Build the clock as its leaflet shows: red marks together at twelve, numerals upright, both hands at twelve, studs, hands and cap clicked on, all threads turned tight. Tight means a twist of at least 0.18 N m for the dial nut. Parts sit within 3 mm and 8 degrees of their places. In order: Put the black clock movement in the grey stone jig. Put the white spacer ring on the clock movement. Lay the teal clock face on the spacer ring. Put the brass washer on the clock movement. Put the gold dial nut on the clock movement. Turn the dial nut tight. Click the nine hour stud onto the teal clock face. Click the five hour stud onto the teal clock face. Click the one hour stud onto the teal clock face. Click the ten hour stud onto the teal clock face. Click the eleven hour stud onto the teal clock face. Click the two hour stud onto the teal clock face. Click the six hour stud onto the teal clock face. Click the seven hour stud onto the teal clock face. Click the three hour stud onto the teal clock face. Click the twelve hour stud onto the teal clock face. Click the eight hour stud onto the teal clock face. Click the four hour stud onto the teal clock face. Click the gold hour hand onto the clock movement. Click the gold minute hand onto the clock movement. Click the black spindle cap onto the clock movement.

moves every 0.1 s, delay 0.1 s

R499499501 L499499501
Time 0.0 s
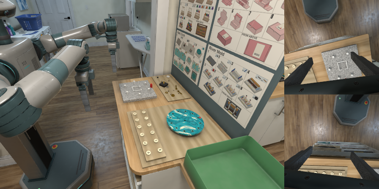C534 R436615404500600500484500599128e420560322 L454608493500600500484500599128e411559564

B502499499
B509497496
B518493492
B527490488
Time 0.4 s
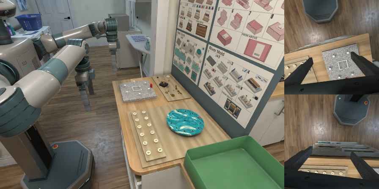C534 R437615403500600500485500599128e421560321 L456608492500600500485500599128e413559563

B534487485
B541484481
L498499499 B546482479
B549480477
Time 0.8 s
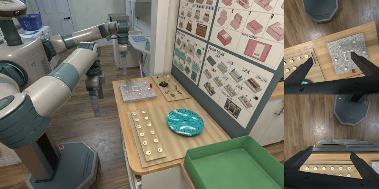C534 R455615391500600500491500600128e433560310 L478608479500600500491500600128e439559552

B551479476
B552479476
B551480477
B548481478
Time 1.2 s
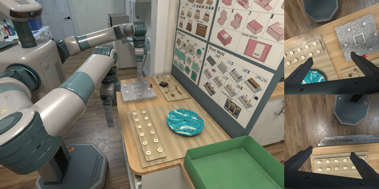C534 R473615376500600500498500600128e446560296 L503608461500600500498500600128e469559537

B544483480
R497498501 B539485482
B532488485
B523491489
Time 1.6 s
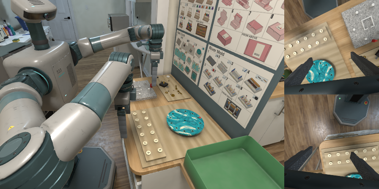C534 R487615363500600500503500600128e455560285 L521608447500600500503500600128e492559525

B514495493
B506498497
hold
hold
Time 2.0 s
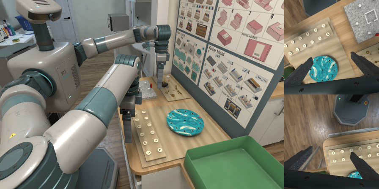C534 R489615360500600500504500600128e457560283 L525608444500600500505500600128e496559522

hold
hold
L502502506500499500460e498499505
R499499501 L502503513500497500460e495495511
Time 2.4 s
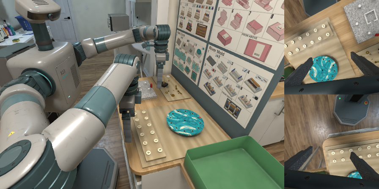C534 R489615360500600500504500600128e457560283 L525608444500600500505500600127e496559522

L505507527500493500463e490494523
L508511539500489500500e488499529
L512516552500486500500e485508538
L515519560500484500500e482513543
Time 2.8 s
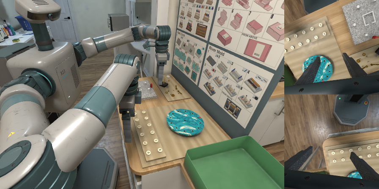C534 R489615360500600500504500600128e457560283 L527612454500600500495500600076e493558530

L517521565500483500500
L517521567500482500500
L516522567500482500500
L516522567500482499500
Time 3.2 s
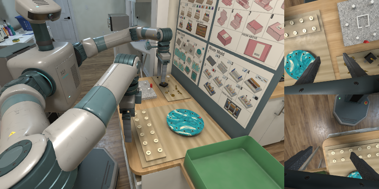C534 R489615361500600500504500600128e457560283 L533618475499600500476500597076e486563545

L517522567500482499500
L517522567501482500500
L517522567501482500500e480511527
L517521567501482500500
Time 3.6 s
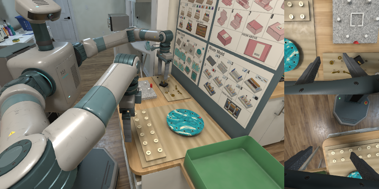C534 R489615361500600500504500600128e457560283 L538626496499600500457500590076e478568555

L517521567501482500500
L516522566500482499500
L516523566500482499500
L516525564501483499500
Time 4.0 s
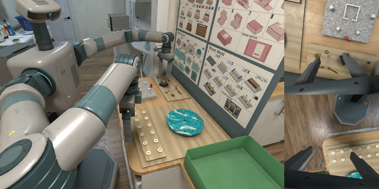C534 R489615361500600500504500600128e457560283 L544633517499600500440500580076e472572563

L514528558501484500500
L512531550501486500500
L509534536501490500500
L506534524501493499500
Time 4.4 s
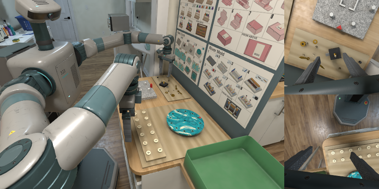C534 R489615361500600500504500600128e457560283 L547641532499600500429500571076e469575565

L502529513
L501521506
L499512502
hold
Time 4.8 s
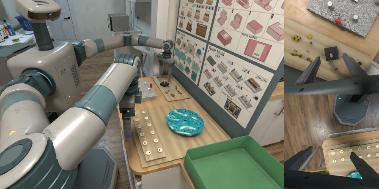C534 R489615361500600500504500600128e457560283 L549651537499600500426499567076e469580566

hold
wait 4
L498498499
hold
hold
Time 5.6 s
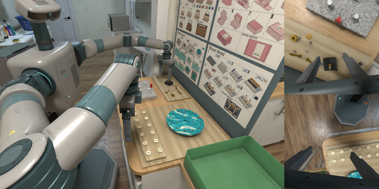C534 R489615361500600500504500600128e457560283 L548651537500600500426499567076e468580566

hold
L502498502
L506498505500501500500
L514498509500502500500
L521498513500503500500
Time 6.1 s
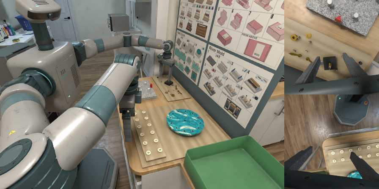C534 R489615361500600500504500600128e457560283 L550651538500600500427499568076e469580565

L525499515500503500500
L524499514500503499500
L519499512500503499500
L513499508
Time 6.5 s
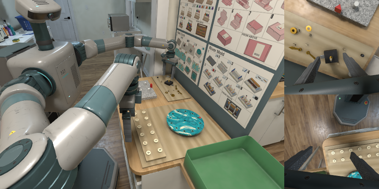C534 R490615361500600500504500600128e457560283 L558651543499600500429500570076e474580561

hold
hold
hold
hold
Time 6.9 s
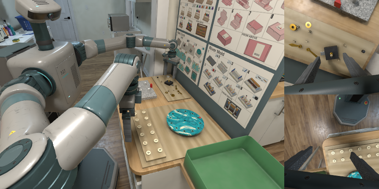C534 R489615361500600500504500600128e457560283 L560651544500600500430500571076e475580559

L499503500
L499509500
L499520500
L500528500
L500531500
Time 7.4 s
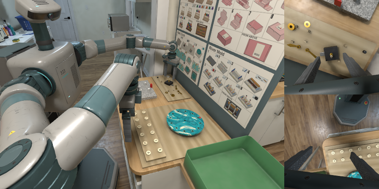C534 R489615361500600500504500600128e457560283 L560656544500600500430500571076e476583559

L499529500
L499523500
L499516500
L499509500
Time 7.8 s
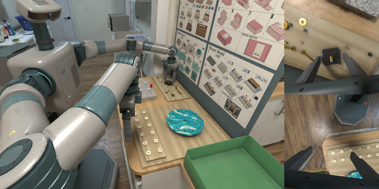C534 R489615361500600500504500600128e457560283 L560665544500600500430500571076e476587558

hold
hold
hold
L498499499500500500472
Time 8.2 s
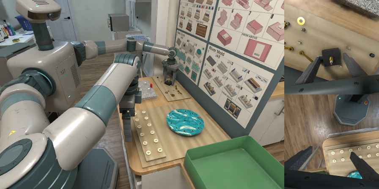C534 R489615361500600500504500600128e457560283 L560666544500600500430500571076e476587558

hold
hold
hold
L499495500
L499489500
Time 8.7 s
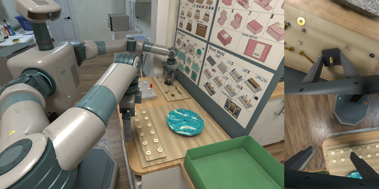C534 R489615361500600500504500600128e457560283 L560666544500600500430500571055e476587558

L496477498500499500490
L490463496500496500500
L479457491500491500500
L464461485500485500500
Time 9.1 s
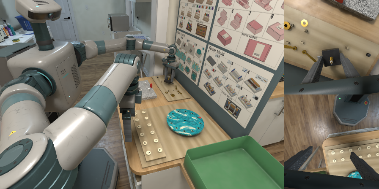C534 R490615361500600500504500600128e457560283 L559659544500600500428500570055e475585559

L452472480500480500500
L445484477500477501500
L442491476499476501500
L441496475499476501500
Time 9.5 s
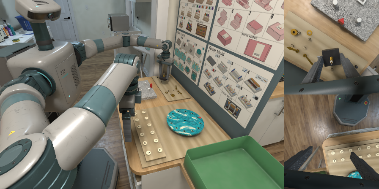C534 R489615361500600500504500600128e457560283 L543650537501600501414500550055e464580570

L440498475499475501500
L440499474499475501500e474497519
L440499474499475501500
L440499474499475501500
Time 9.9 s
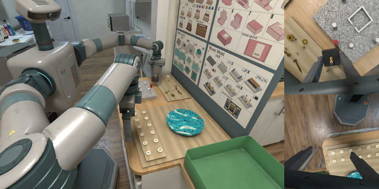C534 R489615361500600500504500600128e457560283 L525650529501600501403501526055e454580577

L440499475499475501500
L440500475499475501500
L442502475499475501500
L444504476499476501500
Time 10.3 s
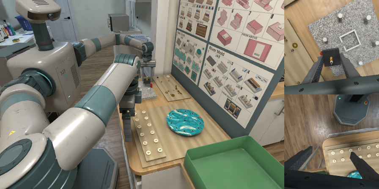C534 R489615361500600500504500600128e457560283 L507650521501600500400501499055e447580581

L449509479500479501500
L457514482500482501500
L468517487500487501500
L480517492
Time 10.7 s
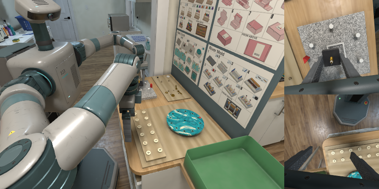C534 R489615361500600500504500600128e457560283 L493654515500600501402500478055e443582583

L490513496
hold
L498503499499499500500
L499500499
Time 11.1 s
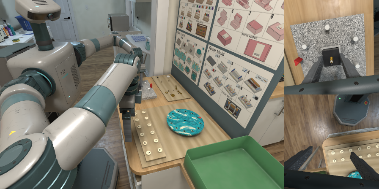C534 R489615361500600500504500600128e457560283 L491657514500600500403500475055e442583583

hold
hold
L499499500500500499500
L498500500499500497500
L498501500497500494500
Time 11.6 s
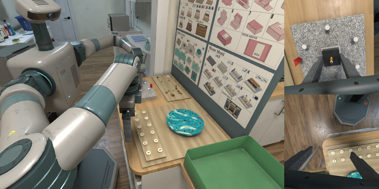C534 R489615361500600500504500600128e457560283 L491657514500600500403500475055e442583583

L498502500496500492500
L499502500495500492500
L499503500496500493500
L499503500
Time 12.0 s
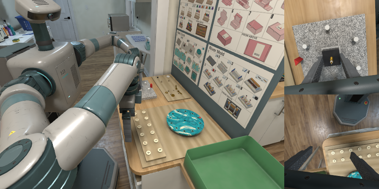C534 R489615361500600500504500600128e457560283 L490658514508600496404506474055e436583586

L498502500
L497501500
L496500501
L496500502500500501500
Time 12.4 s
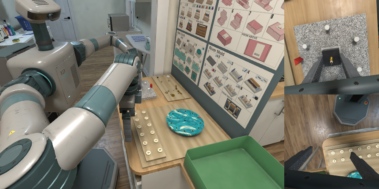C534 R489615361500600500504500600128e457560283 L490659514510599494404509474055e434584587

L497500501501500502500
L498501501502500504500
L498502499503500506500
L499503499504500507500
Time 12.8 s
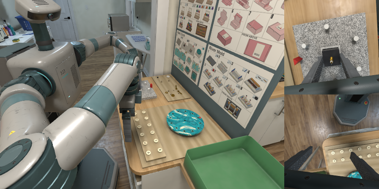C534 R489615361500600500504500600128e457560283 L490659514508600495404507474055e435584586

L499504499504500506500e521498491
L500504498504500506500e520499492
L500503498
L500503498
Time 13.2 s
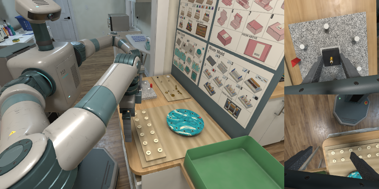C534 R489615361500600500504500600128e457560283 L490661514501600499403501475055e441584584

L500502499
hold
hold
hold
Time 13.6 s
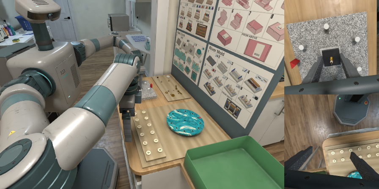C534 R489615361500600500504500600128e457560283 L490662514500600500403500475055e442584583

L500500500500500500521
L500498500
L500493500
L499484499
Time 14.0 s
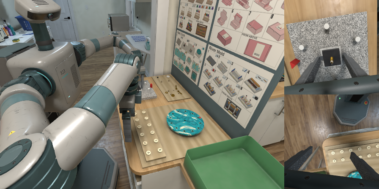C534 R489615361500600500504500600128e457560283 L490661514500600500403500475076e442584583

L499469500
L502457503500501500500
L516456513501505500500
L530463526502511500466
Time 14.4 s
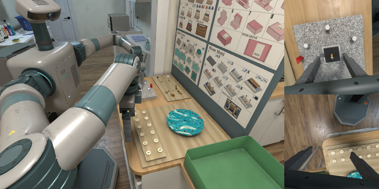C534 R489615361500600500504500600128e457560283 L492650515500600500403500476076e441581584

L543475537502515501500
L550485543503518501500
L553493546503519500500e513496495
L554496547503519499500e515497492
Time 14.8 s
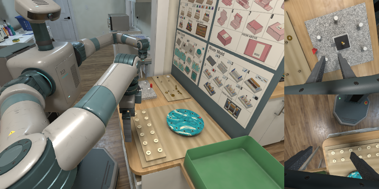C534 R489615361500600500504500600128e457560283 L506644527499600502400499494042e443579583

L555498547503519499500e517498490
L555499547503519499500e519498489
L555499547504519499500
L556499548504519498500
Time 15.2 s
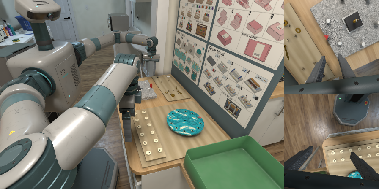C534 R489615361500600500504500600128e457560283 L521644541500600504401499512042e447578581

L556499548504520498500
L555499548503520498500
L555500547503520498500
L555501547504519498500
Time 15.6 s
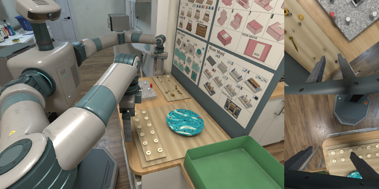C534 R489615361500600500504500600128e457560283 L539644556502600506405499533042e455578577

L553506546504519497500
L551512543504518497500
L542523537503515497500
L534531529503512498500
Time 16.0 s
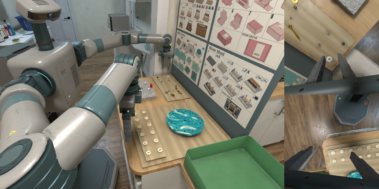C534 R489615361500600500504500600128e457560283 L555646570504600508414500551042e465579569

L522538520
L513539512502505498500
L506533506
L502524502
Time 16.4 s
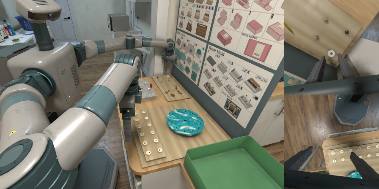C534 R490615361500600500504500600128e457560283 L563659577506599509419500559042e474585561

L500513501501500499500
hold
L499501499
hold
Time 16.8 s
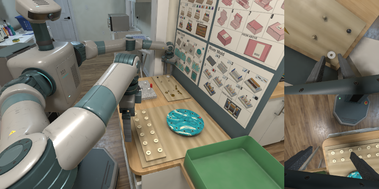C534 R489615361500600500504500600128e457560283 L563663577507599510419500559042e474587561

hold
hold
L498505499
L498510499
L498514499
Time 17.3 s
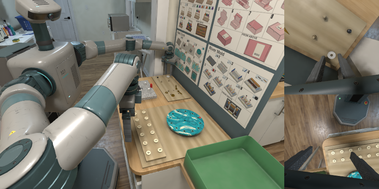C534 R489615361500600500504500600128e457560283 L563663577507599510419500559042e474587561

L498513499
L499509499
hold
hold
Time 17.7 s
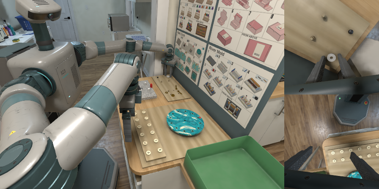C534 R489615361500600500504500600128e457560283 L563668577507599510419500559042e474589560

hold
L498499499500500500483
hold
hold
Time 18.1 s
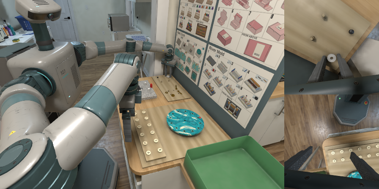C534 R489615361500600500504500600128e457560283 L563668577507599510419500559029e474589560

hold
L499498500500500500495
L499492500
L499484499
L497468498
L493454495
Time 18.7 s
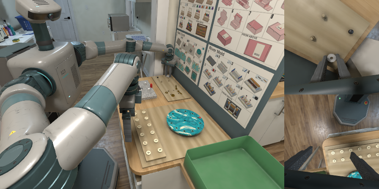C534 R490615361500600500504500600128e457560283 L563666577507599510419500559029e474588561

L484445487
L473445479
L461456468e469479529
L451470460e465486530
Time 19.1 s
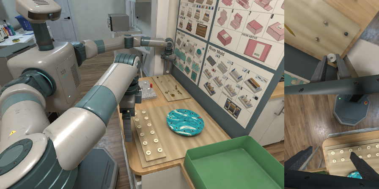C534 R489615361500600500504500600128e457560283 L559650573508599510419500559029e466580568

L445483454e464492527
L442492452e466496524
L441497451
L440499450
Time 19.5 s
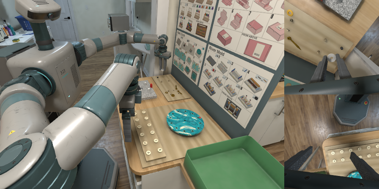C534 R489615361500600500504500600128e457560283 L543644559508599511419500559029e454578577

L440499450
L440499450
L440500450
L440500450
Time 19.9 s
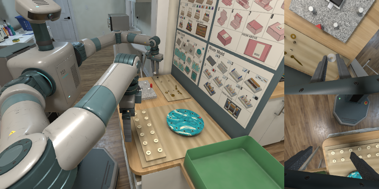C534 R489615361500600500504500600128e457560283 L525644544508599510419500559029e446578582

L440500450
L441500450
L443501452e499498499
L446502455
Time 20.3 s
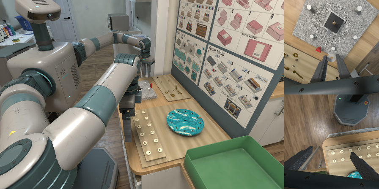C534 R489615361500600500504500600128e457560283 L507644528508599510419501559029e443578583

L452503460
L460505467
L472507477
L483509486
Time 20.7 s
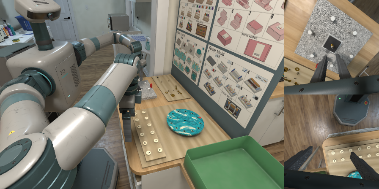C534 R489615361500600500504500600128e457560283 L493645516508599510419500559029e445578582

L491507493
L496504497
hold
hold
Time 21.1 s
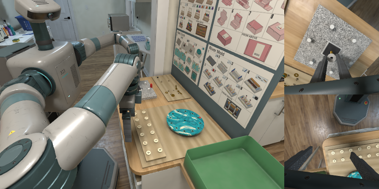C534 R489615361500600500504500600128e457560283 L490648513507599510419500559029e445579582

hold
L499500500
L498501500
L498502500
L498504500
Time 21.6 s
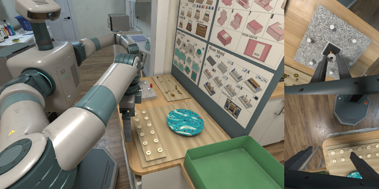C534 R489615361500600500504500600128e457560283 L490648513507599510419500559029e445579582

L499506500
L499507500
L499507500
L499507500
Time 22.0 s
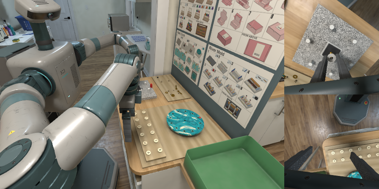C534 R489615361500600500504500600128e457560283 L490650514507599510419500559029e445580582

L499506499
L499506499
L499506499
L499505500
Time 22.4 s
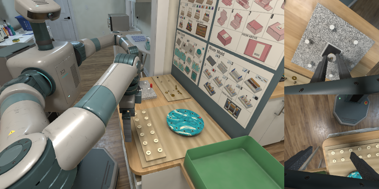C534 R489615361500600500504500600128e457560283 L490653513507599510419500559029e445581582

L499505500
L499505500
L499506500
L499507500
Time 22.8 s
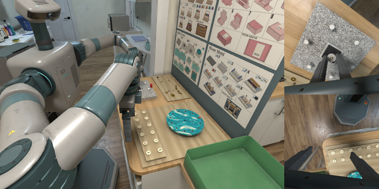C534 R489615361500600500504500600128e457560283 L490655513507599510419500559029e445582582

L499507500
L499507500
L499507500
L499507499
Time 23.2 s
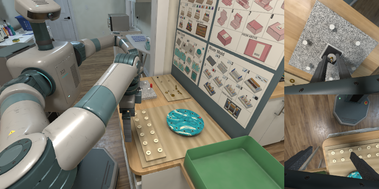C534 R489615361500600500504500600128e457560283 L490657514507599510419500559029e445583582

L499506499
L499505499
L499504500
L499503500
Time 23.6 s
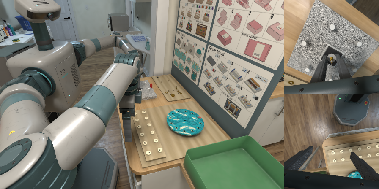C534 R489615361500600500504500600128e457560283 L490659513507599510419500559029e446584581

hold
hold
L499499500
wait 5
R504501501500503501460 L499499499500500500513
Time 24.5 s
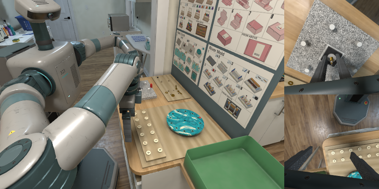C534 R489615361500600500504500600128e457560283 L490659514507599510419500559029e445584582

R511503504500507501460 L499498499
R521507507500512503460 L499493500
R530509511501517504488 L500484499
R537511513501521504500 L504470497500499500500
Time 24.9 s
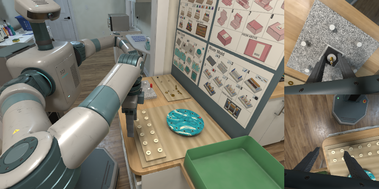C534 R492616362498600500510500599083e460561285 L490659513507599510419500559042e446584582

R540512514501523504500 L509459491499498501538
R542513514502524504500 L522461479497494502500
R542513514502524504500e524505523 L536469467494491504500
R543513514503524504500e523506523 L547481457493488505500
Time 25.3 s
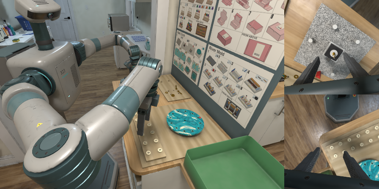C534 R506620367492600503536500593080e469563293 L494648510506600508417500556080e452580578

R543513514503524504500e522506523 L552490453492487505500
R543513514503524504500e521507523 L553495451491487504500
R542513514503524503500 L553498450491486504500
R541513515504524503500 L553499450490486503500e543504459
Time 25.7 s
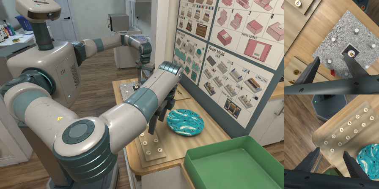C534 R520625372488599508559501580080e476565300 L511644496499600500410499544080e468580567

R541513515504524503500 L554499451490486503500e540503459
R542513514504524503500 L555499451490486502500
R542513515504524502500 L555499451490486502500
R542512514505525502500 L555499451490486501500
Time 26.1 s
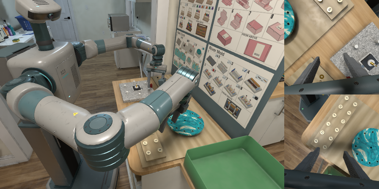C534 R533629376487598515578501562080e481568308 L529644481496599489404499529080e480581554

R542512514505525501500 L554499451490486501500
R542512515505524501500 L554499451490486500500
R542514515505524501500 L554501451490486500500
R542517515505524501500 L553505453490486500500
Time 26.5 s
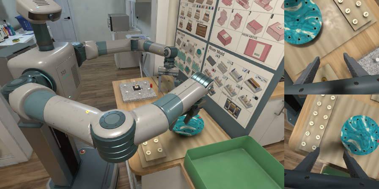C534 R547633381489597524592501539080e486572315 L546644466496597478401499515080e490583540

R542520514505524500500 L549510456491487500500
R539527513505523500500 L541517464492489499500
R536532512505521499500 L531523473494492499500
R527537510504516499500e509522521 L519524483
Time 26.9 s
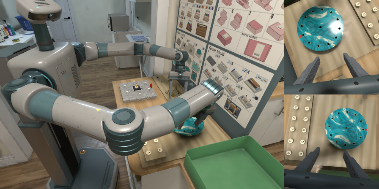C534 R560640386494595531599501515080e490578323 L562647452498595468400499501080e496588527

R519538507502511499500 L510520492
R510532505501506499500 L503513497
R503525502
R501514501
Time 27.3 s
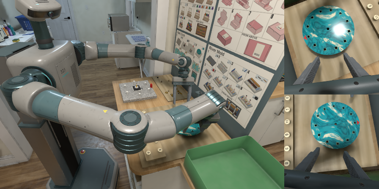C534 R567652388498594534600501503080e491583326 L565654449500594466400499499080e497590524

hold
R499501500
hold
hold
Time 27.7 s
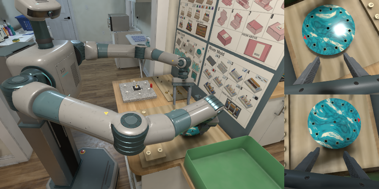C534 R567655388499594534600500502080e491584326 L565654449500594466400500499080e497590524

hold
hold
R498498500
R497497500
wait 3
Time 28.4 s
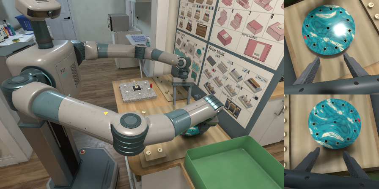C534 R566654388499594534600500502080e491584326 L565654449500594466400500499080e497590524

hold
R498503500 L499502500
R498508501 L498507500
R498516502 L498515500
R498522502 L498522499
R498525502 L498525499
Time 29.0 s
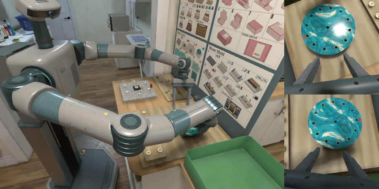C534 R566657389499594534600500502080e491586326 L565657449500594466400500499080e496592524

R498526501 L498525499
R499520501 L498520499500499499500
R498515500 L499515500
L499508500
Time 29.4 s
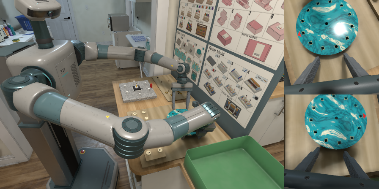C534 R566665389499594534600500502080e491590327 L565665449500594466400500498080e496596523

R499503501 L499504500500500500500
R499500503 L499501497
R499499505 L499499494
R499499507 L498499493
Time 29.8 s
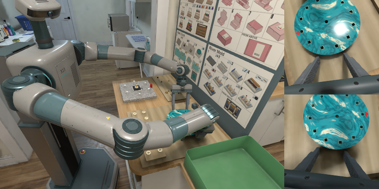C534 R566667390499594534600500502080e491591328 L565667449501594466400500498080e496596523

R499499507 L498498493
R499499507 L498499494
R499499506 L499499494
R498499505 L499499495
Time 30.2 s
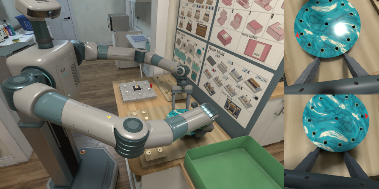C534 R566667392499594534600500502080e492591329 L565667447501594466400500498080e497596521

hold
R498499505501500500500 L499499495
R498497505 L499497495
R498492505 L499492495
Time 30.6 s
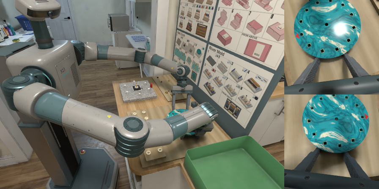C534 R566667392499594534600500502080e492591329 L565667447500594466400500498080e497596521

R498483505 L498483496
R497468507 L497468498
R493454510 L494454501
R486449519 L487448510
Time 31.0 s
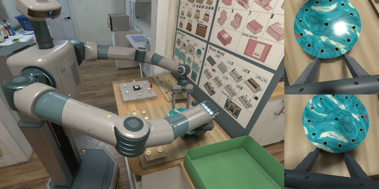C534 R566662392499594534600500502080e492587328 L565662447500594467400500498080e497593522

R478450530 L479450520
R470461542 L470460532
R463471551 L463472542
R458483556 L459483547
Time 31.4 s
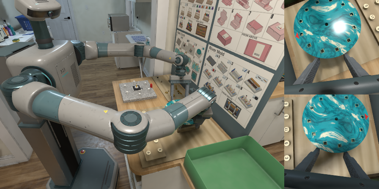C534 R561649398500594534600500502080e491581326 L560649453501594467400500498080e494587531

R456490559 L456490550
R455495560e506495515 L455495550
R454497560 L455497550
R454497560 L455497550
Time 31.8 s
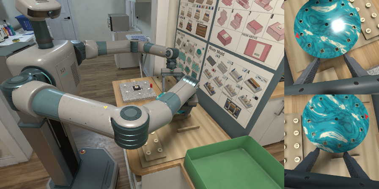C534 R547646416500594533600500502080e493578329 L546646471501594467400501498080e480586553

R454497560 L455497550
R454497560 L455497550
R454497560 L455498550e454495542
R455497560 L455498550
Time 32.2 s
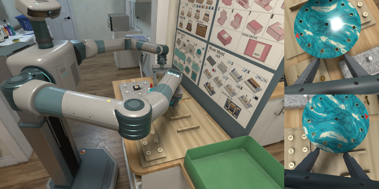C534 R533646433500594533600500502080e495576336 L532645488501594467400501498080e465586568

R455497559502501500500 L455498550
R455497559 L455497549
R454497559 L455497549
R455497559e508497548 L455497550
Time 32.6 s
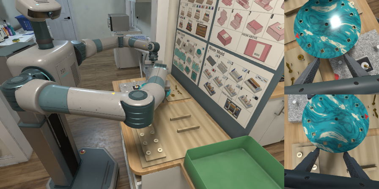C534 R520645450500594533600500502080e498575348 L519646505501594467400500498080e448584580

R455497559e507496551 L455497550499500500500
R455497559e505496552 L455498550e441490524
R455498559e503497552 L455499549
R457500556 L457501546
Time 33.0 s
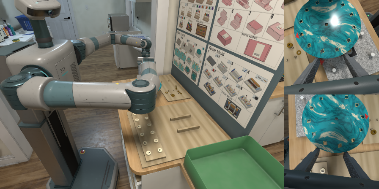C534 R506645468500594533600500501080e499573363 L505645522501594466400501499080e428580589

R461501552 L461502542
R466504544 L467505535
R472508536 L473509527
R481511525 L481511516
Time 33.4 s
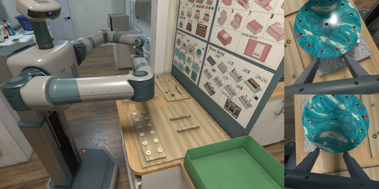C534 R494647482500594533600500501080e499574376 L493647537501594466400501499080e413579592

R488512516 L488512507
R494508510 L494509500
R497504506
hold
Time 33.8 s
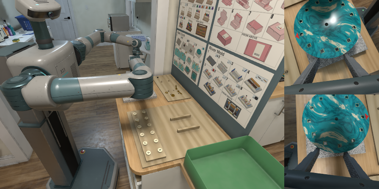C534 R491651486499594533600500502080e498576380 L490651541501594467400500498080e410578592

hold
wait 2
R498498504 L499499494499501500500
R497499503
R497501503 L499502494
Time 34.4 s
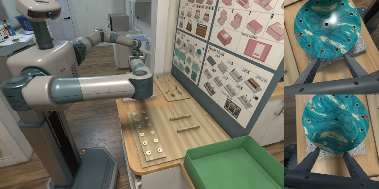C534 R491651486499594533600500501080e498576380 L490651541501594467400500499080e410578592

R498503503502501500500 L499504494
R498505504 L499505494
R498505504 L499505494
R498505504 L499506494
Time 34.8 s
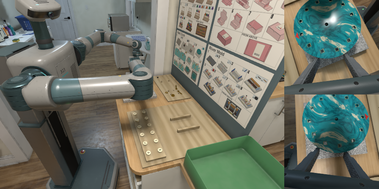C534 R490653486500594533600500501080e498577380 L490653541501594467400500499080e410578592

R498505503 L498506494
R498506503 L498506494
R498506503 L499506494
R499504503 L499504494
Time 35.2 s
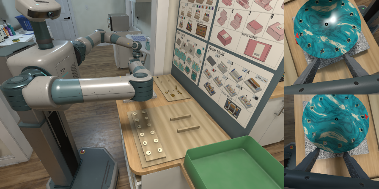C534 R490655486500594533600500501080e498579380 L490655541501594467400500499080e410579592

R499502504 L499503494
R499501504 L499502494
R499501504 L499502494
R499503504 L499503494
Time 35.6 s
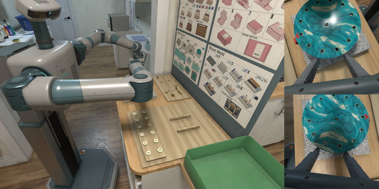C534 R490657486499594533600500501080e498580380 L490657541500594467400500499080e411579592

R499504504 L499504494
R498505504 L499506494
R498505504 L499506494
R498505504 L498506494
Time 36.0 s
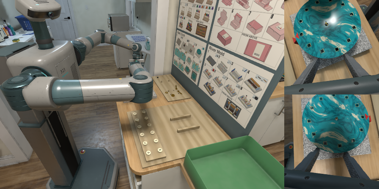C534 R490659486499594533600500501080e498581380 L490659541501594467400500499080e411579592

R498505504 L499506494
R498505504 L499505494
R498504504 L499504494
L499502494
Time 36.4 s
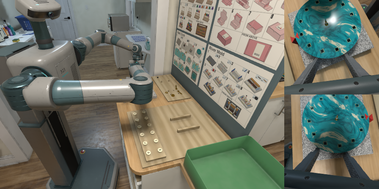C534 R490661486499594533600500501080e498583380 L490661541500594467400500499080e411580592

R498500504 L498501494
hold
hold
R499498498 L499499500
R499497492 L499498506
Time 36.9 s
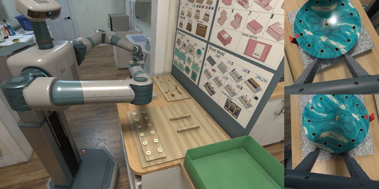C534 R490662486499594533600500501080e498584380 L490662541500594467400500499080e411580592

R499493485 L499494513
R499487480 L499487518
R499471483 L500471514
R498455488 L504457505501501500460
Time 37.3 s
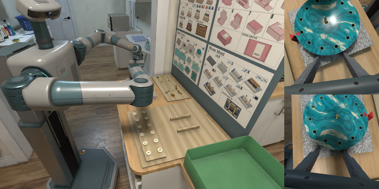C534 R490660482500594535600500500080e499581375 L490660545500594466400500499080e409579593

R497443485499500500500 L518453491503504500460
R495439477498500500500e499458481 L532459478506506500477e545503492
R493448460497500500500e498460470 L546472468508508500500
R492460446497500500500e497468455 L554483463509510500500
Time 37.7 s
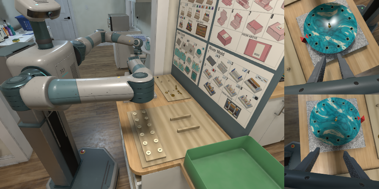C534 R490643477500594534600500500080e499569368 L496647543499595469400500503036e419579591

R490473436496500501500e495477447 L557491460510510499500
R488482430496500501500e492482444 L558495459510511498500
R487487428495500501500 L558497459510510498500
R487489427495500500500 L558498459510510497500
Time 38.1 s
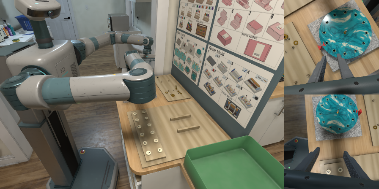C534 R487634458500595530600500500080e497562351 L514645531497598479401500515036e444582582

R487490426495500500500 L558499459510510497500
R487491426495500501500 L558500459510511497500
R487492426495499501500 L557505460510510496500
R487492426495500501500e473492436 L553512462510510496500
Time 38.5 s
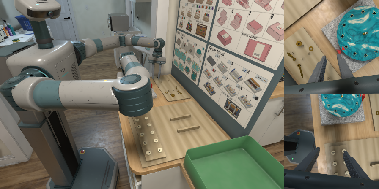C534 R484631435500597526600500500080e492559331 L533645519497599490403499526036e465583568

R487492427495500500500 L545523468508508496500
R487491427495500501500 L535531475506507497500
R487491427495500501500 L523538484504504498500
R487491427495499501500e457497437 L513539490503503498500
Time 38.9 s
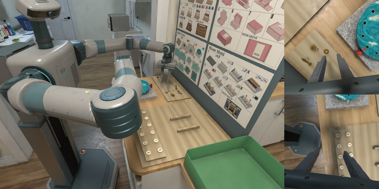C534 R481629412500598522600500500080e482557311 L548652509499600498406499534036e478586556

R487492426495500500500 L506533495
R487492426495500500500 L502524498
R487492426495500500500 L500514499
R487491427495500501500
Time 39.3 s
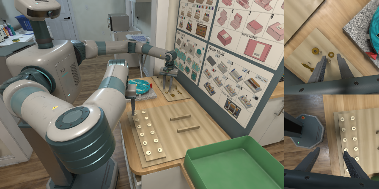C534 R478626389501599517600499500080e466557291 L550662507500600500407500536036e479590554

R488491427495500501500e440506451
R488491427495500501500e437507454
R488492427495500501500e436508459
R487491427495500501500
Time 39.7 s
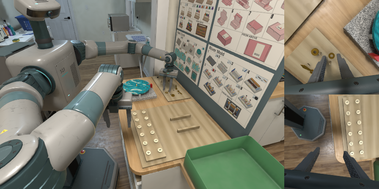C534 R475623366500599513600500500080e446559275 L550663507500600500407500536036e479591554

R487491427495500500500
R487491427495500500500
R488492427495500500500
R488492427494500501500
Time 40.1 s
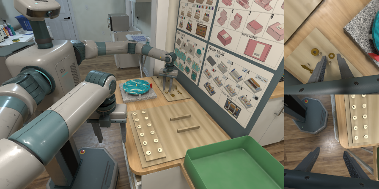C534 R472621344500600509600500500080e425564265 L550663507500600500407500536036e479591554

R488492428494500501500
R488492431
R490492439495500500500
R491494449
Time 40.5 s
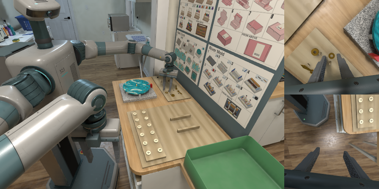C534 R469618321500600504600500500080e408570260 L550663507500600500407500536036e479591554

R493495461496500500500
R495496472
R497497483
hold
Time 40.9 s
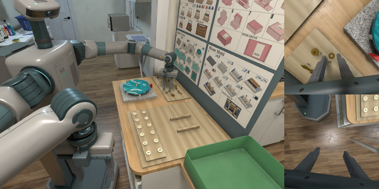C534 R467617309500600501600500500080e401572259 L550663507500600500407500536036e479591554

R498499497
hold
hold
hold
hold
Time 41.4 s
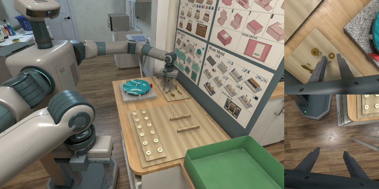C534 R467617307500600500600500500080e400572259 L550663507500600500407500536036e479591554

hold
R500499501 L499499501
L499499502
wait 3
R499500501 L499506501
L499511501
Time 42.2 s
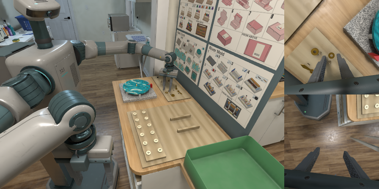C534 R467617308500600500600500500080e401572259 L550663507500600500407500536036e479591554

L499515501
R499499501 L500514500
L499510501
hold
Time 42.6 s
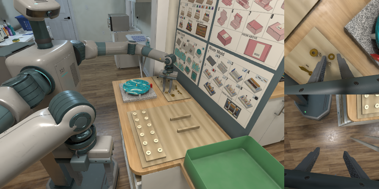C534 R467617308500600500600500500080e401572259 L550667508500600500407500536036e479592554

hold
L499500500
L499500500500500500483
hold
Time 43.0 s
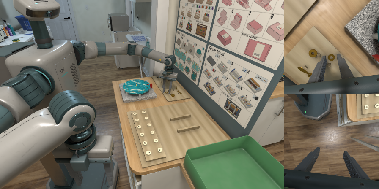C534 R467617308500600500600500500080e401572259 L550669508500600500407500536036e479593554

hold
hold
L499498501
L499493501499500500496
L499485501
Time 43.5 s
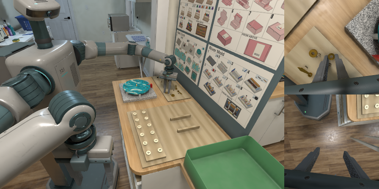C534 R467617308500600500600500500080e401572259 L550669508500600500407500536022e479593553

L497470501
L493456501e500477505
L481447502
L467445503
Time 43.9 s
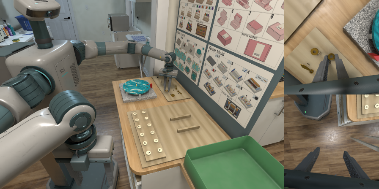C534 R467617308500600500600500500080e401572259 L550659508500600500407501536021e478587556

L451456506
L438469508
L430483509500500501500
L426492509
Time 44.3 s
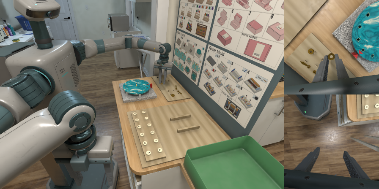C534 R467617308500600500600500500080e401572259 L535646509501600500407501536021e468582566

L425497509
L425500509
L427501509
L430502508
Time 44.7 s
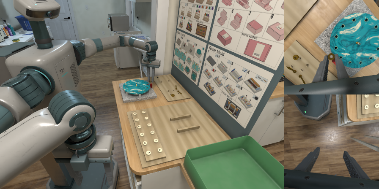C534 R467617308500600500600500500080e401572259 L512645511501600500407501536021e454582577

L439503507e464496521
L450505506
L465507504
L479509502
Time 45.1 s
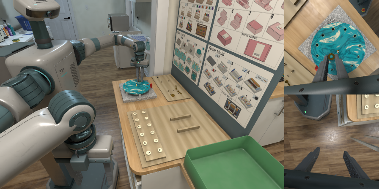C534 R467617308500600500600500500080e401572259 L494646513501600500407501536021e443581583

L489507501
hold
hold
hold
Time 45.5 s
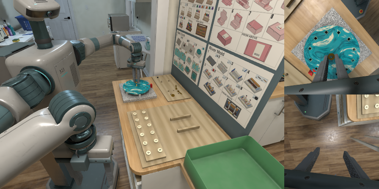C534 R467617308500600500600500500080e401572259 L490648513500600500407500536021e442582583

hold
L500500502
L500501504
L500502505
L500504503
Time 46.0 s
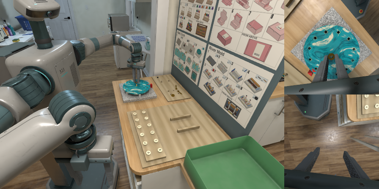C534 R467617308500600500600500500080e401572259 L490648514500600500407500536021e441582584

L500506502
L499507501
L499507500
L499507500
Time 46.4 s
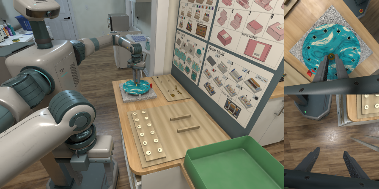C534 R467617308500600500600500500080e401572259 L490651515500600500407500536021e441582584

L499507500
L499506501
L499506500
L499505500
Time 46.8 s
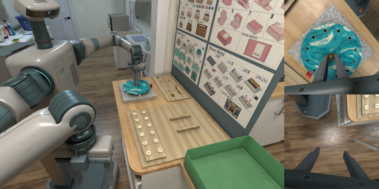C534 R467617308500600500600500500080e401572259 L490653515500600500407500536021e441583584

L499505500
L499505500
L499505500
L499499500
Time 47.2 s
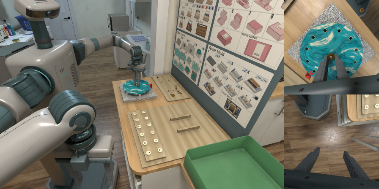C534 R467617308500600500600500500080e401572259 L491655515500600500407500536021e441584584

hold
hold
hold
hold
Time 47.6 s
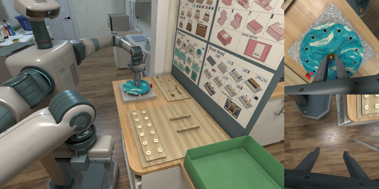C534 R467617308500600500600500500080e401572259 L491654515500600500407500536021e441584584

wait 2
L499496501
L498494500
hold
L499498500
L499501501
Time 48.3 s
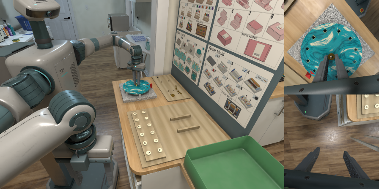C534 R467617308500600500600500500080e401572259 L490653515500600500407500536021e441583584

L499503501
L499505500
L499506500
L499505500
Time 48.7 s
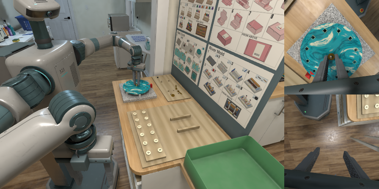C534 R467617308500600500600500500080e401572259 L490654515500600500407500536021e441584584

L499499500
hold
hold
hold
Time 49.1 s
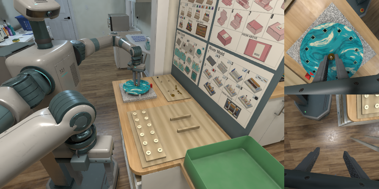C534 R467617308500600500600500500080e401572259 L491654515500600500407500536021e441584584

hold
hold
L499498500
L498496500
L498495500
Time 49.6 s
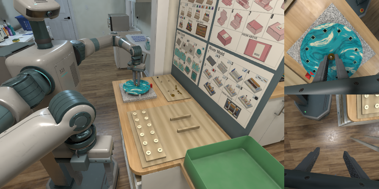C534 R467617308500600500600500500080e401572259 L490654515500600500407500536021e441584584

hold
L499499500
L499502500
L499504500
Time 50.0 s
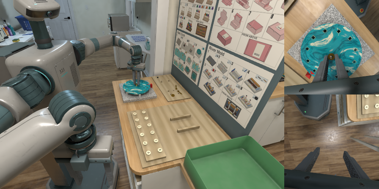C534 R467617308500600500600500500080e401572259 L490653514500600500407500536021e441584584

L499505501
L499506501
L499499500
hold
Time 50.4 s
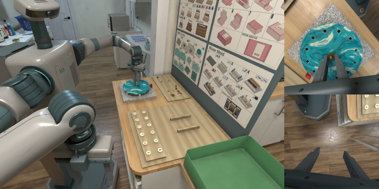C534 R467617308500600500600500500080e401572259 L490654514500600500407500536021e441584584

hold
hold
hold
hold
L499499501
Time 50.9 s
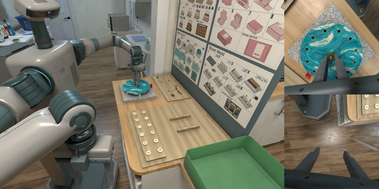C534 R467617308500600500600500500080e401572259 L490654514500600500407500536021e441584584

L499498501
L499496502
hold
L499498501
L499501501
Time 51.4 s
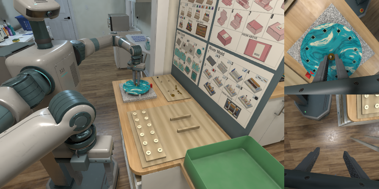C534 R467617308500600500600500500080e401572259 L490653515500600500407500536021e440584584

L499503501
L499505501
L499506500
L499505500
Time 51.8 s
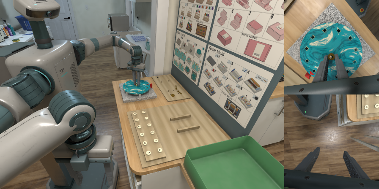C534 R467617308500600500600500500080e401572259 L490654515500600500407500536021e440584584

L499499500
L499498501
hold
hold
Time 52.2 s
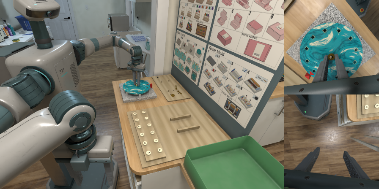C534 R467617308500600500600500500080e401572259 L490654515500600500407500536021e440584584

hold
hold
L499498500
L500496499
L500495498
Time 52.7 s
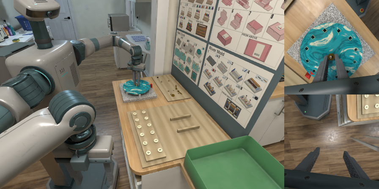C534 R467617308500600500600500500080e401572259 L490654515500600500407500536021e440584584

L500497498
L499500499
L499502500
L499504500
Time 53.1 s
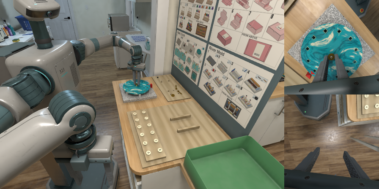C534 R467617308500600500600500500080e401572259 L491653514500600500407500536021e441584584

L499505500
L499506500
L499505500
L499499500
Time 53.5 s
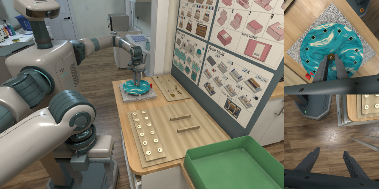C534 R467617308500600500600500500080e401572259 L491655514500600500407500536021e441585584

hold
hold
hold
hold
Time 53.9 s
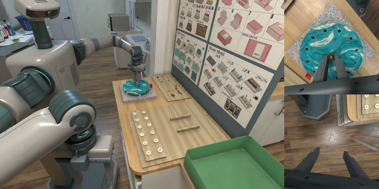C534 R467617308500600500600500500080e401572259 L491654514500600500407500536021e441584584

hold
L499498500
L498496501
L497494501
hold
L498497501
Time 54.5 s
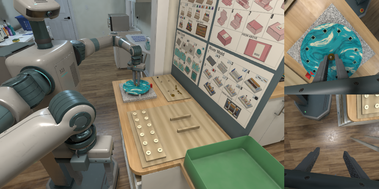C534 R467617308500600500600500500080e401572259 L490653515500600500407500536021e441584584

L498500501
L499502501
L499504501
L499506501
L498506500
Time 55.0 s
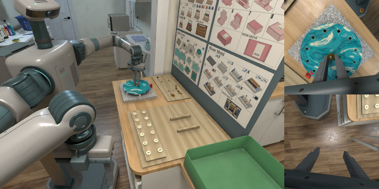C534 R467617308500600500600500500080e401572259 L490654515500600500407500536021e440584584

L498505500
L499499500
hold
hold
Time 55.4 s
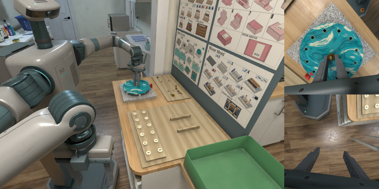C534 R467617308500600500600500500080e401572259 L490655515500600500407500536021e440585584

hold
hold
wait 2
L499497501
L500495501
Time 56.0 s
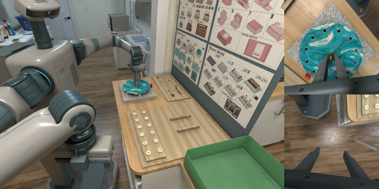C534 R467617308500600500600500500080e401572259 L490655515500600500407500536021e440584584

L501493501
L501495501
L500498501
L499501500
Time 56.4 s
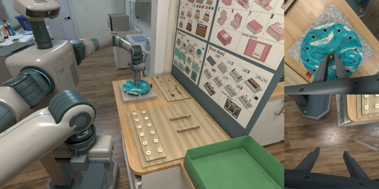C534 R467617308500600500600500500080e401572259 L491653515500600500407500536021e441584584

L499503500
L499505500
L499506500
L499505500
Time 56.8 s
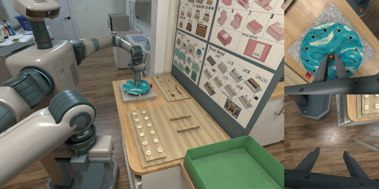C534 R467617308500600500600500500080e401572259 L491654515500600500407500536021e441585584

L499499500
hold
hold
hold
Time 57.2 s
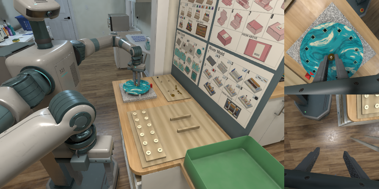C534 R467617308500600500600500500080e401572259 L491655515500600500407500536021e441585584

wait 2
L500499501
L500497500
L500495500
L500494500
L500497500
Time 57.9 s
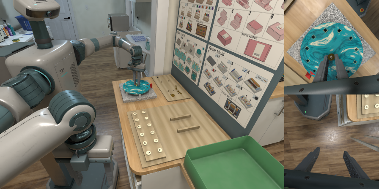C534 R467617308500600500600500500080e401572259 L491654515500600500407500536021e441584584

hold
L499502500
L499504500
L499506500
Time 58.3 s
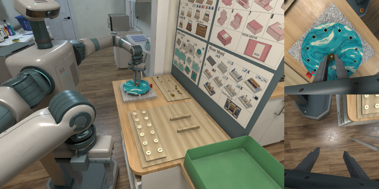C534 R467617308500600500600500500080e401572259 L491653515500600500407500536021e441584584

L499506500
L499499500
hold
hold
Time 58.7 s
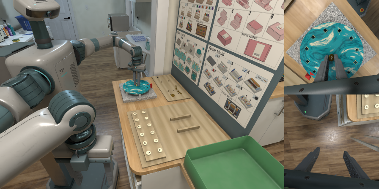C534 R467617308500600500600500500080e401572259 L491655515500600500407500536018e441585584

hold
hold
hold
L499499500500500500504
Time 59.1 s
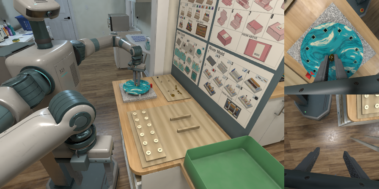C534 R467617308500600500600500500080e401572259 L491654515500600500407500536018e441585584

hold
L499499500500500500504
hold
L499500501500500500503
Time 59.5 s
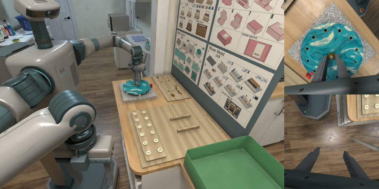C534 R467617308500600500600500500080e401572259 L491654515500600500407500536026e441585583

hold
L499500501500500500507
hold
L499499500
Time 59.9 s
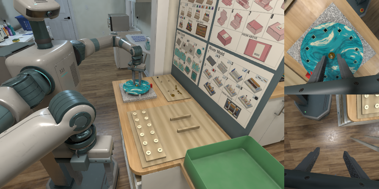C534 R467617308500600500600500500080e401572259 L491654515500600500407500536036e441585584

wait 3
L499494500
L501487500500499500500
L510478497500496500500
L521473494500492500503
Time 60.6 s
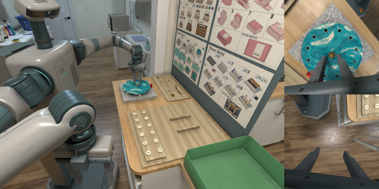C534 R467617308500600500600500500080e401572259 L492651515500600500406500535036e442584583

L537475490500486500500
L550481486500482500500
L558489484500479500500
L562494483500477499500e547502468
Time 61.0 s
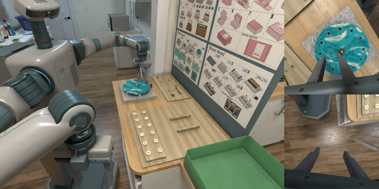C534 R467617308500600500600500500080e401572259 L506645511499600500402499518039e453584577

L563497483500476499500e546501466
L563498483501476499500e545501464
L563500483501477499500e544502462
L563500483501477499500e543500460
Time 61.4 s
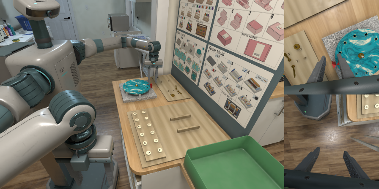C534 R467617308500600500600500500080e401572259 L526644506499600500400499493039e467584567

L564500483500477499500
L564501483500477498500
L561507483500477498500
L557515484500478498500
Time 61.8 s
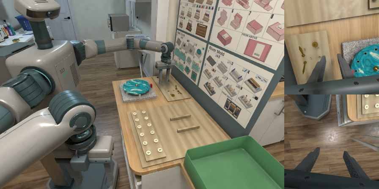C534 R467617308500600500600500500080e401572259 L546645500499600500405499468039e480584554

L548525487501482499500
L538534491501486499500
L525539495501491499500
L514539498500494498500
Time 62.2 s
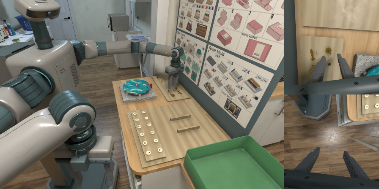C534 R467617308500600500600500500080e401572259 L560654497498600500412499452039e488588542

L506532500500497498500
L502523501
L500513501
hold
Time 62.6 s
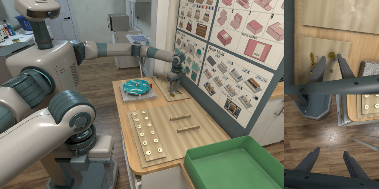C534 R467617308500600500600500500080e401572259 L561662497500600500414500450039e488592541

hold
hold
hold
L499505500
L499510500
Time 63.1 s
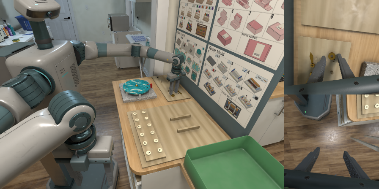C534 R467617308500600500600500500080e401572259 L561663497500600500414500450039e488593541

L499514500
L499513501
L499509501
hold
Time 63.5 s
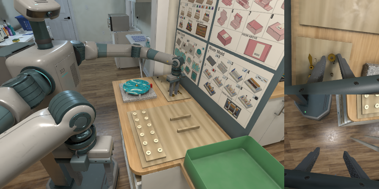C534 R467617308500600500600500500080e401572259 L561667496500600500413500450039e488594540

hold
L499500501500500500461
hold
hold
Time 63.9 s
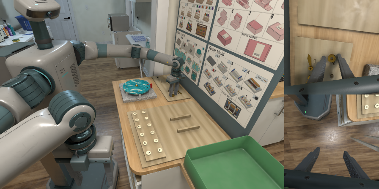C534 R467617308500600500600500500080e401572259 L561668496500600500413500450024e488595540

hold
L499498501
L499493501
L498485501
L497469501500498500500
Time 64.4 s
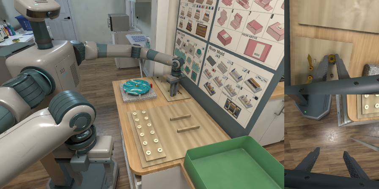C534 R467617308500600500600500500080e401572259 L561667496500600500413500450024e488594540

L493455502500493500500
L482446504500481500500
L470447508500468500500
L459457511500456500500
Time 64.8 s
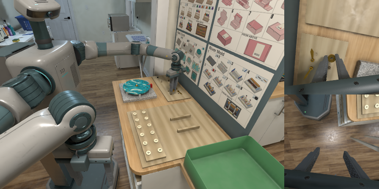C534 R467617308500600500600500500080e401572259 L557652497501600500423501437024e486588545

L451470513499448501500
L447483514499443501500
L446491515499441501500
L446496515500440501500
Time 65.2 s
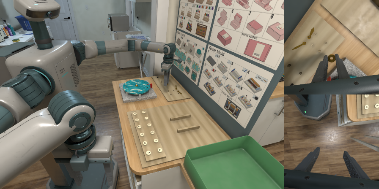C534 R467617308500600500600500500080e401572259 L542645501501600500470500404024e477586557

L445499515500440501500e470501531
L445500514500439501500e469498531
L445500514499439501500
L445500514499439501500
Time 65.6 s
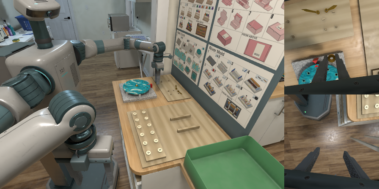C534 R467617308500600500600500500080e401572259 L528644505501600500527500404024e470586565

L445500514499440501500
L445500514500440501500
L445500514500440501500
L446501514500441501500
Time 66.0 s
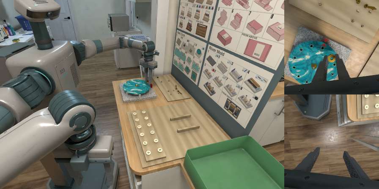C534 R467617308500600500600500500080e401573259 L509644509501600500585499447024e456586576

L449502513499444501500
L455503511499451501500
L463505509499459501500
L474507507500472501500e482498509
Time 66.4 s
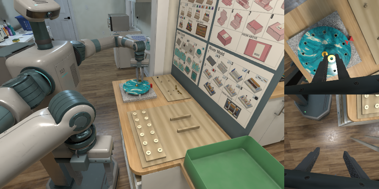C534 R467617308500600500600500500080e401573259 L494645513501600500600499500024e445585582

L484508504500483501500e490498505
L492507502
hold
hold
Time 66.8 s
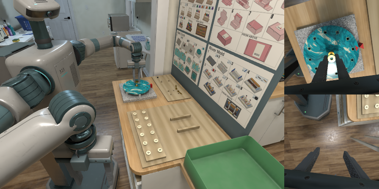C534 R467617308500600500600500500080e401572259 L491648513500600500599500515024e442585583

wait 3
L499500500
L499502500
L499504500
L499506500
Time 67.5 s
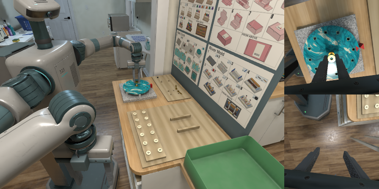C534 R467617308500600500600500500080e401572259 L490648514500600500599500515024e442585583

L499506500
L499507500
L499507500
L499507500
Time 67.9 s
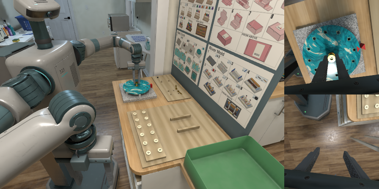C534 R467617308500600500600500500080e401572259 L490651513500600500599500515024e442586583

L499506501
L499505501
L499505501
L499504500
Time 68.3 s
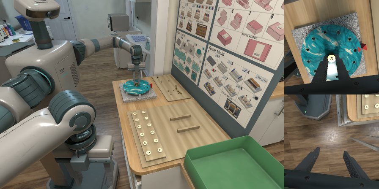C534 R467617308500600500600500500080e401572259 L490653514500600500599500515024e442587583

L499504500
L499503500
L499503500
hold
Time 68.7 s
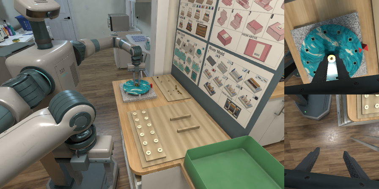C534 R467617308500600500600500500080e401572259 L490654514500600500599500515024e442587583

L499499500
hold
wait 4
L500499500500504500500
L500500500500522500500
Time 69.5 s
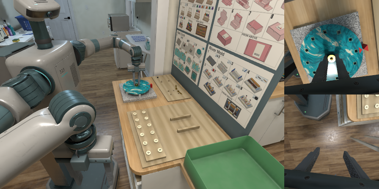C534 R467617308500600500600500500080e401572259 L490654514500600500599500515024e442587583

L500500500500544500500
L500500500500561500500
L500500500500569500500
L500500500500572500500
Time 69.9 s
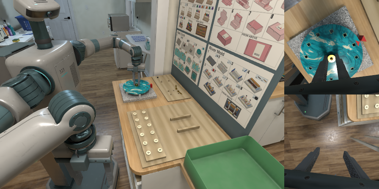C534 R467617308500600500600500500080e401572259 L490654513500600500595500470024e442588583

L499500500500573500500e500498501
L499500500500573500500
L499500500500573500500
L499500500500573500500
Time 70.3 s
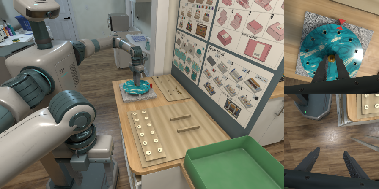C534 R467617308500600500600500500080e401572259 L490655513500600500554500416024e442587583

L499500501499574500500e500496500
L499500501499574500500
L499500501500574500500
L500500500500573500500
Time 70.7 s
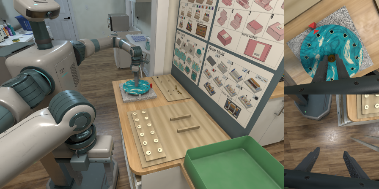C534 R467617308500600500600500500080e401572259 L490655513500600500468500405024e442586583

L500500500500573500500
L500500500500573500500
L500500500500574500500e501499500
L500500500500574500500
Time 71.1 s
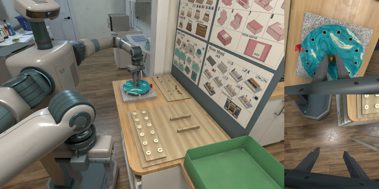C534 R467617308500600500600500500080e401572259 L490655513500600500415500448024e442586583

L500500500500571500500
L500500500500559500500
L500500500500544500500
L500500500500533500500
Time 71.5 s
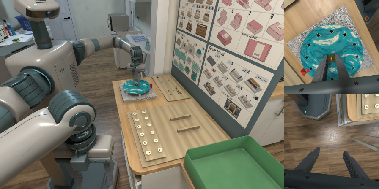C534 R467617308500600500600500500080e401572259 L490655513500600500404500528024e442586583

L500500500500527500500
L500500500500525500500
L500500500500527500500e501498500
L500500500500539500500
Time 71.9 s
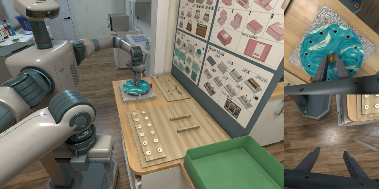C534 R467617308500600500600500500080e401572259 L490655513500600500417500556024e442586583

L500500500499554500500
L500500500499565500500
L500500500500570500500e501498500
L500500500500572500500
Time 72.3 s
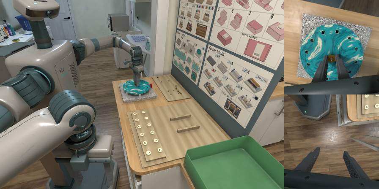C534 R467617308500600500600500500080e401572259 L490655514500600500460500592024e442586583

L500500500500573500500
L500500500500574500500
L500500500500570500500
L500500500500552500500
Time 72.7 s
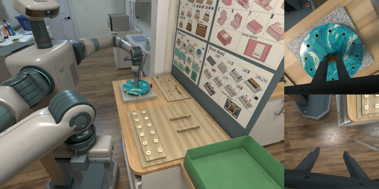C534 R467617308500600500600500500080e401572259 L490655514500600500528500596024e442585583

hold
hold
hold
hold
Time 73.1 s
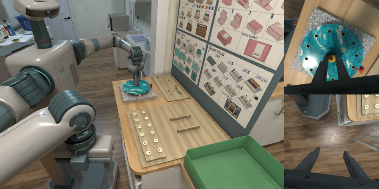C534 R467617308500600500600500500080e401572259 L490655514500600500567500574024e442585583

hold
L499499500
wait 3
L499499500500500500512
hold
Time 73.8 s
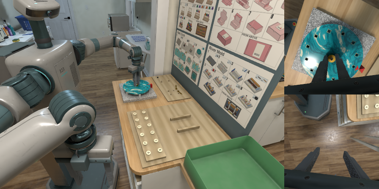C534 R467617308500600500600500500080e401572259 L490655514500600500567500574024e442585583

hold
hold
L499500501500498500500
L499499501500482499500
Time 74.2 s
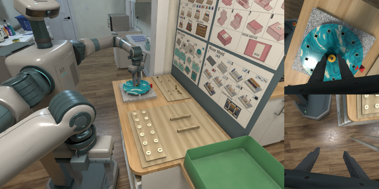C534 R467617308500600500600500500080e401572259 L490655513500600500567500574036e442585583

L499499500500460499500
L499499500500442499500
L499499500500432500500
L499499500499429500500
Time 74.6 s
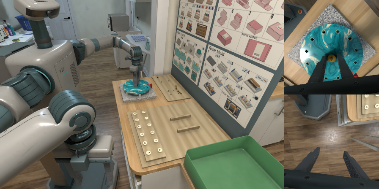C534 R467617308500600500600500500080e401572259 L490655514500600501523499597036e442586583

L499499500499427500500e500499500
L499499500500427500500
L499499500500427500500
L499500500500427500500
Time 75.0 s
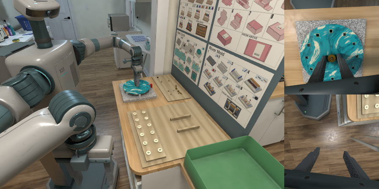C534 R467617308500600500600500500080e401572259 L490654513500600500447500585036e442586583

L499500501500426500500
L500500501500426500500
L499499501500426500500e501501499
L499499500500427499500
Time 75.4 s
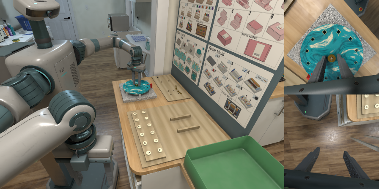C534 R467617308500600500600500500080e401572259 L490655514500600500402500520036e442587583

L499499500500427499500
L499499500500427499500
L499500500500426500500e501500500
L499499500500426500500
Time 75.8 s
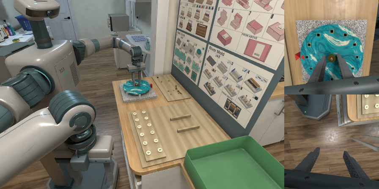C534 R467617308500600500600500500080e401572259 L490655514500600500417500444036e441588583

L499499500500427500500
L499499500500427500500
L499500500500427500500
L499500501500426500500
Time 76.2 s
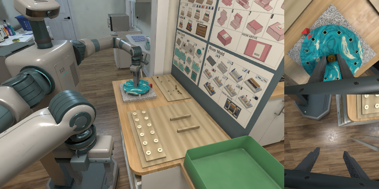C534 R467617308500600500600500500080e401572259 L490655513500600500473500404036e442588583

L499499501500426500500e500500500
L499499501500426500500
L499499500500427500500
L499500500500427500500
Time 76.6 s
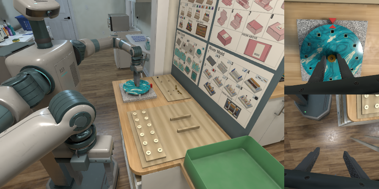C534 R467617308500600500600500500080e401572259 L490655514500600500559500419036e441588583

L499500500501427500500
L499499500501427500500e502500500
L499499500500428500500
L499499500500444500500
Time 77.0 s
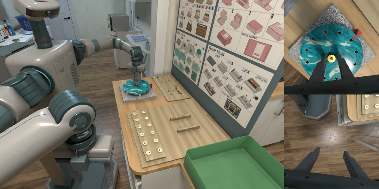C534 R467617308500600500600500500080e401572259 L490655513500600500597500475036e441589583

L499499501500466500500
hold
hold
hold
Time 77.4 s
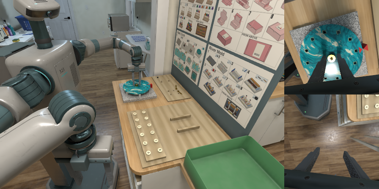C534 R467617308500600500600500500080e401572259 L490655514500600500599500514036e441589583

L499500500500500500464
hold
hold
hold
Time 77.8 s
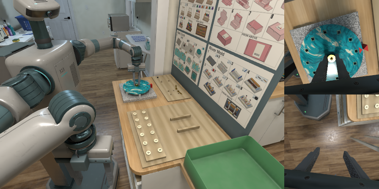C534 R467617308500600500600500500080e401572259 L490655514500600500599500515025e441589583

L499500500500501500500
L499500500500518500500
L499500500500540500500
L499500500500558500500
L499501500500568500500
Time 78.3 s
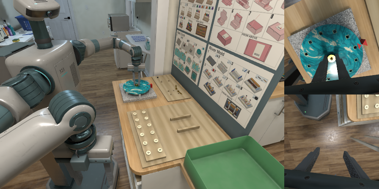C534 R467617308500600500600500500080e401572259 L490655514500600500598500482025e442589583

L499501500500571500500e501497500
L499501500500573500500
L499501500500573500500
L499500500499573500500
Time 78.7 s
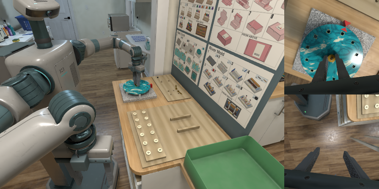C534 R467617308500600500600500500080e401572259 L490655514500600501558500418024e442588583

L499500500499574500500
L499500500500574500500
L499500500500574500500
L499500500500573500500e501497500
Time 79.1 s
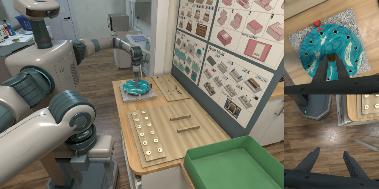C534 R467617308500600500600500500080e401572259 L490655514500600500481500402024e442588583

L499500500500573500500
L499500500500573500500
L499500500500574500500
L499500500500574500500
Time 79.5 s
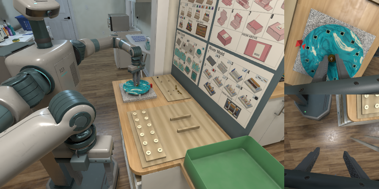C534 R467617308500600500600500500080e401572259 L490655514500600500417501445024e441587583

L499500500500574500500
L499500500500573500500e501497500
L499500500500573501500
L499500500500573501500
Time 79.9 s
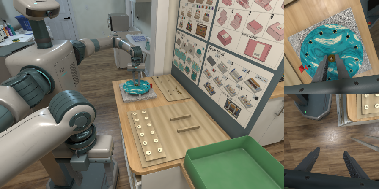C534 R467617308500600500600500500080e401572259 L490655514500600500402500521024e441587583

L499500500500574500500
L499500500500574500500
L499500500500574500500
L499500500500574500500e502498499
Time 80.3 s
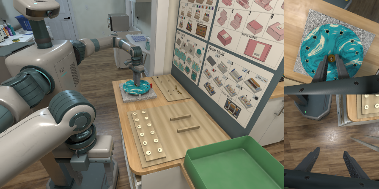C534 R467617308500600500600500500080e401572259 L490655514500600500447500585024e441587583

L499500500500573500500
L499500500500573500500
L499500500500573500500
L499500500500572500500
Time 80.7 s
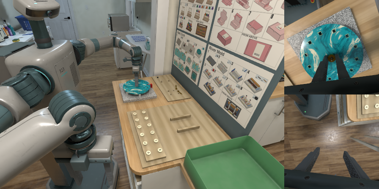C534 R467617308500600500600500500080e401572259 L490655513500600500524500597024e441586583

L499500500500556500500e502498499
L499500500500534500500
hold
hold
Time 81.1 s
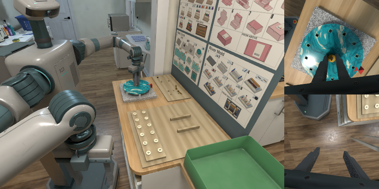C534 R467617308500600500600500500080e401571259 L490655513500600500565500576024e442586583

hold
hold
L499500500500500500512
hold
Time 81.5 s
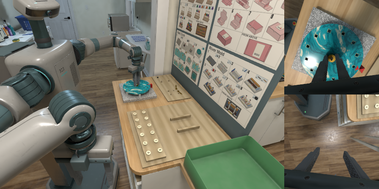C534 R467617308500600500600500500080e401571259 L490655513500600500567500574024e442585583

L499501501
L499500501
L499500501500499500500
L499499500500483500500
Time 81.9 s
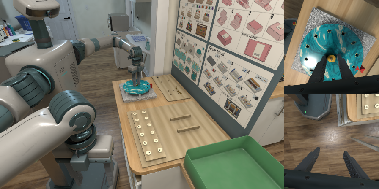C534 R467617308500600500600500500080e401571259 L490655514500600500567500574036e442586583

L499499500500461500500
L499498500500442500500
L499499500500432500500
L499499500500428500500e501499500
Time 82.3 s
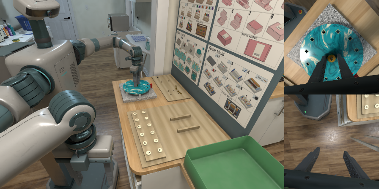C534 R467617308500600500600500500080e401571259 L490655513500600500523500597036e442586583

L499499500500427500500
L499499501500427500500
L499499501500427500500
L499500501500426500500
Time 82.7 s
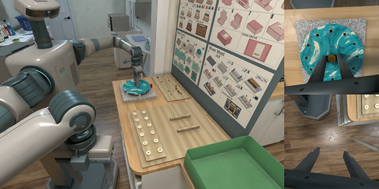C534 R467617308500600500600500500080e401572259 L490655513500600500455500589036e442586583

L499500500500426500500
L499499500500426500500
L499499500500427500500e501501499
L499499500500427500500
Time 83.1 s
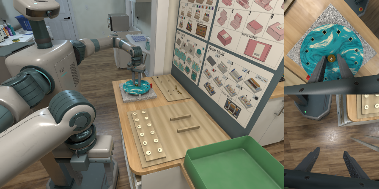C534 R467617308500600500600500500080e401572259 L490655514500600500402500520036e441587583

L499499500500427499500
L499500500500426499500
L499500500500426500500e501500500
L499500501500426500500
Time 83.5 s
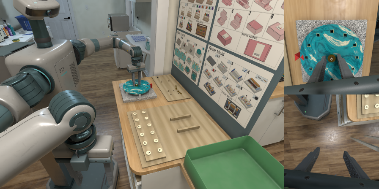C534 R467617308500600500600500500080e401571259 L490655513500600500412500452036e441588583

L500499501500427500500
L499498500500427500500
L499499500500427500500
L499499500500427500500
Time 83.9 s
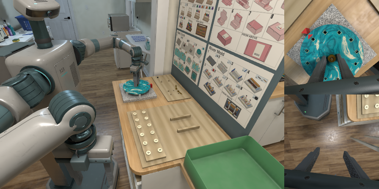C534 R467617308500600500600500500080e401572259 L491655514500600500473500404036e441588583

L499500500500426500500e501501499
L499500500500426500500
L499499500500426500500
L499499500500427500500
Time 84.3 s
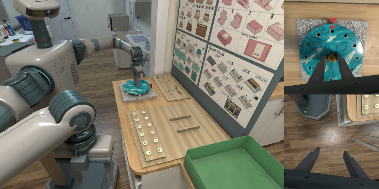C534 R467617308500600500600500500080e401571259 L490655513500600500550500414036e441588583

L499499501500427500500
L499500501501427500500e503499499
L499500501501428500500
L499499500500444500500
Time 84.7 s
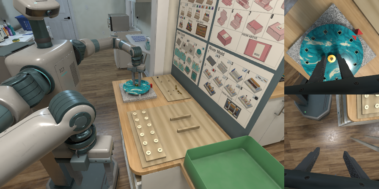C534 R467617308500600500600500500080e401572259 L490655514500600500599500485036e441589583

L499499500500466500500
hold
hold
hold
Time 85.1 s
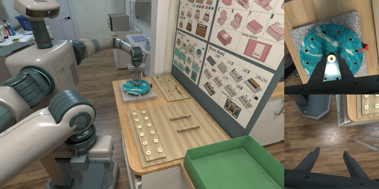C534 R467617308500600500600500500080e401572259 L490655514500600500599500515036e441589583

L499499500500500500464
hold
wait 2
L499499500500502500500
L499500500500518500500
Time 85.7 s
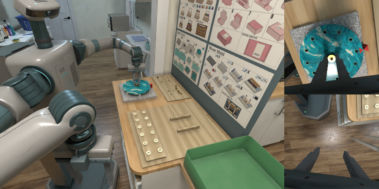C534 R467617308500600500600500500080e401572259 L490655514500600500599500515025e441589583

L499500500500540500500
L499500500500558500500
L499500500500568500500
L499500500500571500500
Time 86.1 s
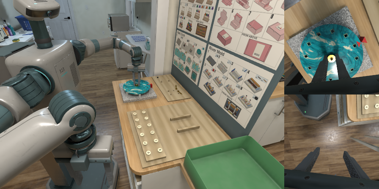C534 R467617308500600500600500500080e401572259 L490655514500600500598500482025e442589583

L499500500500573500500e500497501
L499500500500573500500
L499500500500573500500
L499500500500573500500
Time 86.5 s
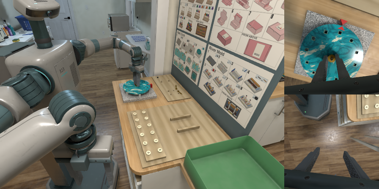C534 R467617308500600500600500500080e401572259 L490655514500600500549500413025e442588583

L499500500500574500500
L499500500500574500500
L499500500500574500500e501496500
L499500500500573501500
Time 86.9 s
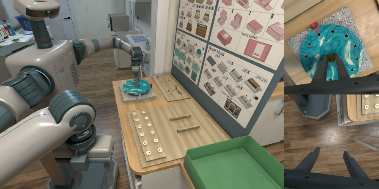C534 R467617308500600500600500500080e401572259 L490655514500600500472500404025e441588583

L499500500500573501500
L499500500500573500500
L499500500500574500500
L499500500500574500500
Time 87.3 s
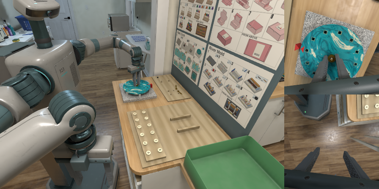C534 R467617308500600500600500500080e401572259 L490655513500600500412500453025e442587583

L499500500500574500500
L499500500500574500500e501497500
L499500500500573500500
L499500500500573500500
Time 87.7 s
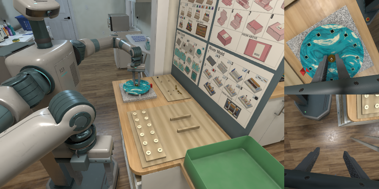C534 R467617308500600500600500500080e401572259 L490655513500600500405500531025e442587583

L499500501500573500500
L499500501500574500500
L499500501500574500500
L499500500500574500500e502498499
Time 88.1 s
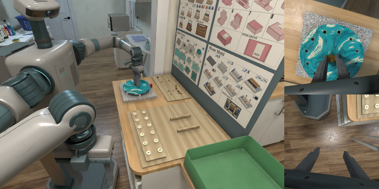C534 R467617308500600500600500500080e401572259 L490655513500600500456500590024e441587583

L499500500500573500500
L499500500500573500500
L499500500500572500500
L499500500500556500500
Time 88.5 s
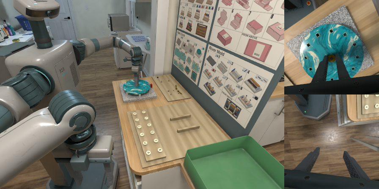C534 R467617308500600500600500500080e401572259 L490655514500600500534500594024e441586583

L499500500500534500500
hold
hold
hold
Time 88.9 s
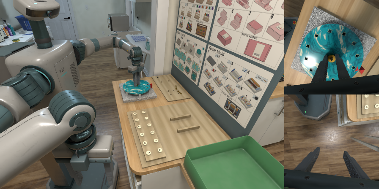C534 R467617308500600500600500500080e401572259 L490655514500600500567500574024e442586583

hold
L499500500500500500511
hold
L500500500500499500500
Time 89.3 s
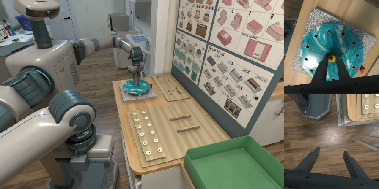C534 R467617308500600500600500500080e401572259 L490656513500600500567500574035e442586583

L500499501500482500500
L499498501500461500500e501497500
L499498501500442500500
L499499500500432500500
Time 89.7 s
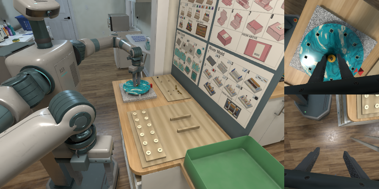C534 R467617308500600500600500500080e401572259 L490656514500600500548500587035e442586583

L499499500500428499500
L499499500500427500500
L499499500500426500500
L499499500500426500500
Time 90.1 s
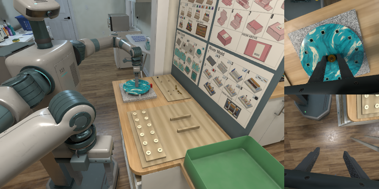C534 R467617308500600500600500500080e401572259 L491655514500600500474500596035e442587583

L499500500500426500500e501499500
L499499500500426500500
L499499500500426500500
L499499501500427500500
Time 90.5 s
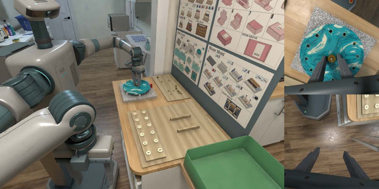C534 R467617308500600500600500500080e401572259 L491655513500600500412500548035e442587583

L499500501500427500500
L499500501500427499500
L499499500500426499500
L499499500500426500500e501501499
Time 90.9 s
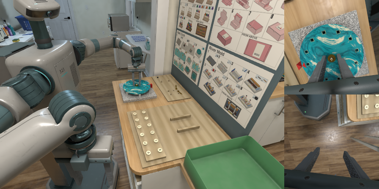C534 R467617308500600500600500500080e401572259 L491655514500600500405500470035e441588583

L499499500500426500500
L500499500500428500500
L499500500500444500500
L499500500500466500500
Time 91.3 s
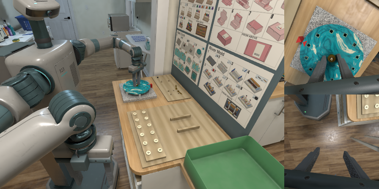C534 R467617308500600500600500500080e401572259 L491655514500600500454500411035e441588583

hold
hold
hold
L499499500500500499464
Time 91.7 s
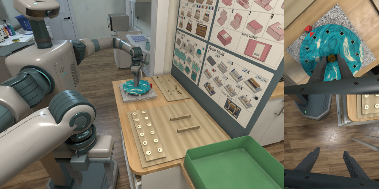C534 R467617308500600500600500500080e401572259 L490655513500600500473500404035e442588583

hold
hold
L499499500500500500500
hold
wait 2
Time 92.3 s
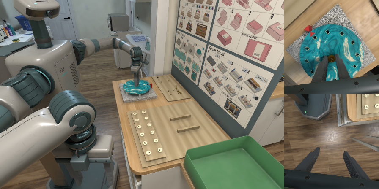C534 R467617308500600500600500500080e401572259 L491655513500600500473500404025e441588583

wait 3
L499499500500522500500
L499500500500545500500e502498499
L499500500500563500500
L499500500500571500500
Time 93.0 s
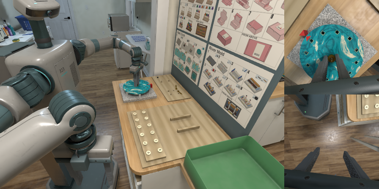C534 R467617308500600500600500500080e401571259 L490655513500600500441500419025e442588583

L499500500500573500500
L499500500500572500500
L499500500500563500500e501498500
L499500500500552500500
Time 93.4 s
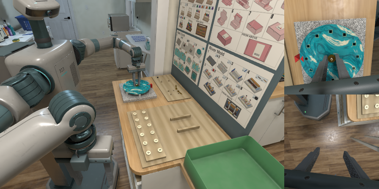C534 R467617308500600500600500500080e401571259 L490656513500600500401500483025e442588583

L499499500500543500500
L499499500500539500500
L499499500500537500500
L499499500500537500500
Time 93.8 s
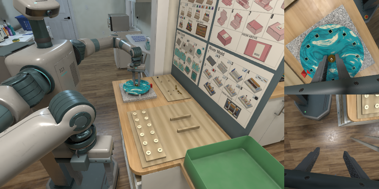C534 R467617308500600500600500500080e401571259 L490656513500600500404500528025e442587583

L499499500500537500500
L499499500500537500500
L499499500500536500500
L499499500500536500500e501498500
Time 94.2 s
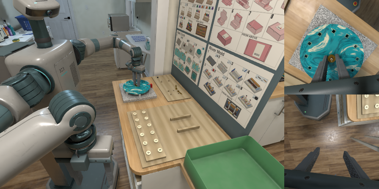C534 R467617308500600500600500500080e401571259 L490656513500600500423500563025e442587583

L499499500500536500500
L499499500500536500500
L499499500500498500500
hold
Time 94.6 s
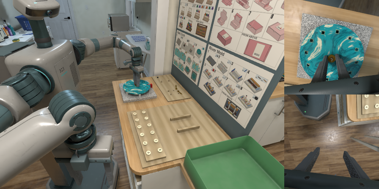C534 R467617308500600500600500500080e401571259 L490656513500600500447500585025e442587583

hold
hold
hold
L499499500500507500500
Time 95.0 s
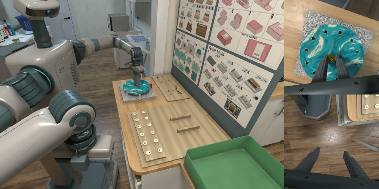C534 R467617308500600500600500500080e401571259 L490656513500600500435500576024e442587583

L499499500500515500500
L499499500500521500500
L500499500500523500500
L500499500500518500500
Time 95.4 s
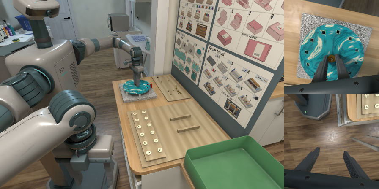C534 R467617308500600500600500500080e401571259 L490656514500600500449500586024e442587583

hold
hold
hold
hold
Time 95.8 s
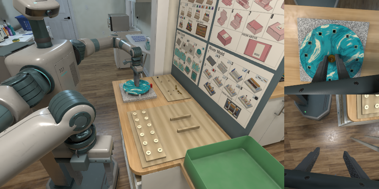C534 R467617308500600500600500500080e401571259 L490656514500600500456500590024e442587583

hold
L500499500500502499512
hold
hold
hold
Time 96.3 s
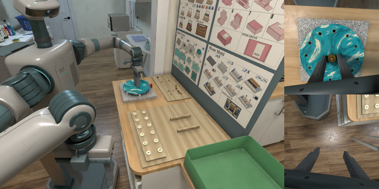C534 R467617308500600500600500500080e401571259 L491655513500600500457500590036e442587583

L498496500
L499490500
L500481495500501501500
L502471485499502502500
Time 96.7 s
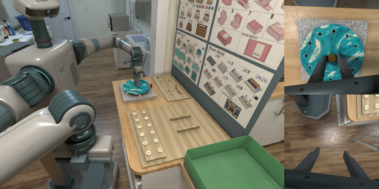C534 R467617308500600500600500500080e401571259 L490654513500600500458500591036e442586583

L505469469499503503500
L508474452499504503500e550499471
L510484439499504503500e561502460
L512493432499504503500e563505455
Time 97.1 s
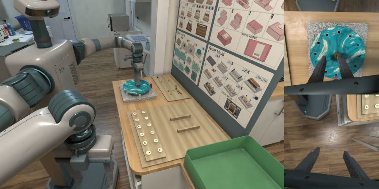C534 R467617308500600500600500500080e401571259 L493646503498600499460500592036e455586576

L512499429499504502500
L512502429499504502500
L511502428499504502500
L512503428499503502500
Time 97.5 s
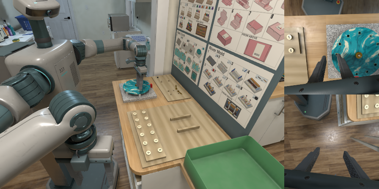C534 R467617308500600500600500500080e401571259 L497645484495600499464499593036e470588564

L512504428498503502500
L512506429498503502500
L511510433498504502500e535509439
L510517439499504502500e529511443
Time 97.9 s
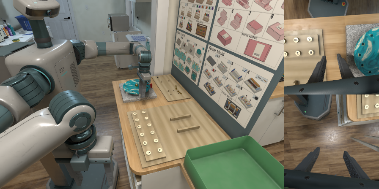C534 R467617308500600500600500500080e401571259 L502647459492600498468499595036e489592539

L508524450499504502500
L506531464
L503531479499502501500
L501526490
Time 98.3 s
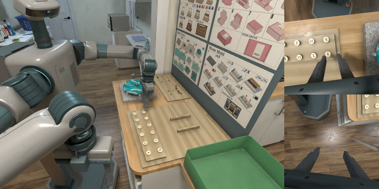C534 R467617307500600500600500500080e401571259 L505654443489599498471499596036e494597527

L500517496499501500500
L499509499499501500500
hold
hold
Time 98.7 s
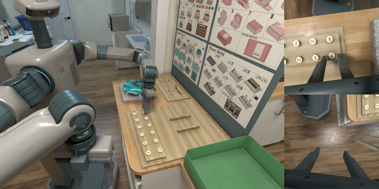C534 R467617308500600500600500500080e401571259 L505660441488599497473499596036e494599526

hold
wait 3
L499499502
hold
hold
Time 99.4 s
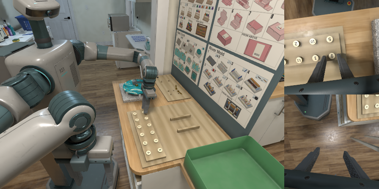C534 R467617308500600500600500500080e401571259 L505660441488599497473500596036e494599526

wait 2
L498504501
L496509501500501500500
L496512501
L497512501
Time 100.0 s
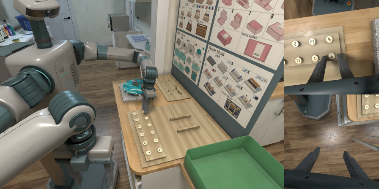C534 R467617308500600500600500500080e401571259 L505662441488599497473499596036e494601526

L498508501
L499505501
hold
hold
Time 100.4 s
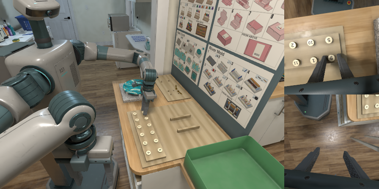C534 R467617308500600500600500500080e401571259 L504665441488599497474500596036e493602526

hold
L499499501499500499464
hold
hold
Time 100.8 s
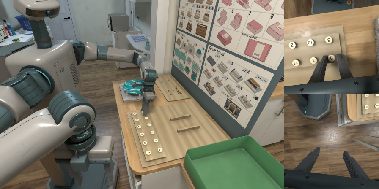C534 R467617308500600500600500500080e401571259 L504665441489599497474500596021e493602527

L499499501500500500500
L499496501
L499490501
L499477503
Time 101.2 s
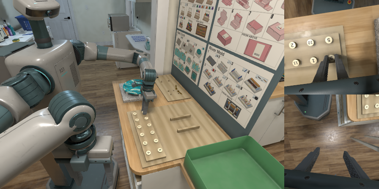C534 R467617308500600500600500500080e401571259 L504664442489599497474500596021e493602527

L498463508
L495454520
L492452536500501500500
L489460552
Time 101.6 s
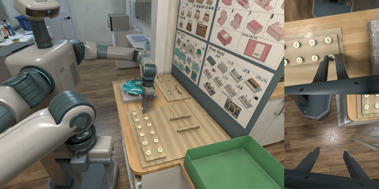C534 R467617307500600500600500500080e401571259 L504654445489599497474500597021e493595531

L487472563
L485483570
L485490573
L484494574
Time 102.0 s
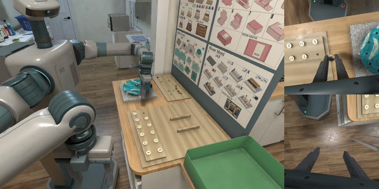C534 R467617308500600500600500500080e401571259 L500645464489599497475501597021e482590549

L484495574e450490559
L484496575e445489558
L485496575e443488553
L485496574e440488550
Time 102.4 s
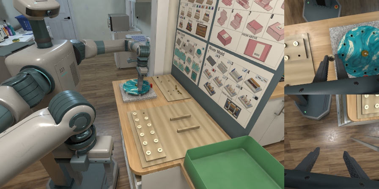C534 R467617308500600500600500500080e400571259 L495644487489599497475501597021e465587568

L485496574
L485496574
L484497574
L485501571501501500500
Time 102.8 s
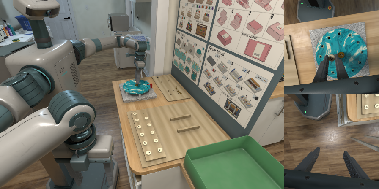C534 R467617308500600500600500500080e401571259 L490642510489599496475501597021e445583582

L486506566
L488514555
L491522542
L494525528
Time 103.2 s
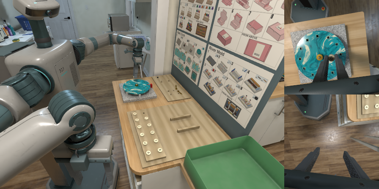C534 R467617308500600500600500500080e401571259 L486645530489599497475500597021e428581588

L496523516
L498516507500500500500
hold
L499503500
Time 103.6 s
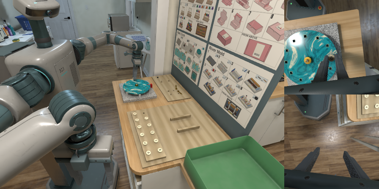C534 R467617308500600500600500500080e401571259 L485652535489599497475500597021e425582589

hold
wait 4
L499499499
hold
hold
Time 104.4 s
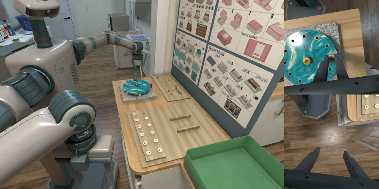C534 R467617308500600500600500500080e401571259 L485653535489599497475500597021e425582589

hold
hold
L501500501500501500500
L502501501500503500500
L502503501
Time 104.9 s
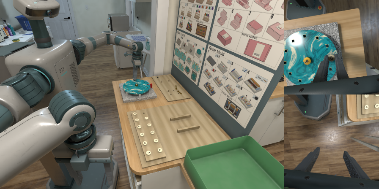C534 R467617308500600500600500500080e401571259 L485653535489599497476500597021e425582589

L500505501
L499506501
L499507500
L499507500
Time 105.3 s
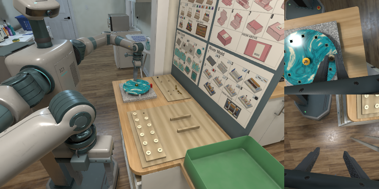C534 R467617308500600500600500500080e401571259 L485655535488599497478500598021e426583589

L499507500
L499507500
L499509500
L499511500
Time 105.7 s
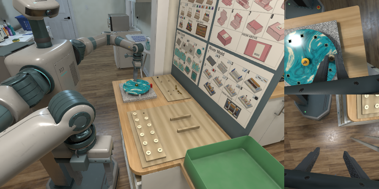C534 R467617308500600500600500500080e401571259 L485656535489599497478500598021e426583589

L500500501
L499499500
hold
hold
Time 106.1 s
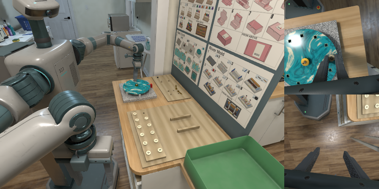C534 R467617308500600500600500500080e401571259 L485656535488599497478500598021e426583589

hold
hold
L499499500500500500513
hold
hold
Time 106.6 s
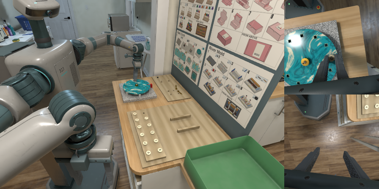C534 R467617308500600500600500500080e401571259 L485656535488599498478500598033e426583589

hold
L499498500
L499492500
L499485497
L499474488
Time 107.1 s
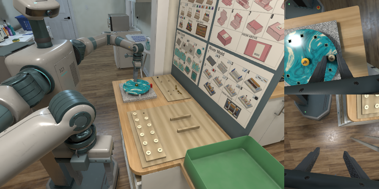C534 R467617308500600500600500500080e401571259 L485655535488599498478500598034e426583589

L500467476
L500470458500499500500
L501478443500499500500
L501489433
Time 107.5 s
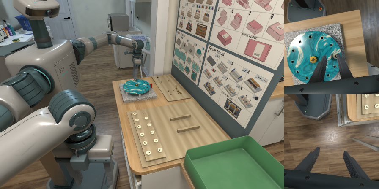C534 R467617308500600500600500500080e401571259 L486647529489599497478500597034e430582588

L501496428e561512469
L500500426e563512464
L500502426499499500500e562513460
L500502426e562512455
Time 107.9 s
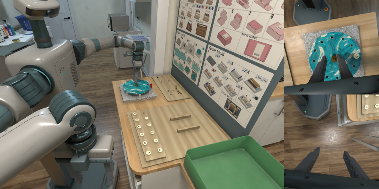C534 R467617308500600500600500500080e401571259 L487644504489599498477499597034e453587577

L501502426
L501502426
L500503426
L500503426500499500500
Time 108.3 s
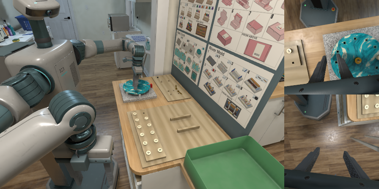C534 R467617308500600500600500500080e401571259 L488645481488599498476500597034e473591561

L500503427
L501504427
L501506429
L501513434e531511438
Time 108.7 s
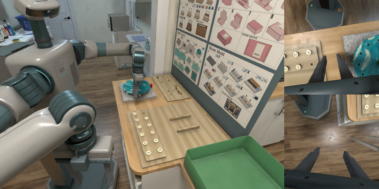C534 R467617308500600500600500500080e401571259 L489647458488599498475499597034e488595539

L500520443499499499500
L500528457
L499532472
L499528485
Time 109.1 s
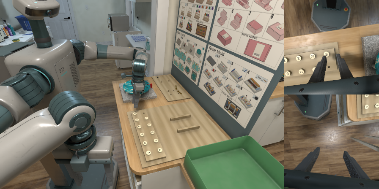C534 R467617307500600500600500500080e401571259 L490653440488599498475499597034e494600525

L499521494
L499512498
hold
hold
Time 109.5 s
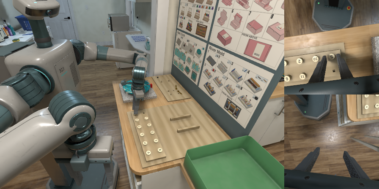C534 R467617308500600500600500500080e401571259 L490660437489599498474499597034e494603523

hold
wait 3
L499499502
hold
hold
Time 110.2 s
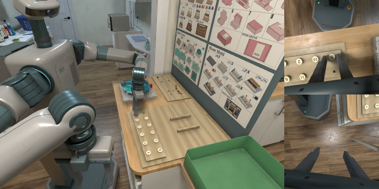C534 R467617308500600500600500500080e400571259 L490660437489599497474500597034e494603523

L499499502
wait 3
L499505501
L499509501
L499513501
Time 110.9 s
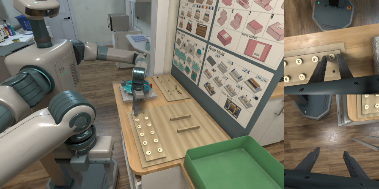C534 R467617308500600500600500500080e400571259 L490660438489599497474500597034e494603524

L499512501
hold
L500504501
hold
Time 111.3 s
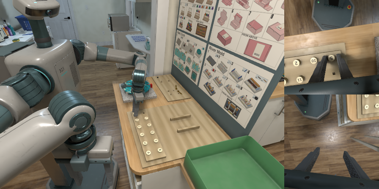C534 R467617308500600500600500500080e400571259 L490664438489599497474500597034e493606524

hold
hold
L499499501500500500466
hold
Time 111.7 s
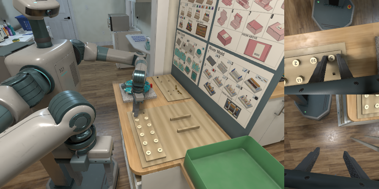C534 R467617308500600500600500500080e400571259 L490665438489599497474500597034e493606524

hold
hold
L499496501
L499490501
L499478503
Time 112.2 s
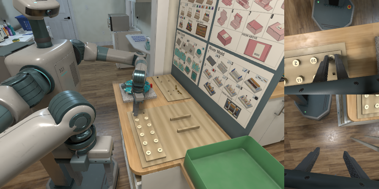C534 R467617308500600500600500500080e400571259 L490664438489599497474500597020e493606524

L498464507
L495455519
L490454535500501501500
L487462552
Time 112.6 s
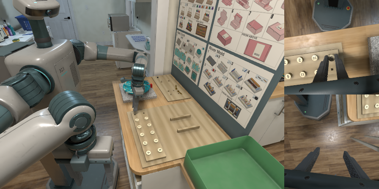C534 R467617307500600500600500500080e401571259 L489652442489599497474500597020e493598528

L484475563
L482487570500501501500
L481494572
L481498573500501500500e450490569
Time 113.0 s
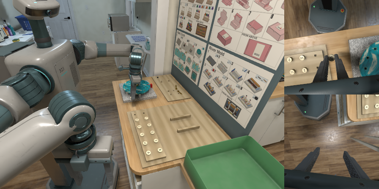C534 R467617308500600500600500500080e400571259 L484646462489599497476501597020e483594548

L481499573501501500500
L482500572501501500500
L483502569
L484507561
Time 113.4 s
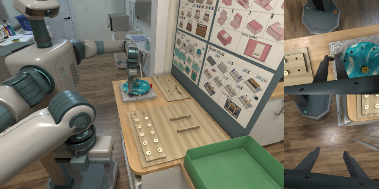C534 R467617308500600500600500500080e400571259 L478646485489599497477500597020e465591568

L487512551501501500500
L490516537
L494516522500501500500
L497513511
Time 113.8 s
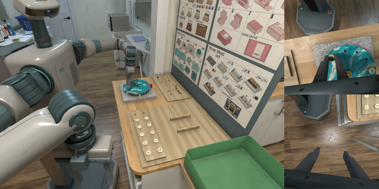C534 R467617308500600500600500500080e401571259 L474650498488599497478500597020e450590578

hold
L499503502
hold
hold
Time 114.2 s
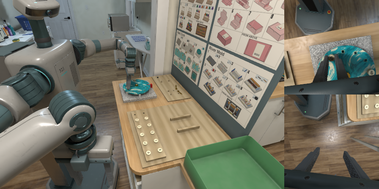C534 R467617308500600500600500500080e401571259 L474652499488599497478500598020e449590579

hold
hold
L499500499
hold
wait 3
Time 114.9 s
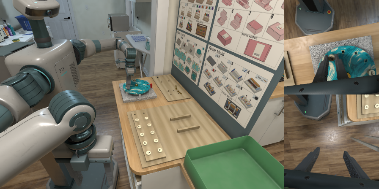C534 R467617308500600500600500500080e401571259 L474652499488599497478500598020e449591579

hold
L499500500
L499502500
L499504500
L499505500
L500506500
L499506501
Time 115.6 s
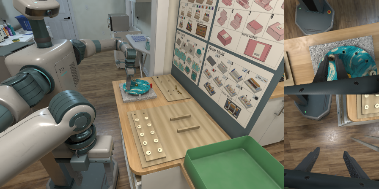C534 R467617308500600500600500500080e401571259 L474654498488599497478500598020e449591579

L499506501
L498507500
L498507500
L498508500
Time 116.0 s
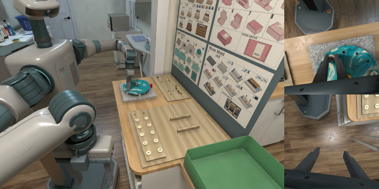C534 R467617308500600500600500500080e401571259 L474655499489599497478500597020e449592579

L498510500
L499499500500500500500
hold
hold
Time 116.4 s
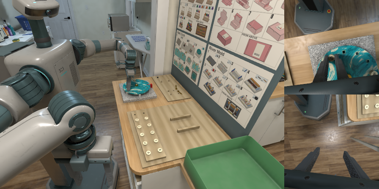C534 R467617308500600500600500500080e401571259 L474656499489599498478500598020e449592578

hold
hold
hold
L498499500500500500514
hold
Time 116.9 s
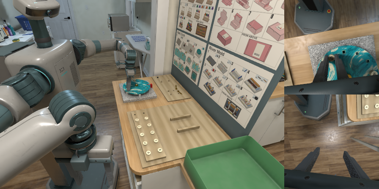C534 R467617308500600500600500500080e401571259 L474656499489599498478500597020e449592578

hold
hold
L499497501
L499492501
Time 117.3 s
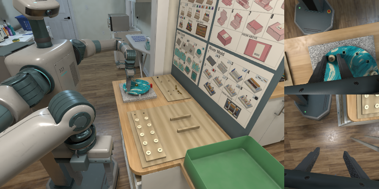C534 R467617308500600500600500500080e401571259 L474655498489599498478500598034e449592578

L501485497
L506479483500499500500
L513478467
L521482451
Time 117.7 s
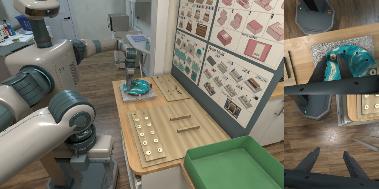C534 R467617308500600500600500500080e401571259 L476650495489599497477500597034e454591575

L526488440
L529493435500499500500e563507441
L529497433
L529498432
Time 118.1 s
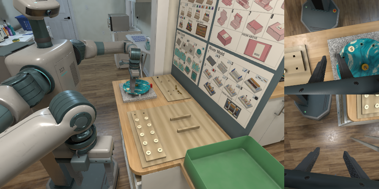C534 R467617308500600500600500500080e401571259 L485647475488599498476499597034e474594559

L529499431
L530499431
L530499432499499499500
L530500432
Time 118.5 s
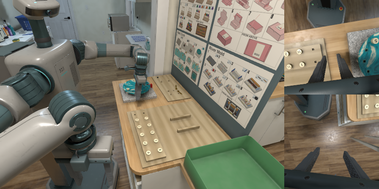C534 R467617308500600500600500500080e400571259 L495647454488599498476499597034e489596538

L529503434
L527510439499499499500
L524518447
L518527460
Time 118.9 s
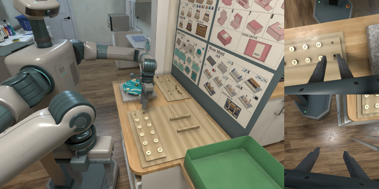C534 R467617307500600500600500500080e400571259 L504650434488599498475499597034e497597518

L512531474499499499500
L506528487
L503521495
L500512499
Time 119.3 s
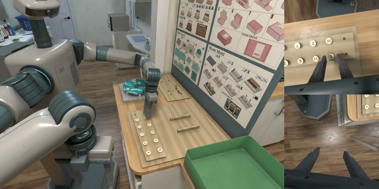C534 R467617308500600500600500500080e401571259 L508658427488599497474500597034e498602511

hold
L499502501
L499500501500500500500
hold
hold
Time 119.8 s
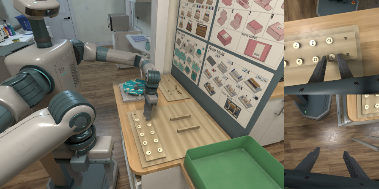C534 R467617308500600500600500500080e400571259 L508660427489599497474500597034e498603511

hold
hold
L499498502
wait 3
L500505501
L500510501
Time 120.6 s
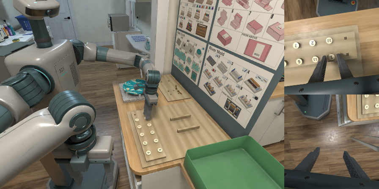C534 R467617308500600500600500500080e400571259 L508660427489599497474500597034e498603512

L500513502
L500512502
L500508501
L499505501
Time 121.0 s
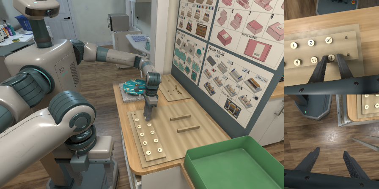C534 R467617308500600500600500500080e400571259 L508664427488599497474500597034e497605512

hold
hold
L499499501
L499499501500500500466
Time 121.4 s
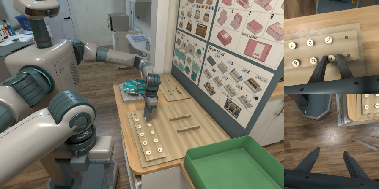C534 R467617308500600500600500500080e400571259 L508665427489599497474500597034e497605512

hold
hold
hold
L499496501
L499490501
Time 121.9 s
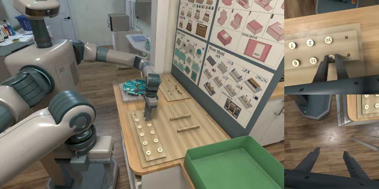C534 R467617308500600500600500500080e400571259 L508665427488599497474500597021e497605512

L499479503
L499466506
L500457516
L501454531500501500500
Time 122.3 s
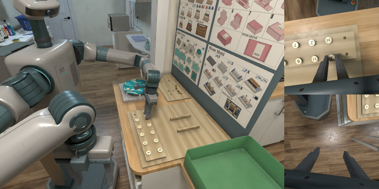C534 R467617307500600500600500500080e400571259 L508656429489599497474500597021e498601513

L502461546
L502472559e488471551
L502484566500501501500e482472559
L502492570e477477560
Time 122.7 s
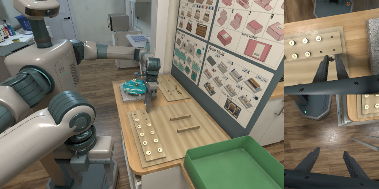C534 R467617308500600500600500500080e400571259 L509647442489599497475500597021e496595523

L502496571
L503498571500501500500
L503498572
L503499572
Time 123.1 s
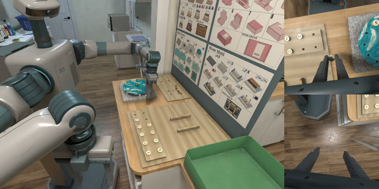C534 R467617308500600500600500500080e400571259 L510645464489599497476501597021e488589542

L502499572
L502500572501501500500
L502501570
L502504566
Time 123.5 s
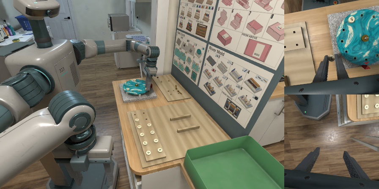C534 R467617308500600500600500500080e400571259 L510646489489599497477500597021e472587562

L502508558
L502513548
L501515534
L500515520
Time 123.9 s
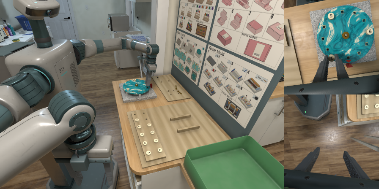C534 R467617308500600500600500500080e400571259 L511649505488599497477500597021e462588570

L500512510
Le499499501
hold
hold
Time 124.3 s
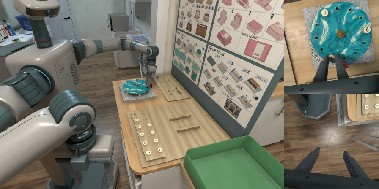C534 R467617308500600500600500500080e400571259 L511652507489599498477500597021e461588571

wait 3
L499500500
L499501500
L499503501
L499504501
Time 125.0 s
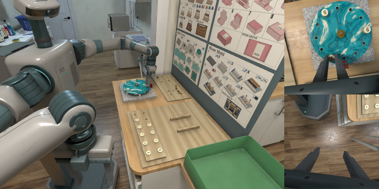C534 R467617308500600500600500500080e401571259 L511653507489599498477500597021e461588571

L499505501
L499506500
L499506500
L499507500
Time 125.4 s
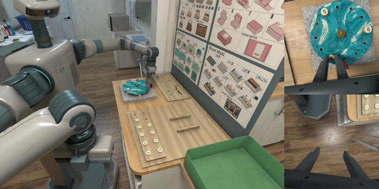C534 R467617308500600500600500500080e400571259 L511654508489599498477500597021e461589571

L499507500
L499507500
L499508500
L499510500
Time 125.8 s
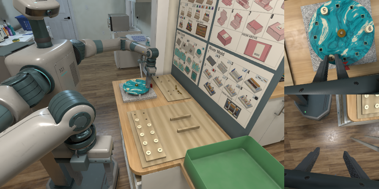C534 R467617308500600500600500500080e401571259 L511655507489599498477499597021e461589571

L500500501
L499499501
hold
hold
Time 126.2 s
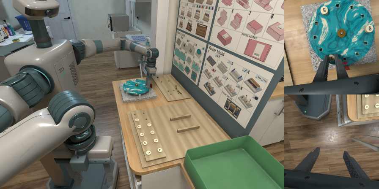C534 R467617308500600500600500500080e401571259 L511656507488599498477499597020e461589571

hold
hold
L499499500499500500514
L498499500
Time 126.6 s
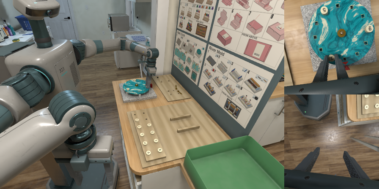C534 R467617308500600500600500500080e400571259 L511656508488599498477499597034e461589571

hold
L498495500
L499489500
L497482490
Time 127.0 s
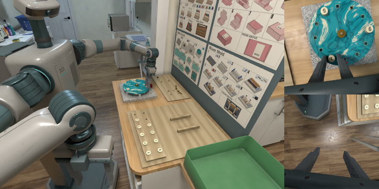C534 R467617308500600500600500500080e401571259 L511655507488599497477500597034e461589571

L494478477
L490479459
L487484446
L485491436500499500500
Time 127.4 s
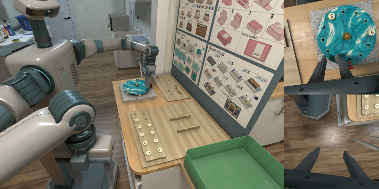C534 R467617308500600500600500500080e401571259 L509648497489599497477500597034e466588567

L483495432
L482498430e539505457
L482498430e539504453
L483499430e539503448
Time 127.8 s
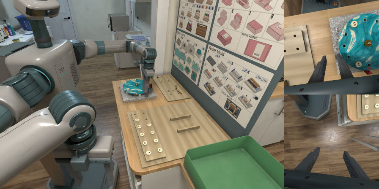C534 R467617308500600500600500500080e401571259 L505648475489599498476500597034e478589555

L483499430500499500500
L483499430
L482499430
L482500431
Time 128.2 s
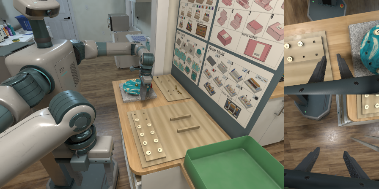C534 R467617308500600500600500500080e401571259 L500647453489599498475499597034e490591537

L483502431
L484508435
L485515441499499500500
L488523454
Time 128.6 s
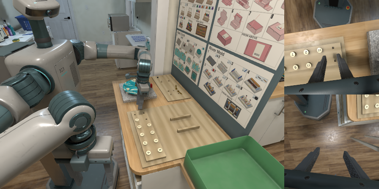C534 R467617307500600500600500500080e401571259 L496649434488599498475499597034e497592522

L491529468
L495528482
L497523492
L498515497
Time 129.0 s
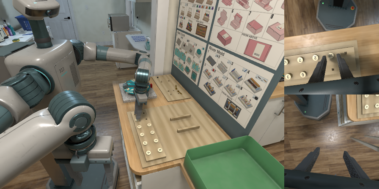C534 R467617308500600500600500500080e401571259 L494658423488599498474499597034e499599510

hold
hold
L499500501
hold
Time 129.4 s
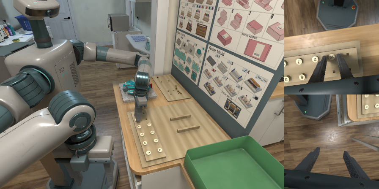C534 R467617307500600500600500500080e401571259 L494660423488599497474500597034e499601509

hold
L499504501
L499508501
L499512501
L499512501
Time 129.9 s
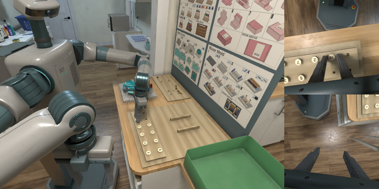C534 R467617308500600500600500500080e401571259 L493662423488599497474500597034e499601510

hold
hold
L499501501
hold
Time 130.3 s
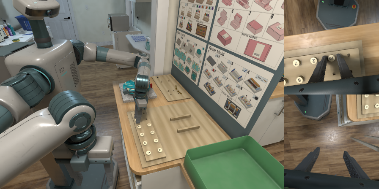C534 R467617308500600500600500500080e401571259 L493665423488599497474500597034e498603510

L499500501500500500466
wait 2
L499499501
L499495501
L499489501
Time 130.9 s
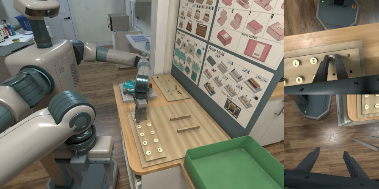C534 R467617308500600500600500500080e401571259 L493665423488599497474500597020e498603510

L499476504
L499461509
L501453522
L501452539
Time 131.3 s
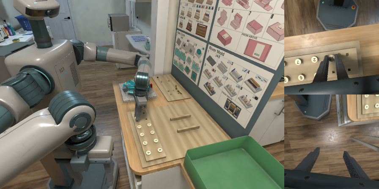C534 R467617307500600500600500500080e401571259 L493659424489599497474500597020e499600510

L501462556
L501474568500501501500
L502484574
L502491577e468490571
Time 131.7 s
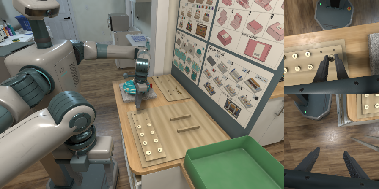C534 R467617308500600500600500500080e401571259 L494646441489599497475500597020e494591530

L502494578e463490570
L502496578
L502496578
L501497578501501500500
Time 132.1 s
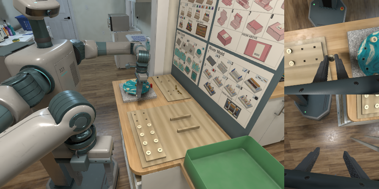C534 R467617308500600500600500500080e400571259 L495644465488599497475500597020e481589552

L502496578
L502496578
L502496578
L502496579
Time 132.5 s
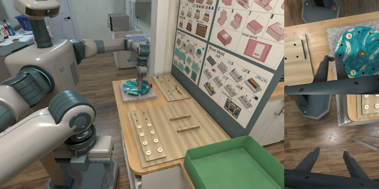C534 R467617308500600500600500500080e400571259 L495643489488599497476500597020e464586569

L502496579e445489540
L502497579500501500500e445487536
L501501575
L501506570
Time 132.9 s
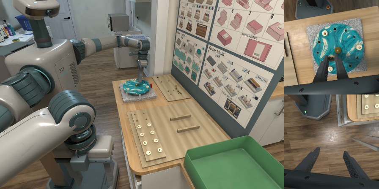C534 R467617308500600500600500500080e400571259 L496642511488599497476500597020e451584579

L501514559
L501522546
L500525531
L500523517
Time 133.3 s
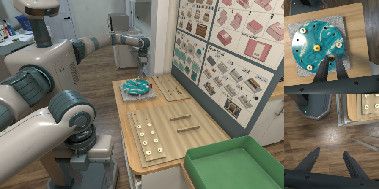C534 R467617308500600500600500500080e400571259 L496647532488599496477501597020e436583586

L500516508
L499509502
hold
hold
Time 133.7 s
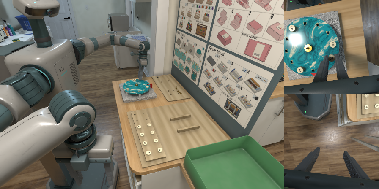C534 R467617308500600500600500500080e400571259 L496652535488599497477500597020e435583586

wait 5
L499500499
hold
hold
L499499500
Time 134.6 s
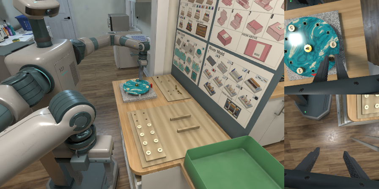C534 R467617308500600500600500500080e400571259 L496652535488599497477500597020e435584586

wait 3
L500500500
L500502500
L500504500
L499505500
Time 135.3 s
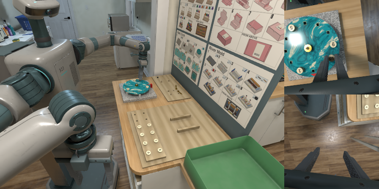C534 R467617308500600500600500500080e400571259 L497653535488599497477500597020e435584586

L499505500
L499506500
L499506500
L499506500
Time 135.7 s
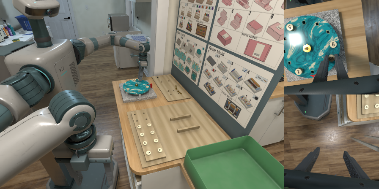C534 R467617308500600500600500500080e400571259 L497655535488599497477500597020e435584586

L499506500
L499507500
L499510500
L500500501
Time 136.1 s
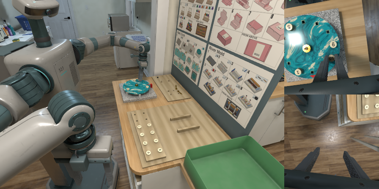C534 R467617308500600500600500500080e401571259 L497655535488599497477500597020e435584586

hold
L500499500
hold
L499499500500500499500
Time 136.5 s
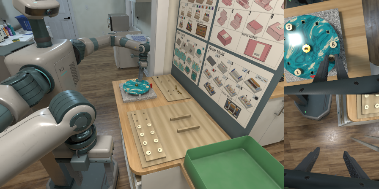C534 R467617308500600500600500500080e401571259 L497656535488599497477500597020e435585586

hold
L499499500500500499514
hold
hold
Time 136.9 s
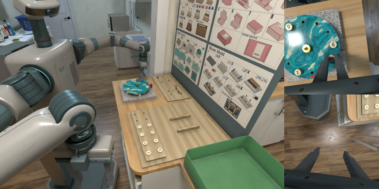C534 R467617308500600500600500500080e401571259 L497655535488599497477500597033e435585586

L498499500
hold
L499495500
L499489500
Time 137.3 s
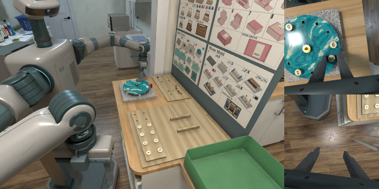C534 R467617308500600500600500500080e400571259 L496655535489599497477500597034e435584586

L500479493
L501469482
L503468465
L505474448
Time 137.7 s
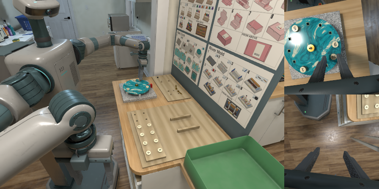C534 R467617308500600500600500500080e400571259 L497648530489599497477500597034e438583585

L506485436
L507493429500499501500e554509469
L507498427e557508463
L507500426
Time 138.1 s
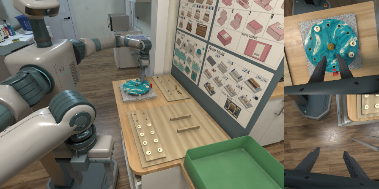C534 R467617308500600500600500500080e400570259 L500644509488599498476500597034e454586576

L506501426
L506502425
L506502425
L507502425
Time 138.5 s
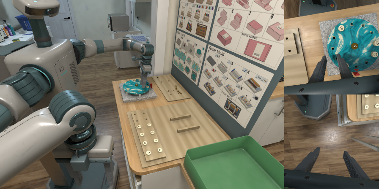C534 R467617308500600500600500500080e400571259 L503645486488599498476499597034e471589562

L507502426e547505443
L507501426499499499500e544505439
L507501426e540504439
L506502426
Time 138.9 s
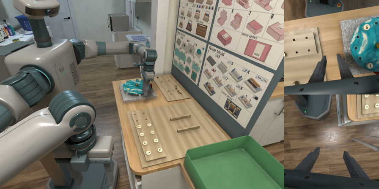C534 R467617308500600500600500500080e400571259 L506646462488599498475499597034e486591544

L507502426
L507502426
L507502427
L506504427
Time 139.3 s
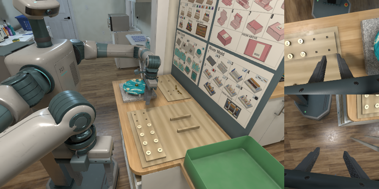C534 R467617307500600500600500500080e400571259 L508646442488599498475499597034e495592528

L506509431
L506515436499499499500
L505523449
L503530463
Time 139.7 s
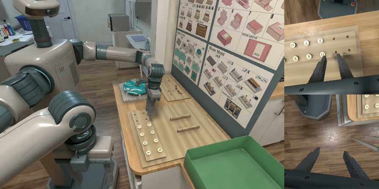C534 R467617307500600500600500500080e400571259 L511651418488599498475499597034e502594503

L501531478
L500526489
L500517496
L499508499500500500500
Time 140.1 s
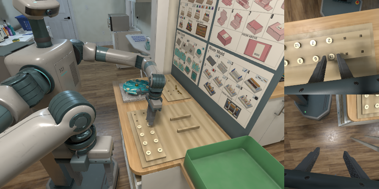C534 R467617308500600500600500500080e401571259 L512659412488599497474500597034e501599497

hold
hold
hold
hold
hold
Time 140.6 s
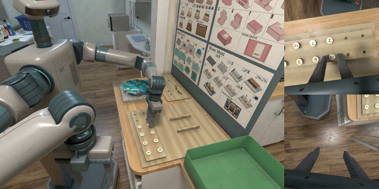C534 R467617308500600500600500500080e400571259 L512660412488599497474500597034e501599497

hold
L499499502
L499499503
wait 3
L499500501
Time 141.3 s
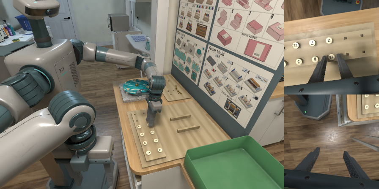C534 R467617308500600500600500500080e400571259 L512660413488599497474500597034e501599497

L500504501
L500509501
L500512501
L499512501
L499508501
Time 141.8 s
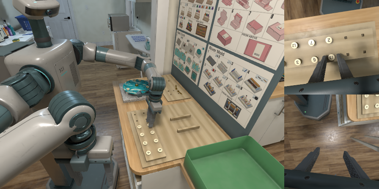C534 R467617308500600500600500500080e400571259 L512663413488599497474499597034e501601497

hold
hold
hold
L499499501500500500466
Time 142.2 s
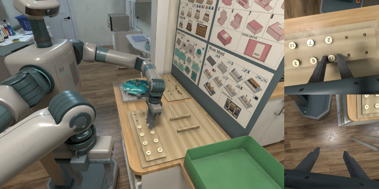C534 R467617308500600500600500500080e400571259 L512665413488599497474500597034e501602497

hold
L499499501
hold
L499495501
L499489501
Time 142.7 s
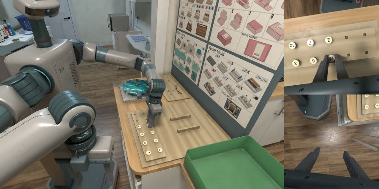C534 R467617308500600500600500500080e400571259 L512665413488599497474499597021e501602497

L499476504
L499461510
L498453523
L498454540
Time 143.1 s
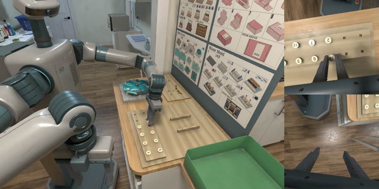C534 R467617307500600500600500500080e400571259 L512655415488599497474500597020e502596500

L497464557500501500500
L497477569
L496488575
L496495578
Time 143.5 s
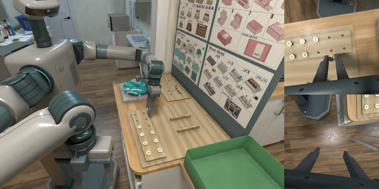C534 R467617308500600500600500500080e400571259 L511646434489599497475500597020e498592518

L496497578
L496498579
L495499579
L495499579
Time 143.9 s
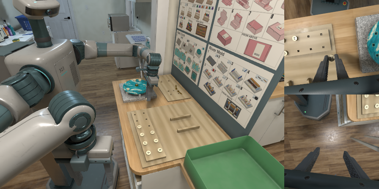C534 R467617308500600500600500500080e400571259 L510646458489599497475500597020e489591540

L496499578500501500500
L496499578
L496500578
L496500579
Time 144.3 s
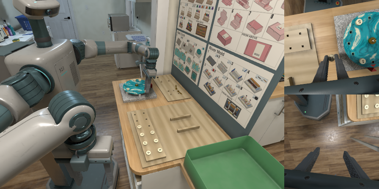C534 R467617308500600500600500500080e400571259 L509646483489599497476501597020e475590559

L496499579e453489546
L496499579
L496500577501501500500
L496502574
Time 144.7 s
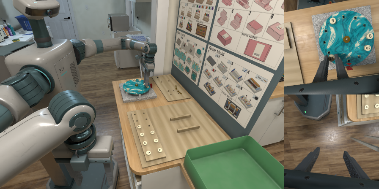C534 R467617308500600500600500500080e400571259 L507646504489599497476501597020e463588570

L497506567
L497512557
L497515542
L498516525
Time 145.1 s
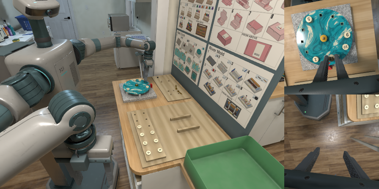C534 R467617308500600500600500500080e400571259 L506649526488599497477500597020e447586580

L499513512
L499508504
hold
hold
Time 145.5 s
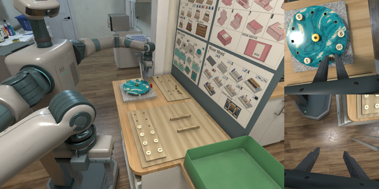C534 R467617308500600500600500500080e400571259 L506652529488599497477500597020e445587581

hold
hold
hold
L499500500
L499500499
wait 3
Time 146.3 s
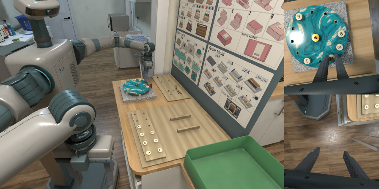C534 R467617308500600500600500500080e400571259 L506652529489599497477500597020e445587581

hold
L500500500
L500501500
L500503500
L499504500
L499505500
L499506500
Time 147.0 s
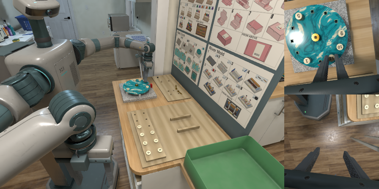C534 R467617308500600500600500500080e400571259 L506654529488599497477500597020e446587581

L499506500
L499506500
L499506500
L499506500
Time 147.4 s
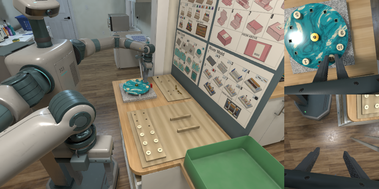C534 R467617308500600500600500500080e400571259 L506655529488599498477500597020e446588581

L499508500
L499510500
L500500501
hold
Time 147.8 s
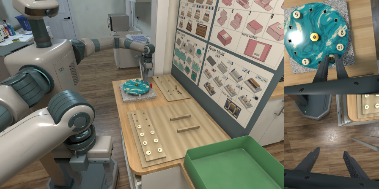C534 R467617308500600500600500500080e401571259 L506656529489599498477499597020e446588581

hold
L499499500
hold
hold
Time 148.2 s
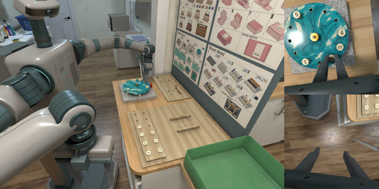C534 R467617308500600500600500500080e401571259 L506656529488599498477499597020e446588581

L499499500499500500513
hold
hold
hold
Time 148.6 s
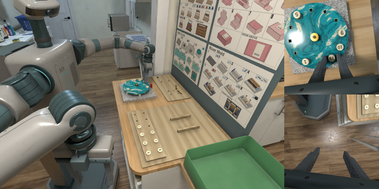C534 R467617308500600500600500500080e400571259 L506656529488599497477500597033e446588581

hold
L499494500
L499487499
L499476491
L497468480
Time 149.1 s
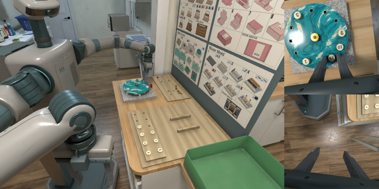C534 R467617308500600500600500500080e400571259 L506653529488599497477500597033e446587581

L495469461
L494476445
L493487434
L493495429
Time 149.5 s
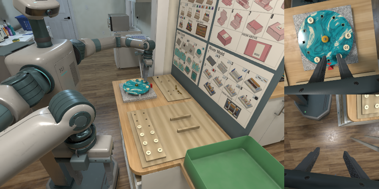C534 R467617308500600500600500500080e401571259 L506645516489599497477500597033e454587576

L492499428e545507465
L492501427500499500500e546507461
L492501427e547507456
L492501427e546508453
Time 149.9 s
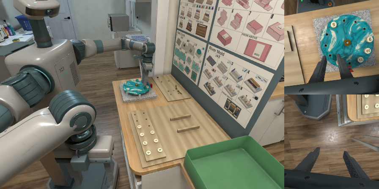C534 R467617308500600500600500500080e401571259 L504645494488599498476499597033e469589565

L492501427
L492502427
L492502427
L492502427
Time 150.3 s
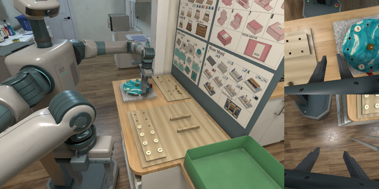C534 R467617308500600500600500500080e400571259 L502645470488599498476499597033e483592548

L492502427499499500500
L492502428
L492502428
L492502428
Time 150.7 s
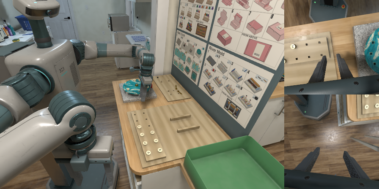C534 R467617307500600500600500500080e400571259 L501646447488599498475499597033e494594528

L492503427
L492505428
L492511434
L493518441
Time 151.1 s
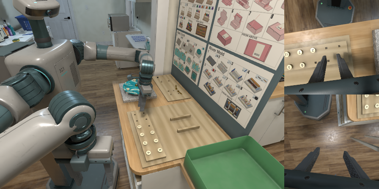C534 R467617307500600500600500500080e401571259 L499647427488599498475499597033e500595512

L494526455499499499500
L496531469
L497528483
L499522492
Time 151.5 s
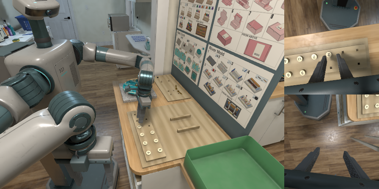C534 R467617307500600500600500500080e401571259 L498656410488599498474499597033e501601495

L499513498
hold
hold
L499500501
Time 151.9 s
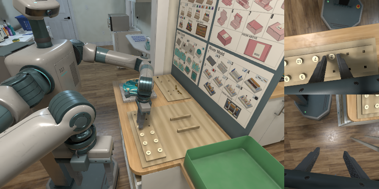C534 R467617308500600500600500500080e401571259 L498660408489599497474500597033e501603495

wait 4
L499499502
hold
hold
hold
L499504501
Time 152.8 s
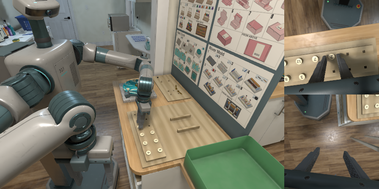C534 R467617308500600500600500500080e401571259 L498660409489599497474500597033e501603495

L499509501
L499512501
L499512501
hold
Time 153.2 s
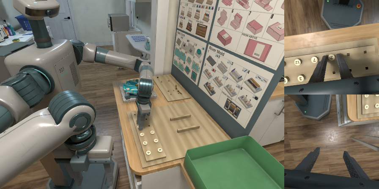C534 R467617308500600500600500500080e401571259 L498664409489599497474500597033e500605495

L499504501
hold
hold
L499499501500500500466
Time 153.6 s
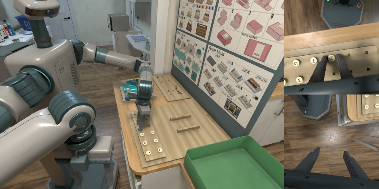C534 R467617308500600500600500500080e401571259 L498665409489599497474500597033e500605495

hold
hold
L499499501
L499496501
L499489501
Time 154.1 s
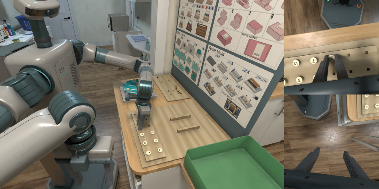C534 R467617308500600500600500500080e401571259 L498665409489599497474500597020e500605495

L499477504
L500462509
L502454522
L503454538500501501500
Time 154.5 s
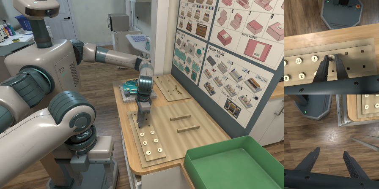C534 R467617307500600500600500500080e401571259 L498655411489599497474500597020e501600497

L504464555
L506476566
L506487573
L506494575
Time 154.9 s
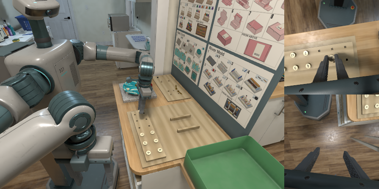C534 R467617308500600500600500500080e401571259 L500646429488599497475500597020e499594515

L506498576501501500500
L506499576
L506499577
L506499577
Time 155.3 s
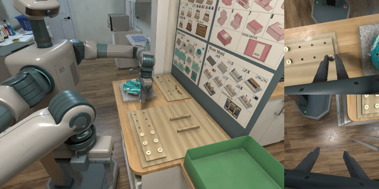C534 R467617308500600500600500500080e400571259 L501646453488599497476500597020e490594536

L507499577500501500500e462493561
L507499577e459491559
L507500575e459491553
L506503573e458492549
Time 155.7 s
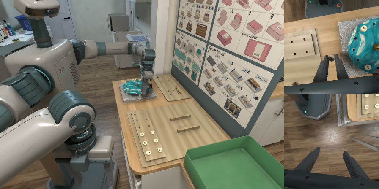C534 R467617308500600500600500500080e400571259 L504646477488599497477501597020e477591556

L505507565
L504512555
L503515540501501500500
L502516524
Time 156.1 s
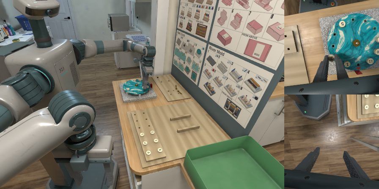C534 R467617308500600500600500500080e400571259 L505648494488599497477501597020e468590566

L501513512
hold
hold
hold
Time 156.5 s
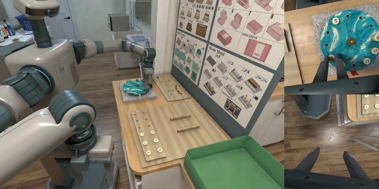C534 R467617308500600500600500500080e400571259 L505652498488599498477500597020e464591568

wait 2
L499501500
hold
L499503501
L499504501
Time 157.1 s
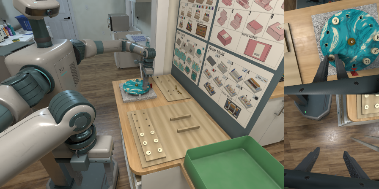C534 R467617308500600500600500500080e400571259 L505653498488599498477500597020e464592568

L499506501
L499506501
L499506500
L499507501
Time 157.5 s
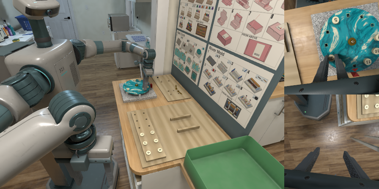C534 R467617308500600500600500500080e400571259 L505654498488599497477500597020e464592568

L499506501
L499507501
L499509501
L499511501
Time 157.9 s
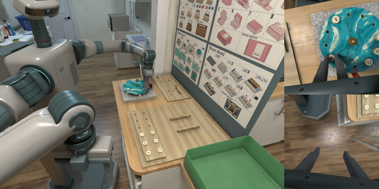C534 R467617308500600500600500500080e400571259 L505655498488599498477500597020e464593568

L500500501
L499499501
hold
hold
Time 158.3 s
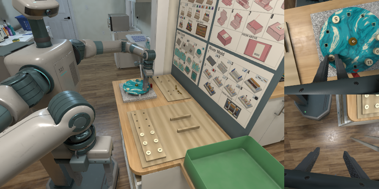C534 R467617308500600500600500500080e401571259 L505656498488599497477500597020e464593568

hold
hold
L499499501500500500514
hold
L498499500
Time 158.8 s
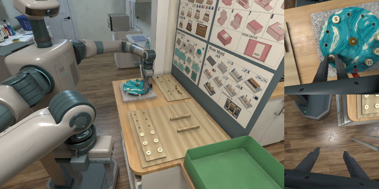C534 R467617308500600500600500500080e400571259 L506656498488599497477500597032e463593568

hold
L498497500
L499492500
L500486496
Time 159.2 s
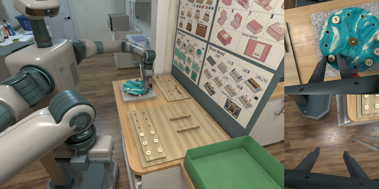C534 R467617308500600500600500500080e400571259 L505655498488599498477500597034e464593568

L501480483500499500500
L502478466
L504482449
L505489437
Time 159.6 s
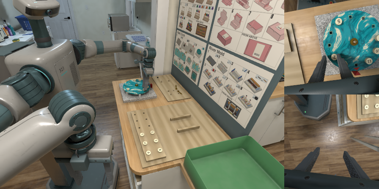C534 R467617308500600500600500500080e400571259 L506650492488599497477500597034e470592563

L505494430
L505497428
L505498427500499499500e541503441
L505499427
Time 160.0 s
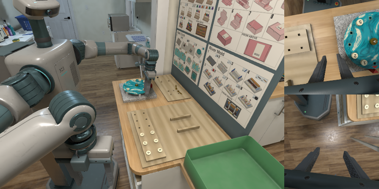C534 R467617308500600500600500500080e400571259 L508648473488599498477499597034e481593551

L505499427
L505499427
L505499427
L505498427499499500500
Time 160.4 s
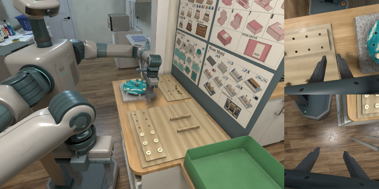C534 R467617307500600500600500500080e400571259 L510648450488599498476499597034e493594531

L505499427
L505499428
L505501428
L505503429
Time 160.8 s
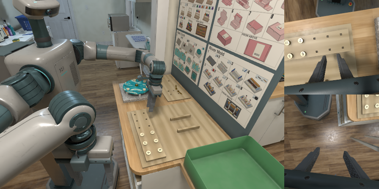C534 R467617307500600500600500500080e400571259 L513648427487599498475499597034e500594510

L505510434
L504517443499499499500
L503526458
L501530473
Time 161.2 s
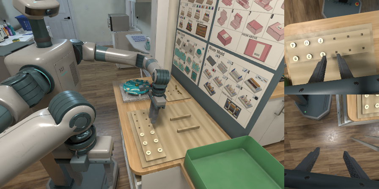C534 R467617307500600500600500500080e400571259 L515651403487599498474499597034e503595485

L501527486
L500520495
L500511499
hold
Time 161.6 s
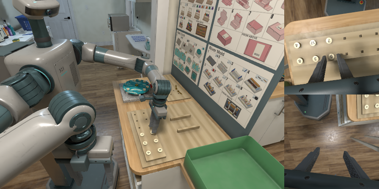C534 R467617308500600500600500500080e401571259 L516659398488599497474499597034e502599482

L499501501
hold
hold
L499504501
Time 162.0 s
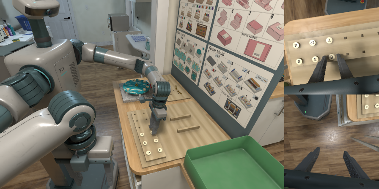C534 R467617307500600500600500500080e400571259 L516660398488599497474500597034e502599482

L499509501
L499513501
L499512501
L499508501
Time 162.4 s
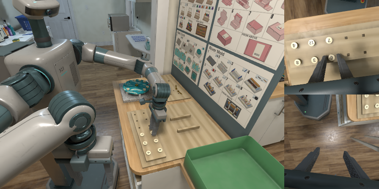C534 R467617308500600500600500500080e400571259 L516664398488599497474500597034e501601482

L499504501
hold
hold
L499499501500500500466
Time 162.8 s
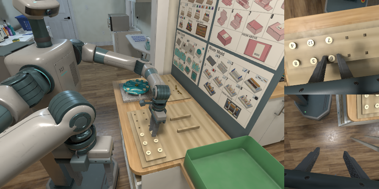C534 R467617308500600500600500500080e400571259 L516665398488599497474500597034e501602482

hold
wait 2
L499498501
L499493501
L499485502
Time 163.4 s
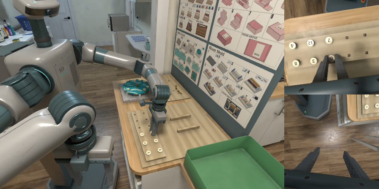C534 R467617308500600500600500500080e400571259 L516665398488599497474500597021e501602482

L498471505
L495458511
L489453525
L483456541500501500500
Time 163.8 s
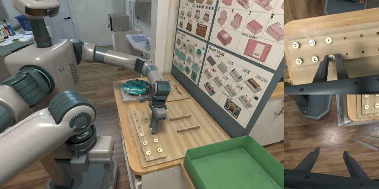C534 R467617307500600500600500500080e400571259 L515656399488599497474500597021e503596485

L477468555
L474480563
L472491568e493489566
L471496569e489489569
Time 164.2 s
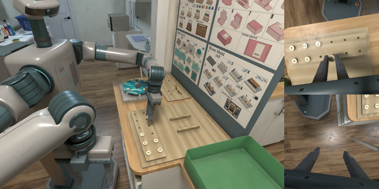C534 R467617308500600500600500500080e400571259 L509646415489599497475501597021e502592504

L470498570e485490570
L470499570
L470500570501501501500
L470500570
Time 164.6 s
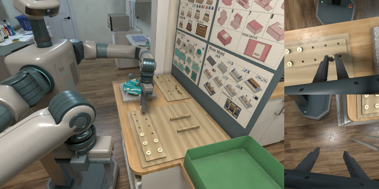C534 R467617308500600500600500500080e400571259 L500646437489599497475501597021e496590525

L470500570
L470500570
L470500570
L470500570
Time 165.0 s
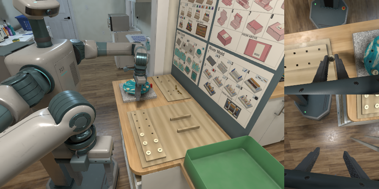C534 R467617308500600500600500500080e400571259 L490646458489599497476500597021e485590546

L471500570500501501500
L471499570e443491563
L471500570e438488560
L471500569
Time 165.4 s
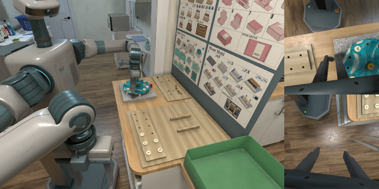C534 R467617308500600500600500500080e400571259 L481646480489599497476501597021e467588567

L472502566
L473505562
L477510553
L482514542
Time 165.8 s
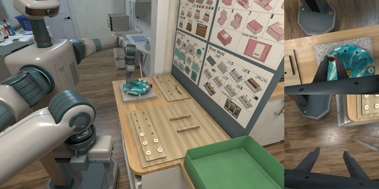C534 R467617308500600500600500500080e400571259 L473647500488599497476501597021e445585582

L488516527501501500500
L494514515
L497510506
hold
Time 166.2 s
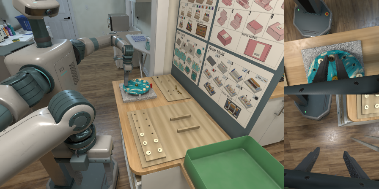C534 R467617308500600500600500500080e401571259 L469651508488599497477500597021e437584585

hold
hold
hold
hold
hold
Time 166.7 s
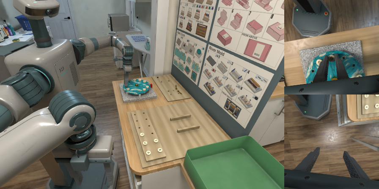C534 R467617308500600500600500500080e401571259 L469652509488599498477500597021e436585585

hold
L499500499
hold
hold
L499499500
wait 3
L499500500
L499502500
L499504500
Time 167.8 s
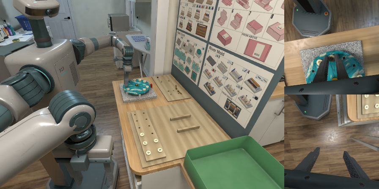C534 R467617308500600500600500500080e401571259 L469653509488599498477500597021e437585585

L499505501
L499506501
L500506500
L499506500
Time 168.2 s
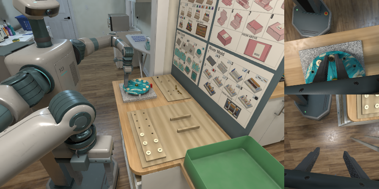C534 R467617308500600500600500500080e401571259 L469654509488599497477500597021e436586585

L499506500
L499506500
L499507500
L499509500
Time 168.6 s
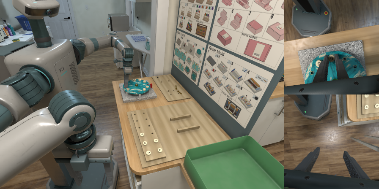C534 R467617308500600500600500500080e401571259 L469655509488599498477500597021e437586585

L500500501
L499499501
hold
hold
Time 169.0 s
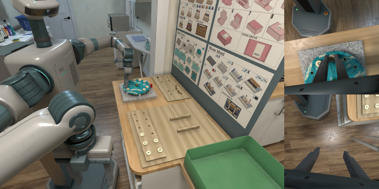C534 R467617308500600500600500500080e401571259 L469656509488599497477500597021e436586585

hold
hold
L499499500500500500513
hold
hold
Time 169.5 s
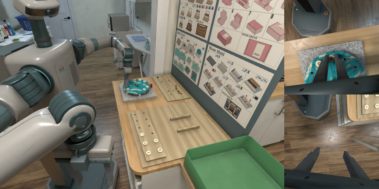C534 R467617308500600500600500500080e401571259 L469656509488599497477500597034e436586585

hold
L500499500
L500493500
L500486499
L503480486
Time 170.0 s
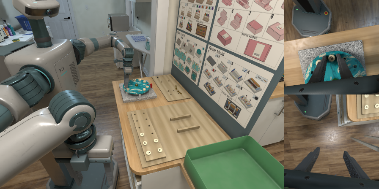C534 R467617308500600500600500500080e401571259 L469655509488599497477500597034e437586585

L507477469500499500500
L512481450
L516487437e573510455
L518493429
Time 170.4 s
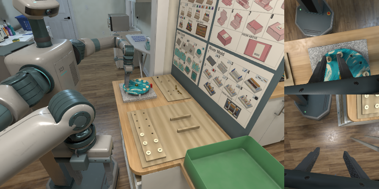C534 R467617308500600500600500500080e401571259 L473648496488599497476500597034e452587577

L518496426
L518498425
L518499425
L518499426e557507429
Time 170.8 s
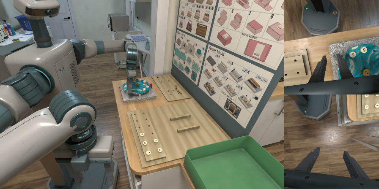C534 R467617308500600500600500500080e401571259 L479647473488599498476499597034e475591558

L519499426499499499500
L519499426
L518499425
L518499426
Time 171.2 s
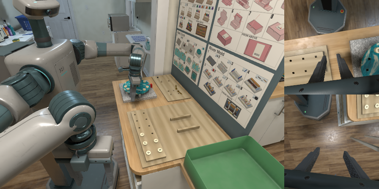C534 R467617308500600500600500500080e400571259 L486647449488599498476499597034e491593535

L518499426
L519499426
L519499426
L519500426499499499500
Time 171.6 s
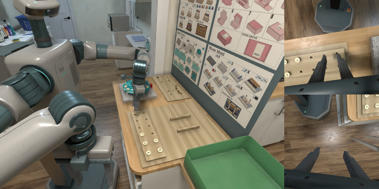C534 R467617307500600500600500500080e400571259 L492647426488599498476499597034e500593511

L519501427
L518507431
L516514437
L512524451
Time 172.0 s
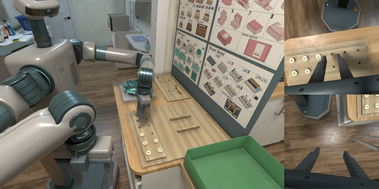C534 R467617307500600500600500500080e401571259 L499649403488599498475499597034e503593489

L509531465
L506531480499499499500
L503525491
L501515498
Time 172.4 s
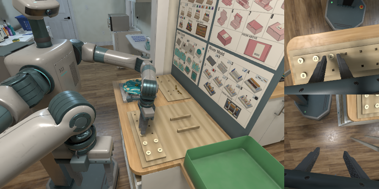C534 R467617307500600500600500500080e401571259 L501658394488599498474499597034e502598480

L499507500
hold
hold
hold
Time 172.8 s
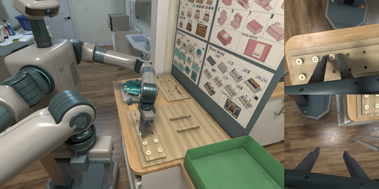C534 R467617308500600500600500500080e401571259 L501660394489599497474500597034e502599481

hold
hold
L499499502
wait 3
L500503502
L500508502
L500511502
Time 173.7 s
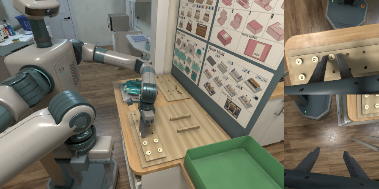C534 R467617308500600500600500500080e401571259 L501661394489599497474500597034e502600481

L499512501
hold
hold
hold
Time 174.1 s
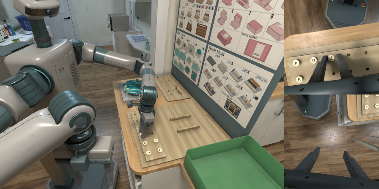C534 R467617308500600500600500500080e401571259 L501664394488599497474500597034e501601481

L499500501
L499500501500500500466
hold
hold
hold
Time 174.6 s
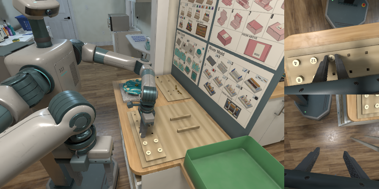C534 R467617307500600500600500500080e401571259 L501665394488599497474500597021e501602481

L499495501
L499489501
L499478503
L498464507
L495456518500501500500
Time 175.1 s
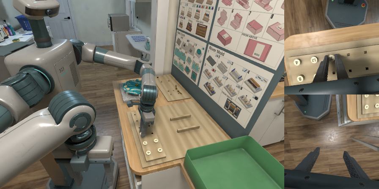C534 R467617308500600500600500500080e401571259 L501662394489599497474500597020e502600481

L491454534
L487462549
L485473561
L483485568
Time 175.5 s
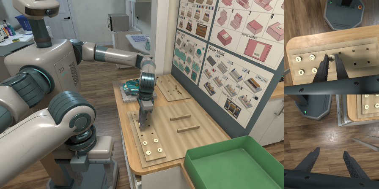C534 R467617307500600500600500500080e401571259 L499648404489599497475500597020e503592494

L482493571
L482497572
L481499572
L481500573501501501500
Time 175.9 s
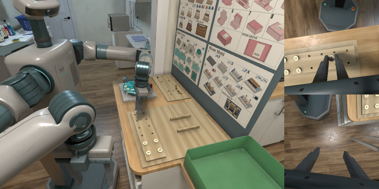C534 R467617308500600500600500500080e400571259 L494645426489599497475501597020e499592515

L481500573
L481500573
L482500573
L481500572
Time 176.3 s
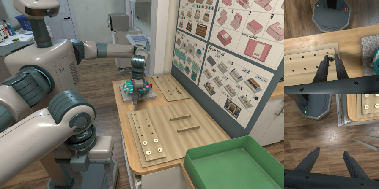C534 R467617308500600500600500500080e400571259 L488645448489599497475500597020e490592537

L481499572e456493570
L481499572
L482499572
L482500572
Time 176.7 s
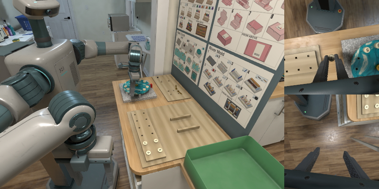C534 R467617308500600500600500500080e400571259 L482645471489599497475500597020e475590559

L482500572500501501500
L481499572
L481499572
L482501570
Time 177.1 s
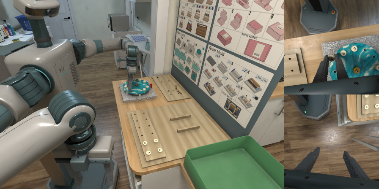C534 R467617308500600500600500500080e400571259 L476645493488599496476501597020e453587577

L483503567
L485507559
L487512549
L490515535501501499500
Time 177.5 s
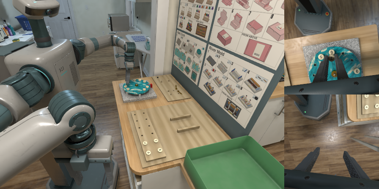C534 R467617308500600500600500500080e400571259 L471647513488599496476501597020e431583588

L494516521
L497512510
hold
L499503501
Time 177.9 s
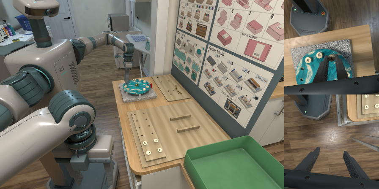C534 R467617308500600500600500500080e401571259 L469651520488599497477500597020e425582589

hold
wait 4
L499500499
hold
hold
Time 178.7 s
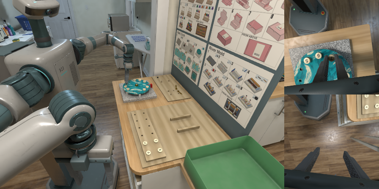C534 R467617308500600500600500500080e401571259 L469652520489599497477500597020e425582589

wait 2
L499500500
L499501500
L499503500
L499505500
L499506500
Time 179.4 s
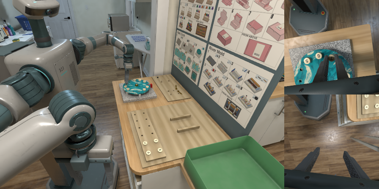C534 R467617308500600500600500500080e401571259 L469653520488599497477500597020e425582589

L499506500
L499506500
L499506500
L499506500
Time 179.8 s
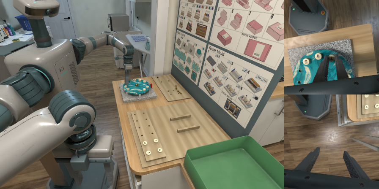C534 R467617308500600500600500500080e401571259 L469655520489599497477500597020e425583589

L499506500
L499508500
L499510500
L499500500
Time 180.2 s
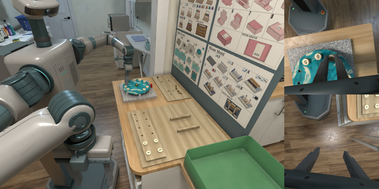C534 R467617308500600500600500500080e401571259 L469655520489599498477500597020e425583589

L499499500
hold
hold
hold
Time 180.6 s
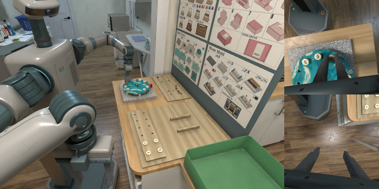C534 R467617308500600500600500500080e401571259 L469656520488599497477500597020e425583589

hold
L499499500500500500514
hold
hold
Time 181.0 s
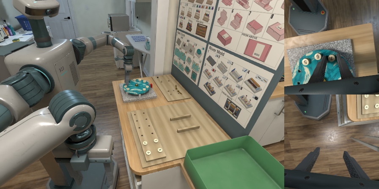C534 R467617308500600500600500500080e401571259 L469655520488599497477500597034e425583589

hold
L499496500
L499491500
L501484494
L505479481
L512479465
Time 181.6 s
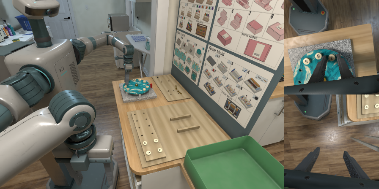C534 R467617308500600500600500500080e401571259 L469653519488599497477500597034e427583589

L517484449500499500500
L521490439
L523495433e577518457
L523497432
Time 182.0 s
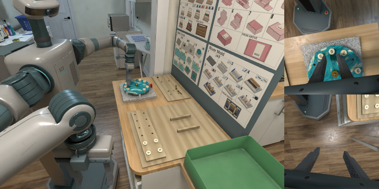C534 R467617308500600500600500500080e401571259 L474648506489599497477500597034e442587583

L523498431
L522499431
L523499430
L523499431
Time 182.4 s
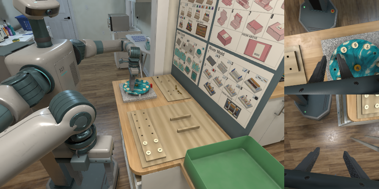C534 R467617308500600500600500500080e401571259 L483647482488599498476499597034e471593562

L523499431e552506435
L523499431
L523499431499499500500
L523499431
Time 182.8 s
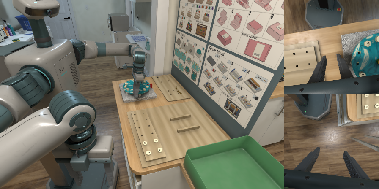C534 R467617308500600500600500500080e400571259 L491647460488599498476499597034e487595542

L523499432
L523499432
L523499432
L523499432
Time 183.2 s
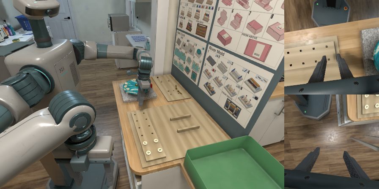C534 R467617307500600500600500500080e400571259 L498647441487599498475499597034e495595526

L523499432
L523499432
L524499432
L524500432499499498500
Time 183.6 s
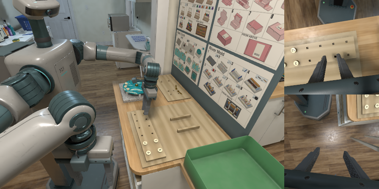C534 R467617307500600500600500500080e400571259 L507647417487599498475499597034e502594499

L524501432
L523505435
L521512440
L517520451
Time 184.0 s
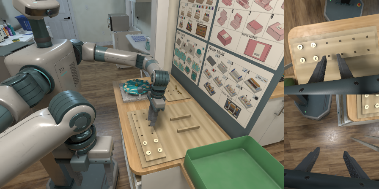C534 R467617307500600500600500500080e401571259 L515648396488599498475499597034e503592477

L513528464
L508530478
L504526490
L502518497
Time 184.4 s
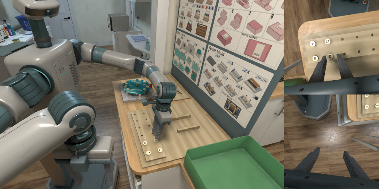C534 R467617307500600500600500500080e401571259 L519657384488599497475499597034e501596466

hold
hold
L499501501500499500500
hold
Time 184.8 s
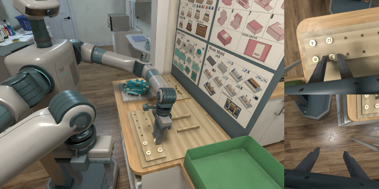C534 R467617308500600500600500500080e401571259 L520660383489599497475500597034e501597466

hold
L499499501500500500500
L499501501
L499506501
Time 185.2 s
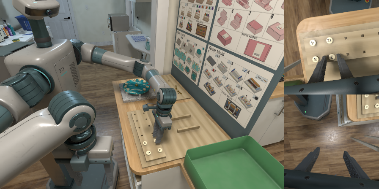C534 R467617308500600500600500500080e401571259 L520660383488599497474500597034e501597466

L499510502
L499513502
L500511502
hold
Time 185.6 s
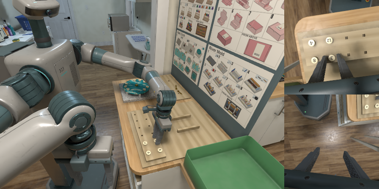C534 R467617307500600500600500500080e401571259 L520664383488599497474500597034e500598466

hold
hold
L499499501500500500466
hold
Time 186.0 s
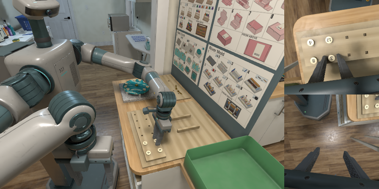C534 R467617308500600500600500500080e401571259 L520665383488599497474500597022e500599466

hold
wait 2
L499493501
L499486502
L498471505
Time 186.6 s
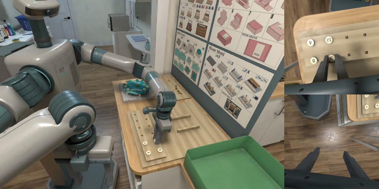C534 R467617308500600500600500500080e401571259 L520664383488599497474500597021e500599466

L497458512
L493452526
L490455543
L487467558
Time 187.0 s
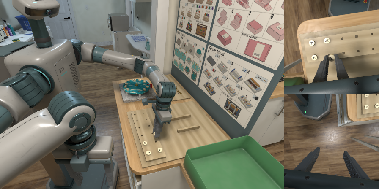C534 R467617307500600500600500500080e401571259 L519651389489599497474500597021e503592473

L485480568500501501500
L484490573
L483496575e495509571
L483498575
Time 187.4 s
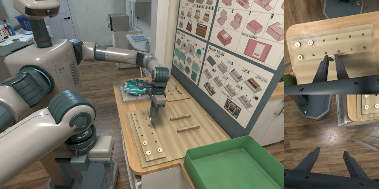C534 R467617308500600500600500500080e401571259 L515646408489599497475501597021e503591489

L483499575e488501572
L483500576501501501500e486489572
L483500576e482487573
L482500576
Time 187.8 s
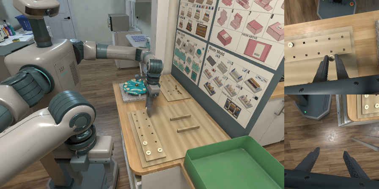C534 R467617308500600500600500500080e400571259 L509645431489599497475500597021e500591512

L482500575
L483500575
L483500575
L483499575500501501500
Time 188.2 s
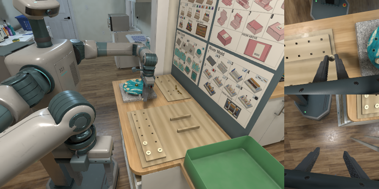C534 R467617308500600500600500500080e400571259 L503646457489599497475500597021e489589540

L483500575
L483501573
L484504569501501500500e453495554
L486509559e458496544
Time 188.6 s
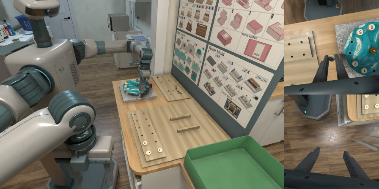C534 R467617308500600500600500500080e400571259 L499646477488599496476501597021e478589556

L489514548
L492516531
L496515518
L498511508
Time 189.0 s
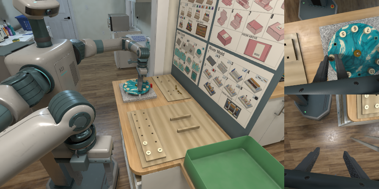C534 R467617308500600500600500500080e400571259 L495651492488599497477500597021e464589569

L499506503
hold
hold
hold
hold
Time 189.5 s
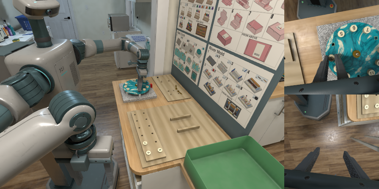C534 R467617308500600500600500500080e400571259 L495652492488599498477500597021e463589569

L500501501
L500502501
L500504501
L499505501
L499506501
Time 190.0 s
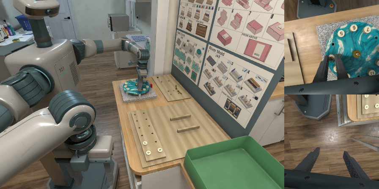C534 R467617308500600500600500500080e400571259 L495653492488599498477500597021e463590569

L499506500
L499506500
L499506501
L499506501
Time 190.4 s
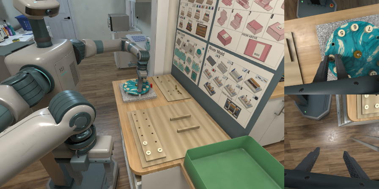C534 R467617308500600500600500500080e400571259 L495655492488599498477500597021e463591569

L499507501
L499509501
L499511501
L500500501
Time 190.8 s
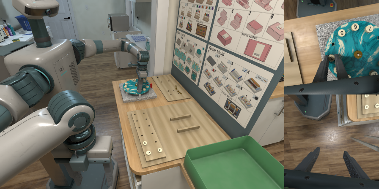C534 R467617308500600500600500500080e400571259 L495656492488599498477500597020e463591569

L499499501
hold
hold
hold
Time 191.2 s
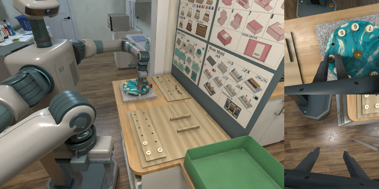C534 R467617308500600500600500500080e401571259 L495656492488599498477500597021e463591569

hold
L499499501500500500513
hold
hold
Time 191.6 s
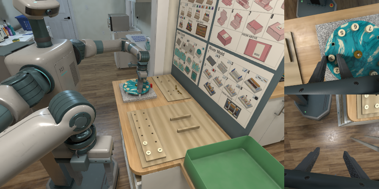C534 R467617308500600500600500500080e400571259 L496656493488599498477499597034e463591569

L498499500
L498498500
L498492500
L499485496
L501479482
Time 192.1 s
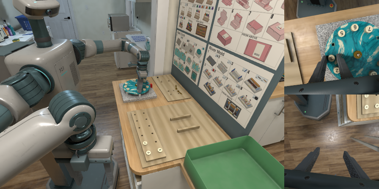C534 R467617308500600500600500500080e400571259 L495655492488599498477499597034e463591569

L502478465499499500500
L503482448
L504489436500499500500
L505494430e549502443
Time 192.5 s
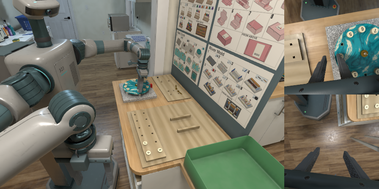C534 R467617308500600500600500500080e400571259 L497648479488599497476500597034e474590559

L504497427
L504498427
L504498426
L504499426
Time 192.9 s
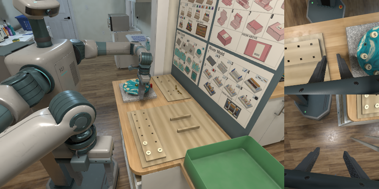C534 R467617308500600500600500500080e400571259 L499648456488599498476499597034e489591540

L504499426499499499500
L504499426
L504499427
L503499427
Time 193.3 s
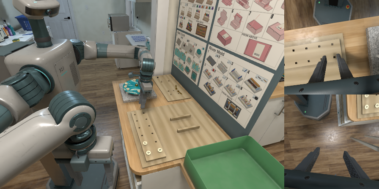C534 R467617307500600500600500500080e400571259 L501648432488599498475499597034e499592517

L503499427
L504498426
L504499426499499500500
L504500427
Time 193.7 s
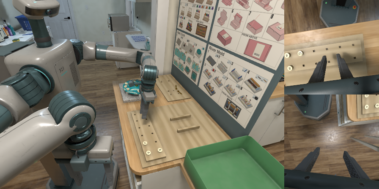C534 R467617307500600500600500500080e400571259 L503647409488599498475499597034e503591494

L504504429
L504510434
L503518443
L502526457
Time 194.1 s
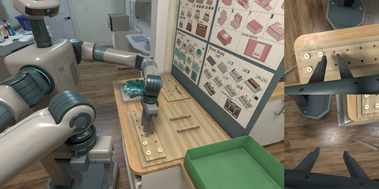C534 R467617307500600500600500500080e401571259 L505650387487599498474499597034e503592473

L502530472
L501527486499499499500
L500521495
hold
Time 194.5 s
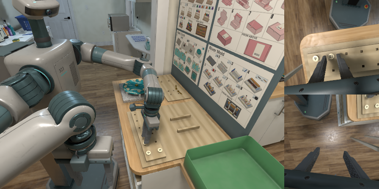C534 R467617307500600500600500500080e401571259 L505658380488599497474499597034e501595466

hold
hold
hold
hold
hold
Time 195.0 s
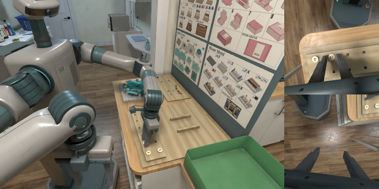C534 R467617307500600500600500500080e401571259 L505660380488599497474500596034e501597466

hold
hold
L499499502
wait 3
L499504501
L499508501
L499512501
L499511501
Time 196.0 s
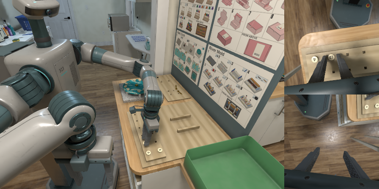C534 R467617308500600500600500500080e401571259 L505661380488599497473500596034e500597466

L499507501
L499503501
hold
hold
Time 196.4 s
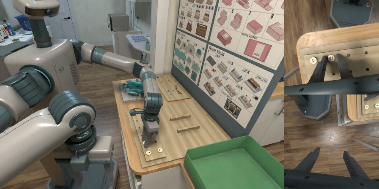C534 R467617308500600500600500500080e401571259 L505665380488599497474500596034e500599466

L499499501500501500466
hold
hold
hold
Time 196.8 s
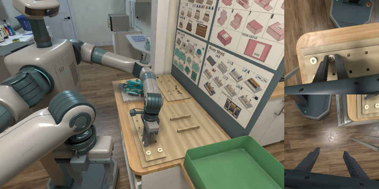C534 R467617307500600500600500500080e401571259 L505665380488599497474500597021e500599466

L499496501
L499489501
L499477504
L500461509
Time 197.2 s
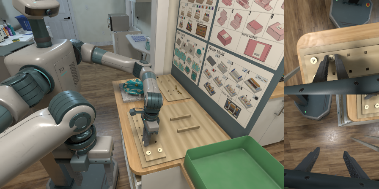C534 R467617308500600500600500500080e401571259 L505662380488599497474500597021e500598466

L501453522
L502454540
L502464557
L503476568
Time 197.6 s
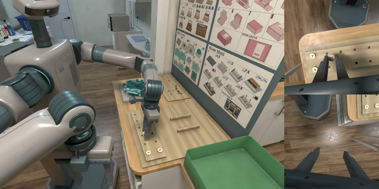C534 R467617307500600500600500500080e401571259 L506649389489599497474500597021e503590476

L503487575
L503494577
L503498578501501500500
L503500578
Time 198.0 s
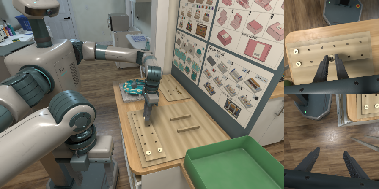C534 R467617308500600500600500500080e400571259 L507645413489599496475501597021e503589499

L503500579
L503500579
L503499579
L503499578
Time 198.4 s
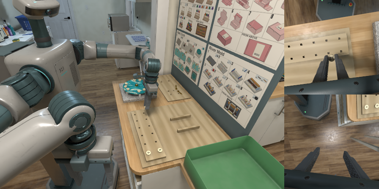C534 R467617308500600500600500500080e400571259 L508646437489599497475501597021e497590522

L503499578
L503499578
L504499578
L503499578500501501500
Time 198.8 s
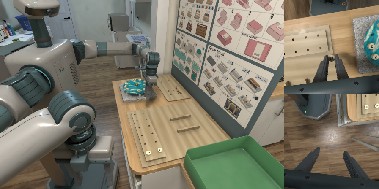C534 R467617308500600500600500500080e400571259 L509645461489599497475500597021e487589543

L504500578
L503500578
L503500577
L503499577
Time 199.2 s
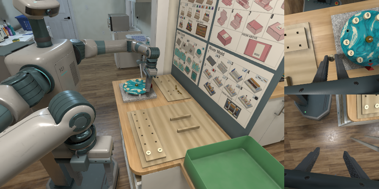C534 R467617308500600500600500500080e400571259 L510646486488599496476501597021e474588560

L503500576
L503502574e459493536
L503507567e464495529
L502512556501501499500e471496522
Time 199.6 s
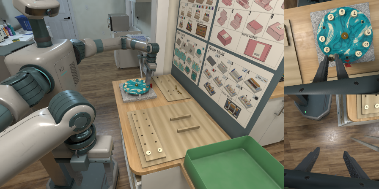C534 R467617308500600500600500500080e400571259 L511646509488599496476501597021e460586572

L501516541
L500516525
L500512512
hold
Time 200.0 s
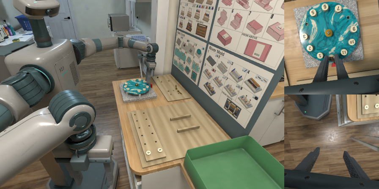C534 R467617308500600500600500500080e400571259 L511651519488599497477500597021e454586576

L499503502
L499501501
hold
hold
hold
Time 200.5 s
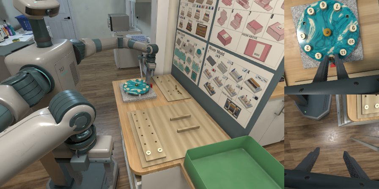C534 R467617308500600500600500500080e400571259 L512652519489599497477500597021e454587576

hold
hold
L499499499
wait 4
L499500500
L499501499
L499503499
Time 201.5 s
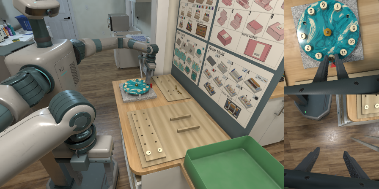C534 R467617308500600500600500500080e400571259 L512652519489599497477500597021e454587576

L499504500
L499505500
L499505500
L499506500
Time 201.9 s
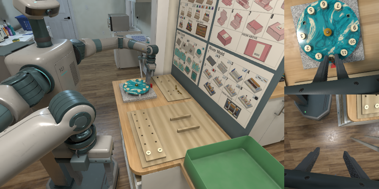C534 R467617308500600500600500500080e400571259 L511654519488599497477500597021e454587576

L499506500
L499507500
L499506500
L499508500
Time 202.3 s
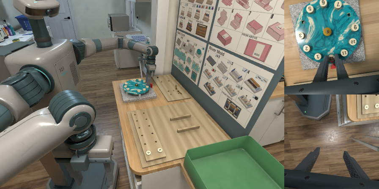C534 R467617308500600500600500500080e400571259 L512655519489599497477500597021e454588576

L499510500
L500500501
hold
L499499501
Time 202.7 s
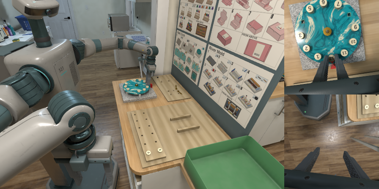C534 R467617308500600500600500500080e400571259 L512656519488599498477499597020e455588576

hold
hold
hold
L499499500500500500514
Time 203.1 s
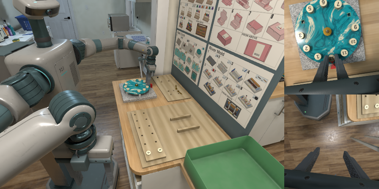C534 R467617308500600500600500500080e400571259 L512656519488599498477500597020e455588576

hold
hold
L499495500
L499489500
L500483490
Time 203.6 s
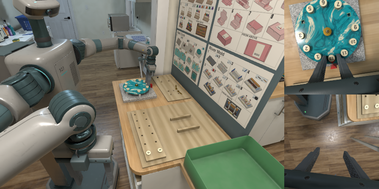C534 R467617308500600500600500500080e400571259 L512655519488599498477499597034e455588576

L501478475
L502480456
L503485441
L503491432
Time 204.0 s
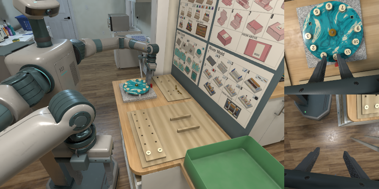C534 R467617308500600500600500500080e400571259 L512650513488599498477500597034e459587573

L504495427499499500500
L503498426e545505454
L503499425e544504451
L503499425
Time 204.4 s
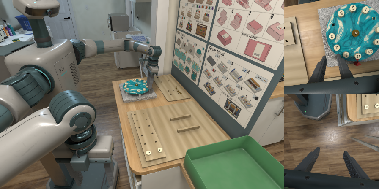C534 R467617308500600500600500500080e400571259 L514648488488599497476500597034e476589558

L504499425
L504499425
L504499426
L503499426
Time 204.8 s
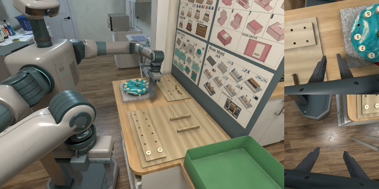C534 R467617308500600500600500500080e400571259 L516648467488599497476500597034e486590545

L503499426
L503499426
L503499426
L504499426500499499500
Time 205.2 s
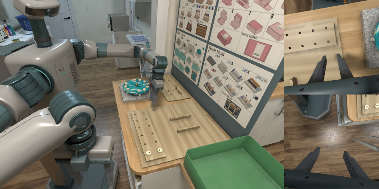C534 R467617307500600500600500500080e400571259 L518648444488599497476500597034e496591524

L504499426
L504499426
L503498426
L503498426
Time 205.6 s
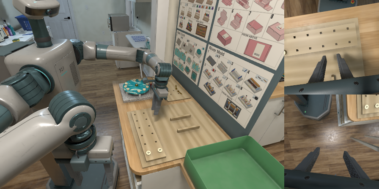C534 R467617307500600500600500500080e400571259 L520648417488599498475499597034e503590496

L503498426
L503499426
L504501426
L504506430499499499500
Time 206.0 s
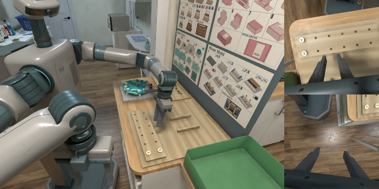C534 R467617307500600500600500500080e400571259 L522647393488599498475499597034e503588472

L504512435
L503521448
L501528462
L501530478
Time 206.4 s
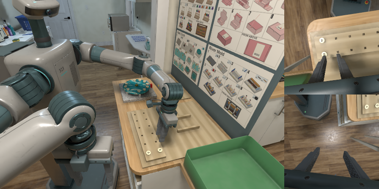C534 R467617307500600500600500500080e401571259 L523652373488599498474499597034e498589452

L500525489
L500517497
hold
hold
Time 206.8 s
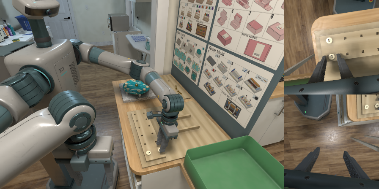C534 R467617308500600500600500500080e401571259 L524660369488599497474500597034e497592449

hold
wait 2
L499499501
L499500501
L499505501
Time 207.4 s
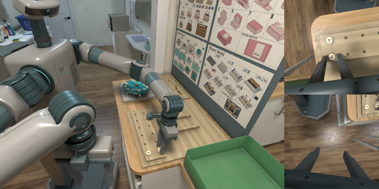C534 R467617308500600500600500500080e401571259 L524660369489599497474500597034e497592449

L498509501
L498512502
L499511501
L499508501
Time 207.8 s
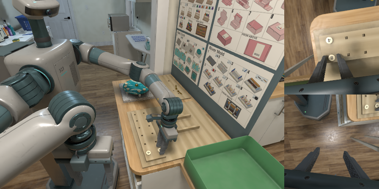C534 R467617307500600500600500500080e401571259 L524664369488599497474500597034e496594449

hold
hold
L499499502500500500466
hold
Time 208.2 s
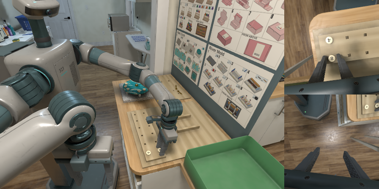C534 R467617308500600500600500500080e401571259 L524665369489599497474500597029e496595449

hold
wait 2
L499495501
L499488501
L498475504
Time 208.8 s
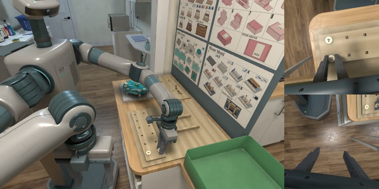C534 R467617308500600500600500500080e401571259 L524665369488599497474500597021e496594449

L497461509
L493453522
L488453538
L484462553
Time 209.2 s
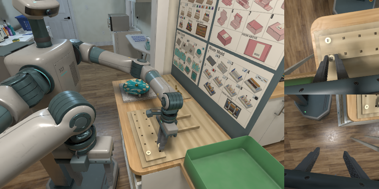C534 R467617307500600500600500500080e401571259 L523653372489599497474500597021e500588456

L481475565
L479485571
L478492574
L477496574e502511572
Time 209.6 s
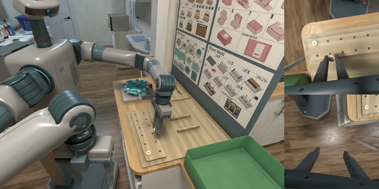C534 R467617308500600500600500500080e401571259 L517645391490599496474501597021e504587479

L477497574501501502500e498511572
L477498575e495507570
L477498575e491506572
L477498575
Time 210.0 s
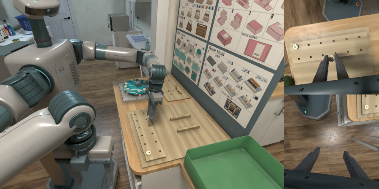C534 R467617308500600500600500500080e400571259 L510644414489599497475501597021e502589502

L477498575
L477498575
L477498575
L477498574
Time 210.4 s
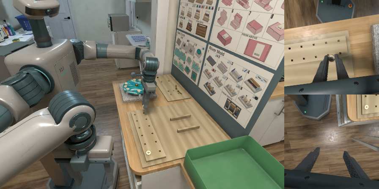C534 R467617308500600500600500500080e400571259 L503644437489599497475500597021e496590525

L478498574500501501500
L477498574
L477498575
L478497575
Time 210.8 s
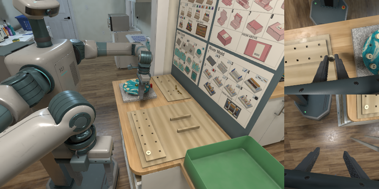C534 R467617308500600500600500500080e400571259 L497643457489599496476501597021e488590541

L478497574501500500500e449491564
L478497574e445490560
L477498574e440488558
L477498574
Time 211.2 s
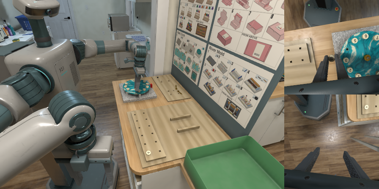C534 R467617308500600500600500500080e400571259 L490642483489599497476501597021e467587567

L477498573
L478498573
L478498573
L479502570501501500500
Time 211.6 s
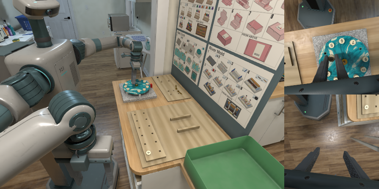C534 R467617308500600500600500500080e400571259 L482642506489599497476501597021e444583582

L480507564
L484515553
L487523540
L492526526
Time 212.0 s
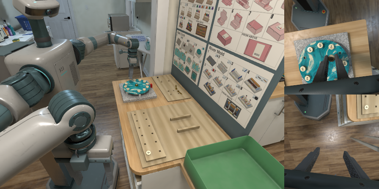C534 R467617308500600500600500500080e400571259 L476645525489599497477500597021e425580589

L495523514500500500500
L498516506
hold
hold
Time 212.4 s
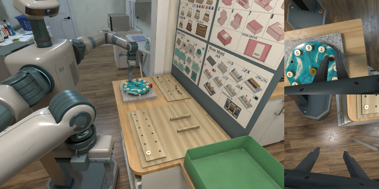C534 R467617308500600500600500500080e401571259 L475652530488599497477500597021e421580590

hold
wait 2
L499500500
L498501500500501500500
L498503500
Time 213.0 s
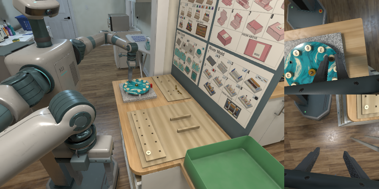C534 R467617308500600500600500500080e401571259 L475653530488599497477500597021e421581590

L499505500
L499506500
L499506500
L499506500
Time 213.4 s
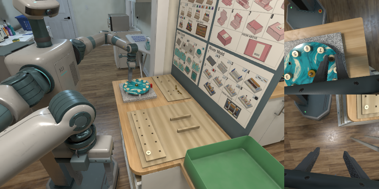C534 R467617308500600500600500500080e401571259 L475654530488599497477500597021e421581590

L499506500
L499506500
L499506500
L499508500
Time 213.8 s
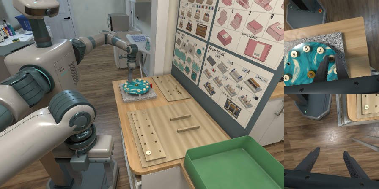C534 R467617308500600500600500500080e401571259 L475656530488599497477500597021e422581590

L499510500
L500500501
L499499501
hold
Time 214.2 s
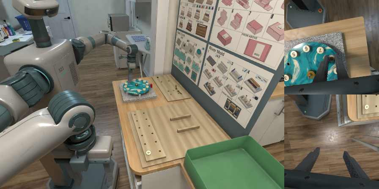C534 R467617308500600500600500500080e401571259 L475656530488599497477500597021e422581590

hold
hold
hold
L499499500500500500513
L498499500
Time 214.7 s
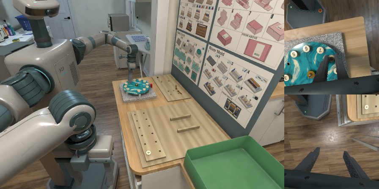C534 R467617308500600500600500500080e401571259 L475656530488599497477500597021e421581590

hold
hold
L499499500
L499494500
L500487499
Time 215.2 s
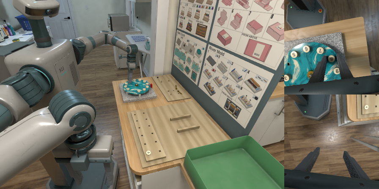C534 R467617308500600500600500500080e401571259 L475656530488599497477500597034e421581590

L501476491
L503467480
L506468462500499500500
L510475447
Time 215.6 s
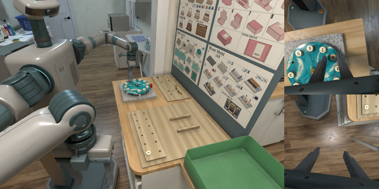C534 R467617308500600500600500500080e401571259 L475650528489599497477501597034e423581590

L512486435
L512494430e574516464
L512498428e574516459
L512500428e573513453
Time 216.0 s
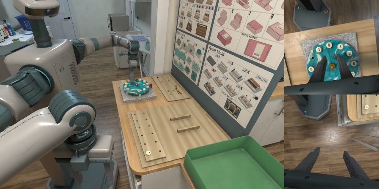C534 R467617308500600500600500500080e401571259 L480644507488599497477500597034e448586580

L512500427500500500500e571515448
L513501427e568514443
L513501427e563512441
L513501427
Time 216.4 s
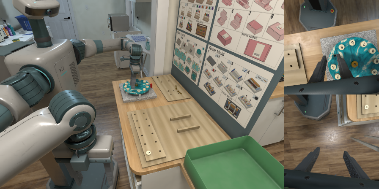C534 R467617308500600500600500500080e400571259 L485644484488599498477499597034e470591563

L512501427
L512501428499499500500
L512501428
L513501428
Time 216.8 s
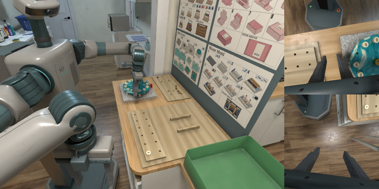C534 R467617308500600500600500500080e400571259 L489645464488599498476499597034e483593548

L513501428
L512501428
L512501428
L512501428
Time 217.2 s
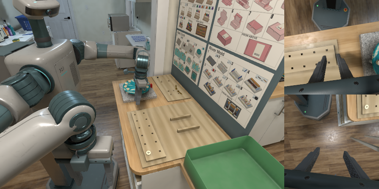C534 R467617307500600500600500500080e400571259 L494646438487599498476499597034e497595520

L513501428499499499500
L513501428
L513501428
L513501428
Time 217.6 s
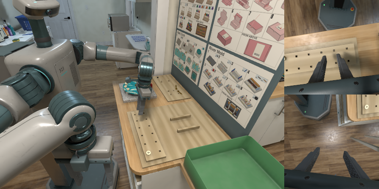C534 R467617307500600500600500500080e400571259 L499646415487599498475499597034e502594497

L513500428
L513501428
L513502429
L513505430
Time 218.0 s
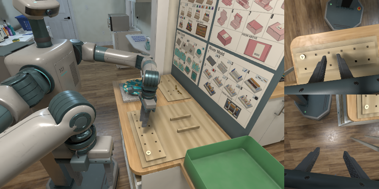C534 R467617307500600500600500500080e401571259 L503647392487599498475499597034e503592474

L512510434
L511517441499499499500
L509525455
L507531470
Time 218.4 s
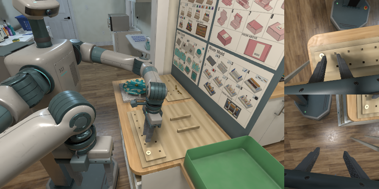C534 R467617307500600500600500500080e401571259 L507649373487599498475499597034e500591458

L504529484
L502523493
L501514498
hold
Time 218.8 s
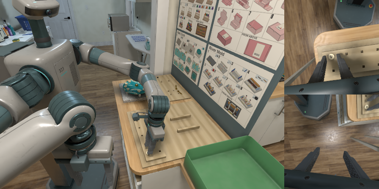C534 R467617308500600500600500500080e401571259 L509659365488599497474499597034e496595450

hold
hold
hold
hold
hold
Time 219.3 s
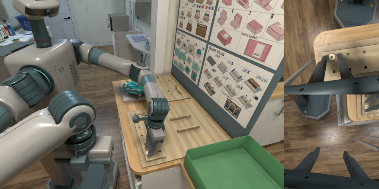C534 R467617308500600500600500500080e401571259 L509660365488599497474500597034e496596450

hold
L498498502
hold
hold
L499499502
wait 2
L499504501
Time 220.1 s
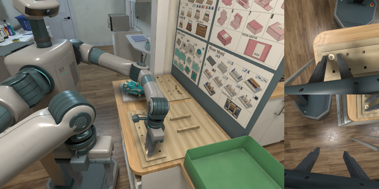C534 R467617308500600500600500500080e401571259 L509660365488599497474500597034e496596450

L499509501
L499512501
L499511501
L499507501
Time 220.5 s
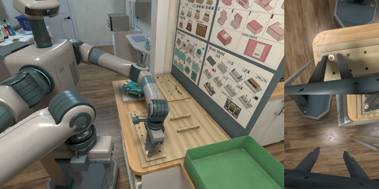C534 R467617308500600500600500500080e401571259 L509663365488599497474500597034e496597450

hold
hold
hold
L499499501500500499466
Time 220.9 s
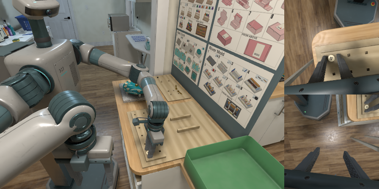C534 R467617308500600500600500500080e401571259 L509665365488599497474500597034e496598450

hold
hold
L499499501500500500500
L499496502
L499490501
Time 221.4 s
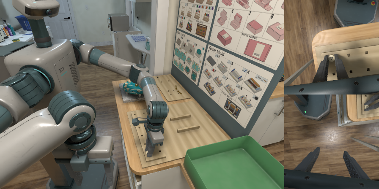C534 R467617308500600500600500500080e401571259 L509665365489599497474500597020e496598450

L499478504
L498464507
L496456519
L493454534
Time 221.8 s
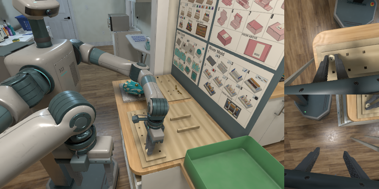C534 R467617307500600500600500500080e401571259 L509660366489599497474500597020e497595451

L491462550
L488474562500501501500e514499557
L487485569e511506563
L486493572e508508566
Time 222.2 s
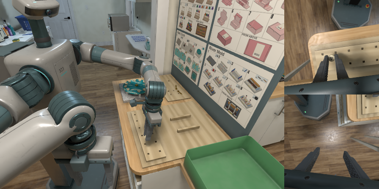C534 R467617308500600500600500500080e401571259 L506647381489599496474501597020e502591470

L485497573
L485499574
L485500574501501501500
L485500574
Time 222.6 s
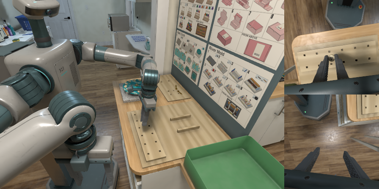C534 R467617308500600500600500500080e400571259 L502645403489599496475501597020e503593492

L485500574
L485500574
L485500574
L485500574
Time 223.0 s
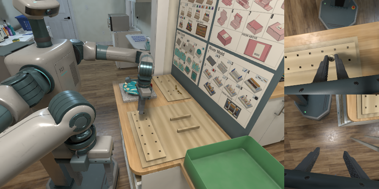C534 R467617308500600500600500500080e400571259 L497645426489599496476501597020e499594514

L485500574
L485500573
L485500573501501501500
L485500573
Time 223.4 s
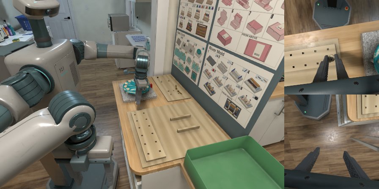C534 R467617308500600500600500500080e400571259 L493646446489599497476501597020e493594531

L485500573
L485500573
L486501571
L486503568500501500500
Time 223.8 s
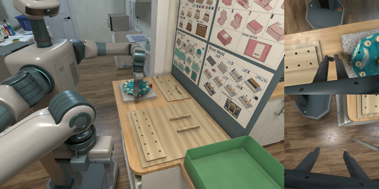C534 R467617308500600500600500500080e400571259 L488646471488599497476500597020e476593557

L488507560
L490512550
L492515536
L495516522
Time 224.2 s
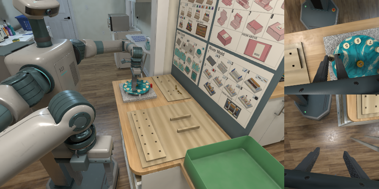C534 R467617308500600500600500500080e400571259 L485648488488599497477501597020e463592569

L497513511
hold
L499503501
hold
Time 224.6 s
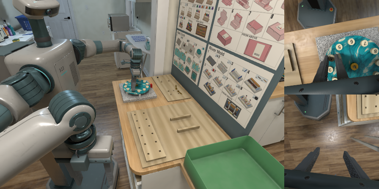C534 R467617308500600500600500500080e400571259 L484652493488599497477500597020e458593573

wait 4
L500500500
hold
hold
L499499500
hold
hold
L499500500
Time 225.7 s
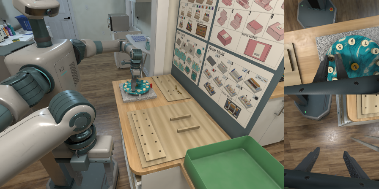C534 R467617308500600500600500500080e400571259 L484652493488599497477500597020e458593572

hold
L499502500
L499503501
L499505501
L499506501
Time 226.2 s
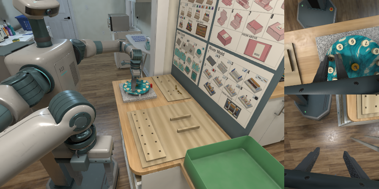C534 R467617308500600500600500500080e400571259 L484654493488599497477500597020e458594572

L499506500
L499506500
L499506500
L499506501e501501498
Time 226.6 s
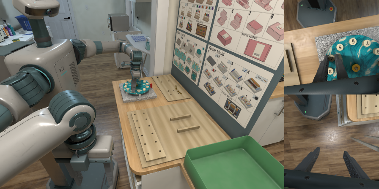C534 R467617308500600500600500500080e400571259 L484655493488599497477500597020e458595572

L499508501e500500500
L499510501
L500500501
hold
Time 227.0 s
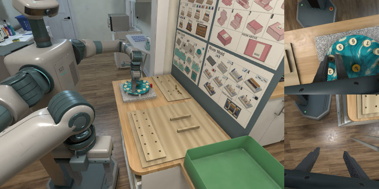C534 R467617308500600500600500500080e401571259 L484655493488599497477500597020e458594572

hold
hold
L499499500
hold
hold
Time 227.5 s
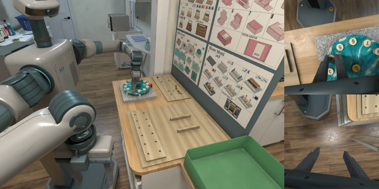C534 R467617308500600500600500500080e400571259 L484655493488599497477500597020e458594572

L501499500500499500500
L503499499500497500500
hold
hold
hold
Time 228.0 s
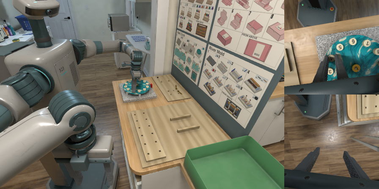C534 R467617308500600500600500500080e400571259 L484655492488599497475500597020e458594572

L501499500500500499514
hold
L500499500
L499499500500500500500
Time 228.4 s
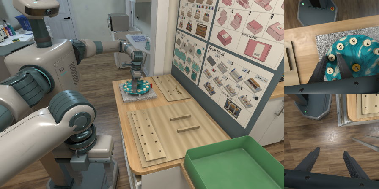C534 R467617308500600500600500500080e400571259 L485655492488599497475500597034e459594572

L499498501
L498493501
L500486502
L508476503500495499500
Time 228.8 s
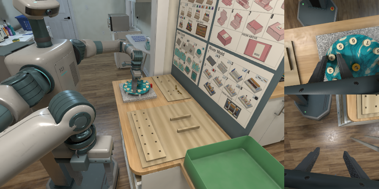C534 R467617308500600500600500500080e400571259 L485654492488599497475500597034e459593572

L521470506500489499500
L539472510501479498500
L554479513501471498493
L565488514501465498500
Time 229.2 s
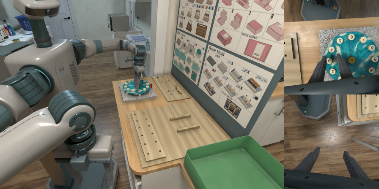C534 R467617308500600500600500500080e400571259 L495645495490599496458500591034e460590571

L570494514501463498500
L571498515502462497500
L572499515502461497500
L572500515503461497500
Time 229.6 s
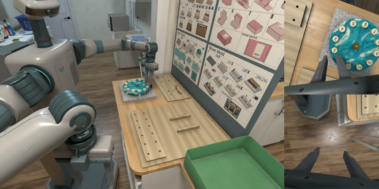C534 R467617308500600500600500500080e400571259 L514644499493600494429499570027e464589569

L572500515503461497500
L572500515503461498500
L572500515503461498500
L572500515504461498500
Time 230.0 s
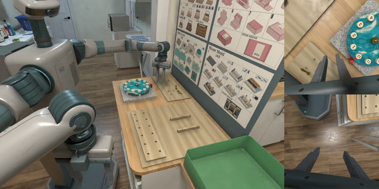C534 R467617308500600500600500500080e400571259 L540644504497600495404499530027e475589559

L572501515504462498500
L569506515504463498500
L565513514504465498500
L555523512503470498500
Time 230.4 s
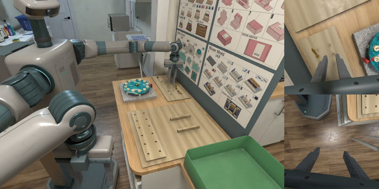C534 R467617308500600500600500500080e400571259 L562646509499600497401498489027e486588545

L543532510503476499500
L529539507502484499500
L517541505502490499500
L508535503
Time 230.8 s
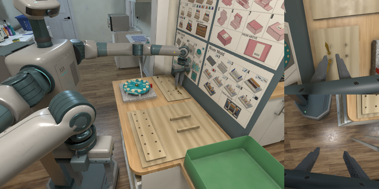C534 R467617308500600500600500500080e400571259 L574656511498600499405498468027e492591534

L503526502
hold
hold
L499502501
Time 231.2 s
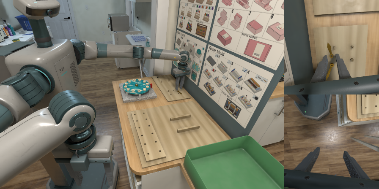C534 R467617308500600500600500500080e400571259 L575663512499600500406499466027e492594532

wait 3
L499499500
hold
L499502500
L499507500
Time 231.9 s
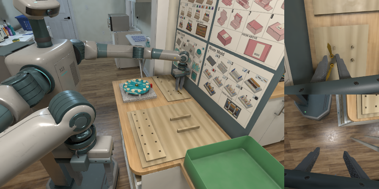C534 R467617308500600500600500500080e400571259 L575663512500600500406500466027e492594532

L498512501500499499500
L498514501
L498511501
L499507501
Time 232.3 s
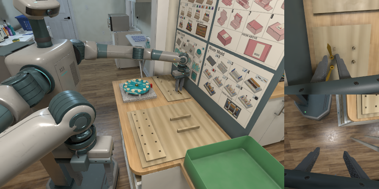C534 R467617308500600500600500500080e400571259 L575667512500600500406500465027e492596533

hold
hold
L499499501500500500473
L498499501
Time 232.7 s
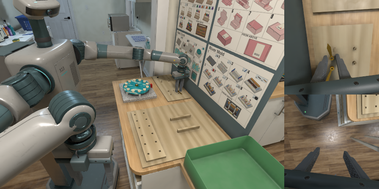C534 R467617308500600500600500500080e400571259 L575668512500600500406500465027e492597532

hold
hold
L499496501
L499490500
L498477500500499500500
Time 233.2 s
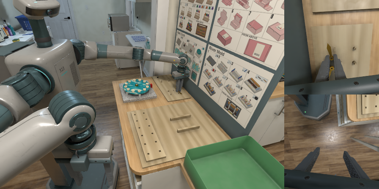C534 R467617308500600500600500500080e400571259 L575668512500600500406500465014e492596532

L495462500500498500500
L486450501500494500500
L473444502500488500500
L457450503499481501500
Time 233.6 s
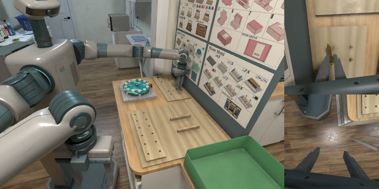C534 R467617308500600500600500500080e400571259 L573657512501600501407501462014e490591538

L443463503499475501500
L432477504499470501500
L426489504499467501500
L423495504499465501500
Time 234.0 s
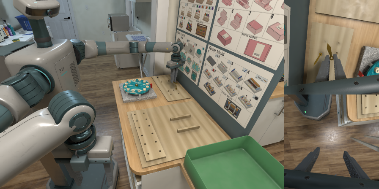C534 R467617308500600500600500500080e400571259 L556645512501600500421501439014e479590554

L422499504499465502500
L422499503499465502500
L422500503499465502500
L422500503499464502500
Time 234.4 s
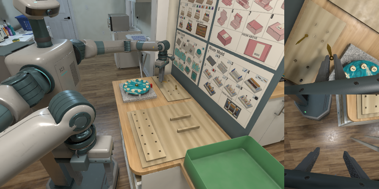C534 R467617308500600500600500500080e400571259 L536644513501600500445501417014e468591565

L422500503500464502500e459494532
L424501503500465502500e460493529
L428501502500467501500
L435503502499471501500
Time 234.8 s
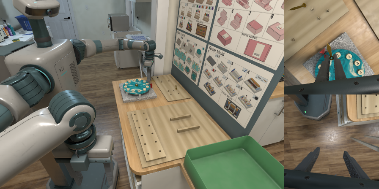C534 R467617308500600500600500500080e400571259 L509644513501600501485501401014e452589577

L445504502499475501500
L458506502499481501500
L473508501499488501500
L485508501500493501500
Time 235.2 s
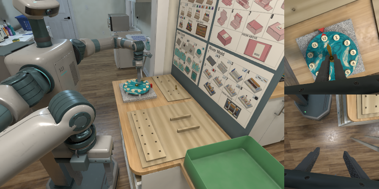C534 R467617308500600500600500500080e400571259 L493646514501600500511500401014e442588582

L493506500500497501500
L497503500
hold
hold
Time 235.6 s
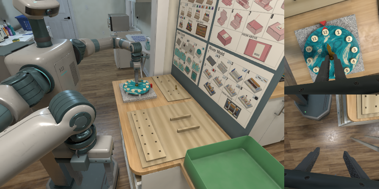C534 R467617308500600500600500500080e401571259 L490648514500600500515500401014e442589583

hold
L499500500
L499501500
L499503500
L499505500
L499506500
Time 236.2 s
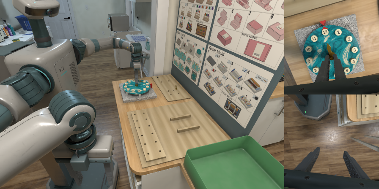C534 R467617308500600500600500500080e400571259 L490649514500600500515500401014e442589583

L499507500
L499506500
L499505500
L499504500
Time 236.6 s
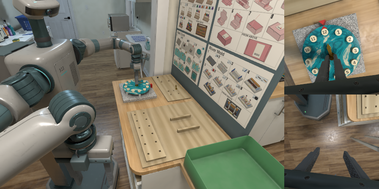C534 R467617308500600500600500500080e400571259 L490651513500600500515500401014e441590583

L499504500
L499504500
hold
L499503500
hold
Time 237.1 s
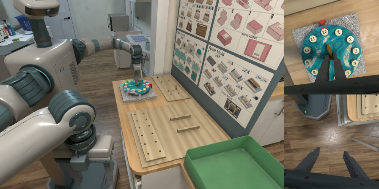C534 R467617308500600500600500500080e400571259 L490652513500600500515500401014e441590582

L499500500
hold
L499497500
hold
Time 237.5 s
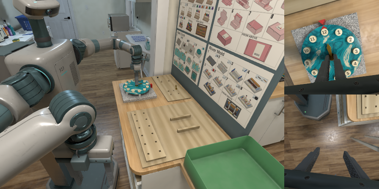C534 R467617308500600500600500500080e401571259 L490652513500600500515500401014e441590582

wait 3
L499500500
L500501500
hold
L499501501
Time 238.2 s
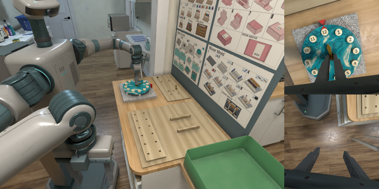C534 R467617308500600500600500500080e400571259 L490652513500600500515500401014e441590582

hold
hold
L498499500
hold
L498499499
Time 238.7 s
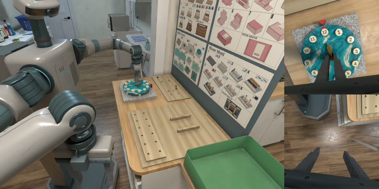C534 R467617308500600500600500500080e400571259 L490652514500600500515500401014e441590583

hold
L499499499
hold
L500499499
hold
L500499500
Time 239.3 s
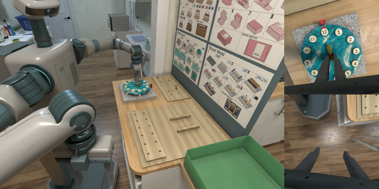C534 R467617308500600500600500500080e400571259 L490652513500600500515500401014e442591582

L500499501
hold
L499499502
L498499501
hold
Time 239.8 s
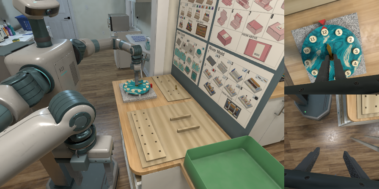C534 R467617308500600500600500500080e400571259 L490652514500600500515500401014e441590583

L497500500
L498500499
L498500498
L499499498
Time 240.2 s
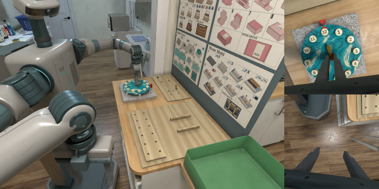C534 R467617308500600500600500500080e400571259 L490652513500600500515500401014e441590583

L500499498
L501499499
hold
L501499500
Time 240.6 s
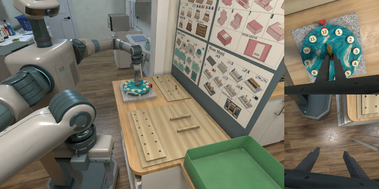C534 R467617308500600500600500500080e401571259 L490652513499600500515500401014e442591582

L500500501
hold
L499500500
L499500500
hold
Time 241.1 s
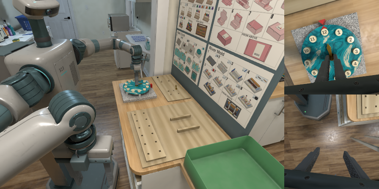C534 R467617308500600500600500500080e400571259 L490652513500600500515500401014e441591582

hold
L499500500
L499501500
L499502500
L499503500
L499504500
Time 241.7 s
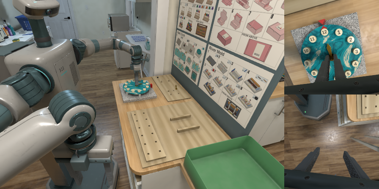C534 R467617308500600500600500500080e400571259 L490653513500600500515500401014e441591583

L499505500
L499507500
L499509500
L499511500
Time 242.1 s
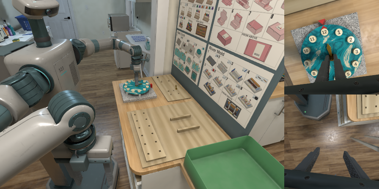C534 R467617308500600500600500500080e401571259 L490653513500600500515500401014e441591582

L499499500
hold
hold
hold
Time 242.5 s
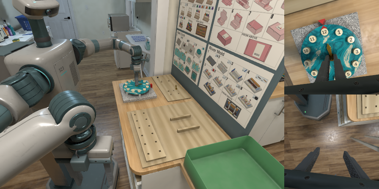C534 R467617308500600500600500500080e401571259 L490653513500600500515500401014e441591582

hold
hold
L499499500500500500513
hold
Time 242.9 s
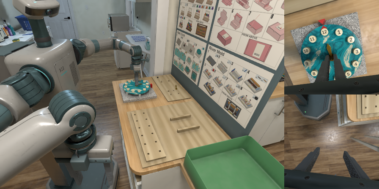C534 R467617308500600500600500500080e400571259 L490653513500600500515500401019e441591582

hold
hold
L499496500
L499490500
L506482501500497500500
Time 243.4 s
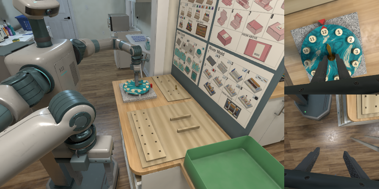C534 R467617308500600500600500500080e400571259 L490652513500600500515500401027e441591582

L519476502500491500500
L537476503500483500500
L553481504500476500500
L565488506500471500500
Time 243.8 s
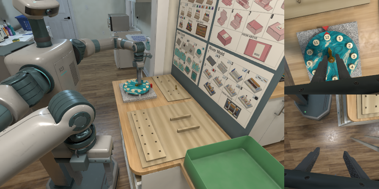C534 R467617308500600500600500500080e400571259 L497646514500600500525500403027e445590581

L570494506500468499500
L573497506500467499500
L573499507501466499500e541504469
L573499507501466499500e543500466
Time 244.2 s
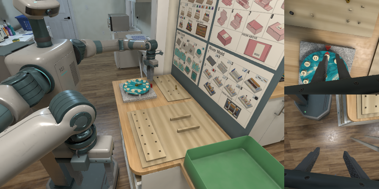C534 R467617308500600500600500500080e400571259 L522644516499600499560500420027e459592572

L574499507501466499500
L574500506501467499500
L574500507501467499500
L572503506501467498500
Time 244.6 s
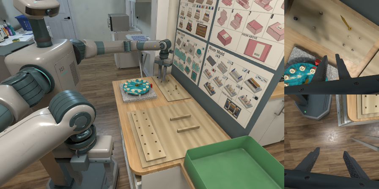C534 R467617308500600500600500500080e400571259 L543644518498600499582501443027e470592563

L569509507501468498500
L562518506501472498500
L551528505501477499500
L537536504502483499500
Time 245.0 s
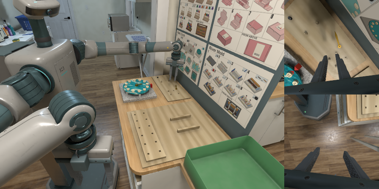C534 R467617308500600500600500500080e400571259 L564648520499600499596501473027e483591549

L523540504502489498500
L512538503501494498500
L505530503501497498500
L501520502
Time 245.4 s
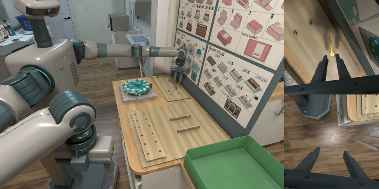C534 R467617308500600500600500500080e400571259 L572661521499600500599501486027e489595538

L500510501
hold
hold
hold
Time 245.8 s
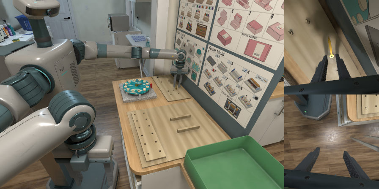C534 R467617308500600500600500500080e400571259 L572663521500600500599500486027e489597538

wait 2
L499505500
L499510500
L499514499500499500500
L499514499
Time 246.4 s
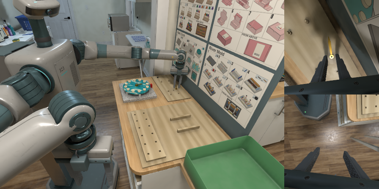C534 R467617308500600500600500500080e400571259 L573666521500600500599500486027e489598537

hold
hold
L499501501
hold
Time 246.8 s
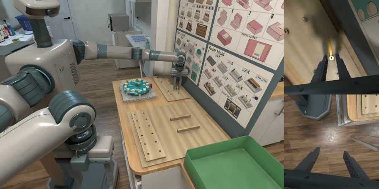C534 R467617308500600500600500500080e400571259 L573668521500600500599500487027e489599537

L499500501500500500473
hold
L499499500
hold
L499495500
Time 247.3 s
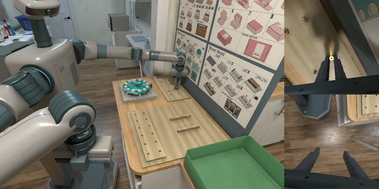C534 R467617308500600500600500500080e400571259 L573668521500600500599500487014e489599537

L499489500
L498476500
L495461501500502500500
L486450500500505500500
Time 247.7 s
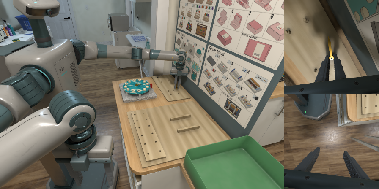C534 R467617308500600500600500500080e400571259 L572663521500600500599500487014e489596538

L473445499500511500500
L459451497499516500500
L448464497499521501500
L441478497499523501500
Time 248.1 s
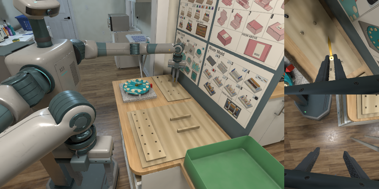C534 R467617308500600500600500500080e400571259 L563647520501600501596499472014e482592549

L438489497499525502500
L437495496499525502500
L437498496500525502500
L437500495500525501500
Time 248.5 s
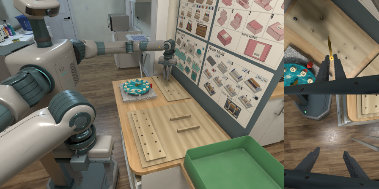C534 R467617308500600500600500500080e400571259 L544644518501600500585499448014e471592562

L437501496500525501500
L437500496499526501500
L437500496499526502500
L438500495499526502500
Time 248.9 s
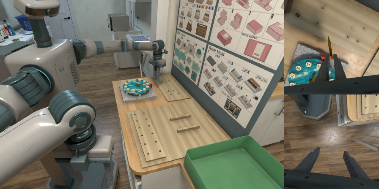C534 R467617308500600500600500500080e400571259 L527644517501600501571500429014e463592569

L438500495499525502500
L438501495500525501500
L438501496500525501500
L441502496500524501500
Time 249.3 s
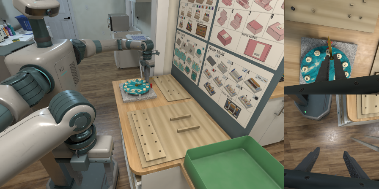C534 R467617308500600500600500500080e400571259 L508645515501600501549500413014e453591576

L447503496499521501500
L459506497499516501500
L473509498499511501500
L485509499
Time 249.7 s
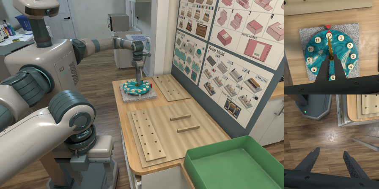C534 R467617308500600500600500500080e400571259 L493646514501600500529500404014e444590581

hold
hold
hold
hold
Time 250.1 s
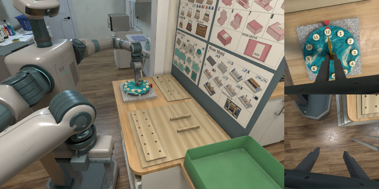C534 R467617308500600500600500500080e400571259 L490648513500600500525500403014e442590582

hold
L499500500
L498501500
L498503500
L498505500
L499506500
L499505500
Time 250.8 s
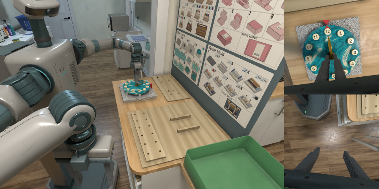C534 R467617308500600500600500500080e400571259 L490649513500600500525500403014e441591583

L499505500
L499504500
hold
hold
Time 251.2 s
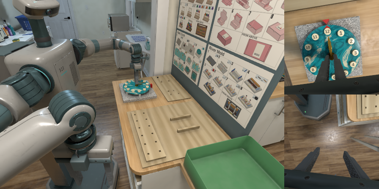C534 R467617308500600500600500500080e400571259 L490650513500600500525500403014e441591582

L499500501
hold
hold
hold
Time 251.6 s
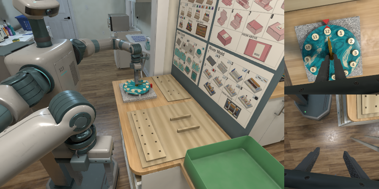C534 R467617308500600500600500500080e401571259 L490650513500600500525500403014e441591583

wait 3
L500500500
L500500500
hold
L500500501
L499500501
hold
hold
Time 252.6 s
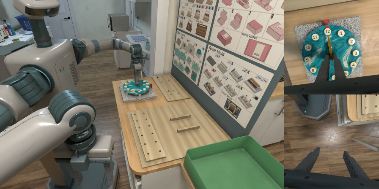C534 R467617308500600500600500500080e400571259 L490651513500600500525500403014e441591583

L498499500
L498499499
hold
L499499499
L500499499
hold
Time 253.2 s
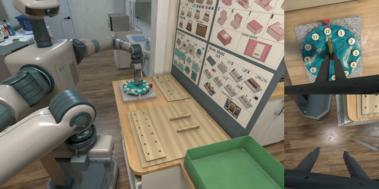C534 R467617308500600500600500500080e400571259 L490651513500600500525500403014e441591582

L501499500
hold
L500500501500500500500
hold
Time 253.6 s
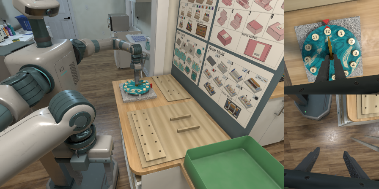C534 R467617308500600500600500500080e400571259 L490651513500600500525500403014e441591582

L499500502
L498500501
hold
L497499500
L498499499
hold
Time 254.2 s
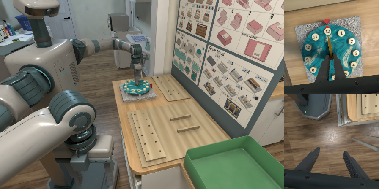C534 R467617308500600500600500500080e400571259 L490651513500600500525500403014e441591582

L499499498
L500499498
L501499499
hold
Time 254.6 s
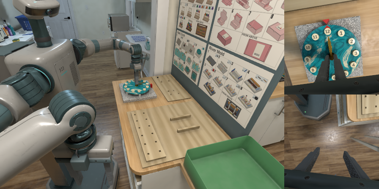C534 R467617308500600500600500500080e400571259 L490651513500600500525501403014e442592582

L501499501
L500500501
hold
L499501500
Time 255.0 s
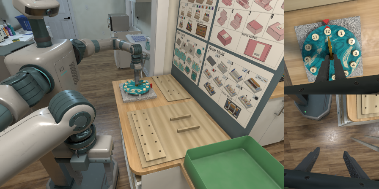C534 R467617308500600500600500500080e400571259 L490651513499600500525500403014e441591582

hold
hold
hold
hold
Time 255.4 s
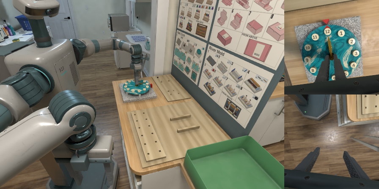C534 R467617308500600500600500500080e400571259 L490651513500600500525500403014e441592582

hold
L499500500
L499501500
L499503500
L499504500
L499506500
L499508500
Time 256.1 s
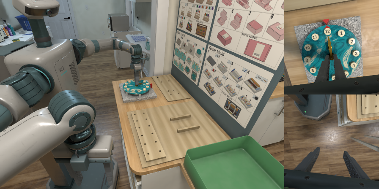C534 R467617308500600500600500500080e400571259 L490651513500600500525500403014e441592582

L499509500
L500500501500500500500
L499499500
hold
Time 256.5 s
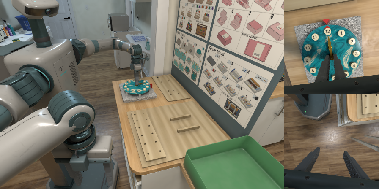C534 R467617308500600500600500500080e401571259 L490652513500600500525500403014e441592582

hold
hold
hold
L499499500500500500513
hold
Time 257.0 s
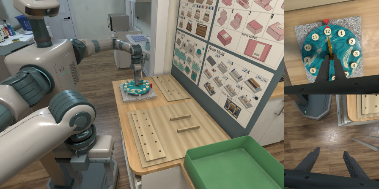C534 R467617308500600500600500500080e400571259 L490652513500600500525500403015e441592582

hold
hold
hold
L499494500
L500487501500501500500
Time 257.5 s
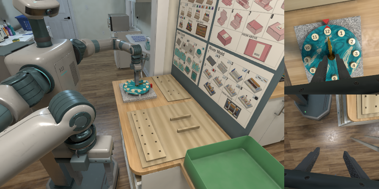C534 R467617308500600500600500500080e400571259 L490651513500600500525500403027e441592582

L508481510500508500500
L518480523500517500500
L530483538500529500500
L539488548499537500500
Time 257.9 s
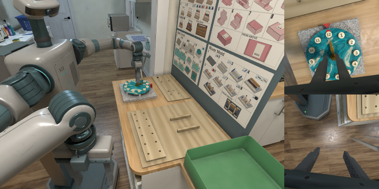C534 R467617308500600500600500500080e400571259 L495646519500600500511500401027e441589583

L545493556500542500500
L547497559500545500500
L548499560500546499500
L549500560500547499500
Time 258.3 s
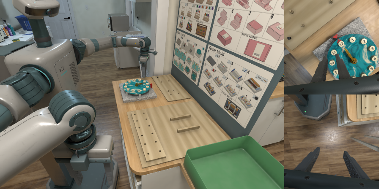C534 R467617308500600500600500500080e400571259 L509644536499600499464499407027e440588584

L549500560500547499500
L549500560501546499500
L548503559501545499500
L546509556501544499500
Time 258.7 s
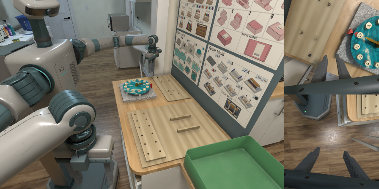C534 R467617308500600500600500500080e400571259 L525645555499600499424499435027e445588581

L540519549501538499500
L532530541501532499500
L522538529501522499500
L514542519501514499500
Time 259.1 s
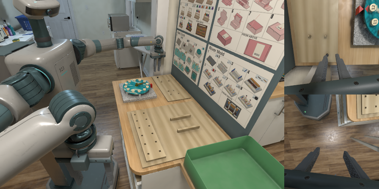C534 R467617308500600500600500500080e400571259 L536652569499600499405498468027e452591577

L507537510501508498500
L503528504
L500517501
hold
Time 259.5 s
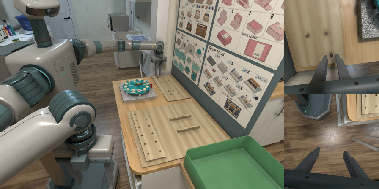C534 R467617308500600500600500500080e400571259 L538662572500600499403500474027e453594576

L499503500501500500500
L499501500
hold
hold
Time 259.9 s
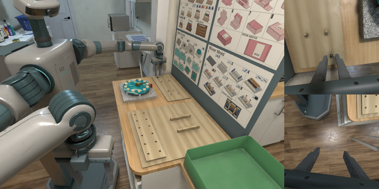C534 R467617308500600500600500500080e400571259 L538663572500600500403500474027e453595576

L499504500
L499509499e503501498
L499513499
L499512500
L499508500
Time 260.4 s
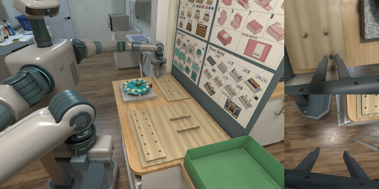C534 R467617308500600500600500500080e400571259 L538666572500600500403500474027e453595575

hold
L499501500
hold
L499499500500500500473
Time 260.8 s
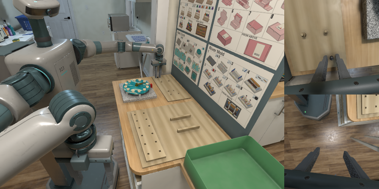C534 R467617308500600500600500500080e400571259 L538668572500600500403500474027e453596575

hold
hold
hold
L499495500
L499489500
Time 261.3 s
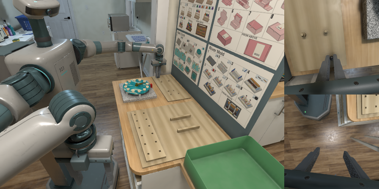C534 R467617308500600500600500500080e400571259 L538668572500600500403500474012e453596575

L498476499
L497461497
L491449490
L482444479
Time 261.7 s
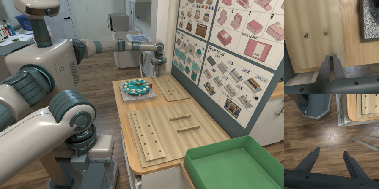C534 R467617308500600500600500500080e400571259 L538660571500600500403500474012e452592577

L470451467
L461464456
L454478448
L451489444
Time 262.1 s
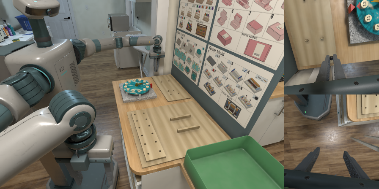C534 R467617308500600500600500500080e400571259 L529646561501600501403501474012e445588581

L449495442
L449499441
L449500440
L448500441
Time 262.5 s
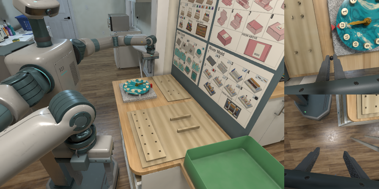C534 R467617308500600500600500500080e400571259 L514644543501600501403501474012e440587584

L449500442
L451501443
L456502448e507503497
L462504456
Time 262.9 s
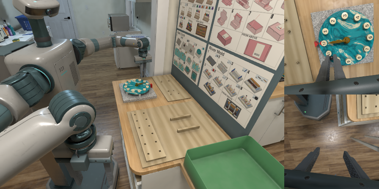C534 R467617308500600500600500500080e400571259 L500644525501600501403501474012e440588583

L470506467
L480509478
L488509488
hold
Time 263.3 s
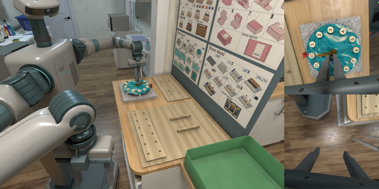C534 R467617308500600500600500500080e400571259 L491646514500600500403500474012e442589582

hold
hold
hold
hold
L500500501
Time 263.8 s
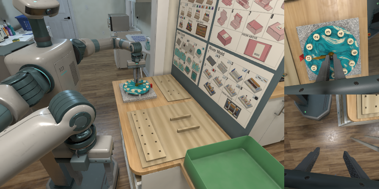C534 R467617308500600500600500500080e400571259 L490648513500600500403500474012e442590582

L500501501
hold
L499502500
L499502500
L499503500
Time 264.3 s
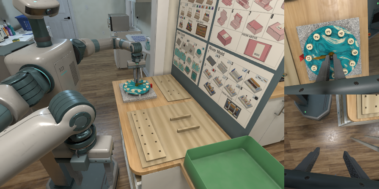C534 R467617308500600500600500500080e400571259 L490648513500600500403500474012e442590582

L499503500
L499503500
hold
hold
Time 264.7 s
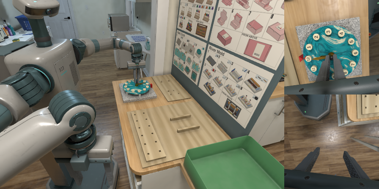C534 R467617308500600500600500500080e400571259 L490649514500600500403500474012e442590582

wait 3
L499500500
L498501500
L498504500
L498506500
L499508500
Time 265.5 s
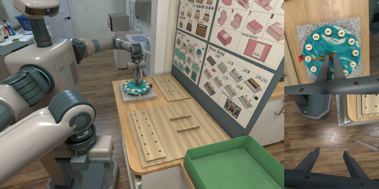C534 R467617308500600500600500500080e400571259 L490650513500600500403500474012e441590582

L499510500
L499512500
L499500500
hold
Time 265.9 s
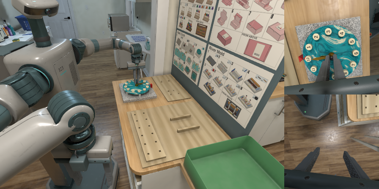C534 R467617307500600500600500500080e401570259 L490650514500600500403500474012e441591582

hold
hold
L499500500500500499500
hold
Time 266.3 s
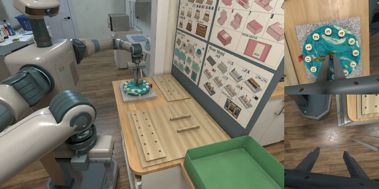C534 R467617308500600500600500500080e400571259 L490650514500600500403500474012e441591582

L499499500500500500513
hold
L499496500
L498491500
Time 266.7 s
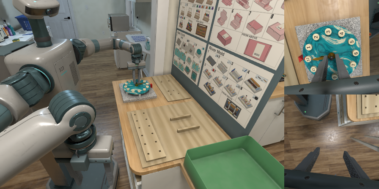C534 R467617308500600500600500500080e400571259 L490650513500600500403500474025e442591582

L498481500
L498469500
L497457500
L493447499
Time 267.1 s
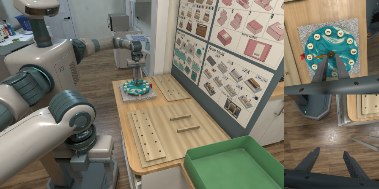C534 R467617308500600500600500500080e400571259 L490642513500600500403500474025e442588582

L490442498500500500540
L486441497500500500540
L484447497500500500540e508478497
L484455497500500500519e504475500
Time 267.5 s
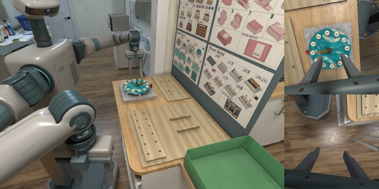C534 R467617308500600500600500500080e400570259 L487624512500600500403500474067e445582582

L486466498e502477500
L489476499
L493485499
L496492500
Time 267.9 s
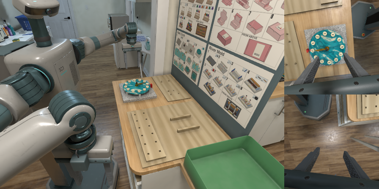C534 R467617308500600500600500500080e400570259 L483615512500600500403501474080e445576582

hold
hold
hold
hold
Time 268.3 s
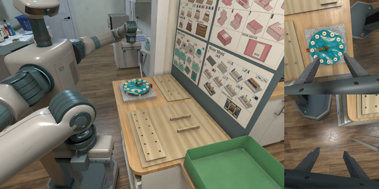C534 R467617308500600500600500500080e400570259 L483614512500600500403500474080e445576582

hold
hold
hold
hold
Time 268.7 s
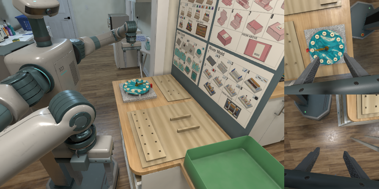C534 R467617308500600500600500500080e400570259 L483614512500600500403500474080e445576582

hold
hold
hold
hold
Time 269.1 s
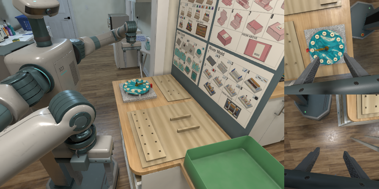C534 R467617308500600500600500500080e400570259 L483614512500600500403500474080e445576582

done
